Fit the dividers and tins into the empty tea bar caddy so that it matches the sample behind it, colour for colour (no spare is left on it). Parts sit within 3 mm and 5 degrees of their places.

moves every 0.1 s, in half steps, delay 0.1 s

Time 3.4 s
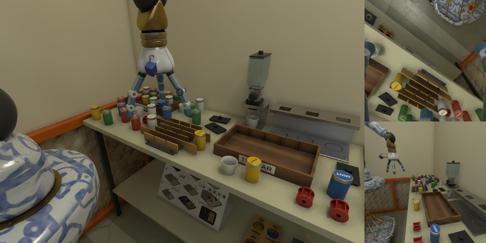C526 R485549376501600500413501549142t500418647i571541647m429541647e430446332

hold
R488506504500508500500t500506500i495497500m505497500
R469514511500520500500t500512500i490494500m510494500
R445526520500532500500t500511500i490494500m510494500
R423538527500546500500t500509499i491495499m509495499
R413544532500554500500t500506500i491495500m509495500
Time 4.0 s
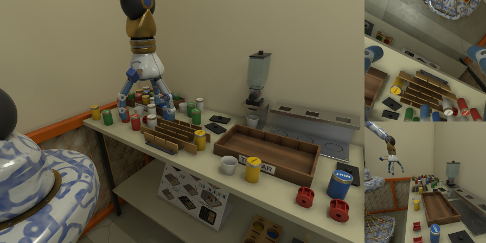C526 R476554379501600500424501565123t500430647i560535647m440535647e428445332

R404548536500560500500t500505500i490495500m510495500
R399548535501562503500t500506500i490494500m510494500
R398550537501564503500t500507500i490494500m510494500
R400550538502562501500t500508500i490494500m510494500
R398550537502564501500t500508500i490494500m510494500
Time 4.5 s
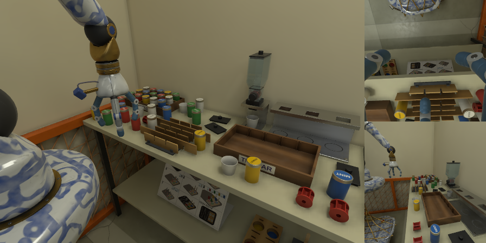C526 R449567389501600499472501596094t500440647i546526647m454526647e426446337

R399548535502562501500t500508500i490494500m510494500
R401548537501560503500t500508500i490494500m510494500
R406546535501558503500t500508500i489494500m511494500
R416544532502552501500t500511500i489494500m511494500
R429538526502544501500t500512500i489494500m511494500
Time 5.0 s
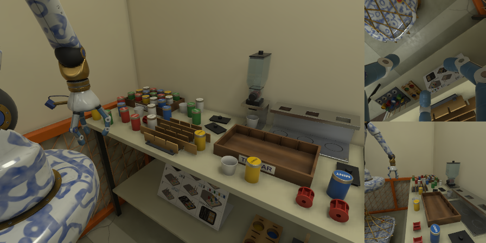C526 R422581398501600499530501596063t500453647i531518647m469518647e425450352

R447530521502534501500t500512500i489494500m511494500
R468520513502520501500t500512500i495497500m505497500
Rt500513500i495497500m505497500
Rt500513500
Rt500504498i493496497m507496497
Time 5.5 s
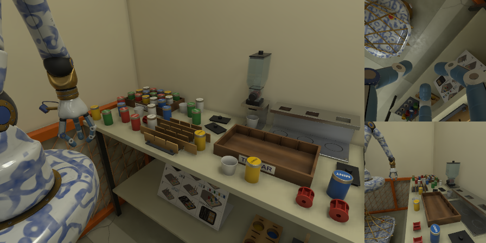C526 R411587402500600500549500587032t500473647i519511647m481511647e420454362

Rt500501500i498499500m501499500
Rt500502499i497498499m503498499 B502499499
Rt500514495i486492492m514492492 B508495497
Rt500524488i473484481m527484481 B516491495
Rt500498501i503502501m497502501 B523487493
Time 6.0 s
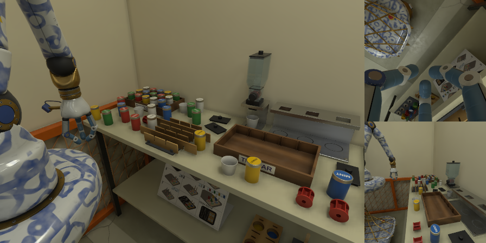C526 R414586403500600500550500587007t500485643i508505642m492505642e422454363

Rt500491506i512508507m488508507 B529482491
B533479489
Rt500497502m494504503 B538477488
B541476487
B543474486
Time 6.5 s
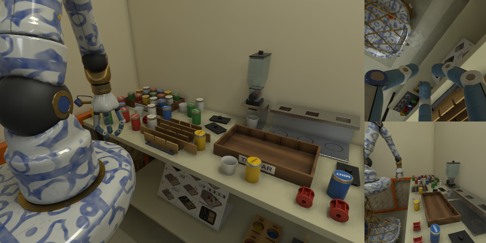C526 R437586413500600500553500585023t500480647i517510647m483509647e441454372

B542474487
B541475487
B537478488
B532481490
R498500499 B527484491
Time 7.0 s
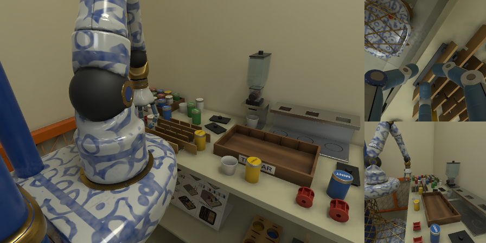C526 R464587424500600500557500582023t500480647i517510647m483510647e467454383

B521488493
B513492496
hold
hold
hold
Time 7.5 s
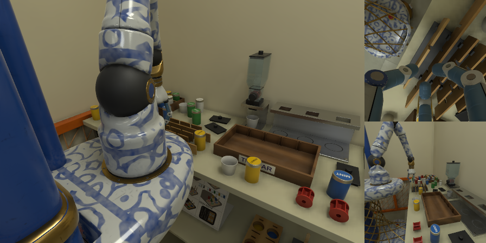C526 R474587428500600500559500581023t500480647i517510647m483510647e478454387

hold
hold
hold
E502501
E519507
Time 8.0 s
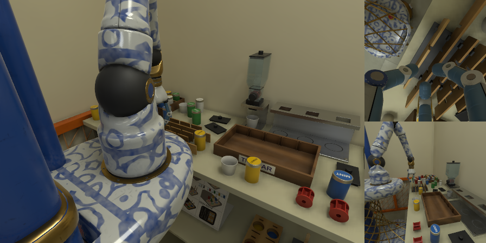C526 R474587428500600500559500581023t500480647i517510647m483510647e478454387

E549519
E580531
E600539
E599538
E578530
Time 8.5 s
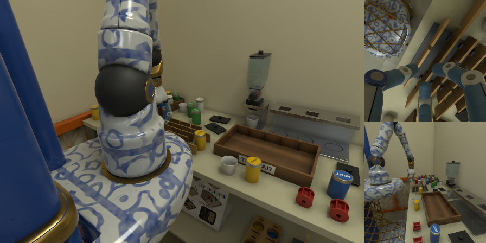C526 R474587428500600500559500581023t500480647i517510647m483510647e478454387

hold
hold
hold
hold
hold
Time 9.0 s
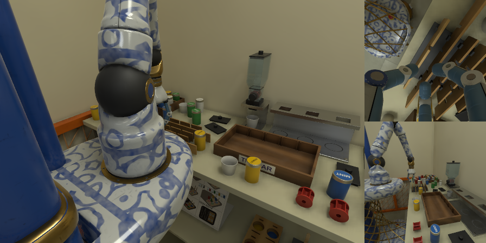C526 R474587428500600500559500581023t500480647i517510647m483510647e478454387

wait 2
R502520499
R505542497500502500500
R505554497502504499500
R505556497
R503548498
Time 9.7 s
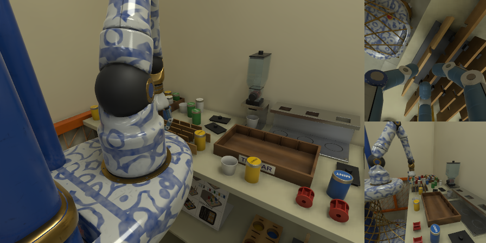C526 R475595427500600500560500580023t500480647i517510647m483510647e478458394

R502536499
R500520500
hold
hold
hold
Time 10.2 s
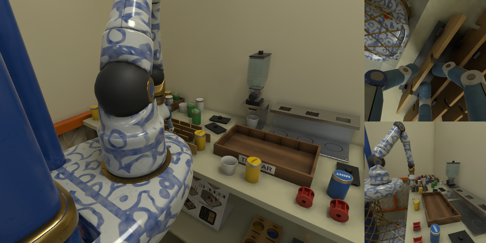C526 R475603427500600500560499580023t500480647i517510647m483510647e477463402

R500500500
hold
Rt500505500i495497500m504498500
hold
Rt500505500i495497500m505497500
Rt500505500i495497500m505497500
Rt500505500i495497500m505497500
Rt500505500i494497500m505497500
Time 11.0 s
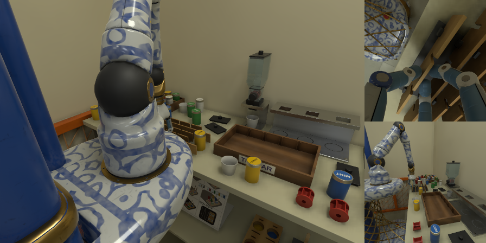C526 R475603427500600501560499580012t500486647i512507647m488507647e477463402

Rt500500499i499499499m505497499
Rt500499499m506496499
Rt500508497i491494495m507495496
Rt500521489i477486484m520488485
Rt500531480i467480470m530481471
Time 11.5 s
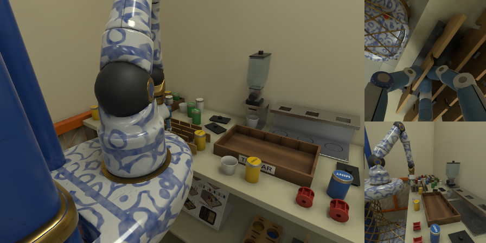C526 R475603427500600501560499580004t500487647i508505646m494505647e477463402

Rt500533476i465479464m533479465
R500488500t500532477i466479465m533479465
R500466500t500531478
R505440497500498500500
R513416494500496500500
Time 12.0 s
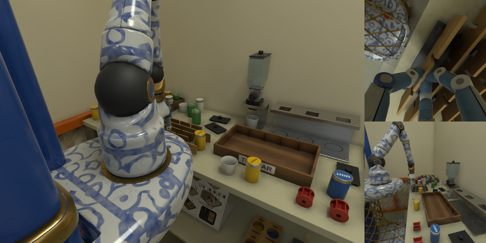C526 R475600427500600501560499580000t500490646i504504645m495504646e477460398

R539418487498486501500
R575440477498470501500
R601464473498460501500
R612482468498456501500
R615494466498456501500
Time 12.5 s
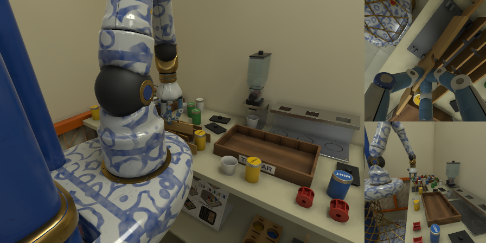C526 R490582423500600501542499591000t500490646i504504645m495504646e485451378

R615500466497456499500
R614500467497456499500
R615500466497454499500
R618500466500454500500
R616502467500456500500
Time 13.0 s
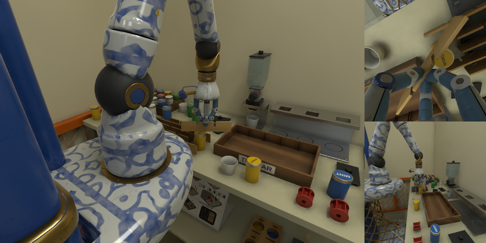C526 R522581414499600499500501600000t500490646i504504645m495504646e499453373

R615502466499454498500
R614500467499456498500
R617500465500456500500
R615502466500456500500
R612502468500456500500
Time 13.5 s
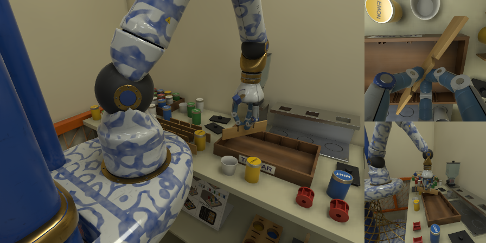C526 R555581405498600498458501591000t500490646i504504645m495504646e517459366

R608502468500456500500
R601508470499460498500
R594514472501464497500
R574522480502470499500
R551532487500480500500
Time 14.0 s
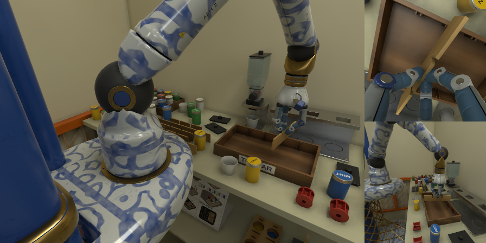C526 R584583396498600497426501568000t500490646i504504645m495504646e533471360

R527532495499490498500
R510522501
R501510502
hold
hold
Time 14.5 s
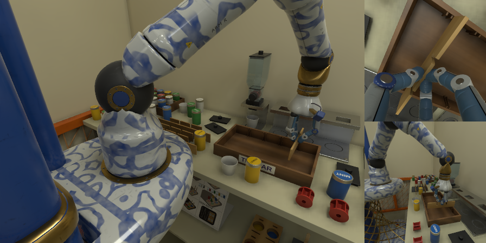C526 R591589395498600497420501560000t500490646i504504645m495504646e539478359

hold
R500510496499498498500
R497518492499494498500
R497516495
R499508498
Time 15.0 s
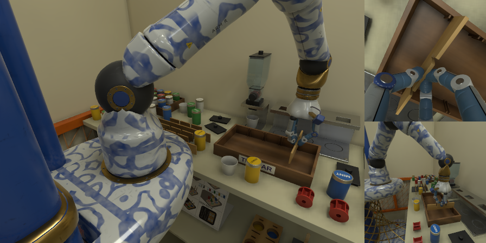C526 R591592394499600496419502558000t500490646i504504645m495504646e539479359

R500506500
R501508502
R501506502
R503504501
R500504500503500498500
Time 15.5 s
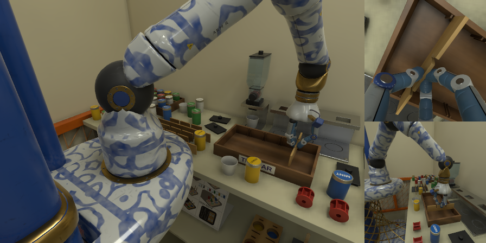C526 R591594394499600496419502558000t500490646i504504645m495504646e540480360

R499504498505500497500
R499504498
R499504498503500498500
R499504498
hold
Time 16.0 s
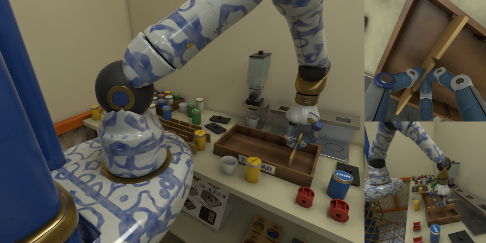C526 R591595394501600499419501558000t500490646i504504645m495504646e540480358

hold
hold
R500512500
R500526500
R500532500
R498530501
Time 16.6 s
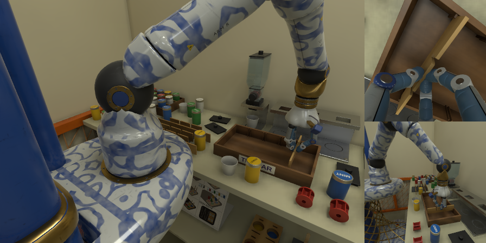C526 R591598394501600500419501558000t500490646i504505645m495504646e541481359

R498522501
R500514500
hold
R500500500
hold
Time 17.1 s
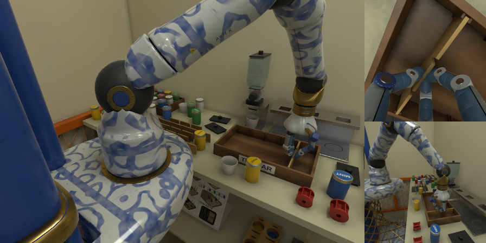C526 R591603394501600499419501558000t500490646i504505645m495504646e543484360

hold
Rt500517490i481488485m519488485
Rt500501500i499500500m501500500
Rt500499500i501500500m499500500
Rt500499500i501500500m499500500
Rt500499499i501500499m499500499
Rt500498499i502501499m499501499
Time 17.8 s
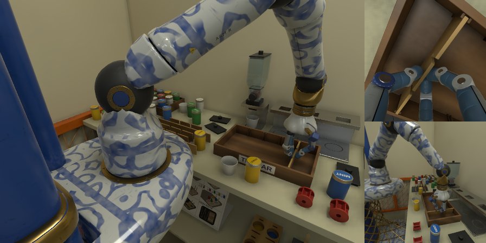C526 R591603394501600500419501558005t500487647i506506646m492506647e543484360

Rt500492499i508504500m492504499
Rt500491500i510504501m491504500
Rt500495500
hold
R500488500t500501500i502500500
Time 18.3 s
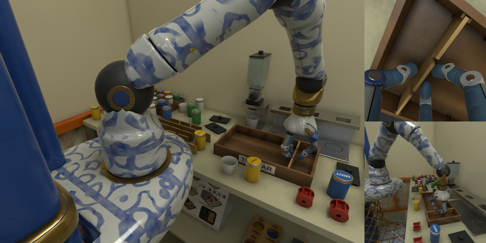C526 R591603394501600500419501558023t500479646i516510646m484510646e543484360

R499466498
R484444505500506500500
R459432518500518500500
R431440533498530501500
R407462544498540501500
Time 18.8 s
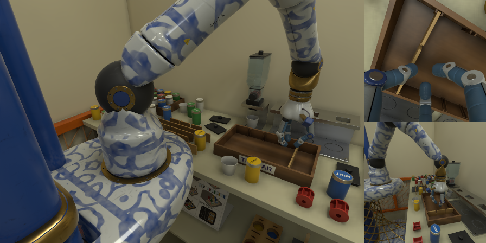C526 R585591396502600500425502566024t500480646i517510646m483510646e537476359

R392482551501546502500
R390494550501548502500
R391498552499548503500
R389500553499548503500
R388502551501548502500
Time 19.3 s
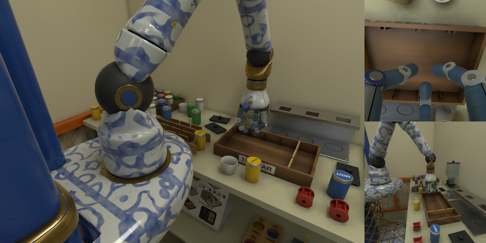C526 R555587410501600499460501592024t500480646i517510646m483510646e520463370

R390500550501548502500
R390500550499548503500
R388500551499548503500
R388500551501548502500
R391498552501548502500
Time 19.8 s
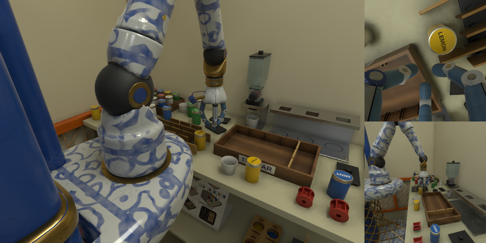C526 R524587424501600499506500600024t500480646i517510646m483510646e503458382

R393500548501548502500
R394502549501546502500
R399506546501544502500
R410514542501540502500
R429522533501532502500
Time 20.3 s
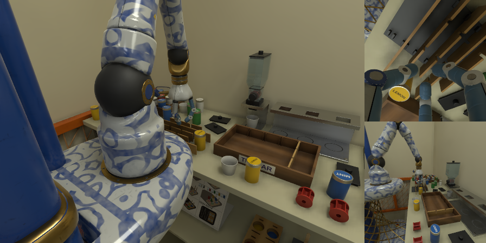C526 R495588436501600500548500588024t500480646i517510646m483510646e487457391

R452532521500522500500
R474528511500512500500
hold
R500502500
hold
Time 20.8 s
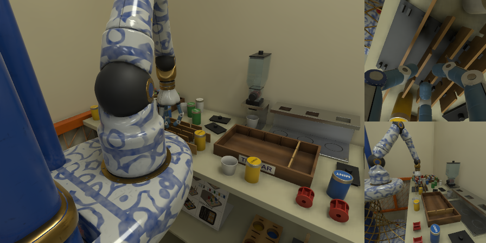C526 R485594441501600500560500580024t500480646i517510646m483510646e480461399

hold
R502518499
R502536499
R503542501
R500536500
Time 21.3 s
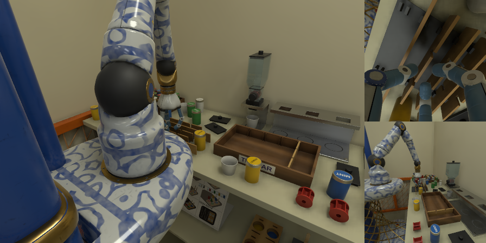C526 R485599441500600500560500580024t500480646i517510646m483510646e481464402

R500520500
R500506500
hold
hold
Rt500502500i498499500m502499500
Rt500505500i496498500m504497500
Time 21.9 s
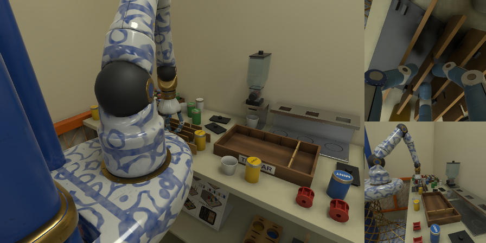C526 R485603441500600500560500580024t500480646i517510646m483510646e481467406

hold
Rt500505500i496498500m504497500
Rt500505500i496498500m504498500
Ri496498500m504498500
Rt500505500i496497500m504498500
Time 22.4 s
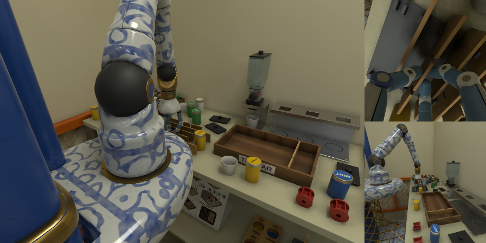C526 R485603441500600500560500580011t500487647i512507647m488507647e481467406

Rt500499500i496497500m504497500
Rt500499500i500499500m505497500
Rm505496499
Rt500503499i498498499m502498499
Rt500514493i483490490m515491489
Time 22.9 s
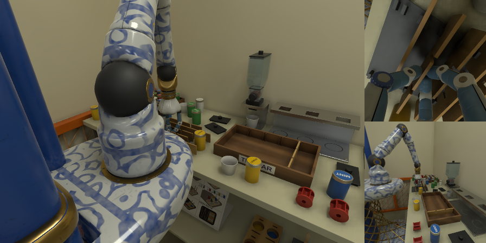C526 R485603441500600500560500580006t500486647i510506647m493505647e481467406

Rt500525484i470483476m527483475
Rt500532477i465480465m534479464
R500496500m533480466
R500474500t500529479
R503448498i467480467
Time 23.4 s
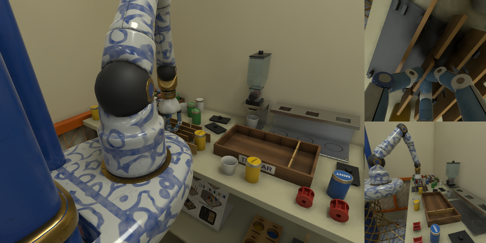C526 R485602441500600500560500580000t500490646i505504645m496504645e481467406

R515422493503506501500
R532408487501516502500
R565428471500532500500
R597456459500546500500
R612480453500554500500
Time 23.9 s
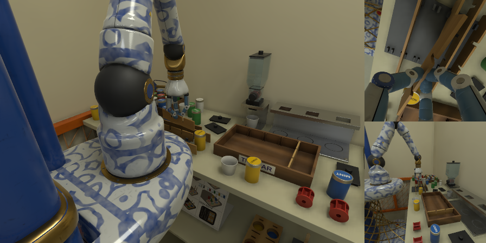C526 R496583436500600502573499568000t500490645i505504645m496504645e482455389

R618494450500558500500
R618500450500556500500
R619500449500556500500
R619500449500558500500
R616500451502556499500
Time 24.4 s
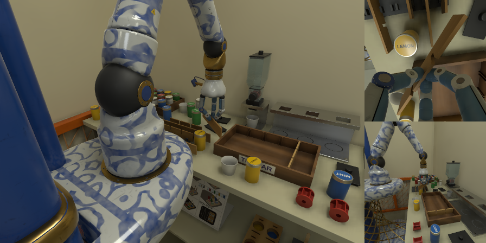C526 R529581423500600502598500520000t500490645i505504645m496504645e493455384

R618500450502556499500e554516492
R618500450500556500500
R614502452501556502500
R606506455503552501500
R600514456502548499500
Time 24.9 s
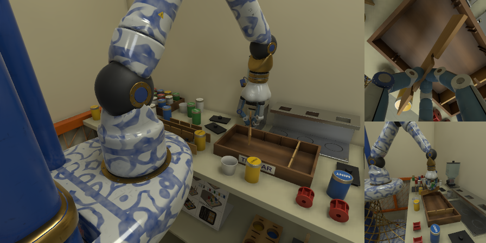C526 R562581409499600503594502466000t500490645i505504645m496504645e508460383

R587522462500542500500
R561534474500530500500
R534540486501516497500
R516530495501508497500
R503516498
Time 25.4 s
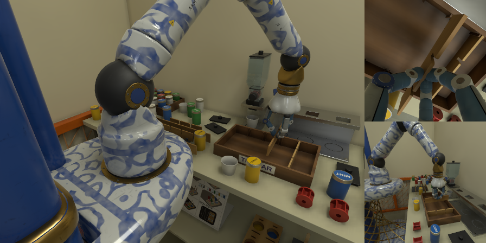C526 R579590402500600504580502440000t500490645i505504645m496504645e521470385

hold
hold
hold
hold
R502504503498500497500
R503506505496500493500
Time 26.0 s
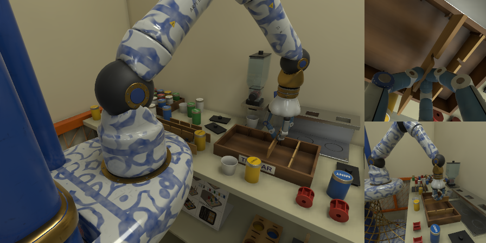C526 R579591402501600504580502440000t500490645i505504645m496504645e522471385

R502506503
R501506502
R500506500
R500508500
R499506498
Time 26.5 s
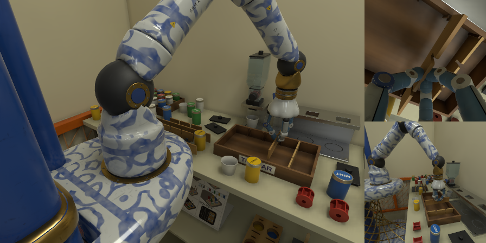C526 R580593402504600502580498440000t500490645i505504645m496504645e522472387

R499504498
R499504498498500501500
R500504500497500502500
R502504503497500502500
R502506503497500502500
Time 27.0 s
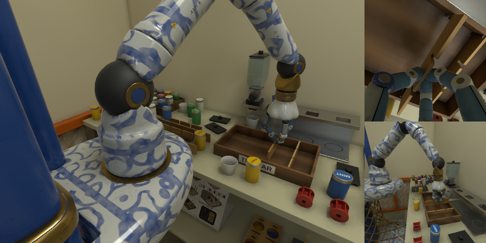C526 R580594402503600501580498440000t500490645i505504645m496504645e523474388

hold
hold
hold
R499512498
R499526498
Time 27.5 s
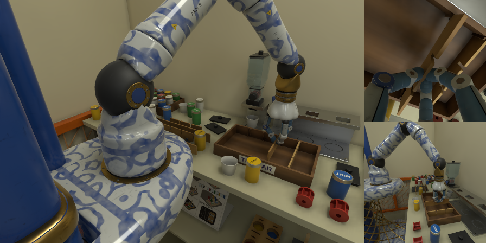C526 R580595403502600499580498440000t500490645i505504645m496504645e523475389

R500532500
R500530500
R500522500
R500512500
R500506500
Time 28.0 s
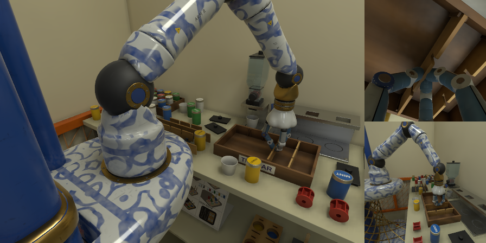C526 R580603402502600499580498440000t500490645i505504645m496504645e526479390

hold
hold
Rt500522486i474484477m526484476
Rt500508496i490494494m510494494
Rt500499500i501500500m499500500
Rt500499500i501500500m499500500
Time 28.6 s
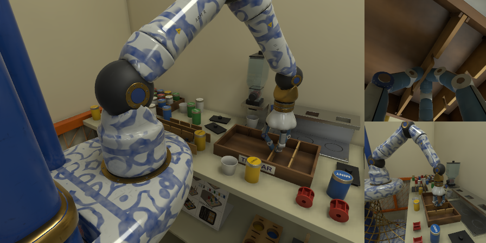C526 R580603402502600499580498440001t500489646i506505646m495505646e527480391

Rt500499499i501501499m499501499
Rt500499499i501501499m499501499
Rt500495500i506503500m494503500
Rt500491501i508504501m491504501
Rt500493501i508503501m491503501
Rt500498501
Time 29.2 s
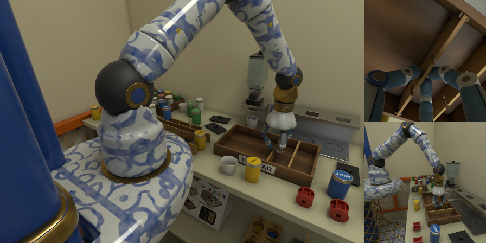C526 R580603402502600499580498440015t500482646i512508646m489508646e527480391

R500496500t500501500
R500476500
R496454500500498500500
R474438511501486502500
R449434527499474503500
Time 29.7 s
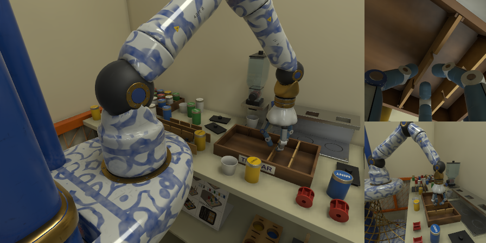C526 R580598403502600500580498440023t500480646i517510646m483510646e524476390

R422450541498462501500
R404472550498452501500
R395488554498446501500
R393496555499444503500
R395500554499446503500
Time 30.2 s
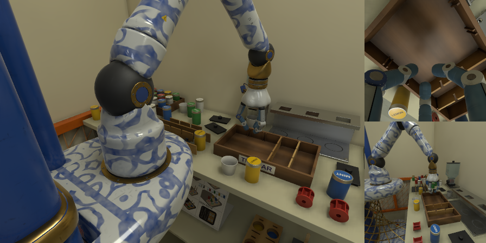C526 R558587414502600500597498475023t500480646i517510646m483510646e509464388

R395500554499446503500
R393500555499446503500i501500500
R391498556501446502500
R393500555501446502500
R396500553498448501500
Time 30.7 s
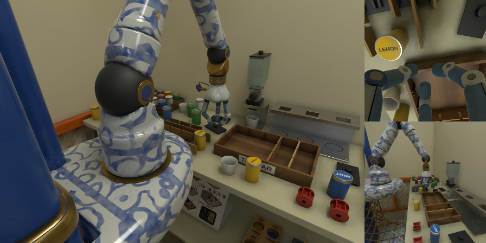C526 R528587429501600500596499528024t500480646i517510646m483510646e496459391

R399500554498450501500
R402504551501450502500
R409510547501452502500
R421518540501460502500
R443528529501472502500
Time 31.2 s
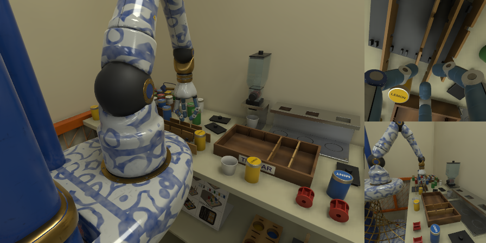C526 R500588443501600500571499570024t500480646i518510646m483510646e485460396

R466532517501482502500
R484520508
hold
R500500500
hold
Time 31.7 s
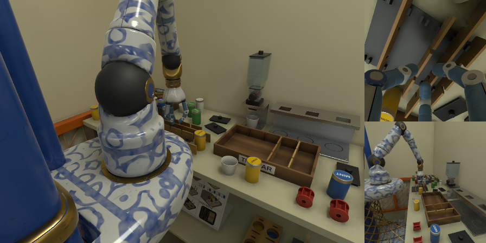C526 R490594447500600500560500580024t500480646i518510646m483510646e483464402

hold
hold
R502498499
hold
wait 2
R501518502
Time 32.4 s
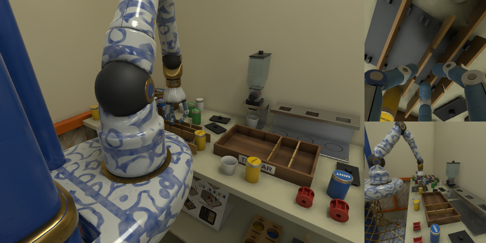C526 R491594447500600500560500580024t500480646i518510646m483510646e483464402

R500538500
R500542500
R500534500
R500520500
hold
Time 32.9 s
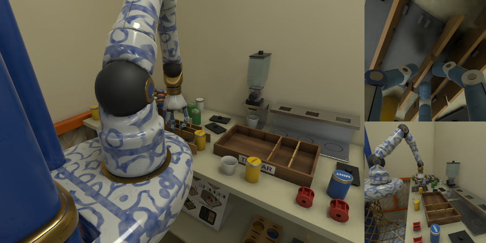C526 R491602447500600500560500580024t500480646i518510646m483510646e484469407

hold
hold
Rt500505500i496498500m504498500
hold
Rt500505500i496498500m504498500
Rt500505500i496498500m504498500
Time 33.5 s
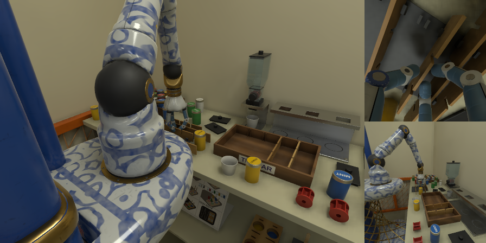C526 R491603447500600500560500580018t500484646i515508646m485509647e484469408

Rt500505500i496498500m504498500
Rt500505500i496498500m504497500
Rt500499500i496497500m504497500
Rt500499500i501500500m505497500
Rm505496499
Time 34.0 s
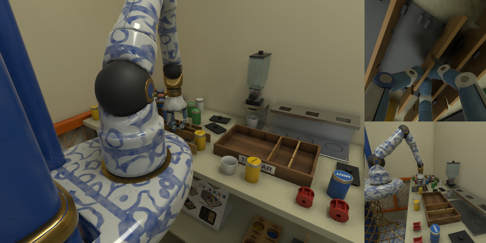C526 R491603447500600500560500580008t500488647i510507647m490506647e484469408

Rt500502499i499499499
Rt500513493i484490490m515491489
Rt500525485i470483478m527484477
Rt500532477i465480466m533479465
Rt500530479i467481468
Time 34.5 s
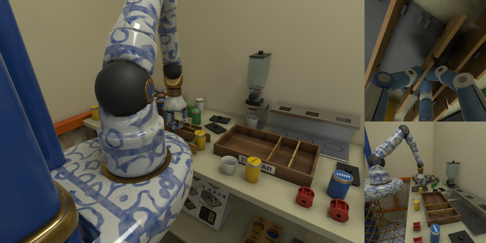C526 R491603447500600500560500580001t500488646i506504645m496504645e484469408

R500486500m532480466
R500462500
R507436496500504500500
R518414491500510500500
R543418478500524500500
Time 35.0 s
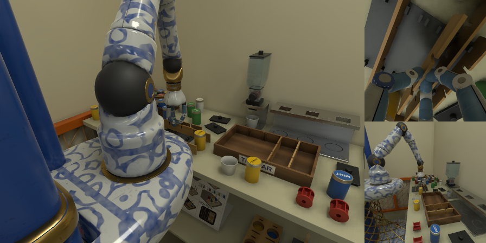C526 R491595447500600501561499579000t500490646i505504644m496504645e484464402

R577440461500546500500
R604466452500562500500
R613486446500566500500
R611496447501566502500
R611500447503566501500
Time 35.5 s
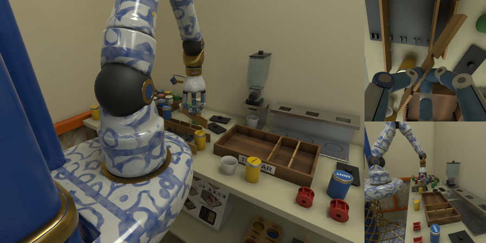C526 R513581437501600502589499545000t500490646i505504644m496504645e488456389

R613500446502566499500
R613500446500566500500
R611500447500564500500
R609502448503562501500
R600510452503558501500
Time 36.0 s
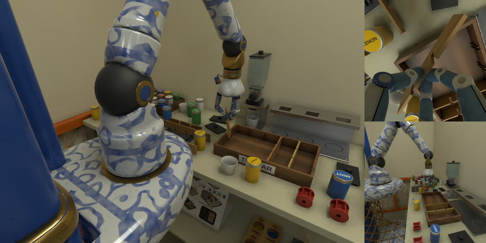C526 R545581422500600503599500483000t500490646i505504644m496504645e500459387

R593518456502554499500
R570526466500542500500
R545536477500528500500
R524536490502514499500
R510524496
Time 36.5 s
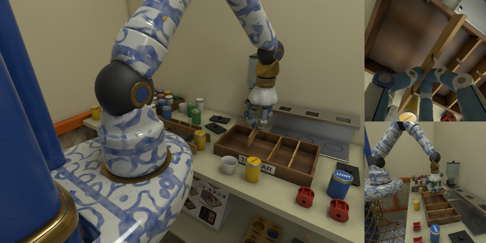C526 R566587412500600504581502442000t500490646i505504644m496504645e513466389

R502510499501500497500
hold
hold
R498500501500500500500
hold
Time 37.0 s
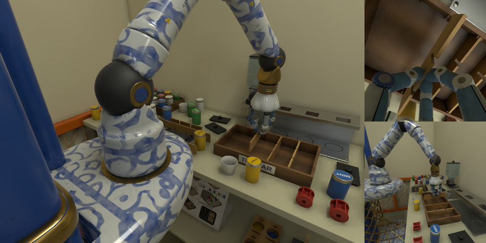C526 R568590412502600504580501440000t500490646i505504644m496504645e515468390

hold
R500504500496502498500
R501508502
R501508502
R500506500
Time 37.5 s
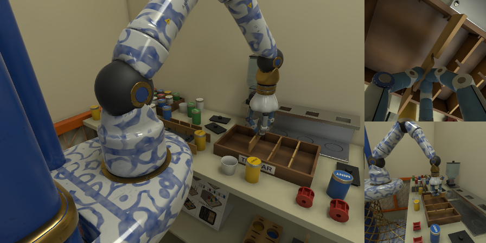C526 R568592412503600503580500440000t500490646i505504644m496504645e514469391

R499506498
R499506498
R499506498
R499504498498500501500
R500504500497500502500
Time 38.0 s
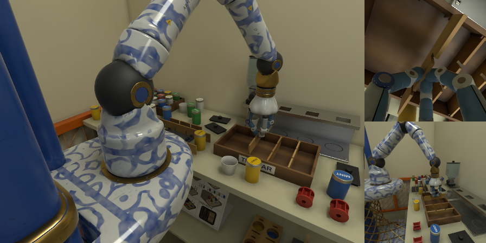C526 R567594412503600503580500439000t500490646i505504644m496504645e515470392

R501504502497500502500
R501506502497500502500
R501504502497500502500
hold
hold
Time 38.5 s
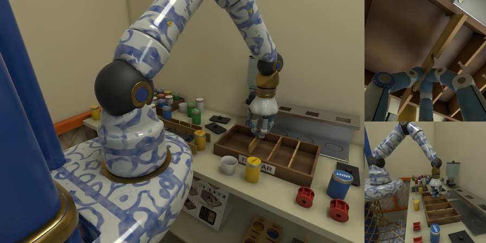C526 R568595412501600499580499439000t500490646i505504644m496504645e516472394

R500500500
hold
R500508500
R500520500
R500530500
R500532500
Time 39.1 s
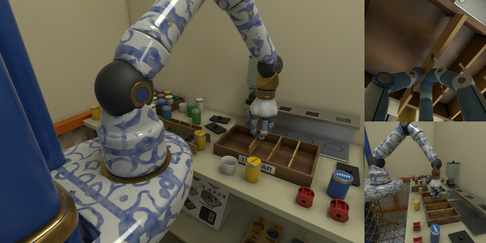C526 R568597412501600499580499440000t500490646i505504644m496504645e517473395

R500528500
R500518500
R500510500
hold
hold
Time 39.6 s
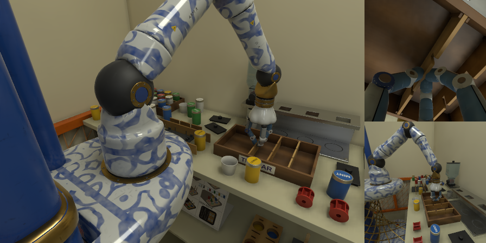C526 R568603412501600499580499440000t500490646i505504644m496504645e519477396

Rt500523485i475484478m526484476
Rt500508496i490494494m510494494
Rt500499500i501500500m499500500
Rt500499500i501501500m499500500
Rt500499500i501500500m499500500
Rt500498499i501500499m499500499
Rt500495500i504502500m494503500
Rt500491500i508504501m489505500
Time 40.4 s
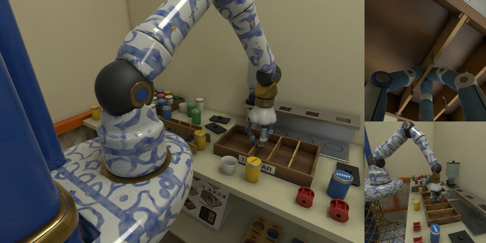C526 R568603412501600499580499440006t500486646i508506645m493506646e519477396

Rt500494501i509504502m488505501
Rt500498500i506502501m493502500
R500496500i503501501m498500501
R500478500t500501500
R497456502500498500500
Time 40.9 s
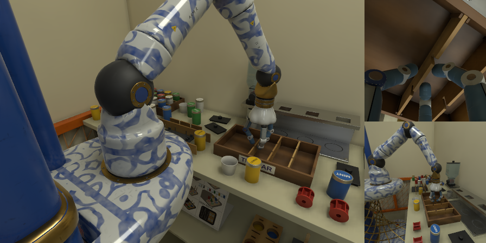C526 R568603412501600499580499440024t500480646i517510646m482510646e519477396

R480438513500488500500
R459434528500474500500
R435448547500456500500
R417468563498442501500
R410486570498438501500
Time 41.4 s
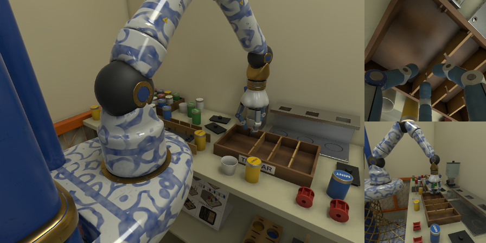C526 R559589418501600500590499457024t500480646i517510647m483510647e509467393

R407496570499436503500
R409500569499436503500
R407500570501436502500
R407500570501438502500
R407500570501438502500
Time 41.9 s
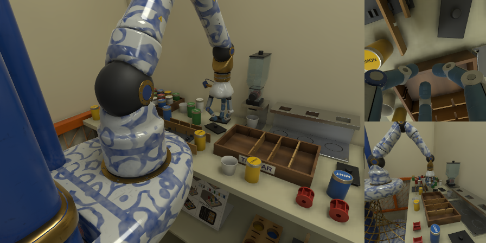C526 R533587437501600500599499517024t500480646i517510647m483510647e497463396

R409502569501438502500
R414504563501440502500
R421510559500446500500
R431518552500454500500
R451528538501466502500
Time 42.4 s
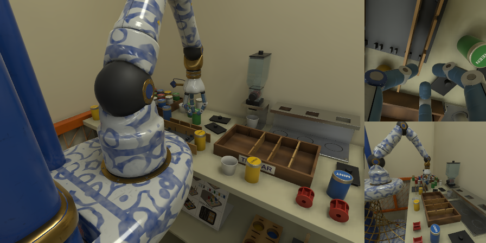C526 R509588455501600500573500568024t500480646i517510647m483510647e489466403

R471532521501480502500
R486520508501490502500
R497506502
hold
hold
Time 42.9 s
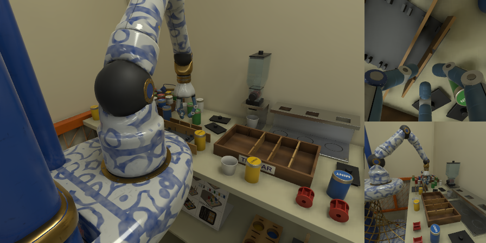C526 R501594461500600500560500580024t500480646i517510647m483510647e488471408

R500518500502502499500
R500536500
R501540502
R502536499
R502520499
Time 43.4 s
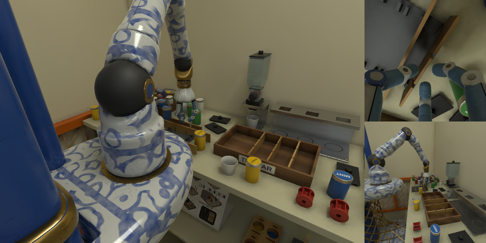C526 R501600461500600500560500580024t500480646i517510647m483510647e489474411

hold
hold
Rt500502500i497498500m503498500
R500500500t500504500i496497500m505497500
Rt500504501i495497500m505497500
Rt500504501i495497500m505497500
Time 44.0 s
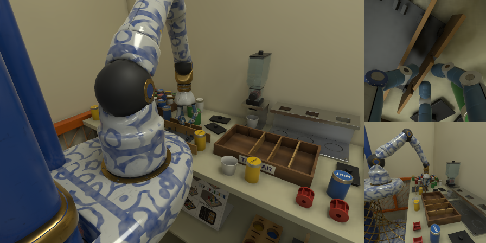C526 R501603461500600500560500580019t500482646i515509647m485509647e489476412

Rt500505500i495497500m505497500
Rt500506500i495497500m506497500
Rt500506499i495497499m506497499
Rt500501499i499499499m506496499
Rt500513493i485490490m515490490
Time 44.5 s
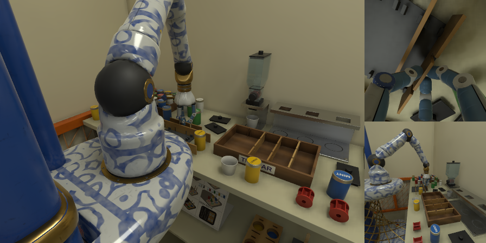C526 R501603461500600500560500580006t500488648i509506647m492506648e489476412

Rt500524484i473483477m526483476
R500496500t500532477i465479465m534479463
R500474500
R502448499i467480467
R511422491500508500500
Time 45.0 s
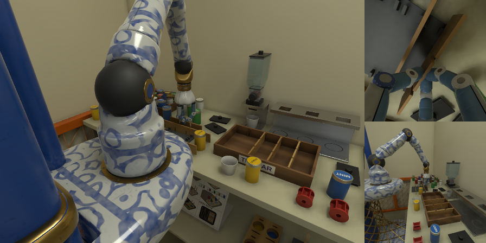C526 R501600461500600501560499580000t500490646i506504645m496504646e489474411

R527410479500522500500
R553428457500546500500
R574456442500564500500
R587478436501572502500
R588492433501574502500
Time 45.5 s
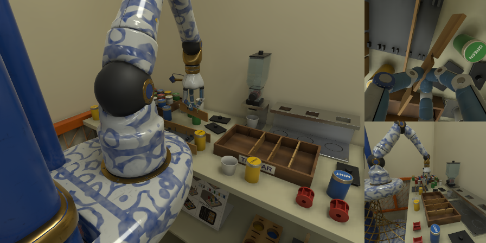C526 R512582452501600502583498556000t500490646i506504645m496504646e489462398

R590498432500576500500
R588500433500576500500
R588502433501574502500
R588506433503574501500
R585512435503570501500
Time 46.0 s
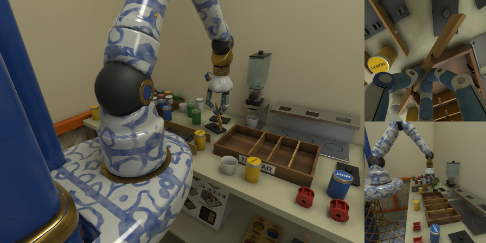C526 R537581434501600503599500487000t500490646i506504645m496504646e496460392

R576520443501562502500
R555532459500544500500
R532540475500528500500
R514530489
R503514498
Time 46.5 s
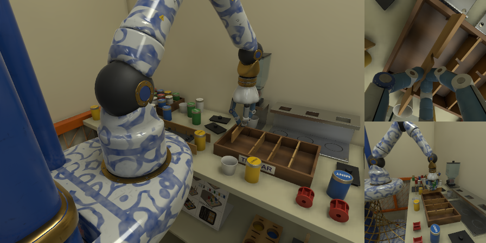C526 R555588421501600504580502441000t500490646i506504645m496504646e506465393

R500504500501500497500
hold
hold
R500506500499502498500
R501510502498504497500
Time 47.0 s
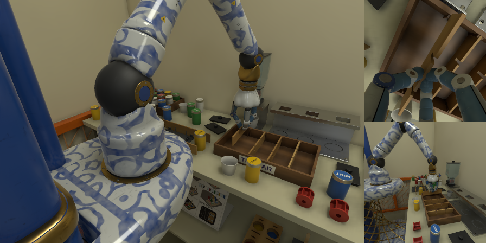C526 R555590421502600504580501440000t500490646i506504645m496504646e507466394

R501508502
R500506500
R499506498
R499508498
R499506498
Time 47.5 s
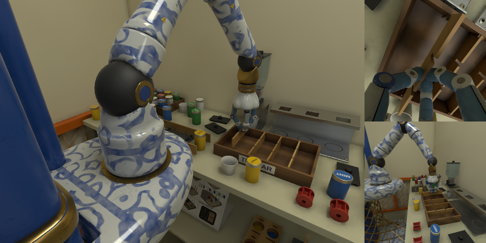C526 R555593421503600503579499438000t500490646i506504645m496504646e507467395

R499504498
R498504501498500501500
R501504502497500502500
R501506502495500503500
R501506502
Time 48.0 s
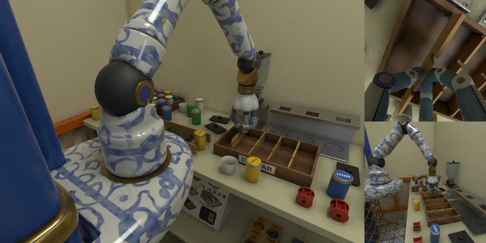C526 R555594421503600502579499438000t500490646i506504645m496504646e507469397

hold
hold
hold
R500514500
R500526500
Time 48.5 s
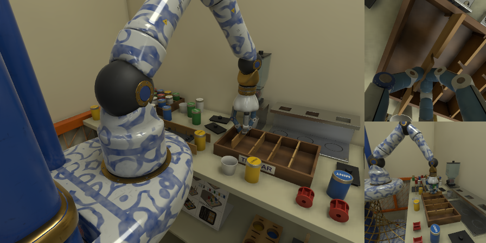C526 R555595421502600501579499438000t500490646i506504645m496504646e508470398

R502530499
R500530500
R500522500
R500512500
R500506500
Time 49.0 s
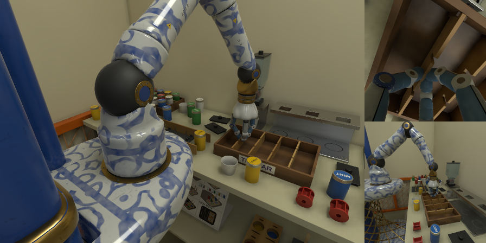C526 R556603421501600500579499438000t500490646i506504645m496504646e511474400

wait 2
Rt500523485i473484477m526483476
Rt500508496i490494494m510494494
Rt500499500i501500500m499500500
Rt500499500i501500500m499500500
Rt500499499i501501499m499500499
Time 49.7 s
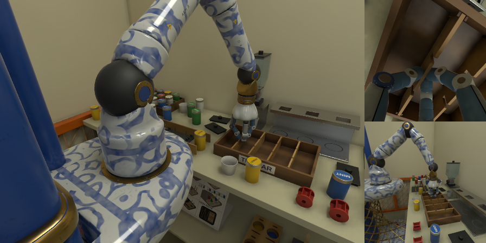C526 R556603421502600501579499438003t500488647i507505646m495505646e511475400

Rt500499499i501501499m499500499
Rt500495500i505502500m494503500
Rt500491500i508504501m489505500
Rt500493500m489505500
Rt500498500i505502501m493502500
R500496500m497500501
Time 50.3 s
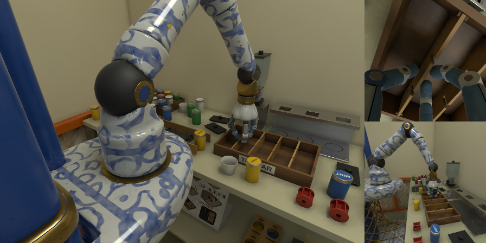C526 R555603421502600501579499438021t500479646i514509646m485510646e512475400

R500476500
R496452500498498501500
R468434506498482501500
R436432511500462500500
R406450516500444500500
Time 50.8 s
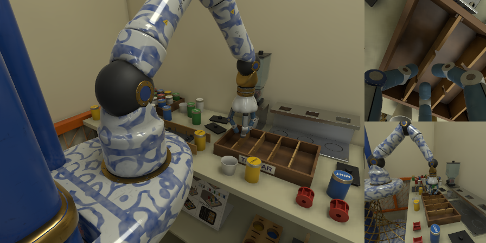C526 R553594422501600500582499443024t500480646i516509646m482510647e506468397

R390474519498432501500
R382490522497428502500
R382498522498426501500
R382500522499426503500
R381500520499428503500
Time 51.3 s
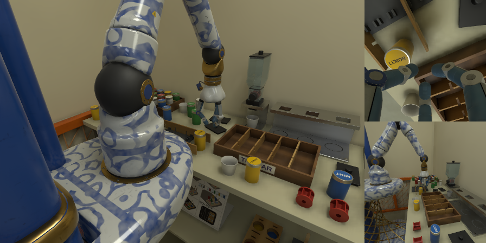C526 R523587427502600501600498503024t500480646i516509646m482510647e491458391

R383502521498430501500
R388504520498432501500
R396510518499436503500
R408516515499442503500
R434528511499460503500
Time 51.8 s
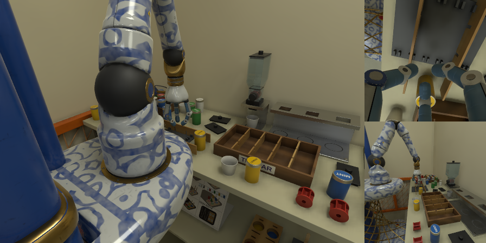C526 R491588432501600500576499565023t500480646i516509646m482510647e480456391

R458534508501476502500
R482522504501488502500
hold
R500500500
hold
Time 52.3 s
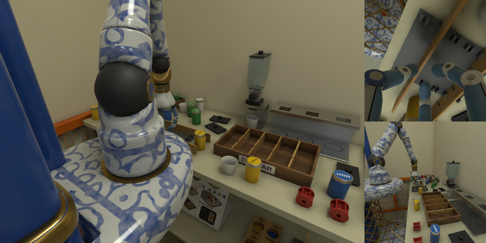C526 R481594434500600500560500580023t500480646i516509646m482510647e477459396

R500502500
R500518500
R500536500
R501540502
R500534500
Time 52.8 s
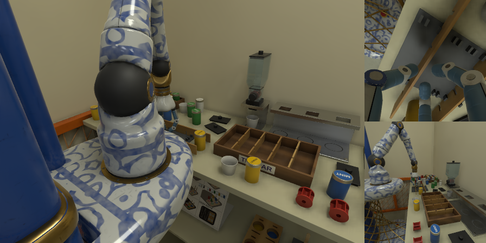C526 R480598434500600500560500580023t500480646i516509646m482510647e478462400

R500518500
R500506500
hold
hold
Rt500502500i498499500m503499500
Rt500504500i496498500m505498500
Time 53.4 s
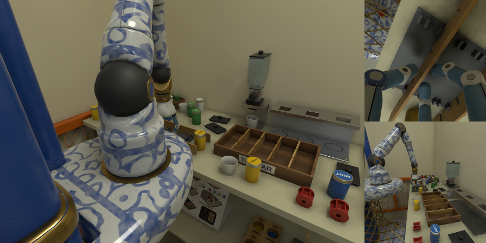C526 R480603434500600500560500580023t500480646i516509646m482510647e478465404

Rm505498500
Rt500504501i496498500m505497500
Rt500504501i496498500m505497500
Rt500504500i496498500m505497500
Rt500506500i496497500m505497500
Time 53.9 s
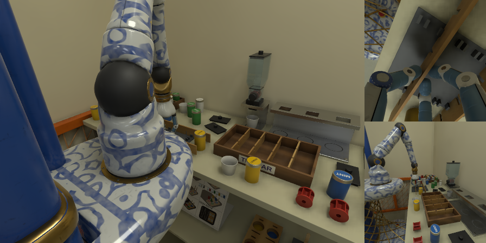C526 R480603434500600500560500580010t500486647i511507647m489506647e478465404

Rt500501500i496497500m505497500
Rt500502499i499499499m504497499
Rt500513492i485491490m515490489
Rt500526484i473484477m527483476
Rt500532476i467480466m533479464
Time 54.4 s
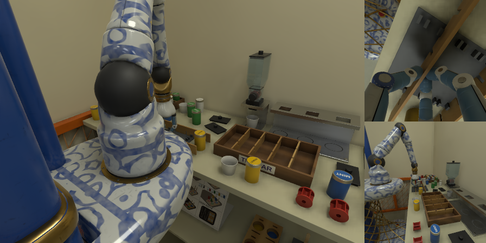C526 R480603434500600500560500580001t500488646i507504645m495504646e478465404

R500496500t500531478i467480467m533480465
R500474500
R502448499
R514422496i468480468
R532410494
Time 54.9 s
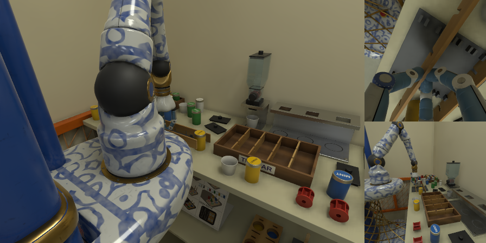C526 R481595434500600500560500580000t500490646i505504645m496504645e478461399

R569426485
R602454479
R619480475
R623494475500500500500
R625498474501500502500
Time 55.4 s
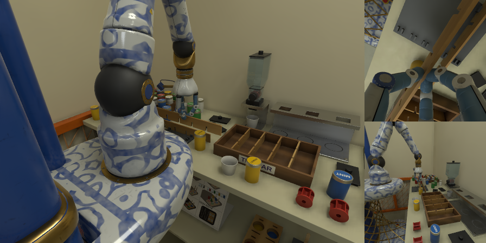C526 R505581429500600501560500580000t500490646i505504645m496504645e485453384

R625498474
R623500475
R625500474
R625500474500500500500
R622500473
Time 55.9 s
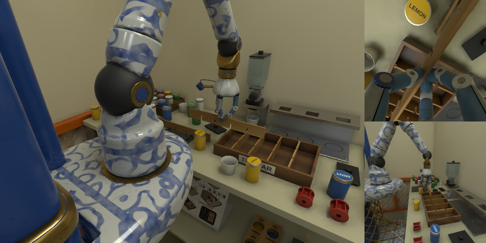C526 R540581422498600501560501580000t500490646i505504645m496504645e502457382

R619502475
R615504476500500500500
R604512478
R592522481
R565532488
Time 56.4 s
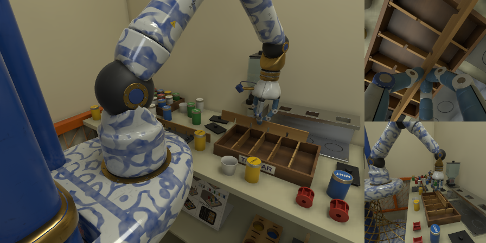C526 R571583416496600500560502580000t500490646i505504645m496504645e519467382

R538540493
R515530498
R503514501
R500506500
hold
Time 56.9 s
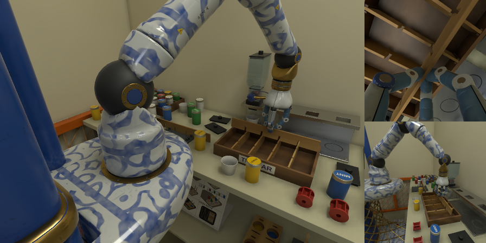C526 R579590414497600500560501580000t500490646i505504645m496504645e527475383

hold
hold
R497504502501504497500
R494510501500506496500
R494510501
R498506501
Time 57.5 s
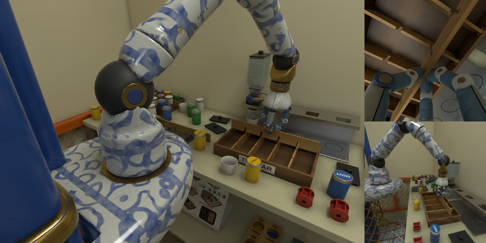C526 R578591415499600501562500579000t500490646i505504645m496504645e527474384

R500506500
R500508500
R502506499
R503504498
R501504497
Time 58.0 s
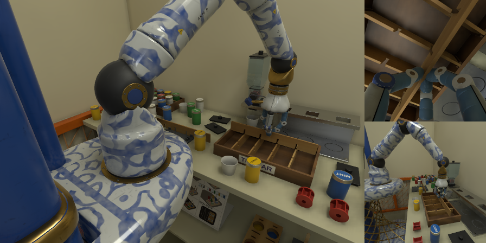C526 R578594415499600500562500579000t500490646i505504645m496504645e527475384

R498504501499500498500
R498504501498500497500
R498504501
hold
R500502500
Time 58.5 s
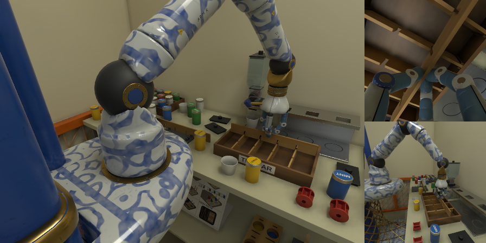C526 R578595415501600499562500579000t500490646i505504645m496504645e527476385

R500500500
hold
R500502500
R500514500
R500524500
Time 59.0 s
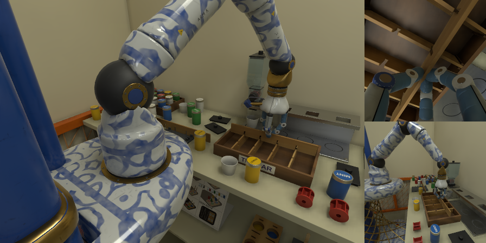C526 R578595415501600499562500579000t500490646i505504645m496504645e527476386

R499530498
R500530500
R500524500
R500514500
hold
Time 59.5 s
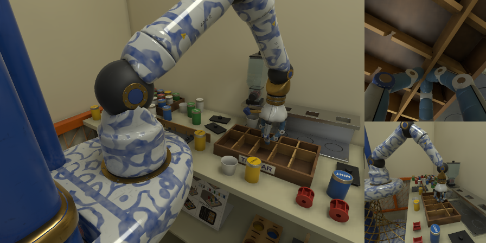C526 R578603415501600499562500579000t500490646i505504645m496504645e530481387

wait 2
Rt500516491i482489486m519488485
R500500500t500499500i499500500m501500500
Ri501500500m499500500
Rt500499500i501500500m499500500
Rt500499499i501500499m499500499
Rt500498499i501501499m498501499
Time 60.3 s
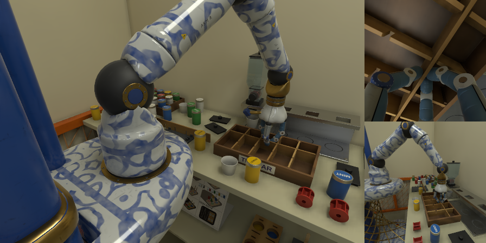C526 R578603415501600499562500579005t500487646i508506645m494506646e530481387

Rt500492500i507503501m490505500
Rt500491500i508504501m488505500
Rt500495501i510504502
Rt500500501i510504502m493502501
R500490500i510503503m494501502
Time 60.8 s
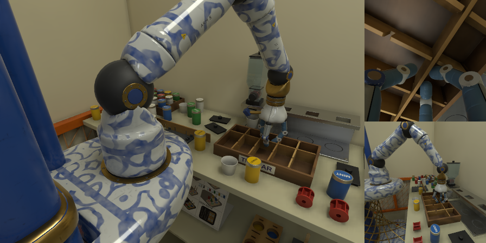C526 R578603415501600500562500579020t500479646i512508645m486510645e530481387

R500466500t500501500i511504503m493501503
R485444507m497500501
R461432517i499500500m501500500
R439440531i496498500m503499500
R419462541i496498499
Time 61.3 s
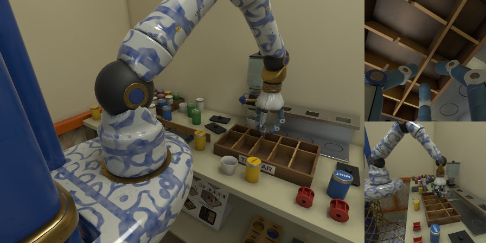C526 R573591417501600500562499579028t500480647i521512647m481511647e524473386

R408480545i497499499
R402492547498498501500
R405498548
R403500549
R405500548501500502500
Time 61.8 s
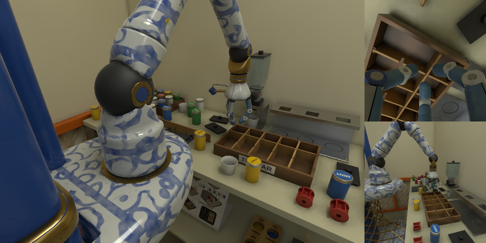C526 R547587430501600499561500579024t500480647i517510646m483510647e509465390

R402500547
R404500546501498502500
R405500548
R405500548
R408502545
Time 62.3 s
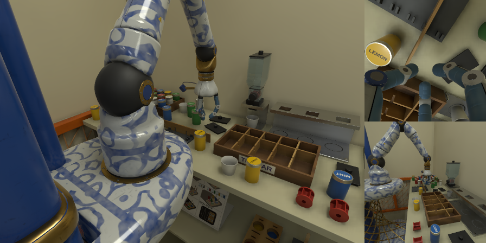C526 R519587443501600500561499580024t500480647i517510646m483510647e495462396

R413508542
R421514540
R433522532
R453532522501498502500
R473528514
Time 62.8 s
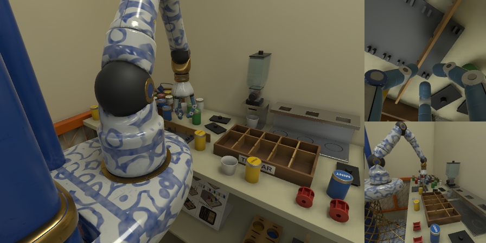C526 R498591453501600500560499580024t500480647i517510646m483510647e484465403

R492512505
hold
hold
hold
R502520499
R502538499
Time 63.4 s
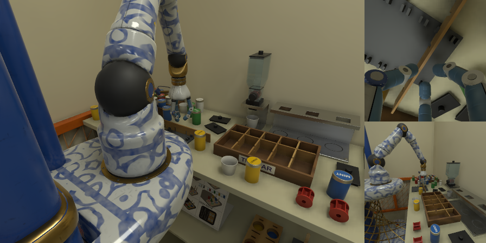C526 R496594454500600501560499580024t500480647i517510646m483510647e483467405

R502542499
R500536500
R500520500
R500506500
hold
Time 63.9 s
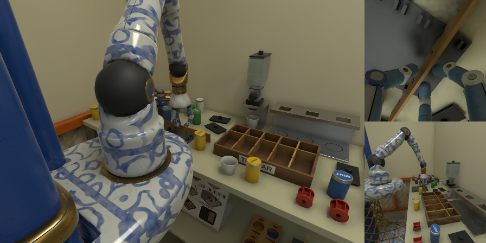C526 R496603454500600500560500580024t500480647i517510646m483510647e485472411

hold
Rt500503500i498499500m503498500
Rt500505500i496498500m505497500
Rt500505500i496498500m505497499
Rt500505500i496497500m506497499
Rt500505500i496497500m505497500
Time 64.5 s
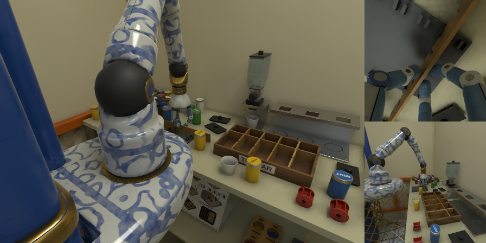C526 R496603454500600501560499580016t500484647i515509646m487507647e485472411

Rt500505500i496497500m504498500
Rt500500499i496498500m499500500
Rt500499500i495497500
Ri495497500
Ri495497500
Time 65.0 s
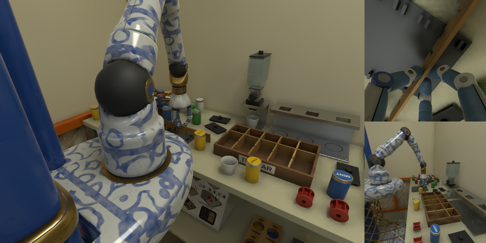C526 R496603454500600501560499580009t500487647i509506647m489506647e485472411

Rt500506497i493495495m507496496
Rt500519489i479487483m522488485
Rt500529481i470481470m532482472
Rt500531478i468480465m533481468
R500496500i468480466m532482469
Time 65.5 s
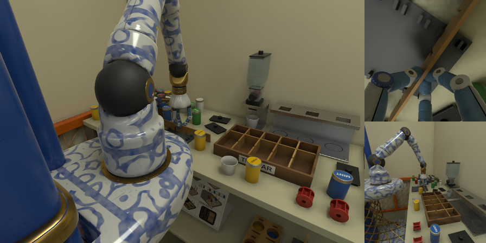C526 R496603454500600501560499580000t500489646i504504645m494504644e485472411

R500478500t500529479
R502454499
R505430497
R514416489
R539428471
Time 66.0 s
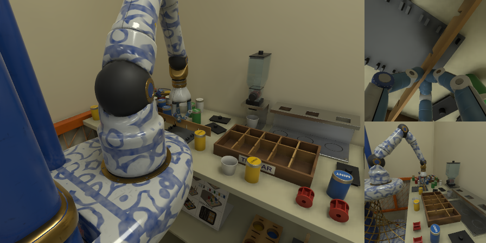C526 R496594454500600501560499580000t500489645i504504645m494504644e484467405

R561448455
R575470446
R580486443498500501500
R581496440
R582498439
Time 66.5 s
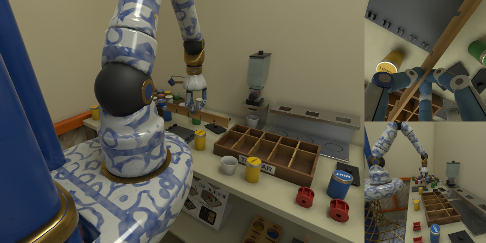C526 R513581442500600501560499580000t500490645i504504645m494504644e490458392

R582498439500500500500
R581500440
R582500439498500501500
R582500439
R582500442501500502500
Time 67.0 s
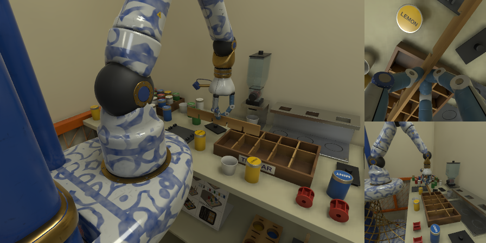C526 R536581425499600501560500580000t500490645i504504645m494504644e501458385

R582500442
R577502442
R574508445
R570514449
R560522456
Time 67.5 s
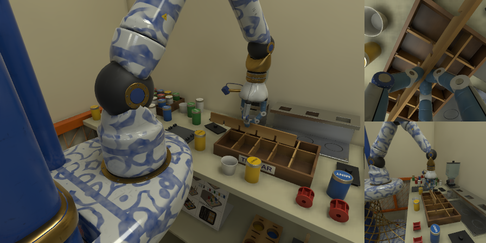C526 R558582409497600501559501580000t500490645i504504645m494504644e512461378

R544530468
R528536480
R512526493
R502514499t500528480
R498506501
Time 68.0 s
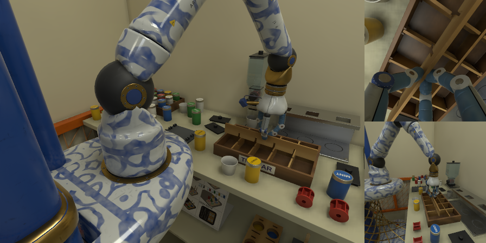C526 R569590402497600501559501580000t500490645i504504645m494504644e521467378

hold
hold
hold
R498506501
R499512503502498499500
R499510503
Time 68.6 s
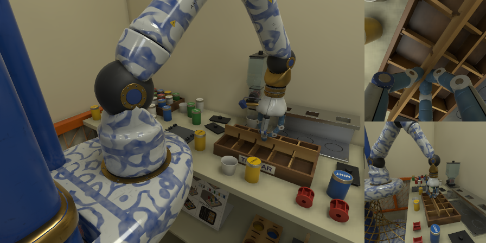C526 R569591402498600501560501580000t500490645i504504645m494504644e522467378

R498506501
R500506500
R500506500
R502506499
R501504497
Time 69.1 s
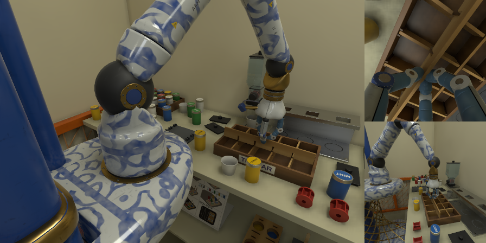C526 R569593403498600501559500581000t500490645i504504645m494504644e523468378

R501504497
R500504500499500498500
R498506501
R498506501499500498500
hold
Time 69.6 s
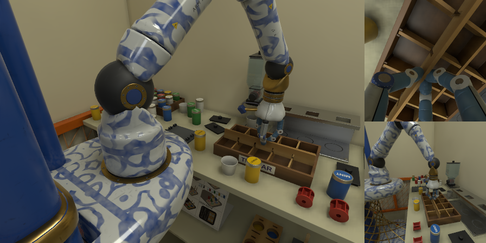C526 R569595402499600501559500581000t500490645i504504645m494504644e524469379

hold
hold
R500512500
R498526501
R500532500
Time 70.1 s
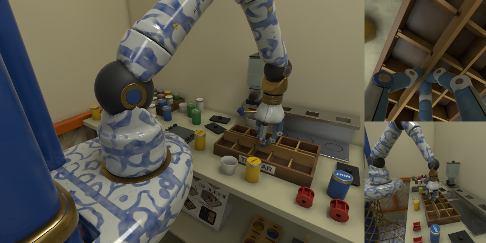C526 R569597402499600501559500581000t500490645i504504645m494504644e524470380

R500530500
R500522500
R500514500
hold
hold
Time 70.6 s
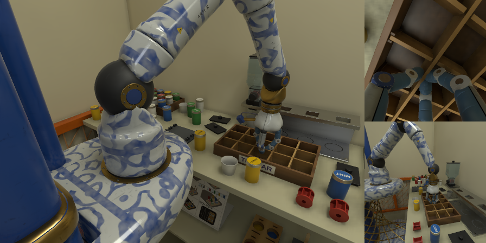C526 R569604403499600501559500581000t500490645i504504645m494504644e528474382

hold
R499502498
R499504498
hold
R500504500
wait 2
R500502500t500515491i482488486m518489487
R499496498t500499500i499500500m501500500
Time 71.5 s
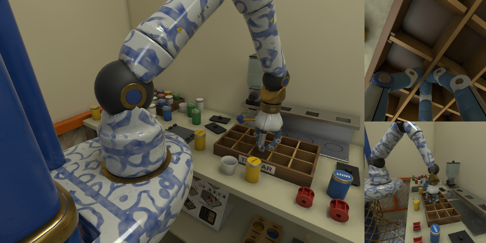C526 R569604402500600501559500581000t500490645i504504645m494504644e528474382

R499480498i501500500m499500500
R500462500t500499500i501501500m499501500
R500448500t500499499i501501499m499501499
R500446500t500499499i501501499m499501499
R500464500t500493500i509504500m494503501
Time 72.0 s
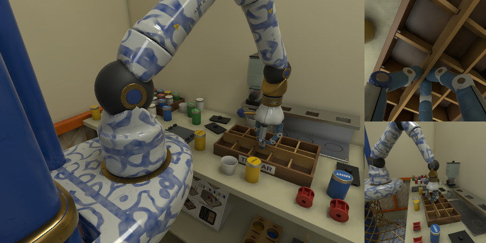C526 R569596402500600501559499581006t500486646i506506646m492506645e524469380

Ri510504501m493503502
Rt500496501m493503502
Ri505502501
R498498504t500498501i505502501m495502501
R491486515t500492500i508504500m492505500
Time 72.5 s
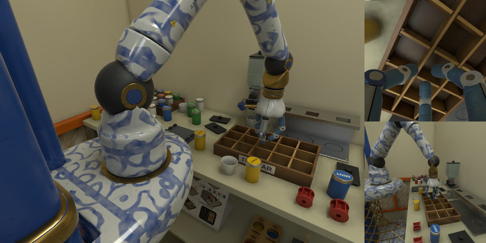C526 R569592402500600501559500581022t500480646i516510646m484509646e522467378

R482474532500502500500t500487500i512507500m488507500
R467476556500504500500t500486500i512507500m487507500
R454484578498506501500i509505500m491505500
R449492588498508501500
R447498589500508500500
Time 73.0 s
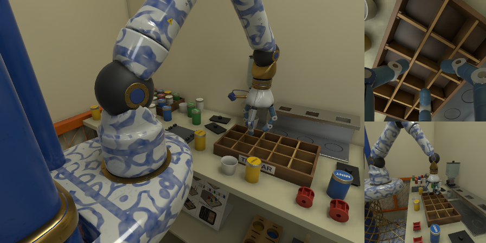C526 R561587415500600500561500579053t500465647i530517647m470517647e515465384

R446500590500508500500
R446500590500506500500
R447500592500506500500
R446500590500508500500
R444498592502508499500
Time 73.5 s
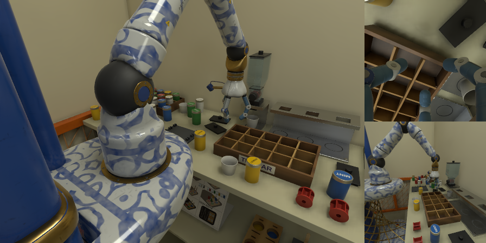C526 R546587440500600499567501574057t500463647i531518647m469518646e507468396

R444500592502506499500
R447500589501506502500
R447500592501508502500
R447500592502508499500
R446500590502506499500
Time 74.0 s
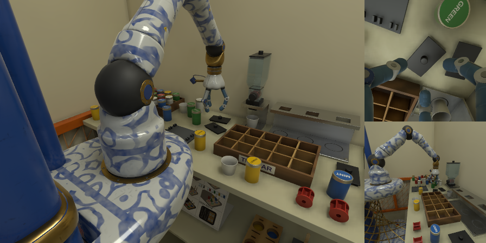C526 R531587465499600499572501569057t500463647i532518647m469518646e498475409

R447500589502506499500
R451500587502508499500
R450502583501508502500
R455502575501506502500
R462504564502504499500
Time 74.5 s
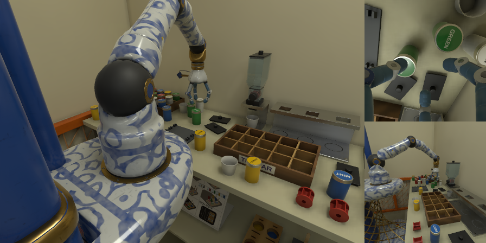C526 R516587490500600499577501564057t500463647i532518647m469518646e491489421

R471506549502504499500
R486504527
hold
hold
hold
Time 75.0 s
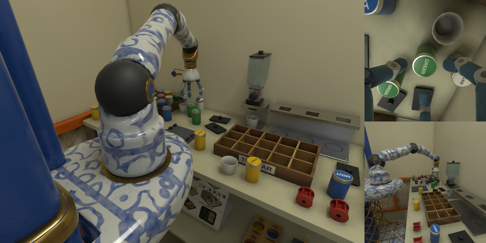C526 R509588500500600499579500562057t500463647i532518647m469518646e488499427

R500518500
R500538500
R500544500
R500538500
R499522498
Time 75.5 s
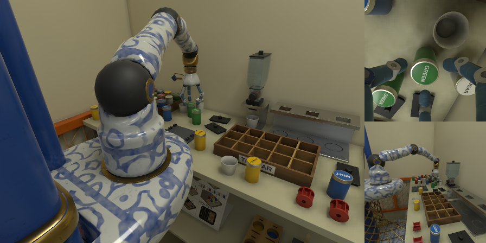C526 R509594500500600500579500562057t500463647i532518647m469518646e488502428

hold
hold
hold
Rt500503500i498499500m502499500
Rt500505500i496497500m504498500
Rt500505500
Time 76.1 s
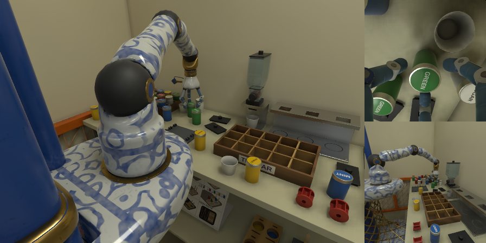C526 R509597500500600500579500562056t500464647i531518647m469518646e488504428

Rt500505500i496498500m504498500
Rt500505500i496498500m504498500
Ri496498500m504498500
Rt500504499i495497499m505497499
Rt500514494i483490492m518489492
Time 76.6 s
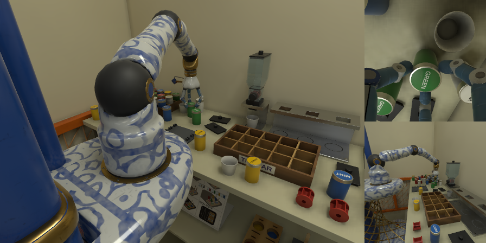C526 R509597500500600500579500562042t500472647i525515647m474515647e488503428

R500496500t500524488i472484483m529483483
R500476500t500522489i473485484m527484484
R502448499t500520491i475486486m525485486
R502420496i475485486m526485486
R504400488500504500500t500521491i474484485m527484485
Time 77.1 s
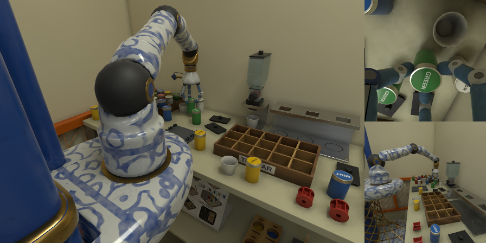C526 R509589500500600500579500562038t500474645i523514645m476514646e488500427

R515402460500512500500
R527414429500520500500
R535444405498528501500
R540474390498534501500t500520491i475485486m526485486
R543490384498534501500
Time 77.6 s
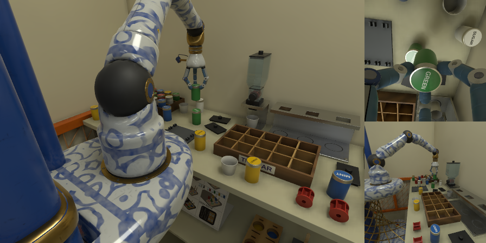C526 R516568483500600501588499547038t500474646i523513645m476514646e488478415

R546496382497534499500
R547498383497536499500
R548500385498536501500
R556500385498538501500
R563500390498538501500
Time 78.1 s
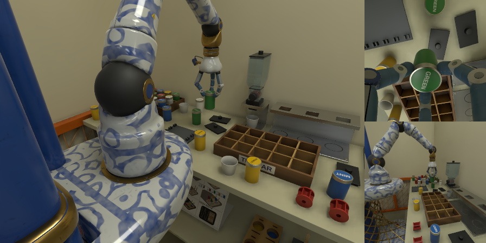C526 R529568451500600502599500515038t500474645i523513645m476514646e489461397

R571500399498538501500
R580500405496540500500
R589500412497542499500
R594502420498540501500
R602500429498540501500
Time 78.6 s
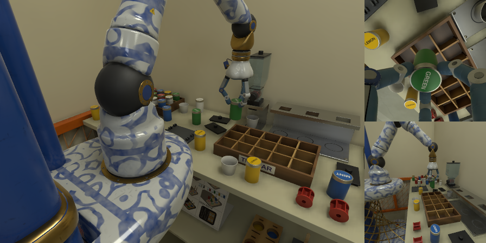C526 R551568425500600501597501476038t500474645i523513645m476514646e496457387

R607500441500540500500
R612500449499540498500
R615500454499538498500
R611502459500536500500
R609504460502536499500
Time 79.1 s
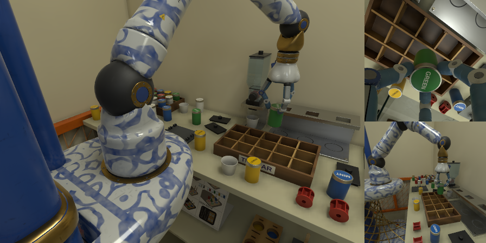C526 R582568410499600501581501442038t500474645i524513645m476514646e512466389

R603510464501534497500
R589516468499530498500
R564528479501520497500
R539534487501512497500
R517522494
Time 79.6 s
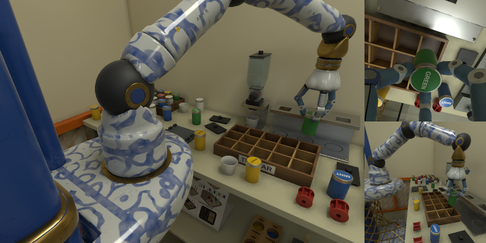C526 R606573402499600501563501422038t500474645i524513645m476514646e530481388

hold
hold
hold
hold
hold
R501516502
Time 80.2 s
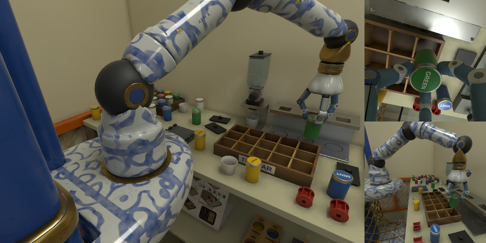C526 R607575401500600501562501422038t500474645i524513645m476514646e532484388

R503536501
R502552499499502498500
R501562497
R499566498
R500562500
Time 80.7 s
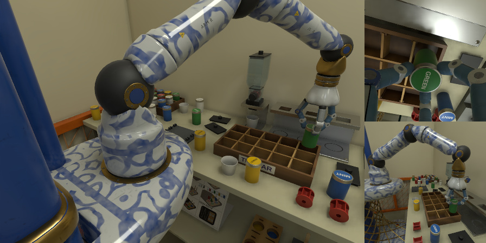C526 R607586401500600500562500421038t500474645i524513645m476514646e534489390

R500542500
R500522500
R500508500
hold
hold
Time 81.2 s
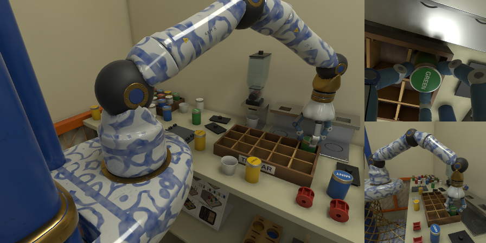C526 R607596401500600500562500421038t500474645i524513645m476514646e537494390

Rt500510496i487492494m514492494
Rt500499500i499500500m501500500
Ri501500500m499500500
Rt500499500i501501500m499501500
Rt500499500i501501500m499501500
Rt500498500i502501500m498501500
Rt500497500i503502500m497502500
Ri502501500m498501500
Rt500497500i502501500m498501500
Ri501501500
R500488500
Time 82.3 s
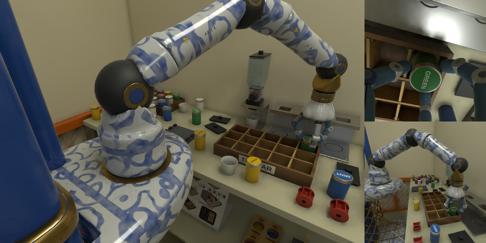C526 R607596401500600500562500421049t500468646i528516646m472516646e537494390

R500464500t500499500
R480452510500492500500i501501500m499500500
R446456527502480499500t500499501
R418468542504468500500
R401486550504462500500
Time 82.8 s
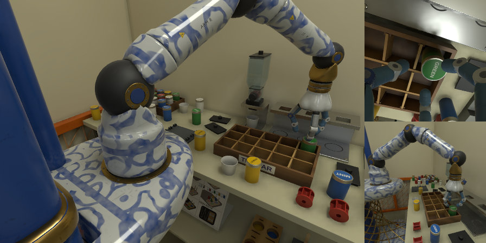C526 R602587404501600501567500426052t500466646i530517646m470517646e531485391

R393498555503458498500
R391500556503456498500
R392498558503456498500
R394498564505456497500
R399500572505458497500
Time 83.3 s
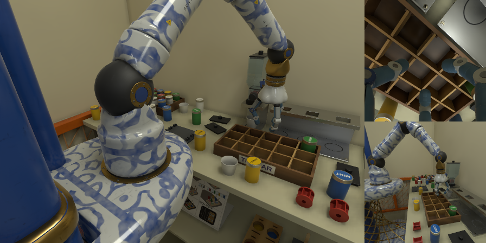C526 R573586419503600506591500458053t500465647i530517646m470517646e514470392

R410500579502458496500
R418500589502456496500
R423500595504458495500
R433500601504460495500
R441500605504460495500
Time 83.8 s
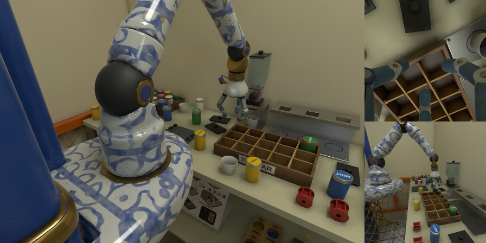C526 R548586442504599511600496498053t500465647i530517646m470517646e502466397

R448500610504462495500
R457498612506464494500
R460500614505464492500
R466500615503466493500
R467500617505466492500
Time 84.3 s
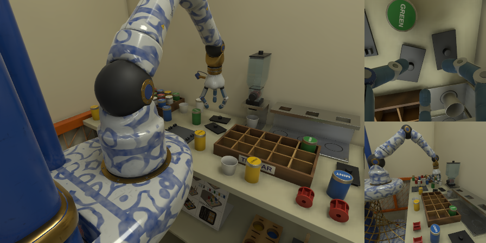C526 R534586473505599515593490534053t500465647i530517646m470517646e496474409

R469500616505466492500
R471500612505468492500
R473500611505468492500
R477502592504472495500
R484506569504480495500
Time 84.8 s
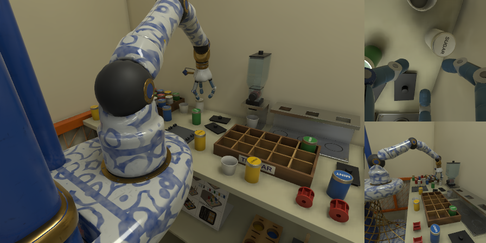C526 R524586505506598519577484562053t500465647i530517646m470517646e493493423

R491506543504488495500
R497504518
R500500504
hold
hold
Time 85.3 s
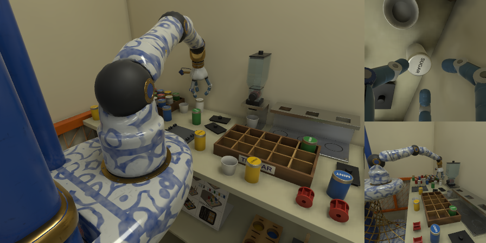C526 R522587515507598521570481569053t500465647i530517646m470517646e493504427

R500522500t500498500i502501501m498501501
R499544498
R499550498
R500542500m499501500
R500528500
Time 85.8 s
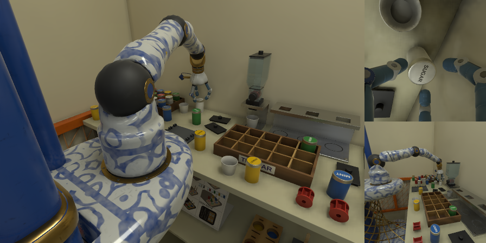C526 R521594515507598521570481569056t500464647i531518647m469518647e493508428

hold
hold
hold
Rt500506500i495497500m505497500
hold
Rt500506500i495497500m505497500
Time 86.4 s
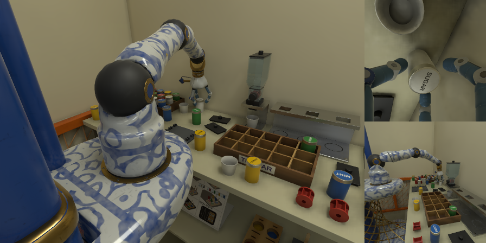C526 R521598515507598521570480569055t500465647i531518647m469518647e493510429

Rt500505500i495497500m505497500
Rt500505498i494496498m506497498
Rt500517493i480488490m521488490
Rt500526488i470483481m531482481
Rt500523490i472484484m528483484
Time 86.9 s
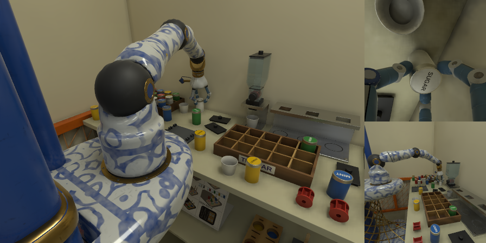C526 R521598515507598521570480569040t500472646i524513646m475514646e493510429

R500486500i474485485m527484485
R500462500t500521490i475486486
R501434494t500520491i475487487m526485486
R501410487i476487487m525485486
R507410462
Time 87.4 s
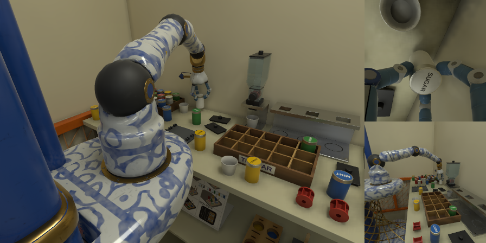C526 R522590515507598521570480569038t500473646i523513645m476514646e493505427

R516430424
R522458395e496388437
R524478379e499402430
R523492377e506420430
R525498378e510434433
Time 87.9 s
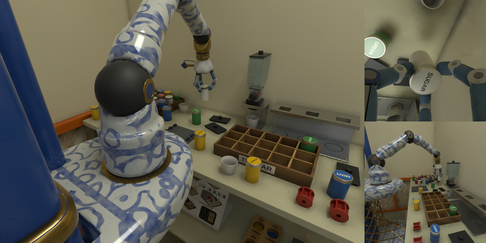C526 R526574493507597522570480569038t500473646i523513645m476514646e493477412

R525500378e511442434
R527500377e511450434
R532500377
R536500381
R543500384
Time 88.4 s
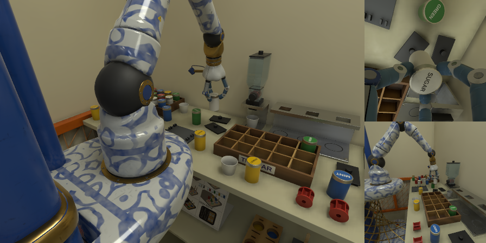C526 R534574459507597522570480569038t500473646i523513645m476514646e496461393

R548500385
R558500389498500501500
R564500394
R573500398
R578500406
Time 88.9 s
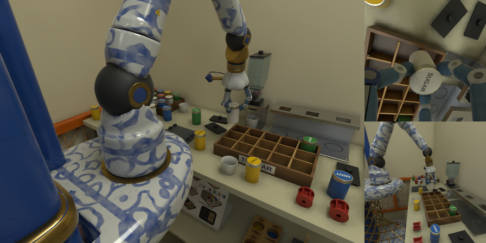C526 R549574428506597522570480569038t500473646i523513645m476514646e502455376

R586502416
R595500422
R598500427
R600500433500500500500
R597500437
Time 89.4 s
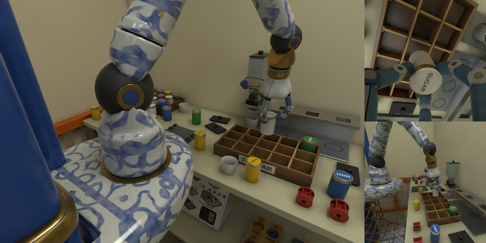C526 R574574405505598521570481569038t500473646i523513645m476514646e515458367

R591502441
R575504451
R558506461
R536506475
R515504490
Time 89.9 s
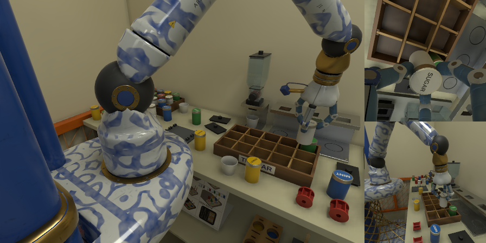C526 R596575390505598521570482569038t500473646i523513645m476514646e528467363

Ri476487488m525484487
hold
hold
R497516499498500501500
R496536498495498503500i477487489m525485487
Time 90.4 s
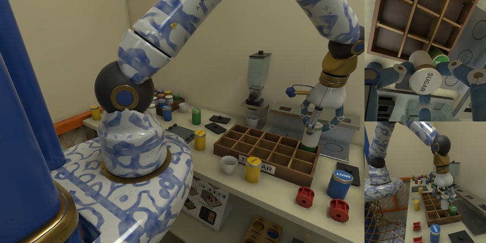C526 R598576389505598521570481569038t500473646i522513645m475514646e529468362

R498554497493496504500i478487489
R499562498496498505500m524485487
R497566499497498502500t500519491i478488489
R497562499
R500542500500500500500t500519492i479488490m523486488
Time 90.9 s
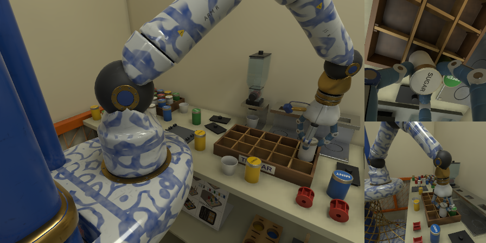C526 R598591388501599517569487572038t500473646i523513645m475514646e536476365

R500522500
R500508500t500520491i478487489m525485487
hold
R500502500
hold
Rt500515494i483490492m518488491
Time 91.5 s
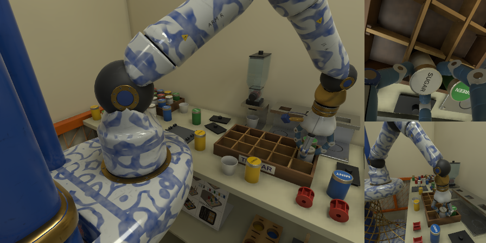C526 R598597388501599517569487572038t500473646i523513646m476514646e539480365

Rt500505498i494497498m507496498
Rt500499500i501500500m499500500
Rt500499500i501501500m499501500
Rt500499500i501501500m499501500
Rt500498500i501501500m499501500
Rt500496500i503502500m497501500
hold
Ri503501500
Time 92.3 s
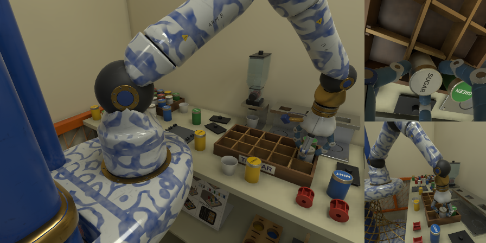C526 R598597389501599517569487572047t500468646i526516646m472516646e539480365

Rt500499500i502501500m499501500
R500496500t500499500i502501500
R500478500
R500460496500496500500
R505454474496480498500t500499501i501500501
R512458448491460494500
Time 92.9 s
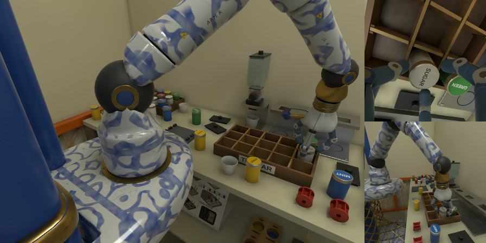C526 R598593388501599517568487572052t500466646i529517646m471517646e537477364

R516476431489446493500
R516492424487440494500
R519500420486436497500
R519502420485438498500
R515504437487450499500
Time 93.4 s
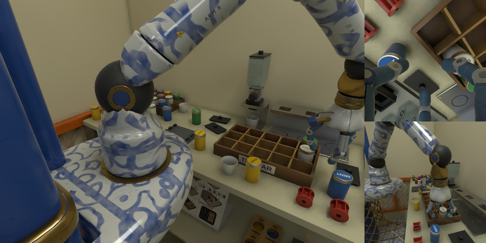C526 R602587369501600507523493597053t500466647i530517647m471517646e537476356

R511506453493462500500
R505504474496478500500
hold
hold
hold
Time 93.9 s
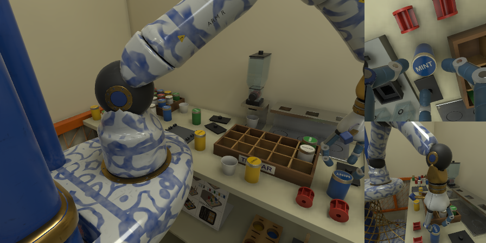C526 R605588358500600500493500600053t500466647i530517647m471517646e539478351

R500520500t500498500i502501500m498501501
R499538498
R501542497
R499538498m499501500
R500522500
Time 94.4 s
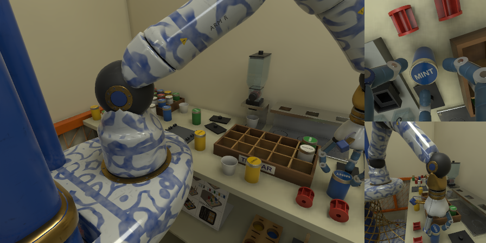C526 R605594358500600500493500600056t500464647i532518647m469518647e541481351

hold
hold
Rt500504500i497498500m503498500
Rt500506500i495497500m505497500
Rt500506500i495497500
Rt500506500i495497500m505497500
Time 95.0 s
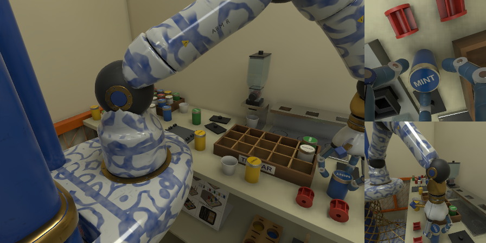C526 R605597358500600500493500600051t500467647i530517647m471517647e542482351

Rt500504499i495498499m505497499
Rt500514495i483490493m517490493
R500496500t500523489i472484484m528484484
R500476500m528484484
R500450500500502500500t500519492i477487488m524486487
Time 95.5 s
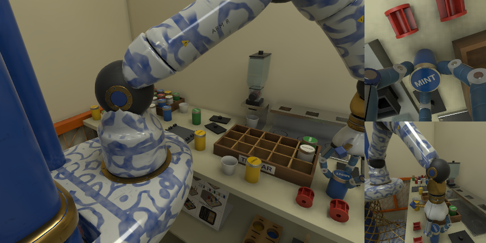C526 R605597358500600500493500600038t500473646i523513646m476514646e542482351

R497426502500514500500t500517493i478488489m523486488
R494414506500528500500m522486489
R490432511500548500500i479489489
R490460514499566503500t500516493i479489490
R488478515499572503500m522487489
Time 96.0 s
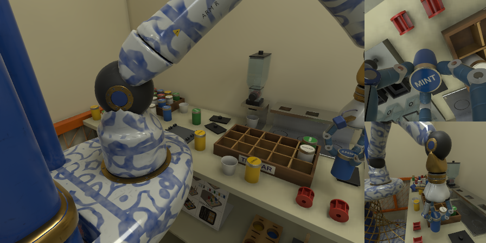C526 R603579359501600500515500599038t500474646i523513646m476514646e535472353

R488484515500572500500
R488488515500574500500
R488492515499574503500
R488494515499574503500
R487496513500572500500
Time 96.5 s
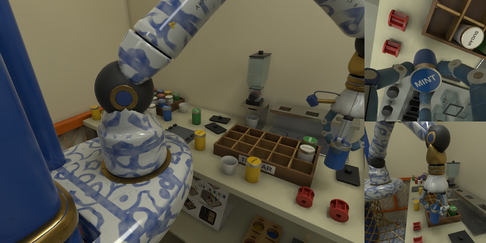C526 R600575363500600500576500565038t500474646i523513646m476514646e531469361

R487496513500572500500
R488498515498572501500e488498533
R488498515498574501500e487498536
R486500516500572500500
R485500514500574500500
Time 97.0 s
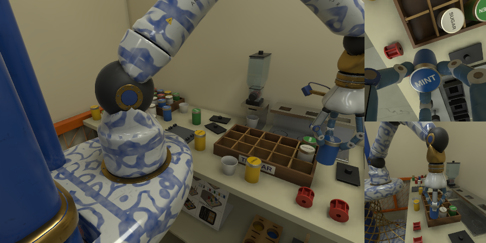C526 R596574367500600499600500500038t500474646i523513646m476514646e527468369

R488500515500574500500
R488500515500574500500
R488500515500572500500
R486500516500572500500
R486500516500572500500
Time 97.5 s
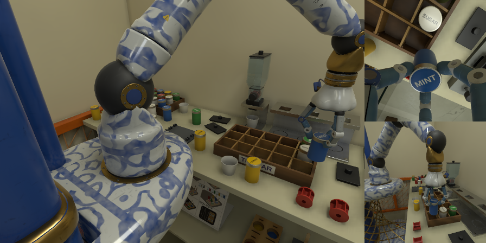C526 R593574371501600500575499434038t500474646i523513646m476514646e524468376

R488500515500574500500
R488502515500574500500
R488504515498572501500
R487504513498566501500
R493502507500540500500
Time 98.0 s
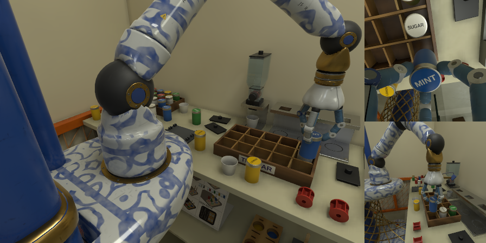C526 R589575375501600499514499401038t500474646i523513646m476514646e520469383

hold
R500500500500502500500
Rm521486489
hold
R500502500
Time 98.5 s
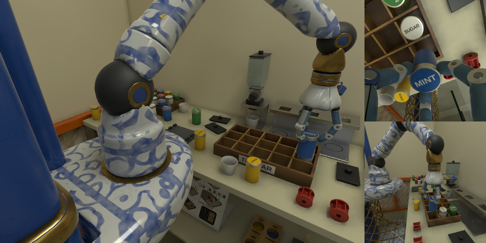C526 R588575376501600499496499400038t500474646i523513646m476514646e520469385

R500516500500502500500
R501534502500504500500
R503550501498504501500
R502562499
R500564500
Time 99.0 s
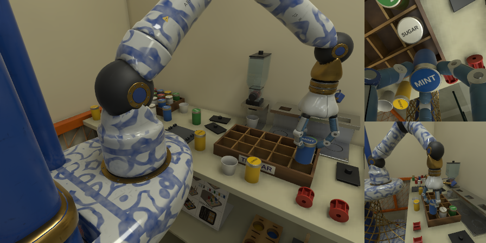C526 R588582376500600498494498400038t500474646i523513646m476514646e523473387

R500558500
R500542500
R500524500
R498508501
hold
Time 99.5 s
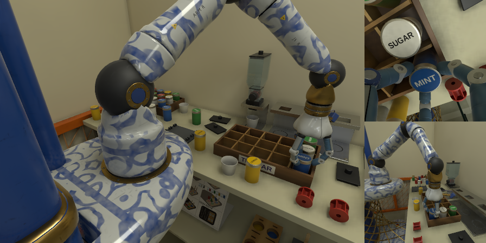C526 R589596376500600498494498400038t500474646i523513646m476514646e528480388

Ri479489489m523486488
hold
Rt500513495i484491493m517489492
Rt500504499i494497498m506496498
Rt500499500i501500500m499500500
Rt500499500i501501500m499501500
Rt500499500i501501500m499501500
Rt500498500i502501500m499501500
Rt500496500i503502500m497502500
hold
Ri503502500m498501500
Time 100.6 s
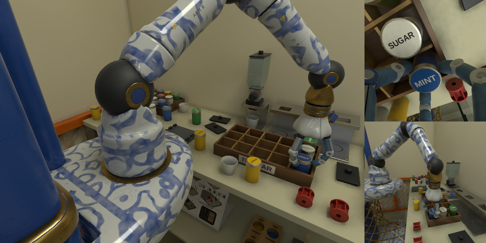C526 R588596377500600498494498400046t500470646i527515646m473516646e528480388

Rt500498500
R500496500
R500476500
R497458499500496500500
R479458501500472500500
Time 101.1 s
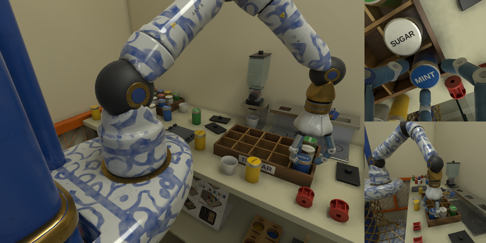C526 R589592377500600498494498400052t500466646i529517646m471517646e527478388

R461470501500444500500
R453482501500432500500
R452492499501430502500
R452498499499430503500
R452500502499430503500t500499500
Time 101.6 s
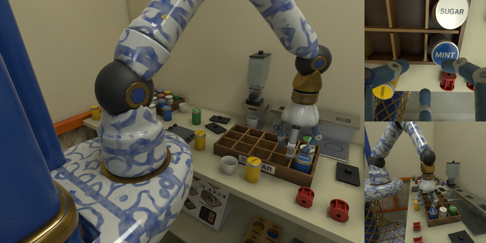C526 R577587376501600499548499412052t500466646i529517646m471517646e520468382

R450500503501430502500
R451500500501430502500
R452500499501430502500
R453498501501430502500
R452498502500430500500
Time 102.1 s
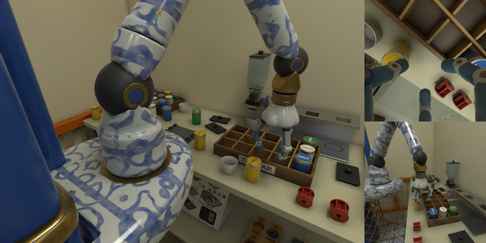C526 R564587377501600500593499463052t500465646i529517646m471517646e514460375

R452502502500432500500
R453504501501434502500
R462506500501442502500
R477504500500466500500
hold
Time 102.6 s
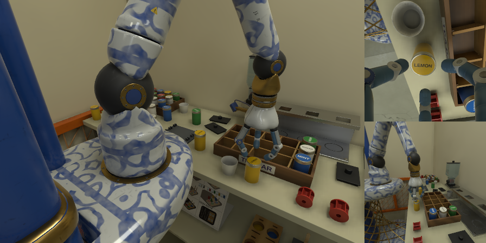C526 R552588377501600500598499522052t500465646i529517646m471517646e510456369

hold
hold
R500518500t500498500i502501500m498502500
R500538500
R502542499m498501500
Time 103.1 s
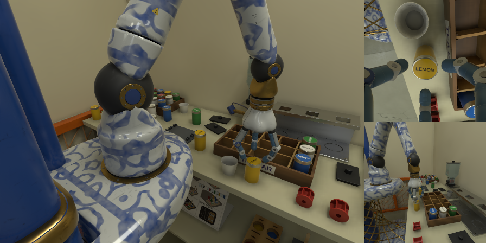C526 R551591377501600500597499523054t500464646i530517646m470517646e511456369

R500538500
R499522498500500500500
R500506500
hold
hold
Rt500502500i498499500m502499500
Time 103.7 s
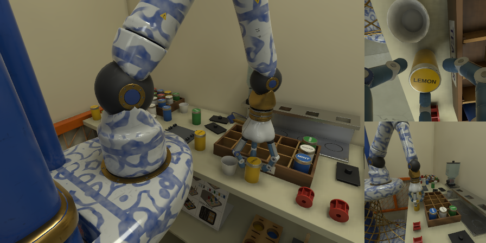C526 R551597377500600500597500523057t500463646i531518646m469518646e517461371

Rt500508500i493496500m504498500
Rt500509500i496498500
Rt500504500i496498500m504498500
Rt500503500i496498500m504498500
Rm504498500
Rt500506499i493496498m507496498
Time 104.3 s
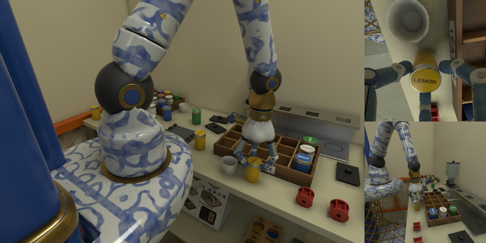C526 R551597377500600500597500523044t500471646i526515646m473516646e517461371

Rt500518493i479488490m522487489
R500496500t500528486i468481479m534480478
R500476500t500524488i471483482m530482482
R500450500t500521490i475486485m527484485
R505422504500506500500t500519491i477487487m525485487
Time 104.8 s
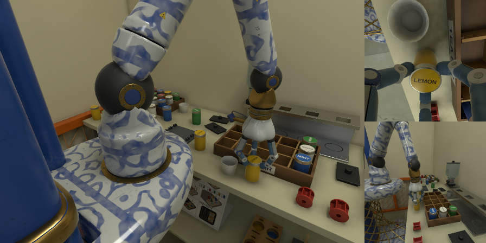C526 R552595377500600500597499523038t500474646i523513645m476514646e515459370

R517408513498516501500t500518492i478487488m524486488
R544422534499538503500t500517492i478488489m523486488
R572450554501560502500i479488489
R587474564500570500500
R587488564500572500500
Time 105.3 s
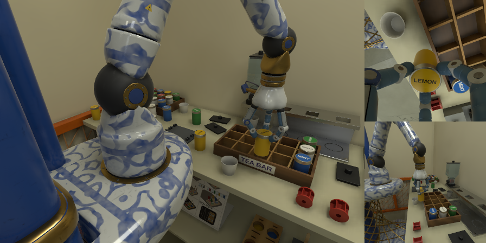C526 R561575384500600500600500495038t500474646i523513645m475514646e505454371

R585496565500572500500t500519492i477487488m525486487
R585500565500572500500t500520491i476487487m526485486
R584502563502570499500
R579504559501566497500
R565506547501554497500
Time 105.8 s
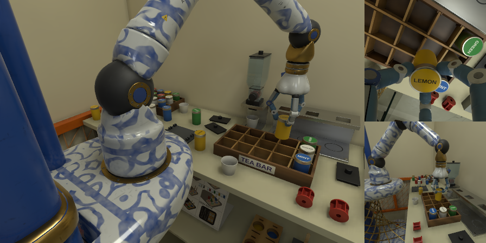C526 R584574402499600500574501432038t500474646i523513645m476514646e517468387

R547506534502540499500
R526504519502522499500t500519492m525485487
hold
hold
hold
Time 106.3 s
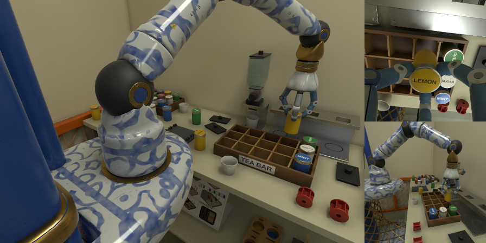C526 R595575410500600500549500413038t500474646i523513645m475514646e523478393

R502518499i477487488m525486487
R503538501499500498500
R501554502
R501560502
R502564499
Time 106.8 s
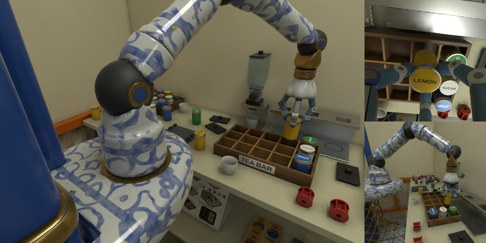C526 R595582411500600500549500413038t500474646i523513645m476514646e525481394

R500560500
R498542501
R500522500
R499508498
R500502500
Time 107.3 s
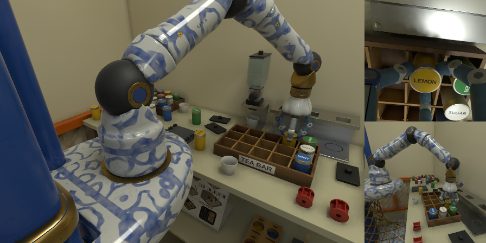C526 R595596411501600500550500413038t500474646i523513645m475514646e529488396

R500500500
hold
Rt500514494i482491492m519489491
Rt500505498i494497498m507496498
Rt500499500i501500500m499500500
Rt500499500i501500500m499501500
Rt500499500i501501500m499501500
Rt500498500i501501500m499501500
Rt500496500i503502500m497502500
hold
Rm499501500
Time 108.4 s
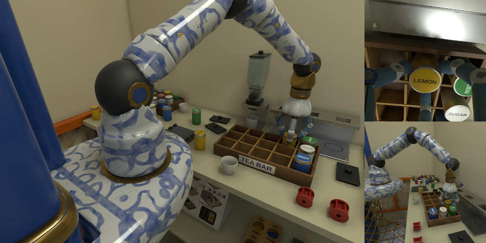C526 R595596411501600500550500413047t500469646i527515646m472517646e529488396

Rt500498500i502501500m499500500
R500496500
R500476500
R492456503t500499501i501501501
R458456512500498500500
R423470524500494500500
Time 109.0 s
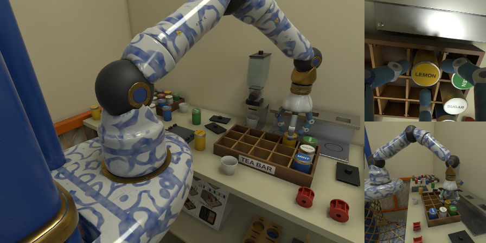C526 R595591411501600500550500413051t500466646i529517646m471517646e527484395

R400484532498492501500
R386494536498490501500
R383498535498490501500
R381500536499490503500
R382500538499490503500
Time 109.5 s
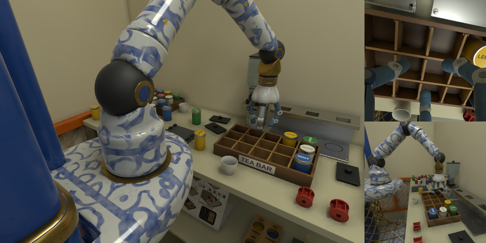C526 R567587419502600500556499417052t500466647i530517647m471517646e509470398

R387500538498492501500
R386500540498492501500
R385500543499490503500
R387500545499490503500
R390500547501490502500
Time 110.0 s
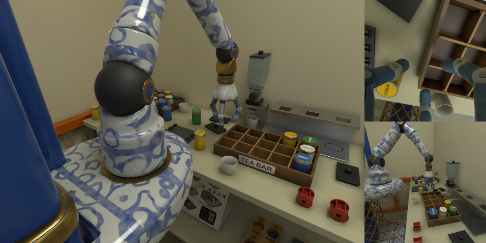C526 R535587430501600500563499423052t500466647i530517647m471517646e491463399

R389498553501490502500
R391498556498490501500
R393500559498490501500
R394502561501490502500
R401500564501490502500
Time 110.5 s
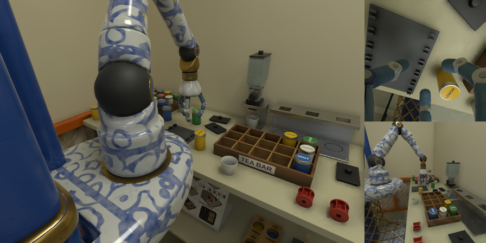C526 R504587444501600500570499429052t500466647i530517647m471517646e474462401

R400498567501490502500
R402500570501490502500
R402500573501490502500
R403500575500490500500
R405500574500490500500
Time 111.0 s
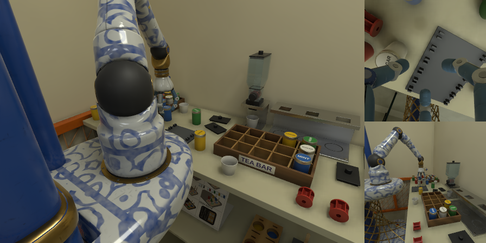C526 R476587463500600500577500436052t500466647i530517647m471517646e460468407

R410500570501490502500
R418500565501490502500
R435504550503492501500
R454508536
R477504519501498502500
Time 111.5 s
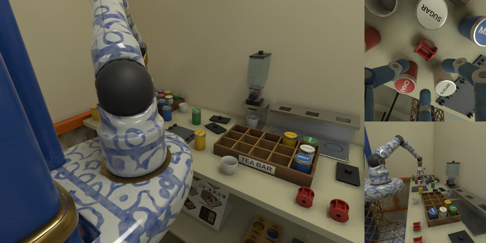C526 R452587481501600499582499443052t500466647i530517647m471517646e449479414

hold
hold
hold
hold
B500504500
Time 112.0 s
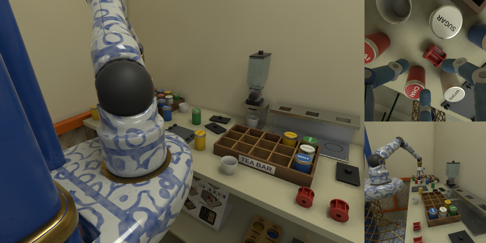C526 R449588483500600500583500444052t500466647i530517647m471517646e448481415

B500512499
B500520499
B500527499
B500533498
B500537498
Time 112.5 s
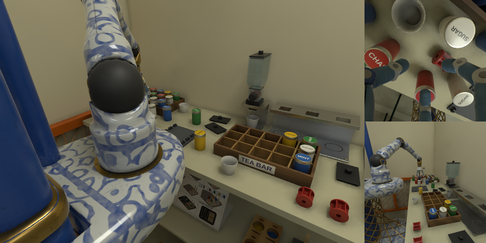C526 R443588488500600500583500444052t500466647i530517647m471517646e441481420

B500541498
B500543497
B500541497
B500538498
B500535498
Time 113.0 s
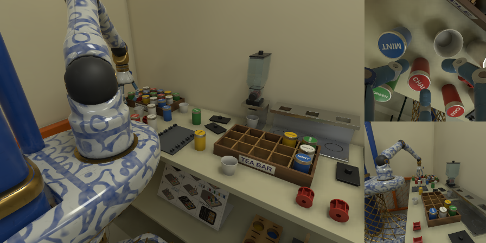C526 R426588502500600500582500443052t500466647i530517647m471517646e424481433

B500530499
B500522499
B500514499
B500507500
hold
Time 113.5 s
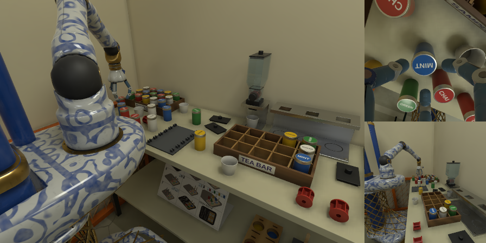C526 R415588510500600500582500443052t500466647i530517647m471517646e413481442

hold
hold
hold
R503518501t500498500i502501500m498501501
R504536500500502500500
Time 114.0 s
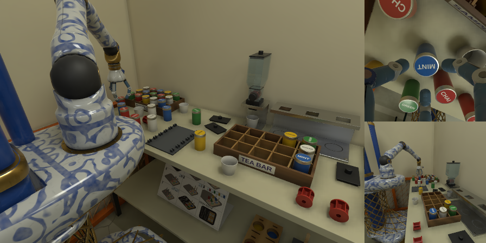C526 R415588510500600500582500443052t500466647i530517647m471517646e412481442

R503544501m498501500
R501538502
R500522500
hold
hold
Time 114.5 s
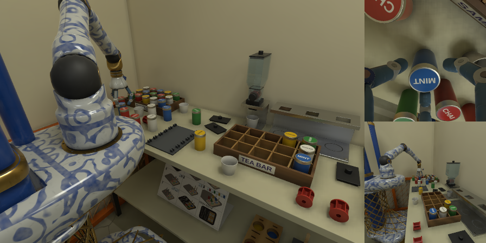C526 R416597511500600499581499442057t500464647i531518647m469518647e412486445

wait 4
R498500501
hold
hold
hold
Rt500506500i495497500m504498500
hold
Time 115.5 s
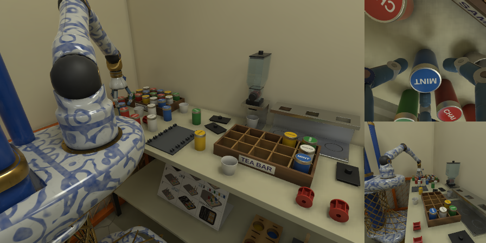C526 R415597511500600500581500442057t500464647i532518647m468518646e412486445

Rt500506500i495497500m504498500
Rt500505500i495497500m504498500
Rm504498500
Rt500501500i499499500m501499500
Rt500508497i490494496m510494497
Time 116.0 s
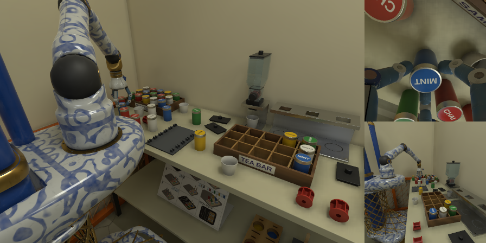C526 R415597511500600500581500442042t500472647i525515647m474516647e412486445

Rt500516494i481489491m518489492
R500486500t500516493i480489490m519489491
R500460500t500514494i483490492m517490492
R505432497500498500500t500511496i486492494m514491494
R515408490500494500500m513492494
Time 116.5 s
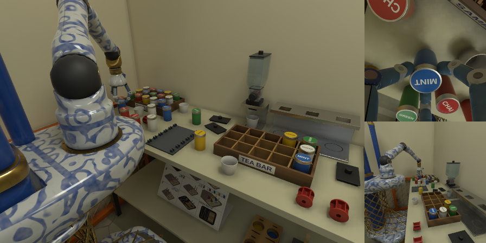C526 R415591511500600500582500442039t500474646i523513646m475515646e412484444

R540412477500484500500
R575434458500468500500
R600462445500456500500
R610482438499452498500m514491494
R612494437499452498500m515491494
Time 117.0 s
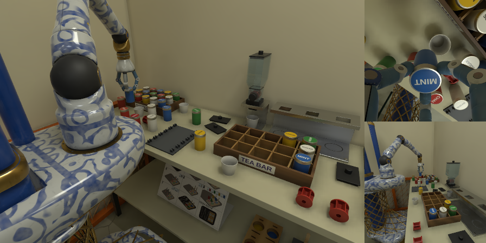C526 R434574501500600501594500466039t500474646i523513646m475515646e422468433

R612500437499452498500
R612500437497450499500
R612498437497450499500
R610498438500452500500
R612498437500452500500
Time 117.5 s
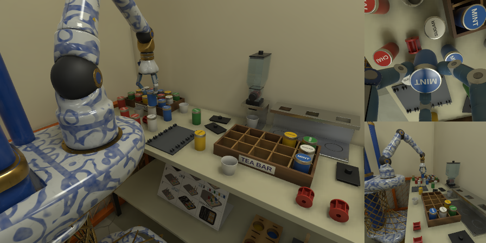C526 R465573484500600500599500513039t500474646i523513646m475515646e439460425

R612500437499452498500
R610500438499452498500
R610500438499450498500
R610498438500452500500
R610498438500452500500
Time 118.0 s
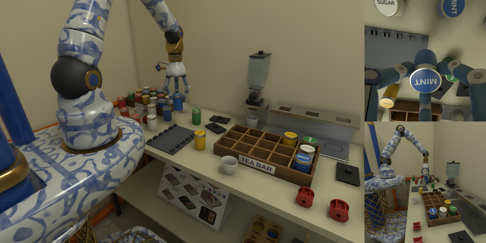C526 R496574467500600500583500556039t500474646i523513646m475515646e456458418

R612500437501452497500
R610500438501452497500
R610498438499450498500
R610500438499450498500
R610500438502452499500
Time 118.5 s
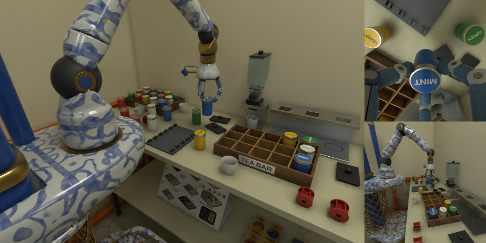C526 R527573449500600500548500588039t500474646i523513646m475515646e473462411

R610498438501452497500
R610498438499452498500
R608500439499452498500
R608500439501452497500
R605500442501454497500
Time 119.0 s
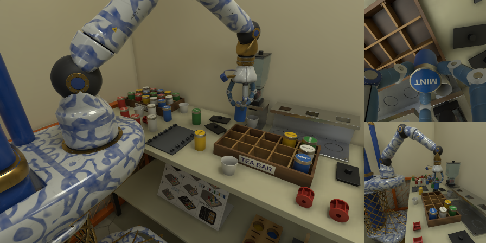C526 R558573433500600500503500600039t500474646i523513646m475515646e491471403

R597500444501458497500
R582502454501464497500
R565506465501472497500
R539506479501482497500
R515502493
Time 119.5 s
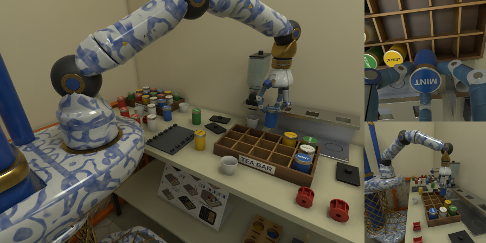C526 R581574420500600500469500595039t500474646i523513646m475515646e506487395

hold
hold
hold
R500518500
R502538499499500498500
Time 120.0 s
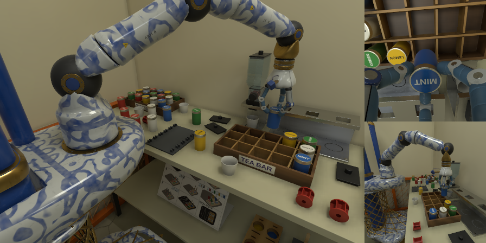C526 R582575420501600501468500595039t500474646i523513646m475515646e507488395

R502554499
R501562497499500498500
R502566499i485493494m514490494
R500562500
R500544500
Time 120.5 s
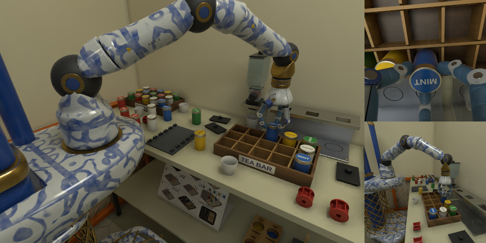C526 R583591419502600500468501595039t500474646i523514646m474514646e510495396

R500524500
R500510500
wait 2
Rt500506498i493496497m508496497
Rt500500499i499500500m501500500
Rt500499500i501500500m499500500
Rt500498500i501501500m499500500
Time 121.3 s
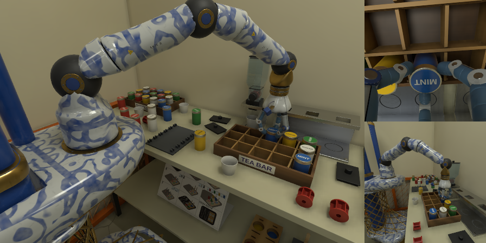C526 R583596419502600500468501595041t500473646i524515646m473515646e512498396

Rt500498500i502501500m498501500
Rt500497500i502501500m498501500
Rt500495500i505502500m496503500
Rm498502500
Rt500497500m500501500
hold
R494488502
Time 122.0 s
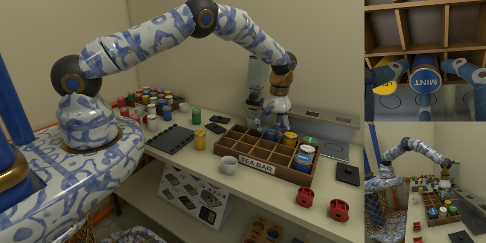C526 R583596419502600500468501595053t500466646i529517647m469517646e512498396

R486470504500504500500
R465458513500516500500
R435460525500528500500
R409472535499538503500
R395484540499544503500
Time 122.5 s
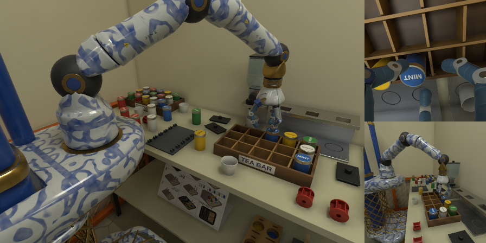C526 R574589422503600500479501598053t500466646i530517647m470517646e506487398

R390494540501548502500
R386498541501548502500
R384500542499548503500
R388500541499548503500e435462540
R388500541499548503500e434466538
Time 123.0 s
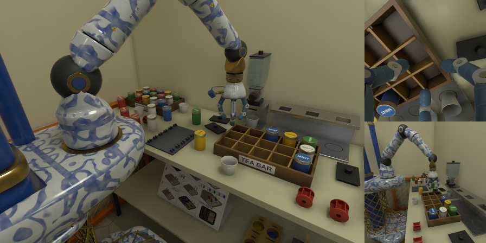C526 R544587433503600500524500597053t500466646i530517647m470517646e488470406

R387498542499548503500e435470532
R388498541501548502500e435474528
R388500541501546502500
R387500542500546504500
R388500541499548503500
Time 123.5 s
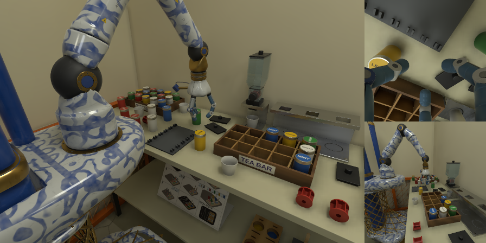C526 R512587444502600500565498576053t500466646i530517647m470517646e469461414

R390500540499548503500
R388500541501548502500
R388500541501548502500
R388500541501548502500
R388500541499548503500
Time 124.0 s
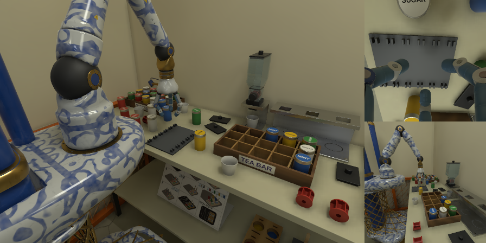C526 R481587455501600500592499539053t500466646i530517647m470517646e450458419

R392500539499546503500
R396500539501544502500
R402500537501542502500
R417502530501536502500
R436506522500526500500
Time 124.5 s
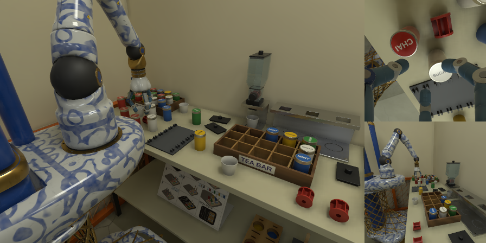C526 R452587466501600500600499497053t500466646i530517647m470517646e431458422

R461504513500516500500
R484502505
R498500501
hold
hold
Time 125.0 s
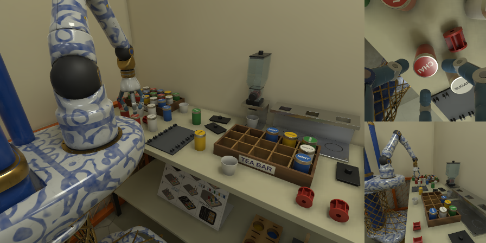C526 R442588469501600500599499483053t500466646i530517647m470517646e425460423

R502518499t500498500i502501500m498501500
R502536499
R503542501500502500500
R502538499
R502522499501500502500
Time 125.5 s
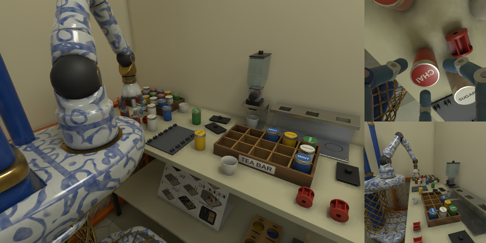C526 R442595469501600500598499482057t500464646i531518647m469518646e426463428

R500506500
hold
hold
Rt500502500i498498500m502499500
Rt500505500i496497500m504498500
hold
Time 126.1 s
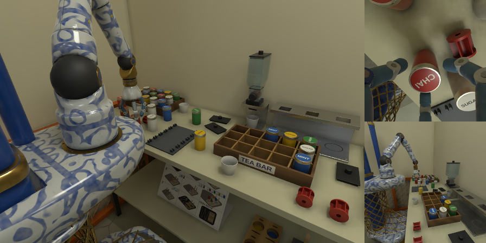C526 R442597469500600500598500482056t500464646i531518647m469518646e427464430

Rt500505500i496498500m504498500
Rt500504500i496498500m504498500
Rt500504500i496498500m504498500
Rt500502499i496498499m503498499
Rt500514495i482490492m518489492
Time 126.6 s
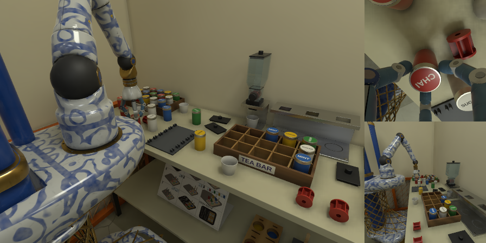C526 R442597469500600500598500482043t500471646i525514647m474516647e427464430

Rt500525488i470483482m530482482
Rt500528486i467481478m534480478
R500494500t500525487i469482480m531482480
R500474500t500524488i470483481m530483482
R502448499t500523489i471483482m529483483
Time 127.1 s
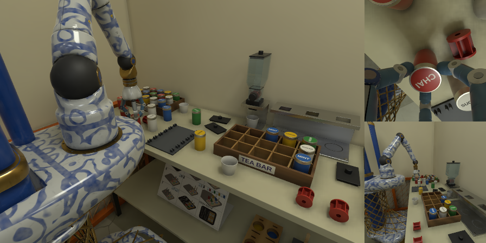C526 R442597469500600500598500482038t500474645i523513646m476514645e427464430

R508422495500498500500
R523406488500492500500
R557422470497482499500
R590448456497474499500
R608474447500468500500
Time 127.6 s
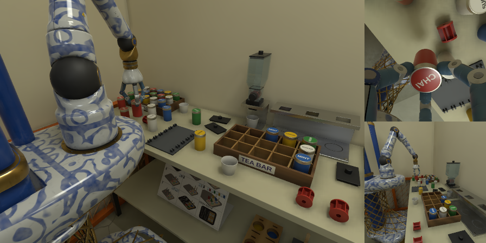C526 R449577465500600500599500489038t500474645i523513646m476514645e429454415

R612492442500466500500
R613498443499466498500
R615500442499466498500
R615500442499466498500e543506501
R615500442499468498500
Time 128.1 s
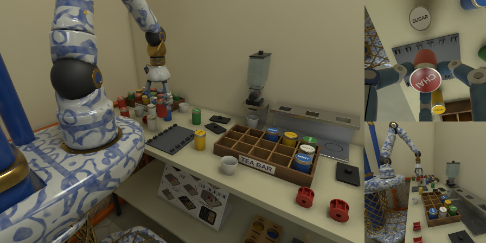C526 R479574450499600500598500521038t500474645i523513646m476514645e444451408

R611500443499468498500
R614500441499466498500
R613498443499466498500
R612500444500466500500
R612500442502466499500
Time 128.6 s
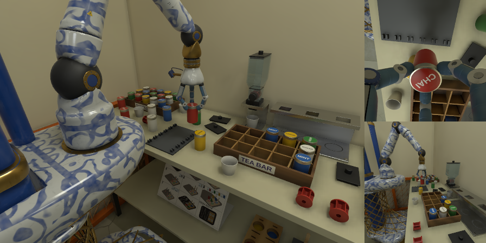C526 R511574435499600500586501551038t500474645i523513646m476514645e459455409

R614500441501466497500
R609500444501468497500
R612500444501466497500
R612500444501466497500
R611498443499466498500
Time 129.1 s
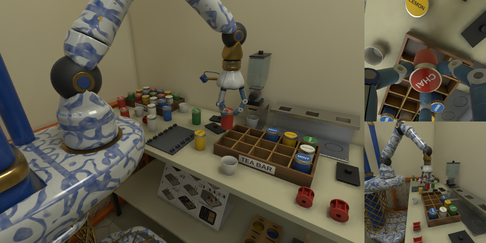C526 R543574419499600500565501576038t500474645i523513646m476514645e479463406

R611498443499468498500
R608500447501468497500
R602502448501470497500
R591502453501474497500
R574504464501478497500
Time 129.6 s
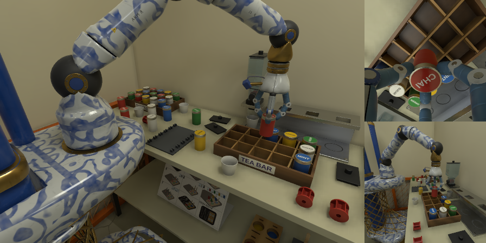C526 R573574404499600499539501592038t500474645i523513646m476514645e499478398

R553506475501484497500
R528504489501490497500
hold
R501498502
hold
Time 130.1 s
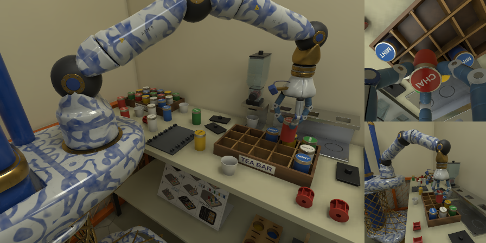C526 R585575397499600499526501596038t500474645i523513646m476514645e508488393

R500502500
R500516500
R501534502
R500552500499500498500
R500562500e510524512
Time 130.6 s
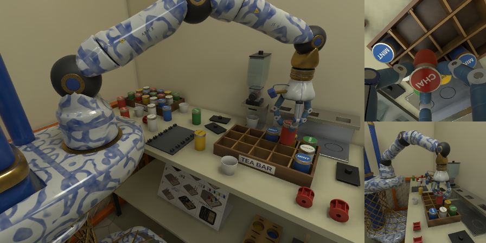C526 R585579398500600499526501596038t500474645i523513646m476514645e509490393

R498564501
R498562501
R499542498
R500522500
R500508500
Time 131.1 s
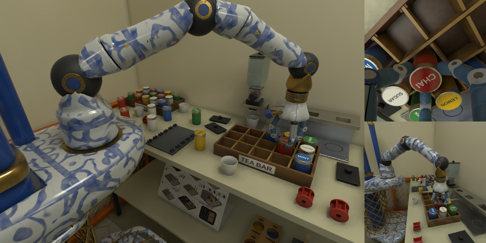C526 R585595398500600499526501596038t500474645i523513646m476514645e512497395

R500502500
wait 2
Rt500512496i484491493m516491493
Rt500501500i499500500m501500500
Rt500499500i501500500m499500500
Rt500499500i501501500m499500500
Rt500498500i501501500m499500500
Rt500498500i502501500m499501500
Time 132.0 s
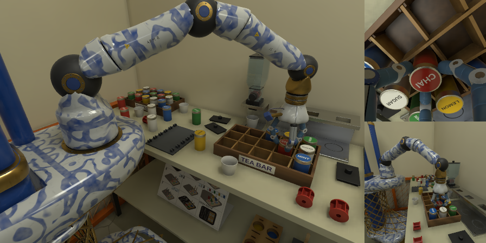C526 R585596398501600499526501596043t500471646i525515646m474515646e512498395

Rt500497500i502501500m498502500
hold
Ri502501500m499501500
Rt500498500i502501500m499500500
R500488500i502501500m498500500
R500466500t500498500
R486456516500504500500
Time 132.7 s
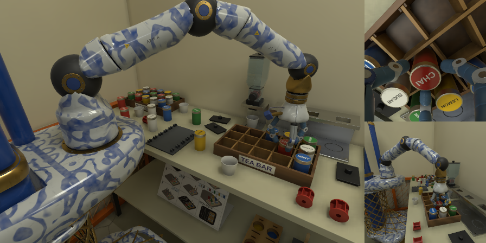C526 R585594398501600499526501596051t500467646i529517646m471517646e512497395

R463460543500508500500
R446474564500512500500i501500500
R438488573501514502500
R434496578501514502500
R433498577498514501500
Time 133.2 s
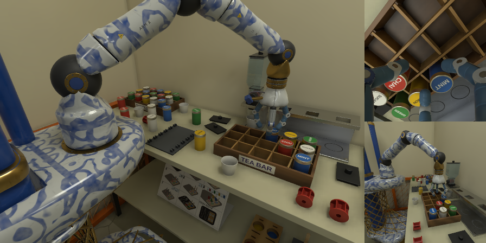C526 R573587412501600500536500593052t500466646i530517646m470517646e503485402

R431498578499516503500
R432500579501516502500
R436500577501514502500
R433500577499514503500e456486545
R433500577498514501500
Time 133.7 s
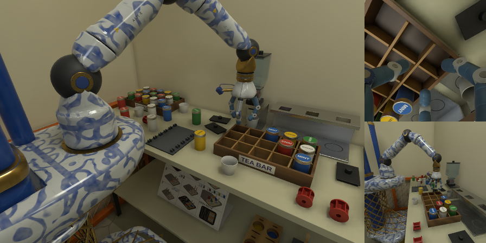C526 R554587434501600500549500587052t500466646i530517646m470517646e491477413

R433500577500514500500
R432498580501514502500
R432498579501514502500
R433500577501514502500
R433500577501514502500
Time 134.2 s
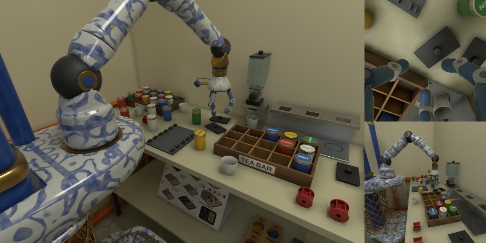C526 R534587456501600500561500579052t500466646i530517646m470517646e478474424

R435500576500514500500
R435500576500514500500
R443502566501512502500
R458506549501510502500
R473506532
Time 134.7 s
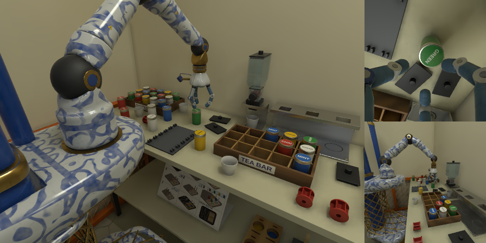C526 R517587475500600500570500571052t500466646i530517646m470517646e467475433

R488502515500502500500
hold
hold
hold
hold
R502520499t500498500i502501500m498501500
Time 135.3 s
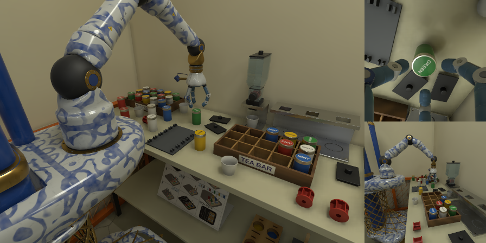C526 R515588478500600500572500570052t500466646i530517646m470517646e465476435

R501538497
R500542500e505522516
R498536501e503522515
R498524501
R501508497
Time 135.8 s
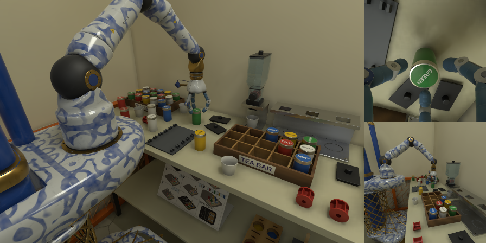C526 R515596478500600500572500570056t500464646i532518646m468518646e467481438

hold
R500498500
Rt500501500i498499500m502499500
Rt500507500i496498500m507496500
Rt500509500m504498500
Rt500504500i496498500m504498500
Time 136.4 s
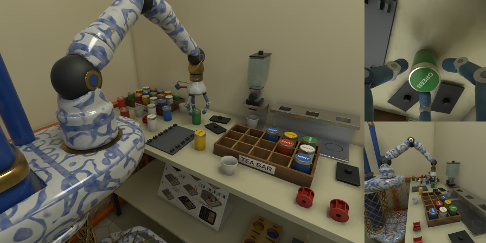C526 R515597478500600500572500570052t500466646i530517646m470517646e467481438

Rt500503500i496498500m504498500
Ri496498500
Rt500504499i494497498m506497498
Rt500517494i479488490m521488490
Rt500527487i467481480m533481479
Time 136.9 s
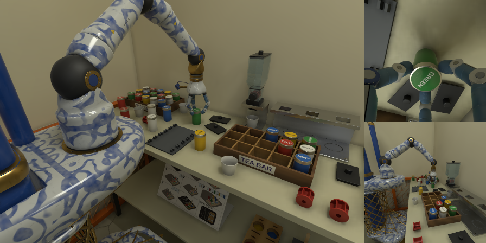C526 R515597478500600500572500570042t500472646i525515646m475515646e467481438

Rt500528485i467481478m534480477
R500496500t500525487i470483481m530482480
R500478500t500523489i473484484m528483483
R500454500t500521490i474484485m527483484
R502430496
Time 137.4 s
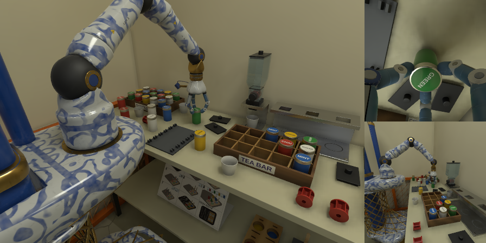C526 R515595478500600500572500570038t500474645i523514645m477514646e466480438

R508416490m526484485
R524424468500496500500
R543440446500492500500
R558464431498492501500
R561484425498492501500
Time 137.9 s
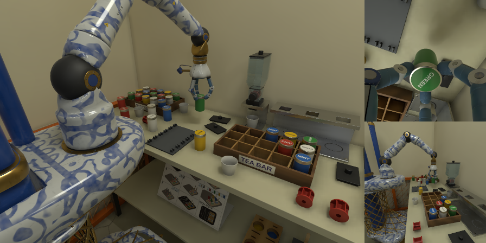C526 R520576471500600501570499572038t500474645i523514645m477514646e465470429

R563494424500492500500
R562498422500490500500
R563498421500490500500
R563500421500492500500
R563500421498492501500e537510476
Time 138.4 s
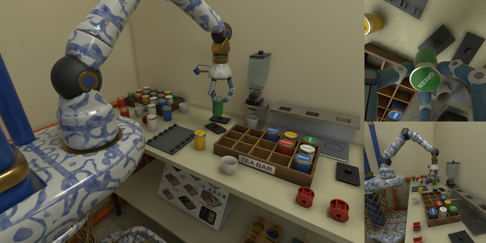C526 R538574450500600500563500578038t500474645i523514645m477514646e475468419

R564500423499490498500e537512476
R563500424499490498500e539512472
R562498422500492500500i475484486m525483485e541514468
R563500424500492500500e541518468
R561500425500492500500
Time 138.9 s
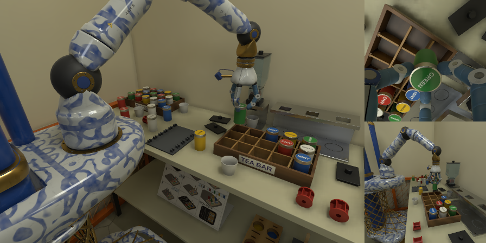C526 R555574428499600500556501583038t500474645i523514645m477514646e487472412

R557500430500492500500
R551502436499492498500
R542504447501494497500
R532504458501496497500
R518502476
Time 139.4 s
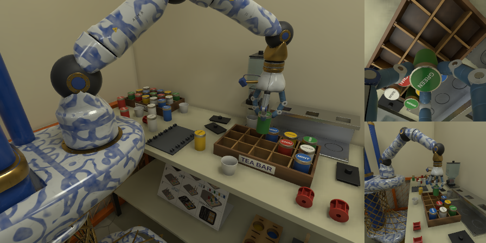C526 R571574410499600500550501587038t500474645i523514645m477514646e497478403

R506500494500498500500
hold
hold
R498518501499500498500
R498538501497500499500
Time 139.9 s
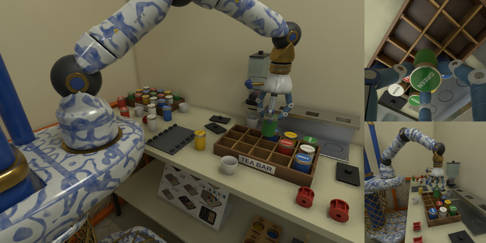C526 R573575407499600500548500588038t500474645i523514645m477514646e499479401

R500552500
R499560498
R499564498499502498500
R500560500
R500542500
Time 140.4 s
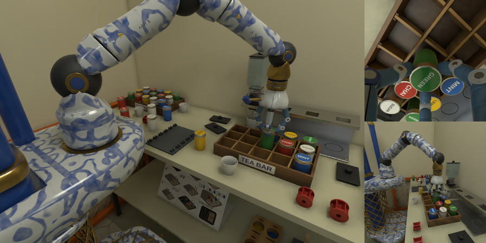C526 R573589407499600498549502587038t500474645i523514645m477514646e503486403

R500524500
hold
hold
R500500500
hold
Rt500517493i481487490m520487490
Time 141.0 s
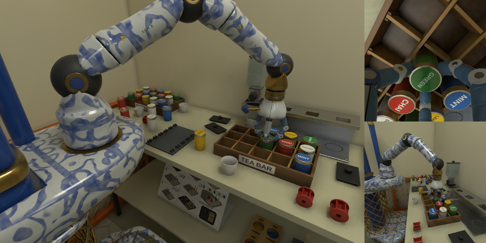C526 R573596407500600498549502587038t500473646i524514645m476514646e505489404

Rt500506498i493495497m507495497
Rt500499500i500501500m499500500
Rt500499500i501501500m499501500
Rt500499500i501501500m499501500
Rt500498500i502501500m499501500
Rt500497500i503501500m498501500
Ri502501500m498501500
R500500500t500498500m498501500
Rt500498500i501501500m498501500
R500496500t500498500i502501500
R500476500t500498501i502501501
R493454504m499500501
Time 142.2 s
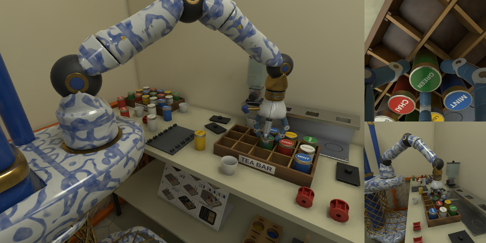C526 R573596407500600498549502587050t500467646i528517646m471517646e505489404

R463456519
R431470537500504500500
R412484548e442446532
R406494549499504503500e441454534
R405498552499506503500
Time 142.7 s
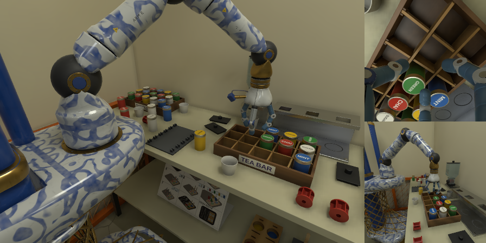C526 R560587414501600499550501586053t500466647i530517647m470517647e494476407

R407500551501506502500
R406500549501506502500
R404500550
R405500552498504501500
R405500552498506501500
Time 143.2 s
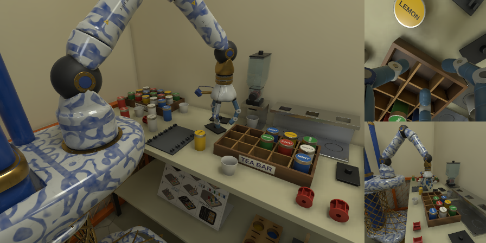C526 R533587428500600499555500584053t500466647i530517647m470517647e478466413

R402500551501506502500
R404500550501504502500
R407498551499504503500
R405498552499504503500
R407500551501506502500
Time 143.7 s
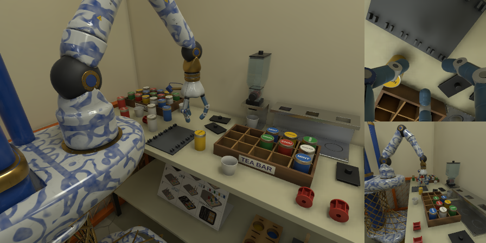C526 R506587442500600499559500581053t500466647i530517647m470517647e462460417

R407500551e443494518
R407500551500504500500
R404500550500506500500
R406500549501506502500
R413500547501504502500
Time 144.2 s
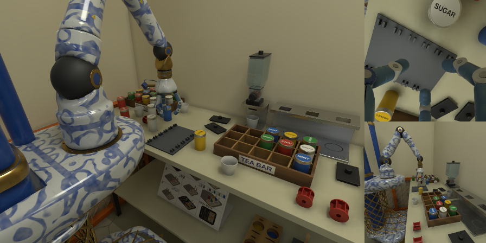C526 R479587456501600500563500578053t500466647i530517647m470517647e446458421

R430504538
R447506529501502502500
R472504516
hold
hold
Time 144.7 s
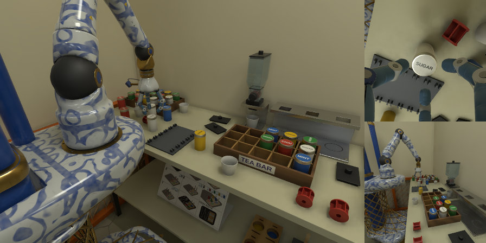C526 R462588465500600500565500576053t500466647i530517647m470517647e437459424

hold
R500518500t500498500i502501500m498501500
R500536500
R500542500
R499538498500500500500
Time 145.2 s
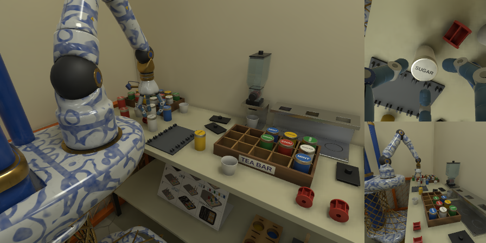C526 R462592465500600500565500576055t500464647i531518647m469517647e438461427

R501522497
R502506499
hold
hold
Rt500506500i495497500m505497500
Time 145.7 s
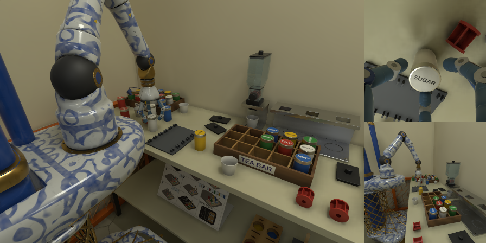C526 R462597465500600500565500576057t500464647i532518647m469518647e440464430

hold
Rt500506500i495497500m505497500
Rt500505500i495497500m505497500
Rt500505499i495497498m506497498
Rt500516494i481489492m520489491
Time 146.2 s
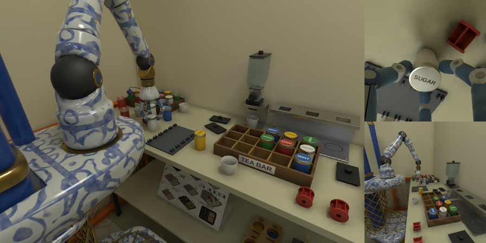C526 R462597465500600500565500576042t500471647i525515647m474515647e440464430

Rt500522489i474485485m528484484
Rt500519491i477487488m524486487
R500486500t500518492m523485488
R500462500t500517493i479487490m521486489
R503436498
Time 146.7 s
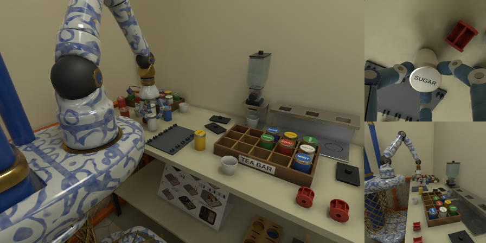C526 R462595465500600500565500576038t500474646i523514646m477514646e439463429

R510414493500504500500
R527416480500512500500
R557436459498524501500t500516493i480488490
R577460446497532499500
R587480439499536498500t500516494m520486490
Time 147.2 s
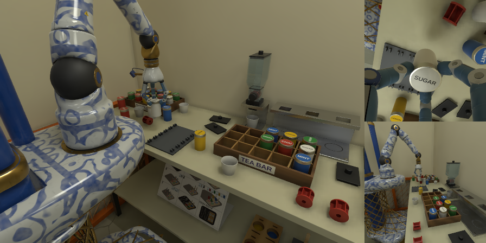C526 R471575458500600501574500567038t500473646i524514646m476514646e438453414

R589492435500538500500t500516493m521486489
R592498436498538501500t500517493
R590500437497538499500e528506506
R590500437499538498500e530508509
R587500436499538498500
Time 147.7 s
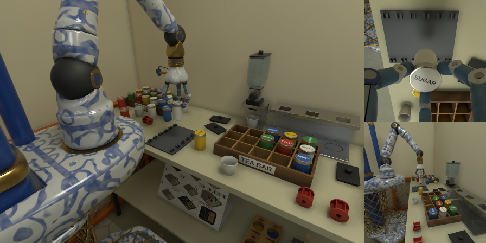C526 R496574441499600501593500536038t500473646i523514646m476514646e447453411

R589500435499538498500
R590500437499536498500
R589500438500536500500
R587500436500538500500t500516494i481488491m520486490
R589500435501538497500
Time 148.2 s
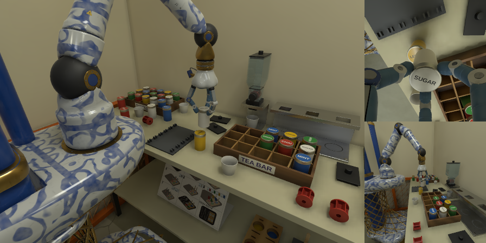C526 R521574424499600501600501501038t500473646i523514646m476514646e460457413

R587500436501536497500
R587500436499536498500
R590500437499536498500t500516494i482489492m519487491
R590500437500536500500e564544499
R587498436502536499500t500515494i483490492m518488491
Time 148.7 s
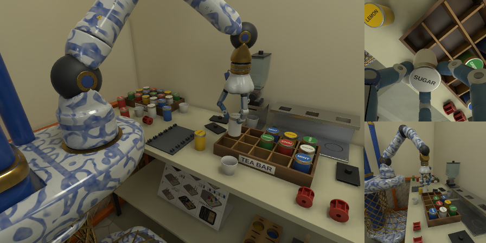C526 R546574406499600501594501466038t500473646i523514646m476513646e477465414

R584500438501536497500i484490492
R581500441499536498500i484490493m517488492
R580502443499534498500
R570504450501528497500
R555504460501522497500
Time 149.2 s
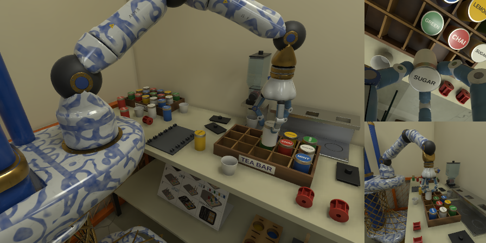C526 R569574390499600500577501436039t500473646i523514646m476513646e495479409

R536504474501516497500
R516502492
R503498501
hold
hold
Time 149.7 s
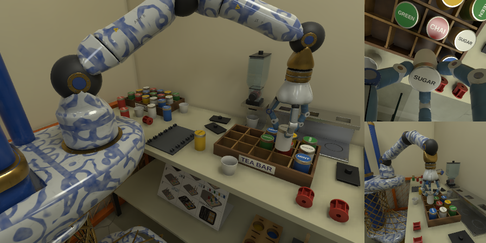C526 R576575385500600501571500429039t500473646i523514646m476513646e502485405

R500518500
R500536500
R500552500
R498562501498500501500
R498564501e519536507
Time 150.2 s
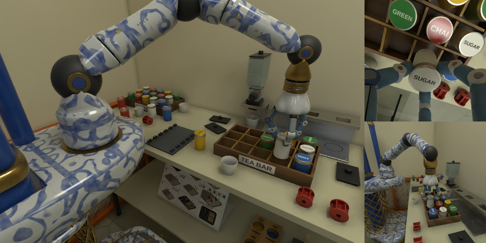C526 R576584385500600501571500429039t500473646i523514646m476513646e503488405

R500560500e516534506
R500542500e511524502
R500522500e507512500
R500508500e503504501
hold
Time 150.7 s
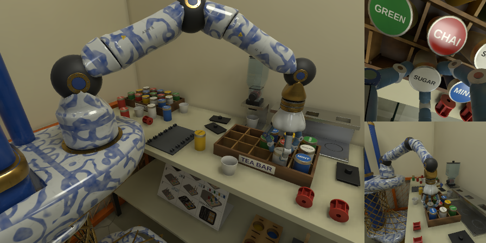C526 R576596385500600500571500429039t500473646i523514646m476513646e507495407

hold
Rt500511496i489492495m513491494
Rt500504499i496497499m505497499
Rt500499500i501500500m499500500
Rt500499500i501501500m499501500
Rt500498500i501501500m499501500
Rt500498500i502501500m498501500
Rt500496500i504502500m496502500
Ri504502500
Rt500497500
Rm499501500
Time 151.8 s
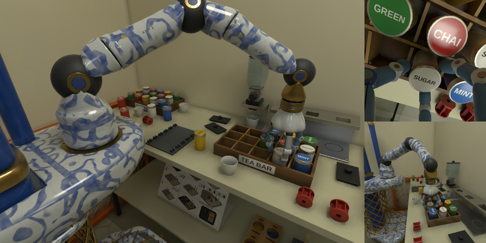C526 R576596385500600500571500429050t500467647i528516646m471516647e507495407

R499496498
R498476501
R493456504501496502500
R462456522500478500500
R427470545500458500500
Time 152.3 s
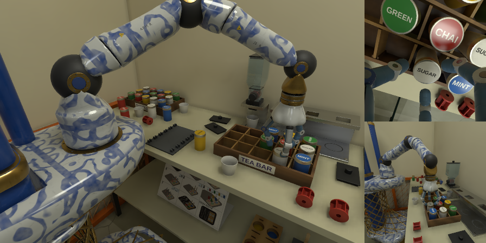C526 R574590386500600501573500432052t500466647i530517646m470517647e505492407

R404484562500446500500
R396494565500442500500
R393498567498440501500
R391500568498438501500e430450521
R393500567499438503500
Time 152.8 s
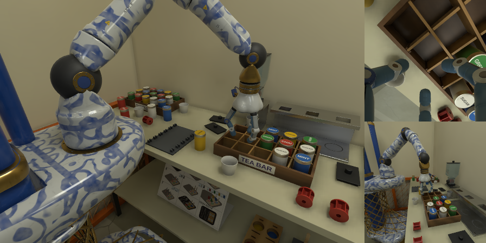C526 R547587403501600501598499479053t500466647i530517646m470517647e487473413

R393500567499440503500
R396500565498442501500
R405500559498446501500
R423504547499456503500
R447506532499470503500
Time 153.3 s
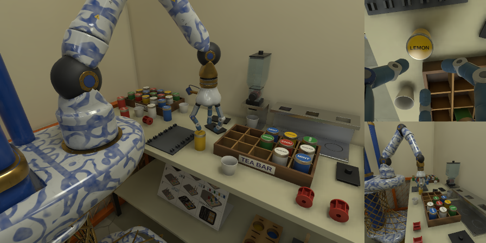C526 R519587420501600500595499532053t500466647i530517646m470517647e469461414

R473504517501484502500
hold
hold
hold
R500520500t500498500i502501500m498501500
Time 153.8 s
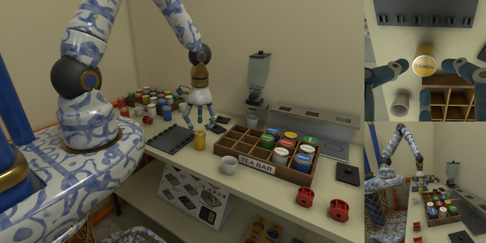C526 R514588423500600500591500542053t500466647i530517646m470517647e466460414

R500538500
R500542500
R500538500
R499522498500500500500
R500506500
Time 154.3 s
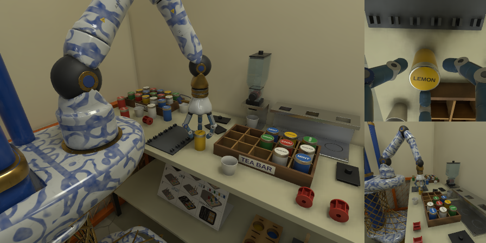C526 R514597423500600500591500542057t500464647i531518646m469518647e472464417

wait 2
Rt500503500i498499500m503499500
Rt500505500i496498500m505498500
Rt500505500m505497500
Rt500505500i496498500m504497500
Rt500505500i496498500m504497500
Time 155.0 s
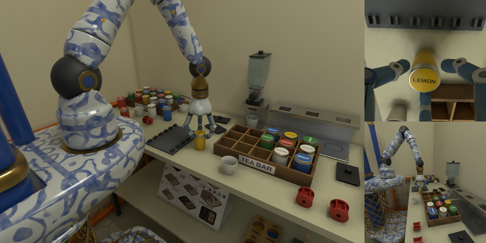C526 R514597423500600500591500542049t500468647i528516646m472516647e472465417

Ri496498500
Rt500506498i494496498m508496497
Rt500517493i480488490m522487489
R500496500t500526487i470483482m532481480
R500478500t500522490i473485485m528483484
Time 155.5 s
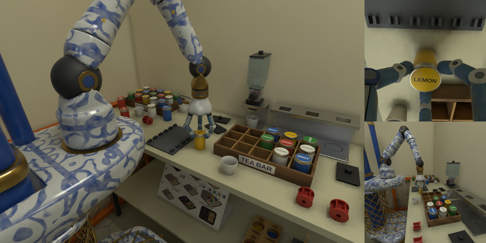C526 R514597423500600500591500542039t500473646i524514646m476514646e472465417

R501454497t500520491i475487487m526484485
R503428498500504500500i476487488m525485486
R513412494500510500500t500519491i477488488
R538422478500532500500t500519492
R564442463498556501500
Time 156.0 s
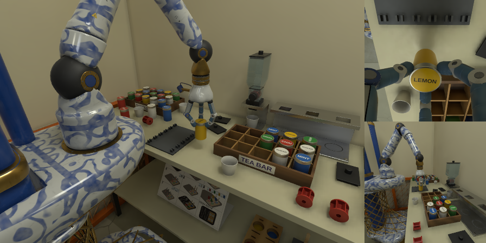C526 R516582422501600501592499539038t500474646i523513645m476514646e464458412

R577466457499566503500e526518514
R579486456500568500500
R581496455500568500500
R579498453500568500500
R579500453499568498500
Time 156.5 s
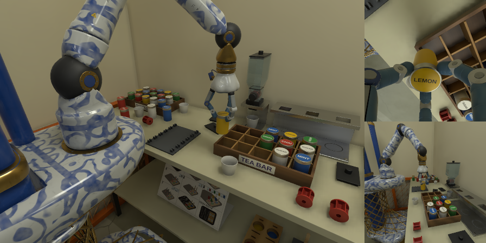C526 R536574411499600501598501479038t500474646i523513645m476514646e471462414

R578500454499566498500m524484486
R578500454500566500500
R574502457502564499500
R561504465501552497500
R545506473501540497500
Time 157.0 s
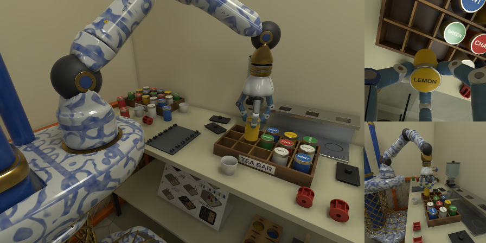C526 R558574398499600501565501424038t500474646i523514645m476514646e487475415

R524504485499522498500
R508500495
hold
hold
R498518501
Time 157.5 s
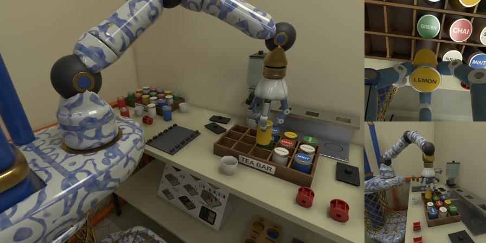C526 R564575395500600500550500413038t500474646i523514645m476514646e492479415

R498538501
R497552499
R497560499e518532512
R500564500e518536512
R500562500497500499500e518532505
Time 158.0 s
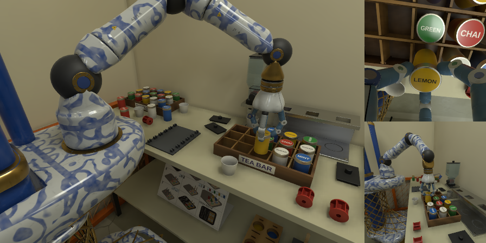C526 R564586395500600500550500413038t500474646i523514645m476514646e495484416

R499542498e513520501
R498522501e507510500
R498508501i477489489e503504501
Re501502502
R500500500
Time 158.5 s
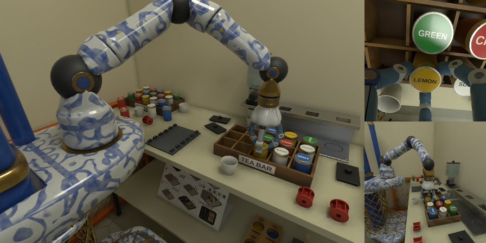C526 R563596395500600499550499413038t500474646i523514645m476514646e498490417

hold
Rt500514494i483491492m519488490
Rt500505499i494497498m507496498
Rt500499500i501500500m499500500
Rt500499500i501501500m499500500
Rt500498500i501501500m499501500
Rt500498500i501501500m499501500
Rt500496500i503502500m497502500
Rt500497500
Ri502501500
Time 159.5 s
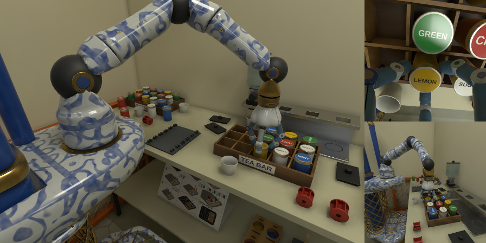C526 R563596395500600499550499413047t500469646i527516646m472516646e498490417

Rt500498500i502500501
R500496500i502500501
R500476500
R493456504501496502500m499500500
R466454529501478502500
R439466556500458500500
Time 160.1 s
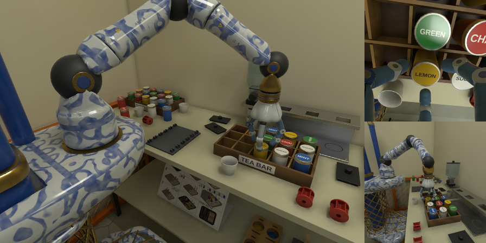C526 R563591395500600499551499414052t500466646i529517647m471517647e496487417

R420482575500444500500
R412494581501438502500
R408500583501436502500
R407500584500436500500e435464518
R408500586500436500500
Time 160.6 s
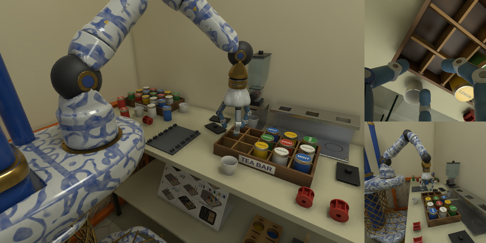C526 R541586415501600500587500451052t500466646i529517647m470517647e479472421

R410500585501438502500
R408500583501438502500
R408498583501438502500
R408498583501436502500
R408500583501436502500
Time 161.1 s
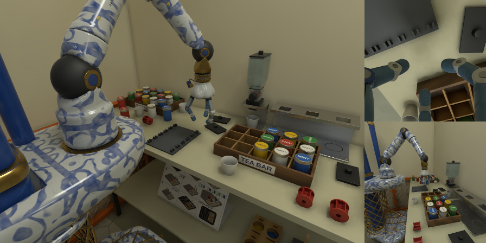C526 R515586438501600501600499510052t500466646i529517647m470517647e462464423

R410500582500438500500
R410500582500438500500
R411500584503438501500e458502515
R411500584503438501500
R408498583500438500500
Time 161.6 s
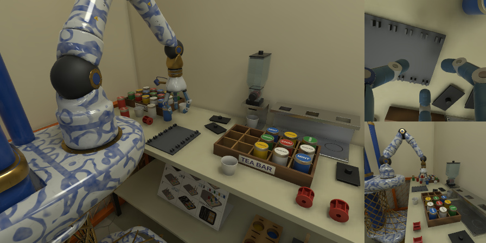C526 R490587461500600502575499566052t500466646i529517647m470517647e449462426

R410498582502438499500
R410500582503436501500
R410500582503436501500
R408500583503438501500
R408500583502438499500
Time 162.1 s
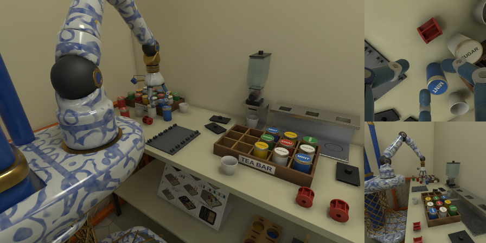C526 R464586484500600502523498597052t500466646i529517647m470517647e440465432

R408500583502436499500
R410500582503436501500
R411500584503438501500e471540536
R410500585503438498500
R408500583503438498500
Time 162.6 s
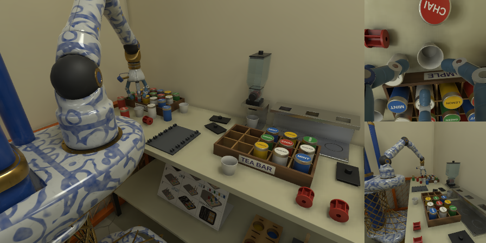C526 R438586507499600502463498593052t500466646i529517647m470517647e432475441

R412500581504438500500
R415500579504440500500
R422500574502444499500
R436504560502456499500
R456508543503470501500
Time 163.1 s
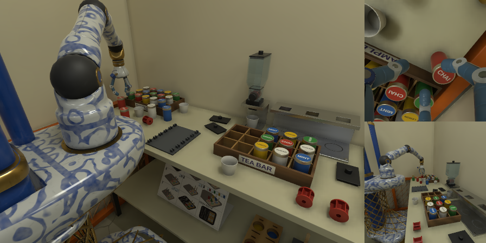C526 R413586529500600503417498556052t500466646i529517647m470517647e424494452

R478504521503484501500
hold
R500500500503500501500
hold
hold
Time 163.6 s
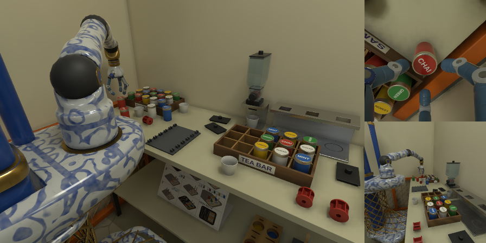C526 R407587535500600504410498544052t500466646i529517647m470517647e422503455

R502518499t500497500i502502500m498501500
R502538499
R500544500i502501500m499501500
R500540500
R500524500
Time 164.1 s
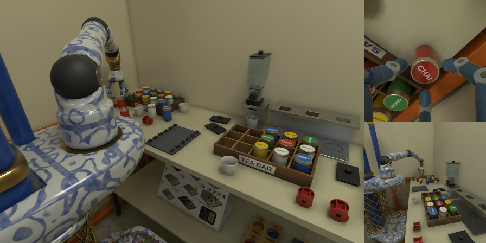C526 R407594535500600504410498544057t500463646i531518647m468518647e422506456

hold
hold
hold
Rt500502500i497499500m503499500
Rt500508500i495498500m504498500
Rt500510500m504498500
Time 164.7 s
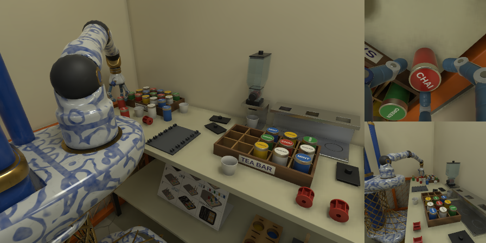C526 R407597535499600504410498544054t500464646i530518647m470517647e421508457

Rt500504500i496497500m504497500
Rt500503500i496497500m504497500
Rt500502500i497498499m503498499
Rt500515495i482490492m518490492
Rt500526487i469482481m531482481
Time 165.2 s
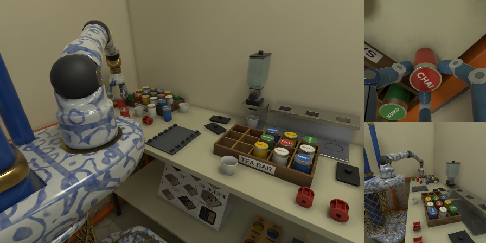C526 R407597535499600504410498544042t500472646i525514646m474515646e421508457

R500496500t500527486i468481479m533481479
R500476500t500524488i471483482m529483483
R502450499t500522490i472484484m527484485
R506422494500502500500t500521490i473485485m526485485
R517406489498508501500t500520491i474485486m526485486
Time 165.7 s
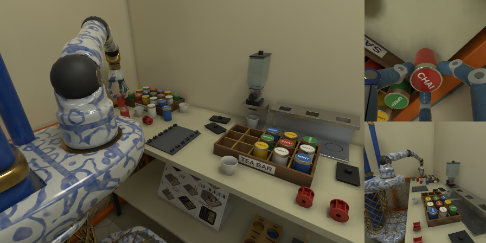C526 R408590535499600504410498544038t500474645i524514646m476514645e422505456

R548420467498524501500m525485486
R578446447498540501500
R595468436498548501500m525486487e530416454
R601486432496552500500
R603496431496554500500
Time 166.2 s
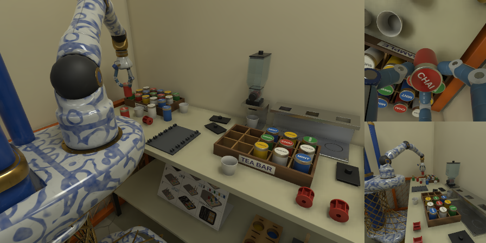C526 R426574523500600504429497570038t500474645i524514646m476514645e428482446

R602498434497554502500
R601498432497552502500
R603500431497552499500
R603500431497554499500
R601498432497552499500
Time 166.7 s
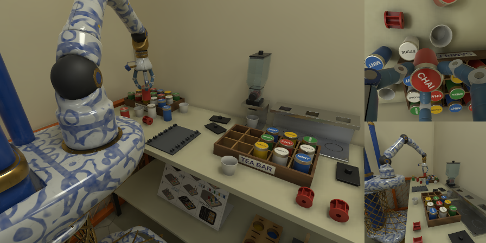C526 R455574504500600503473497596038t500474645i524514646m476514645e438469436

R601498432497552499500
R602500434497552499500e524488482
R601500435496552500500
R601500432497552499500
R601498432497552499500
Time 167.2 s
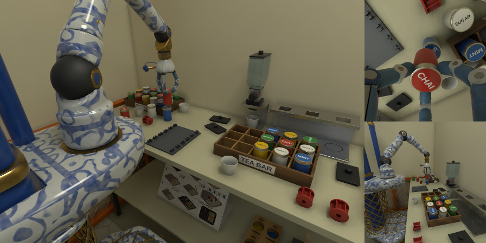C526 R483574486500600501523499597038t500474645i524514646m476514645e446464429

R600498433497552499500
R600500433499552498500
R601500432499552498500
R601500432499552498500
R602500434499552498500
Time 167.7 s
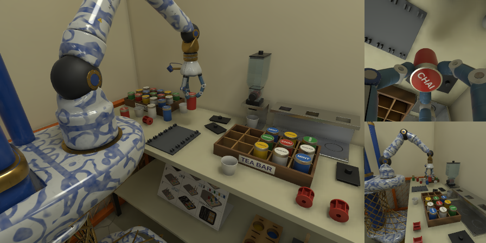C526 R512574467501600500568500574038t500474645i524514646m476514645e457464426

R601500435499550498500t500519491i475486486m524486487e543522503
R601498432499550498500
R601500432499552498500
R601500432499552498500
R600500433498552497500t500520491i474485486m525486487
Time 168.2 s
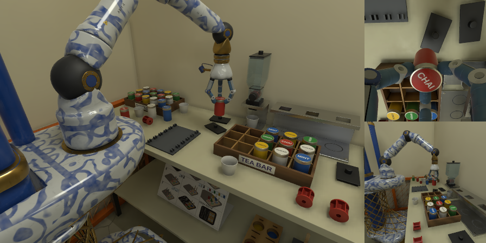C526 R540574449501600498595500532038t500474645i524514646m476514645e471471426

R598500434500550496500
R591500439501546497500
R583502444501542497500
R567504457501534497500
R549506468501524497500
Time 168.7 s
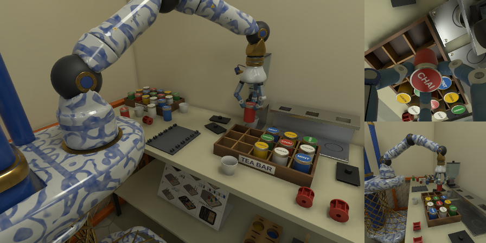C526 R565574432501600497599498488038t500474645i524514646m476514645e488482423

R525504484501514497500
R507500496
hold
hold
R497516499500502500500
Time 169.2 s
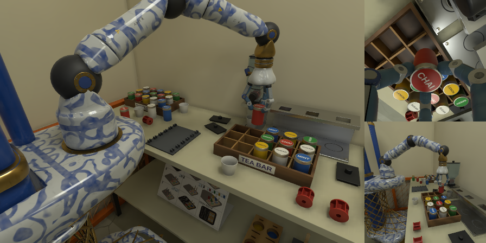C526 R570575429502600497598497479038t500474645i524514646m476514645e493486421

R497536499
R498552501500502500500e509526513
R498562501500504500500i474486486m524486487
R497564499
R499560498
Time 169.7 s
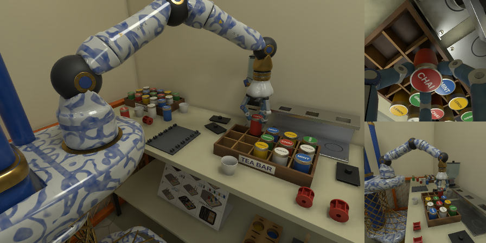C526 R570588429502600497597498477038t500474645i524514646m476514645e494491423

R500542500
R500524500
R500508500
hold
hold
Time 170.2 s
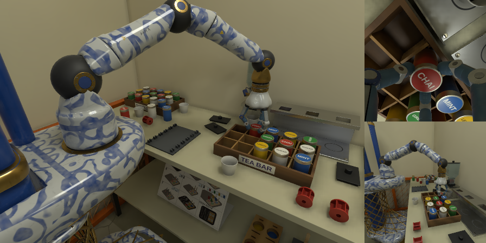C526 R570596429502600497597498477039t500474645i524514646m476514646e497496424

Rt500510496i486492494m513493495
Rt500499500i499500500m501500500
Ri501500500m499500500
Rt500499500i501501500m499501500
Rt500499500i501501500m499501500
Rt500498500i502501500m498501500
Rt500496500i503501500m497501500
Rt500497500i502501500m498501500
R500500500t500497500i502501500
Rt500498500
R495490503500498500500t500498500m499501500
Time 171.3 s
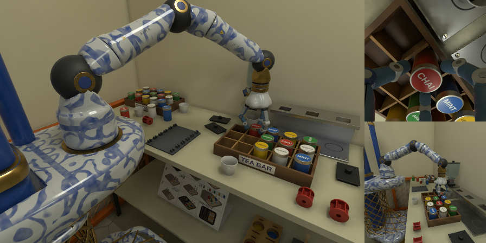C526 R570596429502600497597498477050t500468646i529517646m471517646e497496424

R488470508500492500500
R470458520500478500500t500499501
R440462536499458503500
R419472552499442503500i501500500
R409484559499434503500
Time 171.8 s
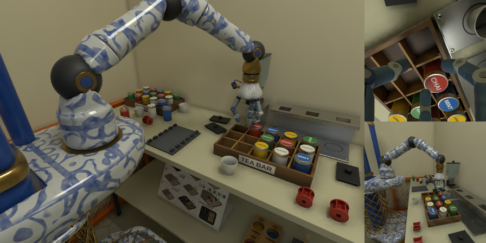C526 R560588435502600498600498500052t500466647i529517646m470517646e490487425

R403494563499430503500
R401498564499430503500e443462515
R404498562499432503500
R404498562499432503500
R402500561499430503500
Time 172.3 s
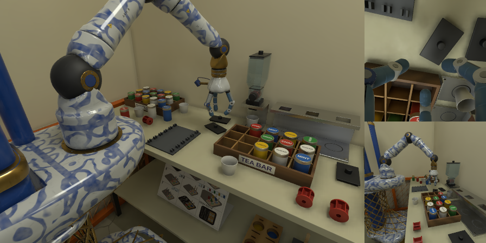C526 R533587452502600499578499563053t500466647i530517646m470517646e474474428

R402500561499430503500
R403500563499430503500
R403498563499430503500
R406498561499432503500
R404500562499432503500
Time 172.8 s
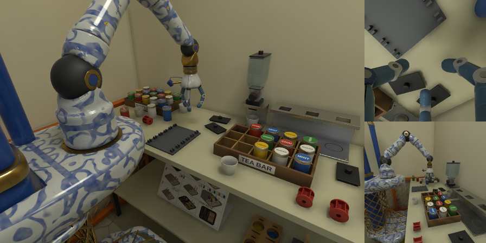C526 R506586469501600499521501598053t500466647i530517646m470517646e462469429

R404500562501432502500
R403500563501432502500
R402500561501430502500e466504517
R406500561501432502500e467508519
R408500560501434502500
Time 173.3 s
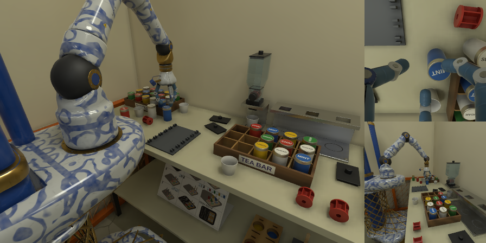C526 R478587486501600499455501589053t500466647i530517646m470517646e453468432

R415500553501440502500
R428502547501448502500
R443504537501460502500
R465504523501474502500
R487502509
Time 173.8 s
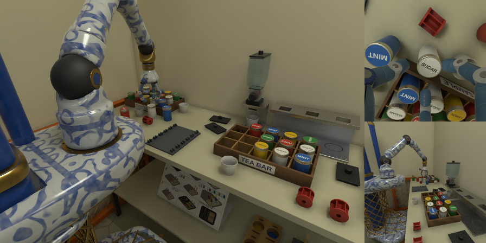C526 R458587499500600499418500558053t500466647i530517646m470517646e447472438

hold
hold
hold
R499518498t500498500i502501501m498501501
R501538497
R502544499i501501500m498501500
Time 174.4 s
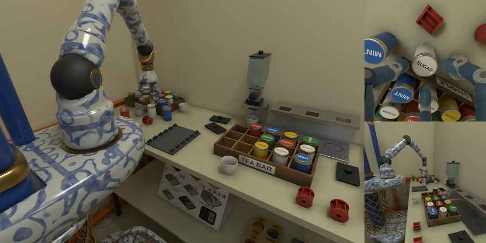C526 R457589499500600500417500556053t500466647i530517646m470518646e447473439

R500536500
R500522500
hold
hold
hold
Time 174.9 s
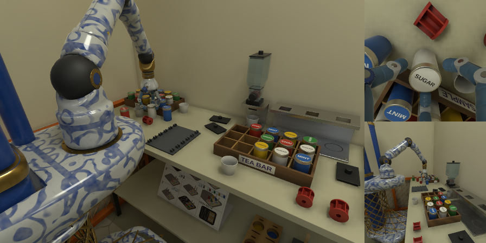C526 R457597499500600500417500556057t500464647i531518646m468519646e448478442

Rt500506500i496498500m504497500
Rm508495500
Rt500506500i496498500m504498500
Rt500505500i496498500m504498500
Rt500503500i496498500m503498500
Rt500506498i493496498m507495498
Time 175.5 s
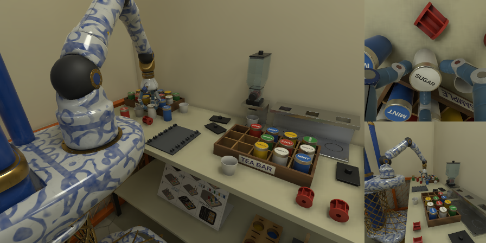C526 R457597499500600500417500556044t500471647i527516646m474515646e448477442

Rt500517493i479488490m522487490
Rt500526487i469482481m531482481
R500486500t500522490i474485486m527485485
R500462500t500518492i477487489m523487488
R504434495500504500500t500517493i479487490m521488489
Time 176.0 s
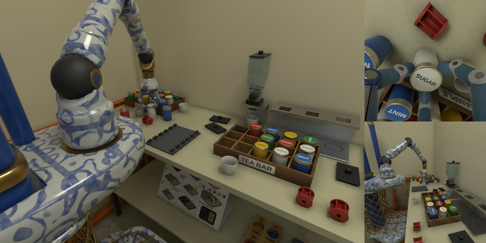C526 R457596499500600500417500556038t500474646i524514646m476513646e448477441

R513408491500512500500t500516493i480488490
R533410481500530500500t500515494i481488491m520489491
R560434464500554500500i481489491m519490491
R578462452498568501500
R583482448498574501500e508484478
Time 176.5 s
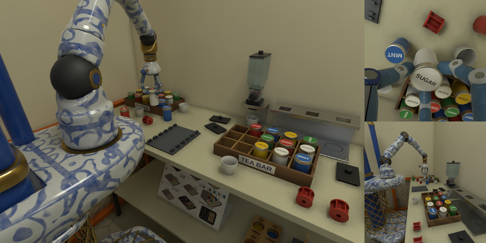C526 R465576495500600501433500574038t500474646i524514646m476514646e448465431

R583494448499574498500
R582498450499572498500
R585498447500576500500t500514494i482489491m518490491
R583500448500574500500
R582500450499574498500
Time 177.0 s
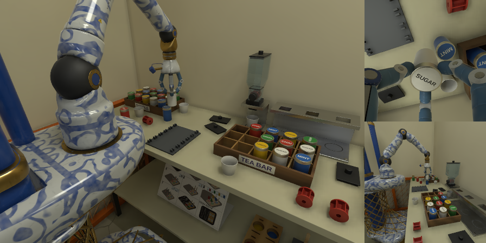C526 R488573480500600501499499600038t500474646i524514646m476514646e452462426

R582500450497574499500t500515494i481489491m519489491
R583498448500574500500
R582500450500572500500
R581500448500572500500
R583500448499574498500
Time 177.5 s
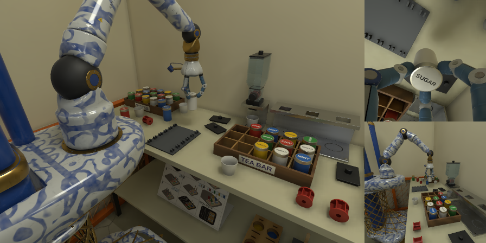C526 R512573466500600500565500576038t500474646i524514646m477514646e459464425

R582500450499572498500
R582498450502572499500
R583498448502574499500e536526508
R581500448500572500500e538532511
R580502451500572500500
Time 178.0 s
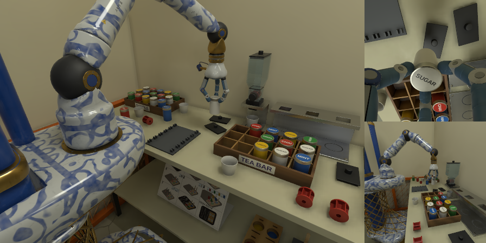C526 R535573452501600501599499514038t500474646i524514646m477514646e469470426

R582502450502574499500
R574502452502566499500
R559504462500552500500
R540504477499534498500
R517502489501514497500
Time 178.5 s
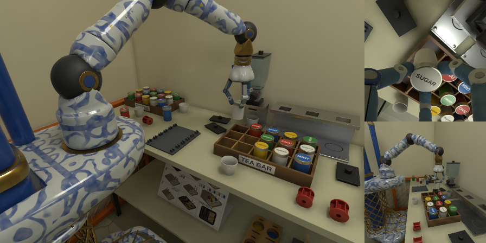C526 R556574440500600501588500452038t500474646i524514646m477514646e482480427

hold
hold
hold
R498518501499502498500
R498538501497504499500
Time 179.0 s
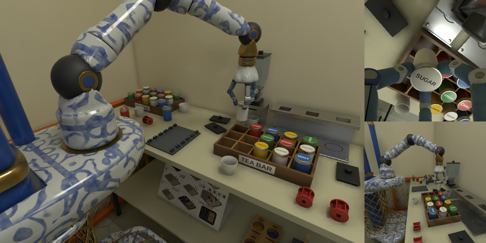C526 R558574438501600501585499447038t500474646i524514646m477514646e483481427

R498552501498504501500
R497562499
R496564498499502498500
R500560500
R500544500
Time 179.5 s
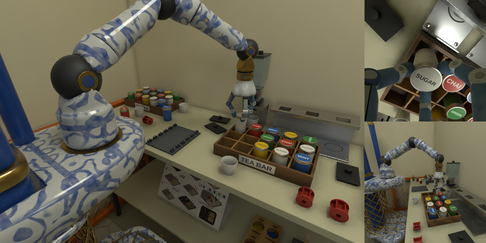C526 R557589438501600499583498444038t500474646i524514646m477514646e486487430

R500524500
R498508501
hold
R500500500
hold
Rt500511496i485492494m515492493
Rt500504499i495497498m505497498
Rt500499500i501500500m499500500
Rt500499500i501500500m499500500
Rt500498500i501501500m499501500
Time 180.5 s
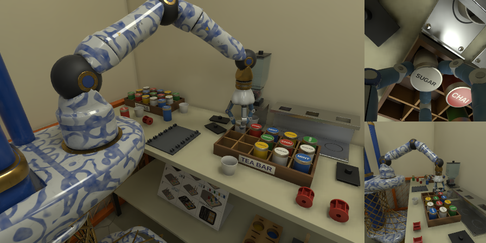C526 R557596438502600499583498444041t500472646i526515646m475514646e487490430

Rt500498500i502501500m498501500
Rt500496500i503502500m497502500
hold
Rt500497500m498501500
Rt500498500m498501500
R500496500t500498500
R500476500
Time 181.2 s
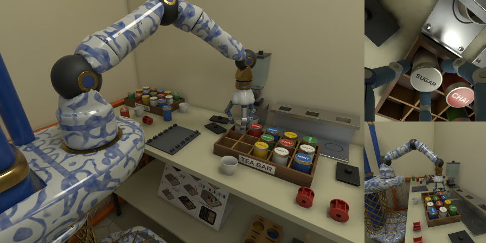C526 R557596438502600499583498444051t500467646i529517646m471517646e487490431

R495458503
R468458521501498502500e466472510
R441468541
R425482553498496501500
R419494555498496501500
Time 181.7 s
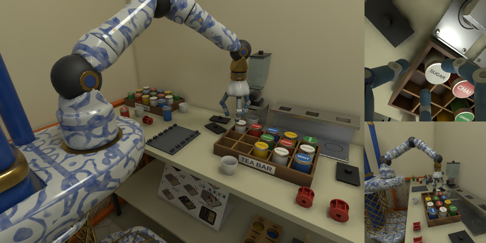C526 R550587443502600500583499445052t500466646i529517646m470517646e480484432

R415498557498496501500
R414498558498496501500
R415500557501496502500
R415500557501496502500
R415500557499496503500
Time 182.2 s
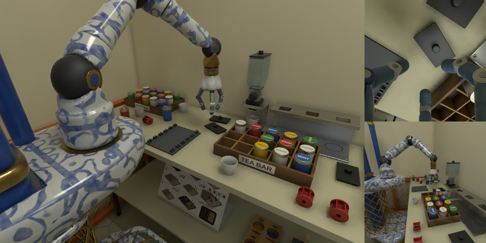C526 R527586459502600500586499448052t500466646i529517646m470517646e463477437

R415500560499496503500
R415500557501496502500e442498516
R415500557501494502500e442500514
R415500557
R417500556498496501500
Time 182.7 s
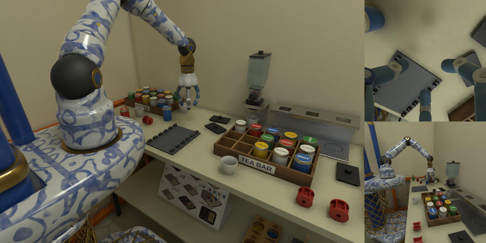C526 R503587475501600500588500452052t500466646i529517646m470517646e447475440

R417498556500494500500
R419500555501496502500
R436504544501498502500
R454506532
R476504515500498500500
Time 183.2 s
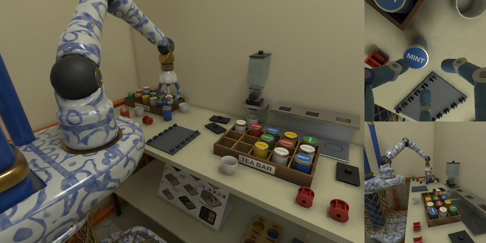C526 R481587489500600500589500455052t500466646i529517646m470517646e434477442

R493502504
hold
hold
R503518501t500498500i502501500m498501500
R503538501
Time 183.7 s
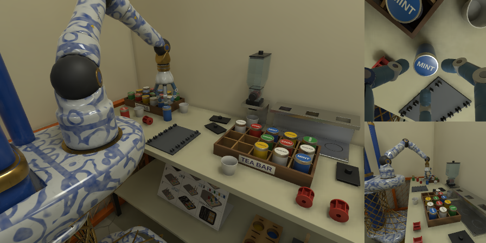C526 R478588491500600500590500456052t500466646i529517646m470517646e433477443

R503542501
R500538500
R500522500
hold
hold
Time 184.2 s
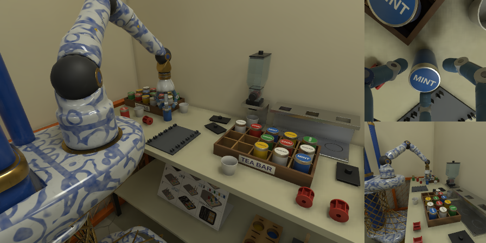C526 R478597492500600500590500456056t500464646i531518646m469518646e434482447

hold
Rt500505500i496498500m504498500
hold
Rm504498500
Rt500504500i496498500m504498500
Rt500504500m504498500
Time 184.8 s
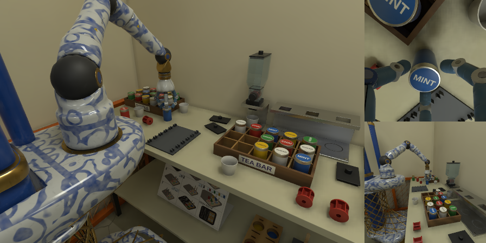C526 R478597491500600500590500456047t500469646i528516646m472516646e434482446

Ri496498500m504498500
Rt500506498i493496497m507495497
Rt500518493i478487490m522486489
Rt500528486i467481479m533480478
Ri469482480
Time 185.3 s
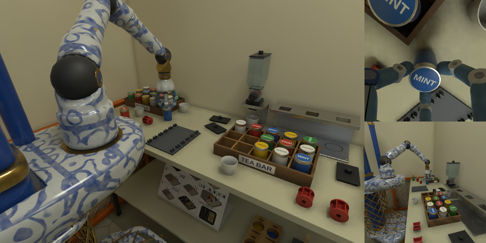C526 R478597491500600500590500456038t500473646i523513645m476514646e435482446

R500486500t500525488i472484483m531482481
R500464500t500523489i473485484m529483483
R503438498t500522490i474485485m528484484
R507414493t500521490i475486486m527484485
R522412479500502500500e497456466
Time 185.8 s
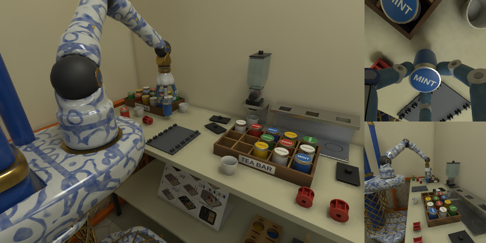C526 R479587491500600500590500456038t500474646i523513645m476514646e434478444

R547432455498506501500e513462468
R567456438498508501500e528470473
R577478431500508500500e536480479
R579490427500508500500e541488483
R581498426500508500500
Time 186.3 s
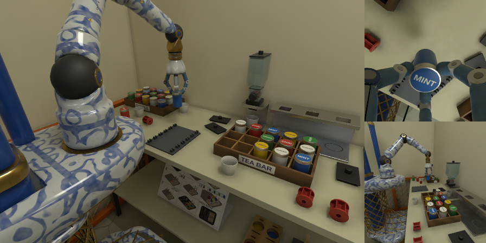C526 R495573477500600501587500451038t500474646i523513645m476514646e438468435

R579500427500508500500
R578500428497508499500
R579498427497508499500
R579498427500510500500
R578500428500510500500
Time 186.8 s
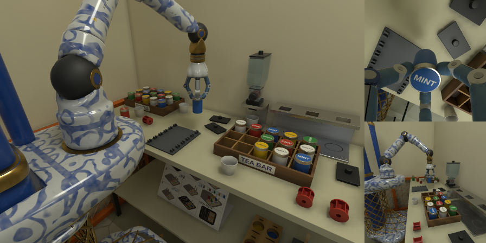C526 R517573457500600500583500444038t500474646i523513645m476514646e452467431

R579500427499508498500
R579500427499508498500
R578498426502508499500e555516489
R576500427502508499500e556520487
R576500429499508498500
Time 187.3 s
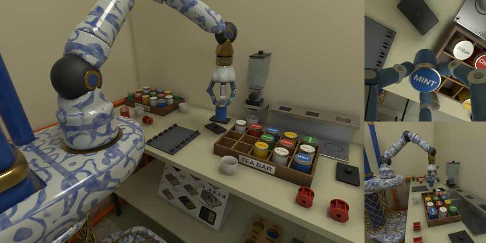C526 R539573437499600501578501437038t500474646i523513645m476514646e467470428

R575500432499508498500
R570500436500506500500
R562502441500506500500
R549504454501506497500
R533504469
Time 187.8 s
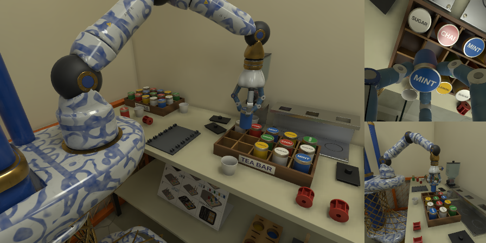C526 R558574419499600500574501432038t500474646i523513645m476514646e484477422

R513502487
hold
hold
R498516501
R498538501498502501500
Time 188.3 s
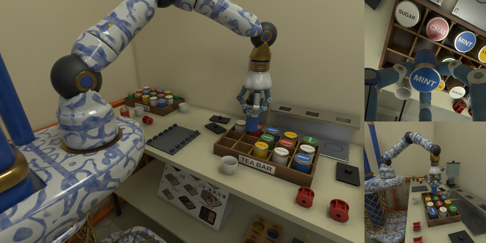C526 R561575417500600500573500432038t500474646i523513645m476514646e487479420

R498554501
R498562501
R497564499
R499560498
R499542498
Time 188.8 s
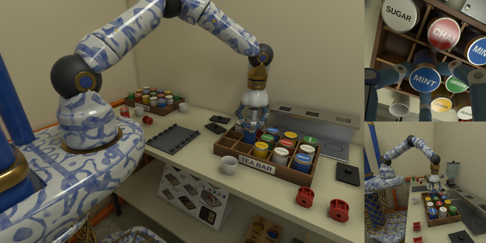C526 R561591417499600499573500431038t500474646i523513645m476514646e491485422

R500524500
R498508501
hold
R500500500
hold
hold
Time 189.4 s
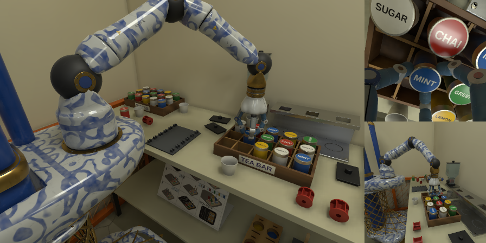C526 R561596417500600500573500431039t500473646i523514646m475514646e493488423

hold
Rt500511496i487493495m514491494
Rt500499500i499500500m501500500
Ri501500500m499500500
Rt500499500i501501500m499501500
Rt500499500i501501500m499501500
Rt500498500i502501500m498501500
Rt500497500i503501500m498501500
hold
Rt500497500i503501500
Ri502501500m499501500
R500486500m499501500
R498464501t500499501i501501501
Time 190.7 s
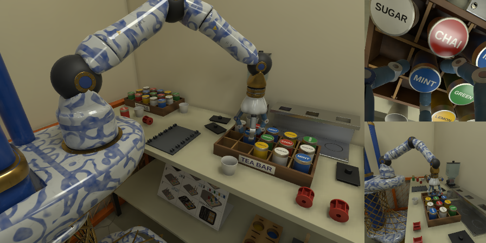C526 R561595417500600500573500431050t500467646i529516646m471517646e493488423

R477454512500492500500e471470507
R442460532500480500500m499500500e449454516
R413476549500470500500e435446518
R398490556500464500500e429448515
R392498561498462501500e428456513
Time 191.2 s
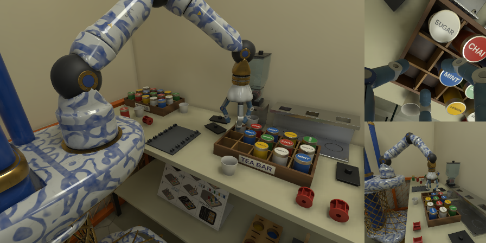C526 R546586425500600500583500445052t500466647i530517647m470517646e482478425

R388500563499460503500e428460511
R390500559499462503500
R392500561501462502500
R390500562500462500500
R390500562498462501500
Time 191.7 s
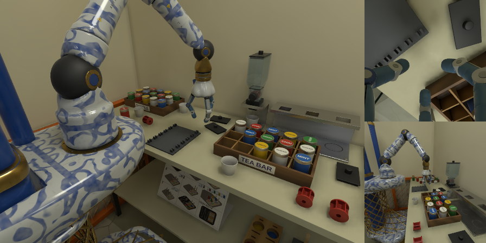C526 R516587441500600500598500479052t500466647i530517647m470517646e462466426

R392500561499462503500
R392500561501462502500
R392498561500462500500
R392498558498462501500
R392500561499462503500
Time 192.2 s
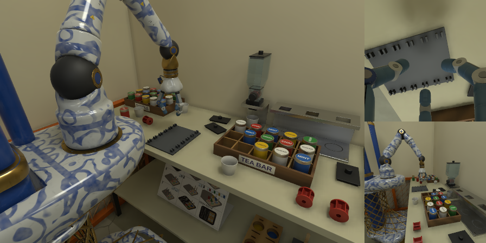C526 R485586458501600500599499516052t500466647i530517647m470517646e445461426

R392500561501462502500e447502506
R390500562501462502500e445504507
R389500560501462502500e449508509
R393500560501462502500
R392500561501462502500
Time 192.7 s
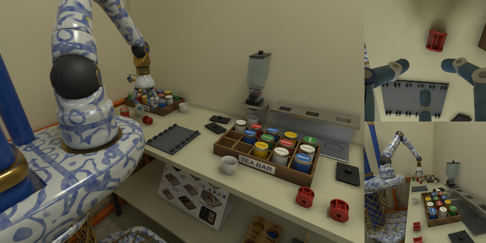C526 R454587474500600500586500551052t500466647i530517647m470517646e430462428

R393500560500462500500
R398500556500464500500
R412502548501468502500
R435504535501476502500
R461506521501486502500
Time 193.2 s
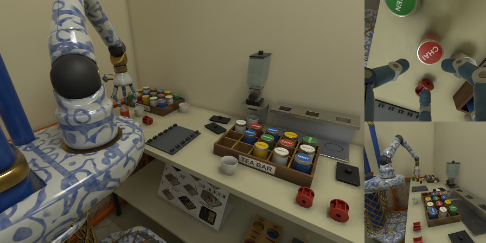C526 R427587489501600499565500576052t500466647i530517647m470517646e418467431

R484504508
R497500502
hold
hold
R501518502t500498500i502501500m498501501
R499538503
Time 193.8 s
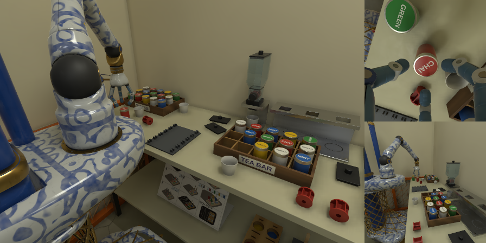C526 R423588491500600500562500579052t500466647i530517647m470517646e416469433

R500544504
R501538502m499500500
R500522500
hold
R501500497
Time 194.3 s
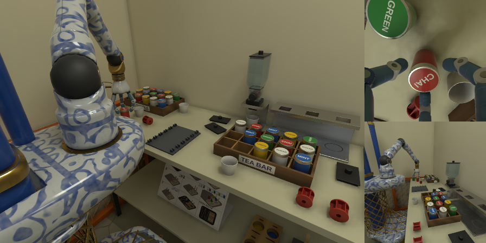C526 R423597492500600499562500579056t500464647i531518647m468518647e416474438

hold
Rt500504500i497498500m503499500
Rt500506500i495497500m505497500
Rt500506500m505497500
Rt500506500i495497500m505497500
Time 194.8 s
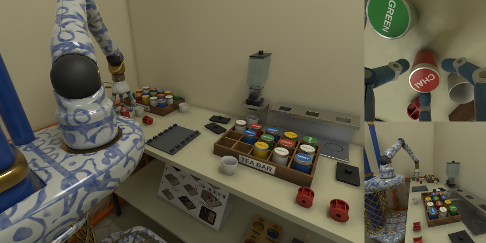C526 R423597491500600500562500579051t500467647i529517647m470517647e416474438

Rt500504499i496498499m505498499
Rt500513495i483491493m517490493
R500494500t500522490i473484485m528484485
R500474500i473485485m527484485
R502450499t500519492i476486487m524486487
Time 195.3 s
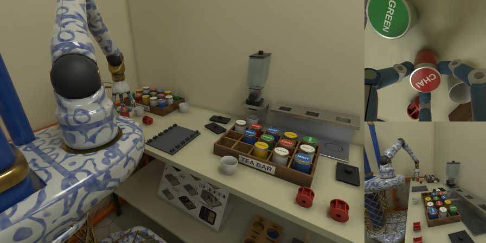C526 R423597491500600500562500579039t500474646i524514646m476514646e416474437

R507424496t500517493i478487489m522488489
R517406489500498500500t500516494i479488490m521489490
R548418467500494500500i480489490m520489490e522450445
R578444444500492500500t500515494i480489491m519489491
R594470435500492500500t500514494i481490491m518489491
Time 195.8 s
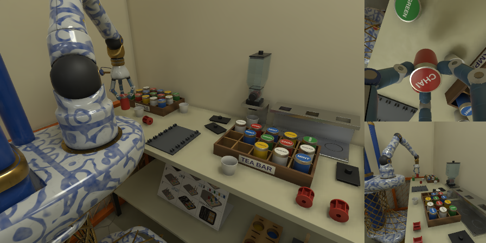C526 R429577488500600501560500580038t500474646i524513646m476514646e419462426

R600488430497492499500m518490491
R602498429497490499500i482490492m518490492
R602500429499490498500
R602500429499490498500
R602500429497490499500
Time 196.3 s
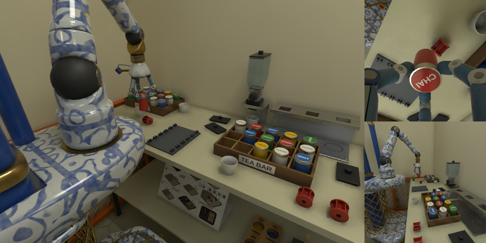C526 R456573469500600501553500585038t500474646i524514646m476514646e433454415

R602500429497492499500
R602500429499492498500
R602498429499490498500
R602498429499490498500
R600500430499490498500e541506497
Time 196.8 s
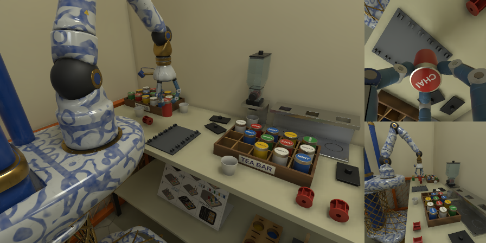C526 R485573450500600500545500589038t500474646i524514646m476514646e446452410

R602500429499490498500e543510501
R602500429499492498500
R602500429499492498500
R602500429499490498500
R600500430499490498500
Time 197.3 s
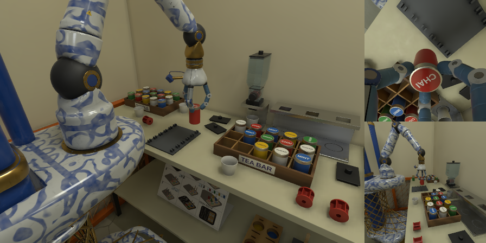C526 R513573431499600500536500593038t500474646i524514646m476514646e459454408

R600500430499492498500
R597500433500492500500
R590500437500492500500
R583500444501492497500
R566504455501494497500
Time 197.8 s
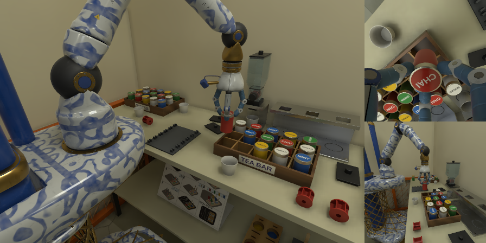C526 R540574412498600499528501596038t500474646i524514646m476514646e477461405

R548506467499496498500e532522498
R526502481
R507500496
hold
hold
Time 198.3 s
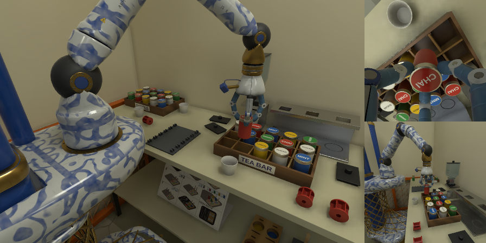C526 R551574404499600499525501597038t500474646i524514646m476514646e485466404

hold
R499516498
R499536498501500497500
R501554497
R498562497
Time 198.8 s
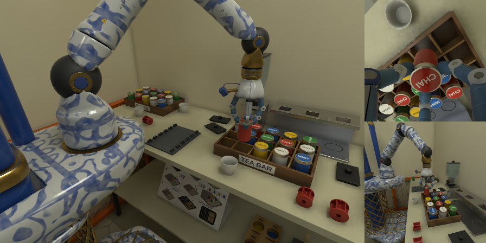C526 R551579404500600499525501597038t500474646i524514646m476514646e486467405

R499566498
R500562500
R500544500
R500522500
R499508498
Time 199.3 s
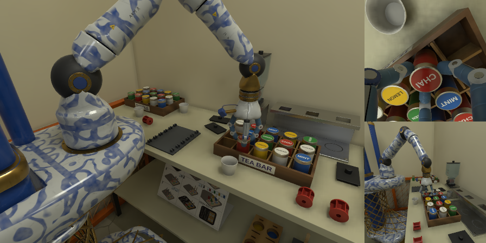C526 R551595404500600499525501597038t500474646i524514646m476514646e493475406

hold
R500500500t500513495i482489492
hold
Rt500510496i486491494m514492494
Rt500504499i495497498m505497498
Rt500499500i500501500m499500500
Rt500499500i501501500m499501500
Rt500498500i501501500m499501500
Rt500498500i502501500m498501500
Rt500495500i504502500m496502500
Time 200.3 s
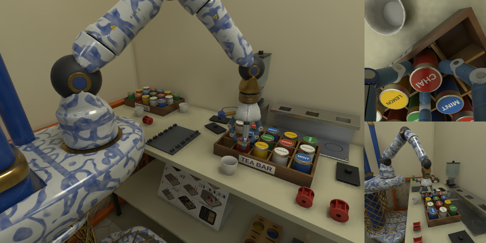C526 R551596404501600499525501597044t500471646i526515646m474515646e494475406

hold
hold
hold
R500496500t500499500
R500476500
R493456504
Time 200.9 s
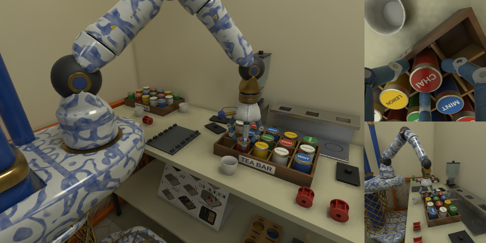C526 R551596404501600499525501597052t500466646i530517646m470517647e494475406

R462456522500510500500
R428466544500520500500
R407482555498524501500e432464535
R398494559499528503500e430470536
R394500564501530502500e431474530
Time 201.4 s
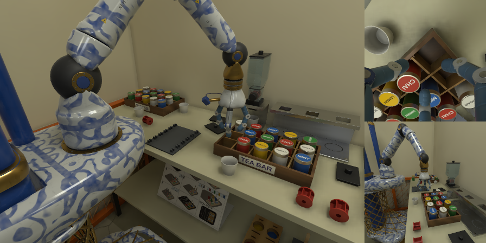C526 R537586412501600499537500593053t500466646i530517646m470517646e480465410

R394500564500528500500
R392500565498528501500
R395500563499528503500
R393500562501528502500
R393500562501530502500
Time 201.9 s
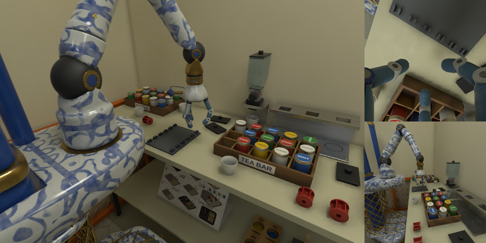C526 R508587429501600499561500579053t500466646i530517646m470517646e460459416

R394500564499530503500
R394500564499528503500
R393500562501528502500e426500515
R393500562501528502500
R394500564501528502500
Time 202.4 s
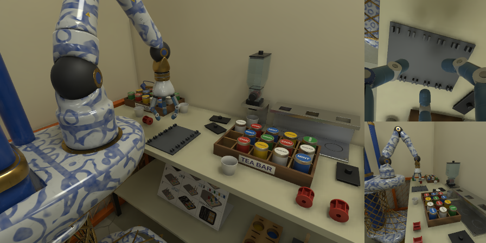C526 R477587447501600499580500559053t500466646i530517646m470517646e440457420

R395500563501530502500
R394498564501530502500
R394498564501528502500
R393500562501528502500e426522507
R394500561501528502500
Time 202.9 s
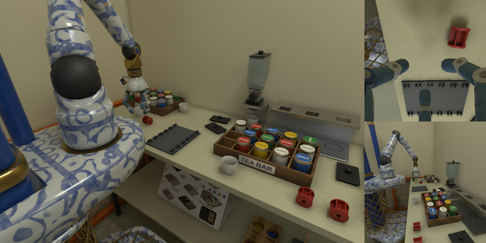C526 R447586464501600499594500535053t500466646i530517646m470517646e420460422

R394500564501528502500
R395500563500528500500
R395500563502528499500
R394500564503530501500
R394500564502530503500e442548509
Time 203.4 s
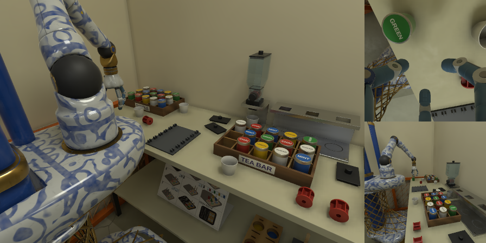C526 R418586481501600499600499508053t500466646i530517646m470517646e400469424

R395500563501528502500
R399500561501528502500
R408502557501526502500
R428506547501520502500
R450508533501514502500
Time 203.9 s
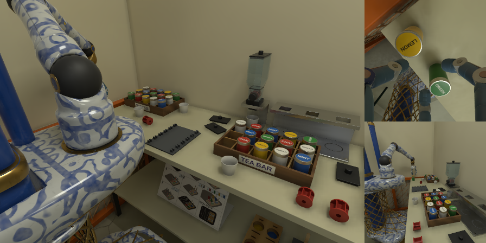C526 R389587498501600499598499481053t500466646i530517646m470517646e385484427

R475504516
hold
hold
hold
hold
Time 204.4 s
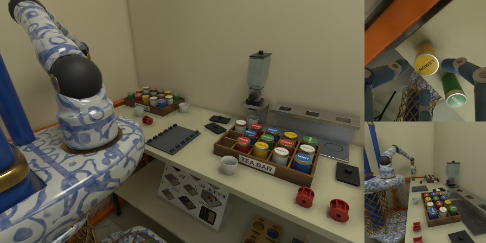C526 R381588502500600500597500475053t500466646i530517646m470517646e383489429

hold
R501500502
hold
R503500501
hold
hold
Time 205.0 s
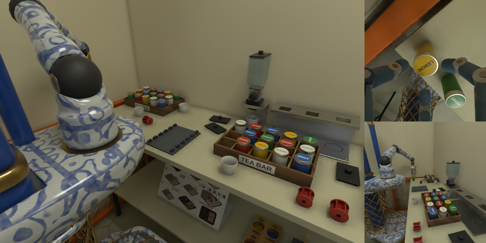C526 R382588502500600500597500475053t500466646i530517646m470517646e384489429

hold
R501518502t500498500i502501500m498501500
R502538503500502500500
R502542503m499501500
R500538500
R499522498
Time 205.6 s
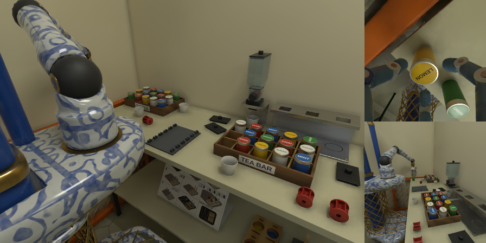C526 R382594503500600499597500474056t500464646i532518646m468518647e383492432

hold
hold
hold
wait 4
Rt500504500i496498500m504498500
hold
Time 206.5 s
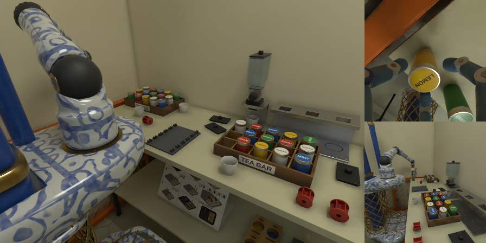C526 R382597503500600500597500474056t500464646i532518646m469518647e383494432

Rt500504500i496498500m504498500
Rt500504500i496498500m504498500
Rt500504500i496498500m504498500
Rt500504500i496498500m504498500
Rt500508498i490494497m511494496
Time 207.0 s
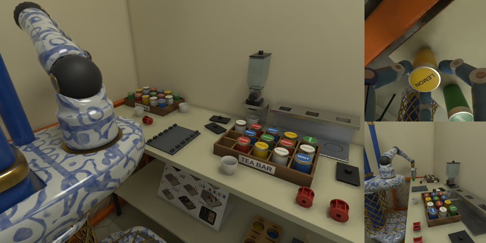C526 R382597503500600500597500474043t500470646i526515646m474515647e383494432

Rt500519492i476486488m525485487
Rt500528485i466480477m535479476
Rt500525488i470483481m530482481
R500486500t500522489i473485483m528483483
R500462500t500521490i474485484m527483484
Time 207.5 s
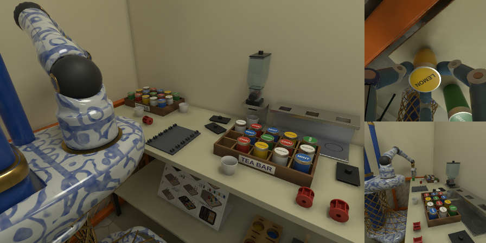C526 R382597503500600500597500474038t500473646i523513646m477514646e383494432

R503436498500498500500i475485485m526484485e500468478
R510412493500496500500
R534412483500490500500i474484485m527484484
R571434466500482500500
R599458455500474500500
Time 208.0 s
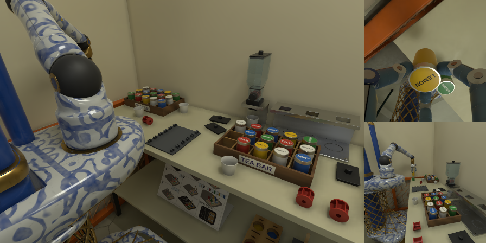C526 R387578500500600500598500480038t500473645i523513645m477514646e386483427

R609478448499470498500
R611492447499470498500
R616498447499470498500e551458486
R617500446499470498500
R613500446499468498500
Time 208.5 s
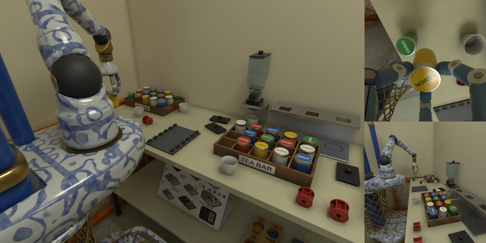C526 R418574486500600501600500508038t500473645i523513645m477514646e400466421

R613500446499468498500
R614500445499470498500
R613500446499470498500
R611498447499470498500
R613498446499470498500m526483484e553488497
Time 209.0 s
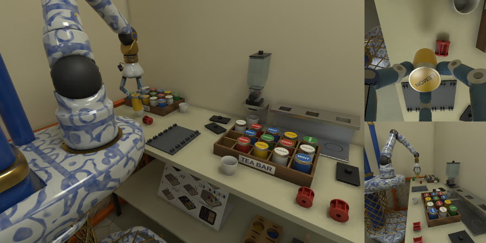C526 R449574472500600501593500537038t500473645i523513645m477514646e418457418

R614500448499470498500
R614500448499470498500
R611500447499470498500
R609498448499470498500
R609498448499470498500
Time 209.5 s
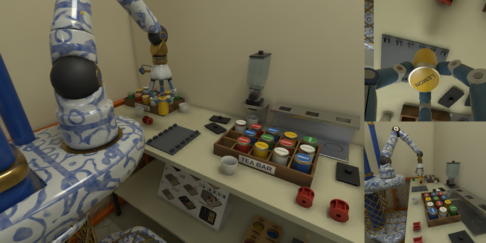C526 R481574457500600500578500562038t500473645i523513645m477513646e435455418

R611500447499470498500
R611500447501470497500
R611500447501470497500e563516505
R609500448499470498500e563520505
R609498448499470498500e569522500
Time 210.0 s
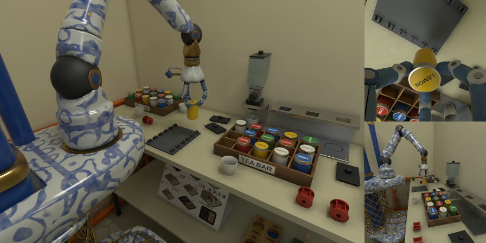C526 R512574443500600500557500582038t500473645i523513645m477513646e453458418

R609498448501470497500e571524495
R606500450501470497500e569528493
R597502454499472498500
R580502462499478498500
R561504470502484499500
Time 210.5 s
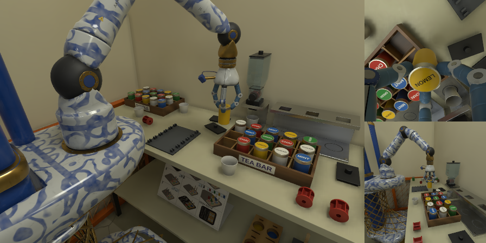C526 R541574429500600499532501595038t500473645i523513645m477513646e472465417

R539504479502490499500t500522490i475483484m527483483
R516502492
hold
R500498500499500498500
Rt500523489i473483483m527482483
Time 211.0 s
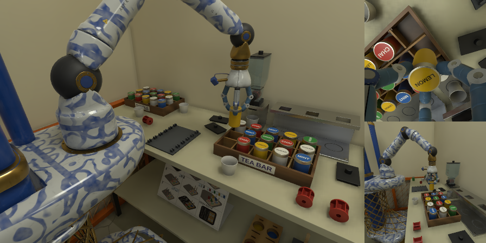C526 R548575426500600500526500597038t500472645i523513645m477513646e480469416

R498500501
R498510501500498500500
R501526502499496498500
R504544500499496498500
R502558499500494500500
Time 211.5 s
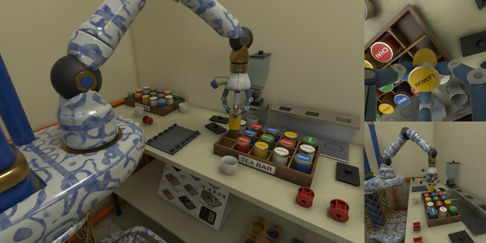C526 R548579426501600499524501597038t500472645i523513645m477513646e480470417

R503564501500496500500
R500564500
R500552500
R500532500
R500516500
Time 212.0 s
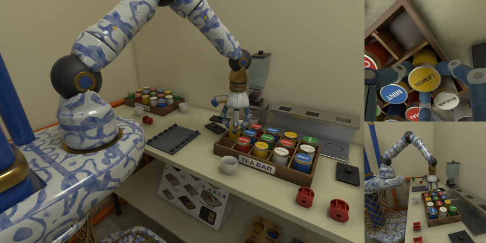C526 R549595426501600499522501598038t500472645i523513645m477513646e487478419

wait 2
Rt500519492i479486488m522485488
Rt500506498i492495497m508495497
Rt500499500i501500500m499500500
Rt500499500i501501500m499501500
Rt500499500i501501500m499501500
Rt500498500i501501500m499501500
Rt500497500i502501500m498501500
Ri502501500
Rt500499500i502501500m498501500
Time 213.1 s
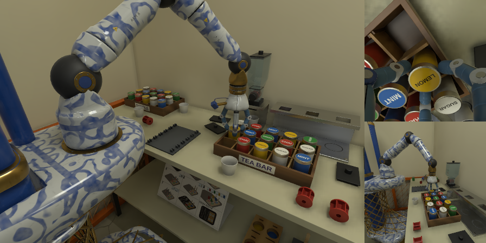C526 R549596426501600499522501598046t500468646i526515646m474515646e488479419

Ri502501500m498501500
R500496500t500499500i502501500m498501500
R498474501t500499501i502501501e486490504
R492454503500502500500
R457456518500512500500m499501500
R422468534498524501500t500499500
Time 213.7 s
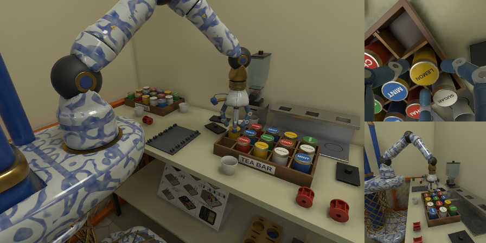C526 R548591426501600499522501597051t500466647i529517647m471517646e485476420

R400484544498532501500
R387496547500534500500
R384498549501536502500
R382500550499536503500e420478521
R384500549499536503500i500501500e418482520
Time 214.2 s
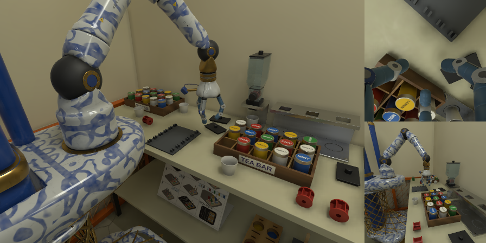C526 R520586438502600499550500587053t500465647i530517647m470518646e465465423

R382500550501536502500
R384500549501534502500
R386500548499534503500
R382500550499536503500
R384500549500536500500e417500504
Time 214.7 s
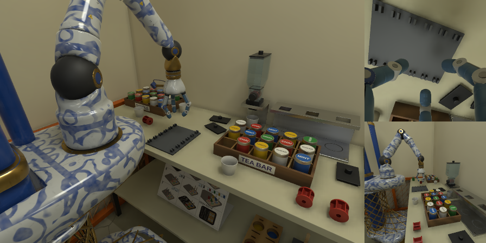C526 R488586451501600499576500565053t500465647i529518647m470518646e442461426

R386500548500536500500e416504502
R384500549501536502500e420506497
R384500549501536502500
R386500548501536502500
R383500547501536502500
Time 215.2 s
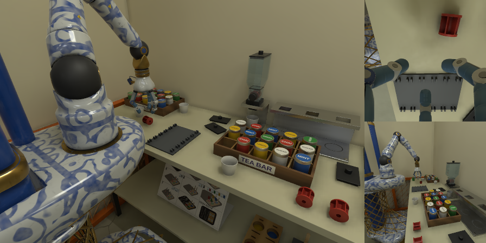C526 R455586464501600499594499535053t500465647i529518647m470518646e419462425

R384500549501534502500
R386500548501536502500e425528491
R386500548501536502500e425532491
R387500547501534502500e434534493
R400500544501532502500e444534494
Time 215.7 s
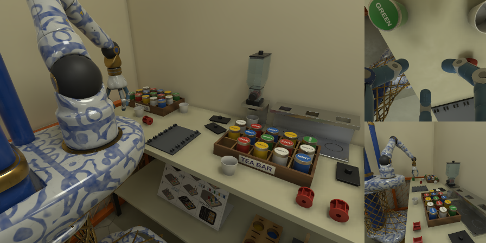C526 R422587477501600500600499501053t500465647i529518647m470518646e397469422

R417504534501526502500
R444506524501516502500
R473504513501508502500
hold
hold
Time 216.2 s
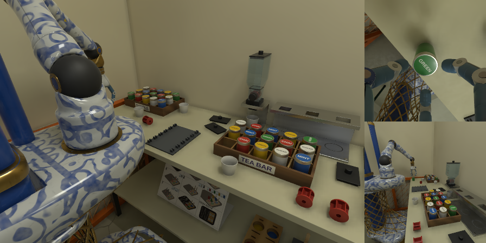C526 R403587485501600500598499481053t500465647i529518647m470518646e387477422

R502500499
hold
hold
R501518502500502500500t500498500i502501500m498501500
R501538502
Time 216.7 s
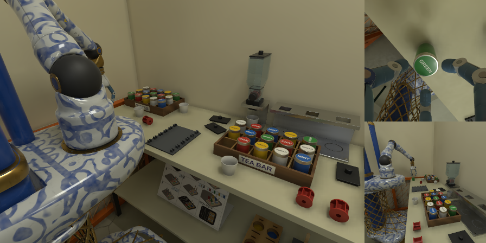C526 R403588485500600500598500480053t500465647i529518647m470518646e387477422

R501544502
R502538499
R502522499
hold
R500500500
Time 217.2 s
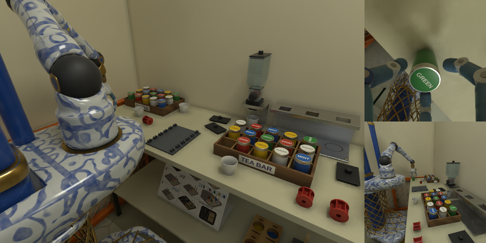C526 R403597486500600500598500480057t500463647i531519647m469519646e386482426

hold
Rt500503500i497498500m502499500
Rt500505500i495497500m506496500
Rt500505500m505497501
Rt500505500i495497500m503498500
Rt500505500i496497500m504497500
Rt500504499i494496498m506496498
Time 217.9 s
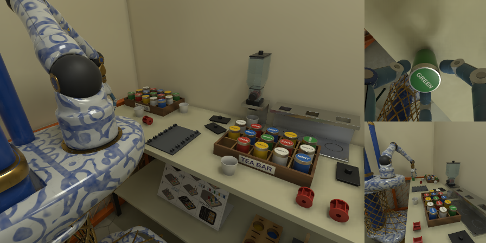C526 R403597486500600500598500480046t500469647i526516647m473516647e386481426

Rt500514495i482489492m519489492
Rt500524489i470483482m530482483
R500496500t500525488i469483481m531482481
R500476500t500523489i472484483m528484483
R502450499t500520491i474485485m526485486
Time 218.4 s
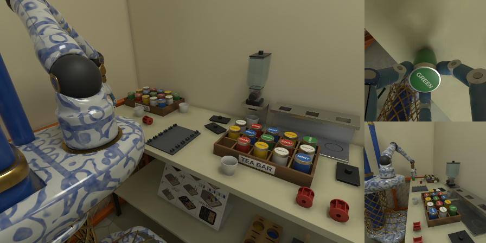C526 R403597486500600500598500480038t500473646i523513646m476513646e386481426

R507422496500498500500t500519492i475486486m525486487
R518406491500494500500e516452459
R549420473500484500500i476486487
R582444454499474498500m524486487
R603470445499468498500
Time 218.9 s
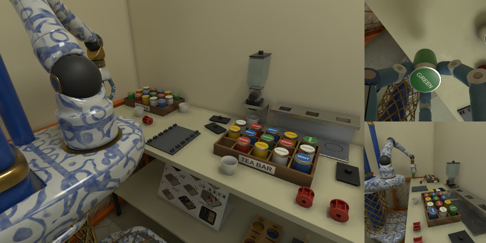C526 R408577483500600501599500486038t500473646i523513646m476514646e392469417

R608486442497466499500
R608496439497466499500
R610500438499464498500e561470491
R608500439499464498500e559476492
R610498441499466498500e562478493
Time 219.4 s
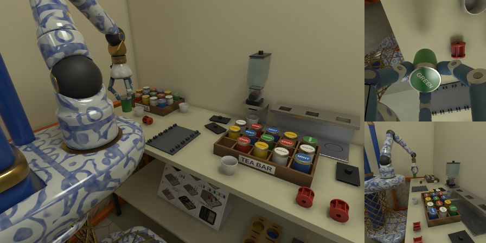C526 R438573467500600501598500518038t500473646i523513646m476514646e410457412

R611500440499466498500e563482495
R610500438499464498500e562486496
R610500441499464498500
R610500441499466498500
R610500441499466498500
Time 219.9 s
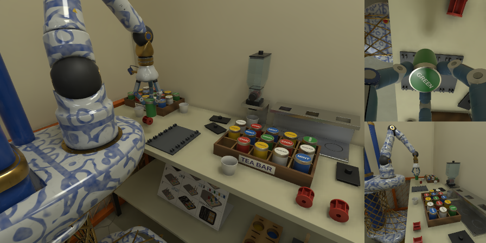C526 R468573451499600501587500550038t500473646i523513646m476514646e428452411

R610500441499466498500
R610500441499466498500
R611500440499466498500
R610500438501466497500e561514510
R608500439501464497500
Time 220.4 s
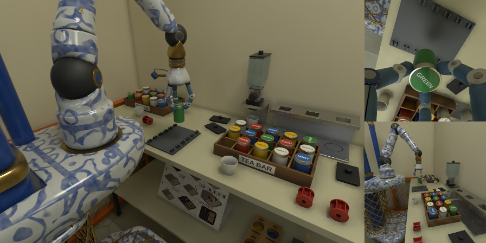C526 R498573435499600500566501575038t500473646i523513646m476514646e446453412

R606500443499466498500
R605500442499468498500
R598500446501470497500
R589502450501472497500
R570504462499476498500
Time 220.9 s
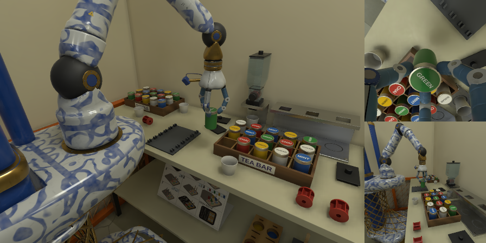C526 R527573420499600500539500592038t500473646i523513646m476514646e465459413

R551504472499484498500
R526502485501492497500
hold
Rt500518493m524487488
hold
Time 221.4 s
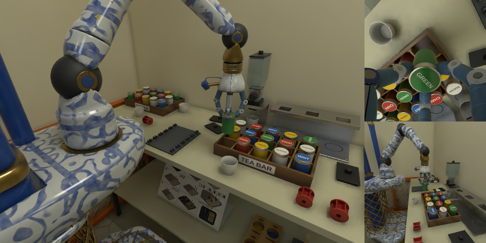C526 R539574413500600500526500596038t500473646i523513646m476514646e474462412

R500504500
R500518500i477487488m523487488e506512513
R501536502
R499552503497500499500t500517493i478488489
R500562500m522488489
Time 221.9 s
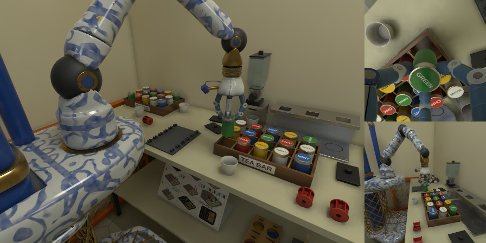C526 R539579414500600500527500596038t500473646i523513646m476514646e475465414

R500564500
R500562500
R500544500
R500524500
hold
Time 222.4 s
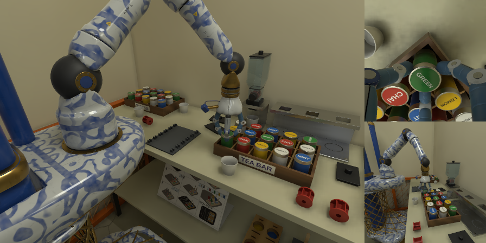C526 R539595414500600498527501596038t500473646i523513646m476514646e483473417

R499500498
hold
R500500500
Rt500513495i483490492m517490492
Rt500505499i494497498m506497498
Rt500499500i501500500m499500500
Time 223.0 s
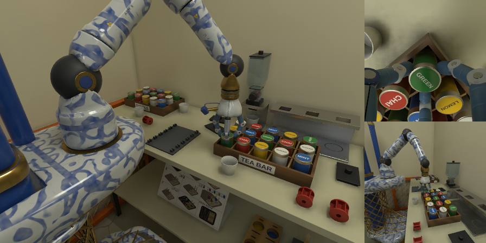C526 R539596414501600499527501596041t500472646i524514646m475514646e484473417

Rt500499500i501501500m499501500
Rt500498500i501501500m499501500
Rt500498500i501501500m499501500
Rt500494500i506503500m495503500
Ri506503500m495503500
R500500500t500496500i505503500
Rt500498500
R500496500
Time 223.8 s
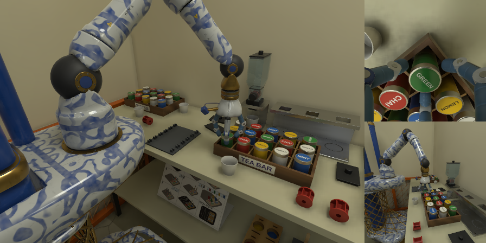C526 R539596414501600499527501596055t500465646i531517646m469518646e484473417

R500476500
R498452501500502500500
R494428502
R492408505500504500500e450456489
R485396510500510500500e439454487
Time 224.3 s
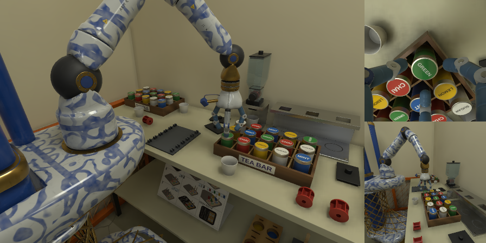C526 R538586414501600499528501596057t500464646i532518646m469518646e478468415

R473394517501518502500e431454482
R456400528499530503500
R440416539499540503500
R423446550498550501500
R409470559499560503500
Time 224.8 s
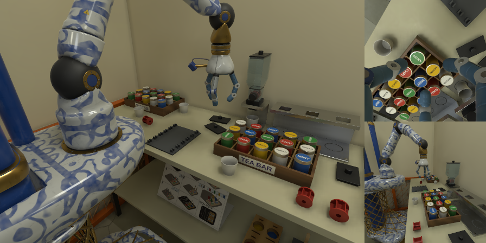C526 R529559420501600500549500587057t500464646i532518646m469518646e459455409

R404488562501562502500
R406498561501562502500
R414500555499558503500e452492495
R421502551499552503500
R435504542501542502500
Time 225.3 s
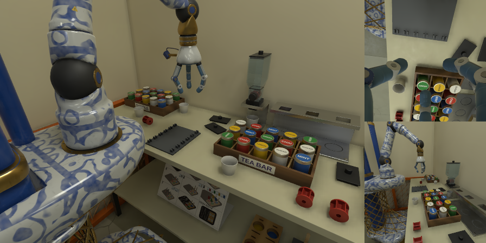C526 R504555436501600500588499547057t500464646i532518646m469518646e442449405

R455504529501530502500
R478504514501516502500
R493502504
hold
hold
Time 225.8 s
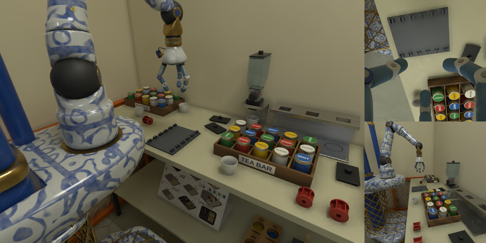C526 R493556443501600500597499525057t500464646i532518646m469518646e437449404

hold
hold
hold
hold
hold
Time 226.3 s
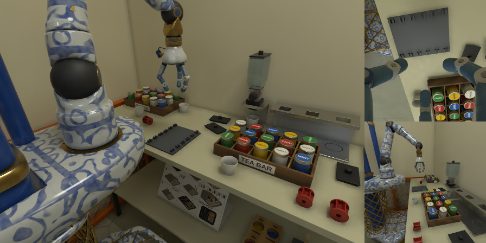C526 R493556443500600500597500525057t500464646i532518646m469518646e437449404

hold
hold
hold
hold
hold
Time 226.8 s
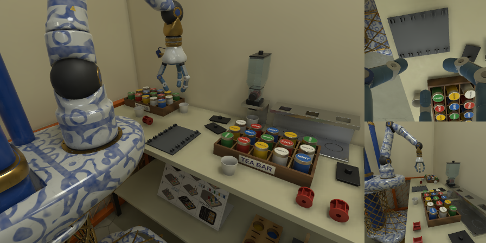C526 R493556443500600500597500525057t500464646i532518646m469518646e437449404

done
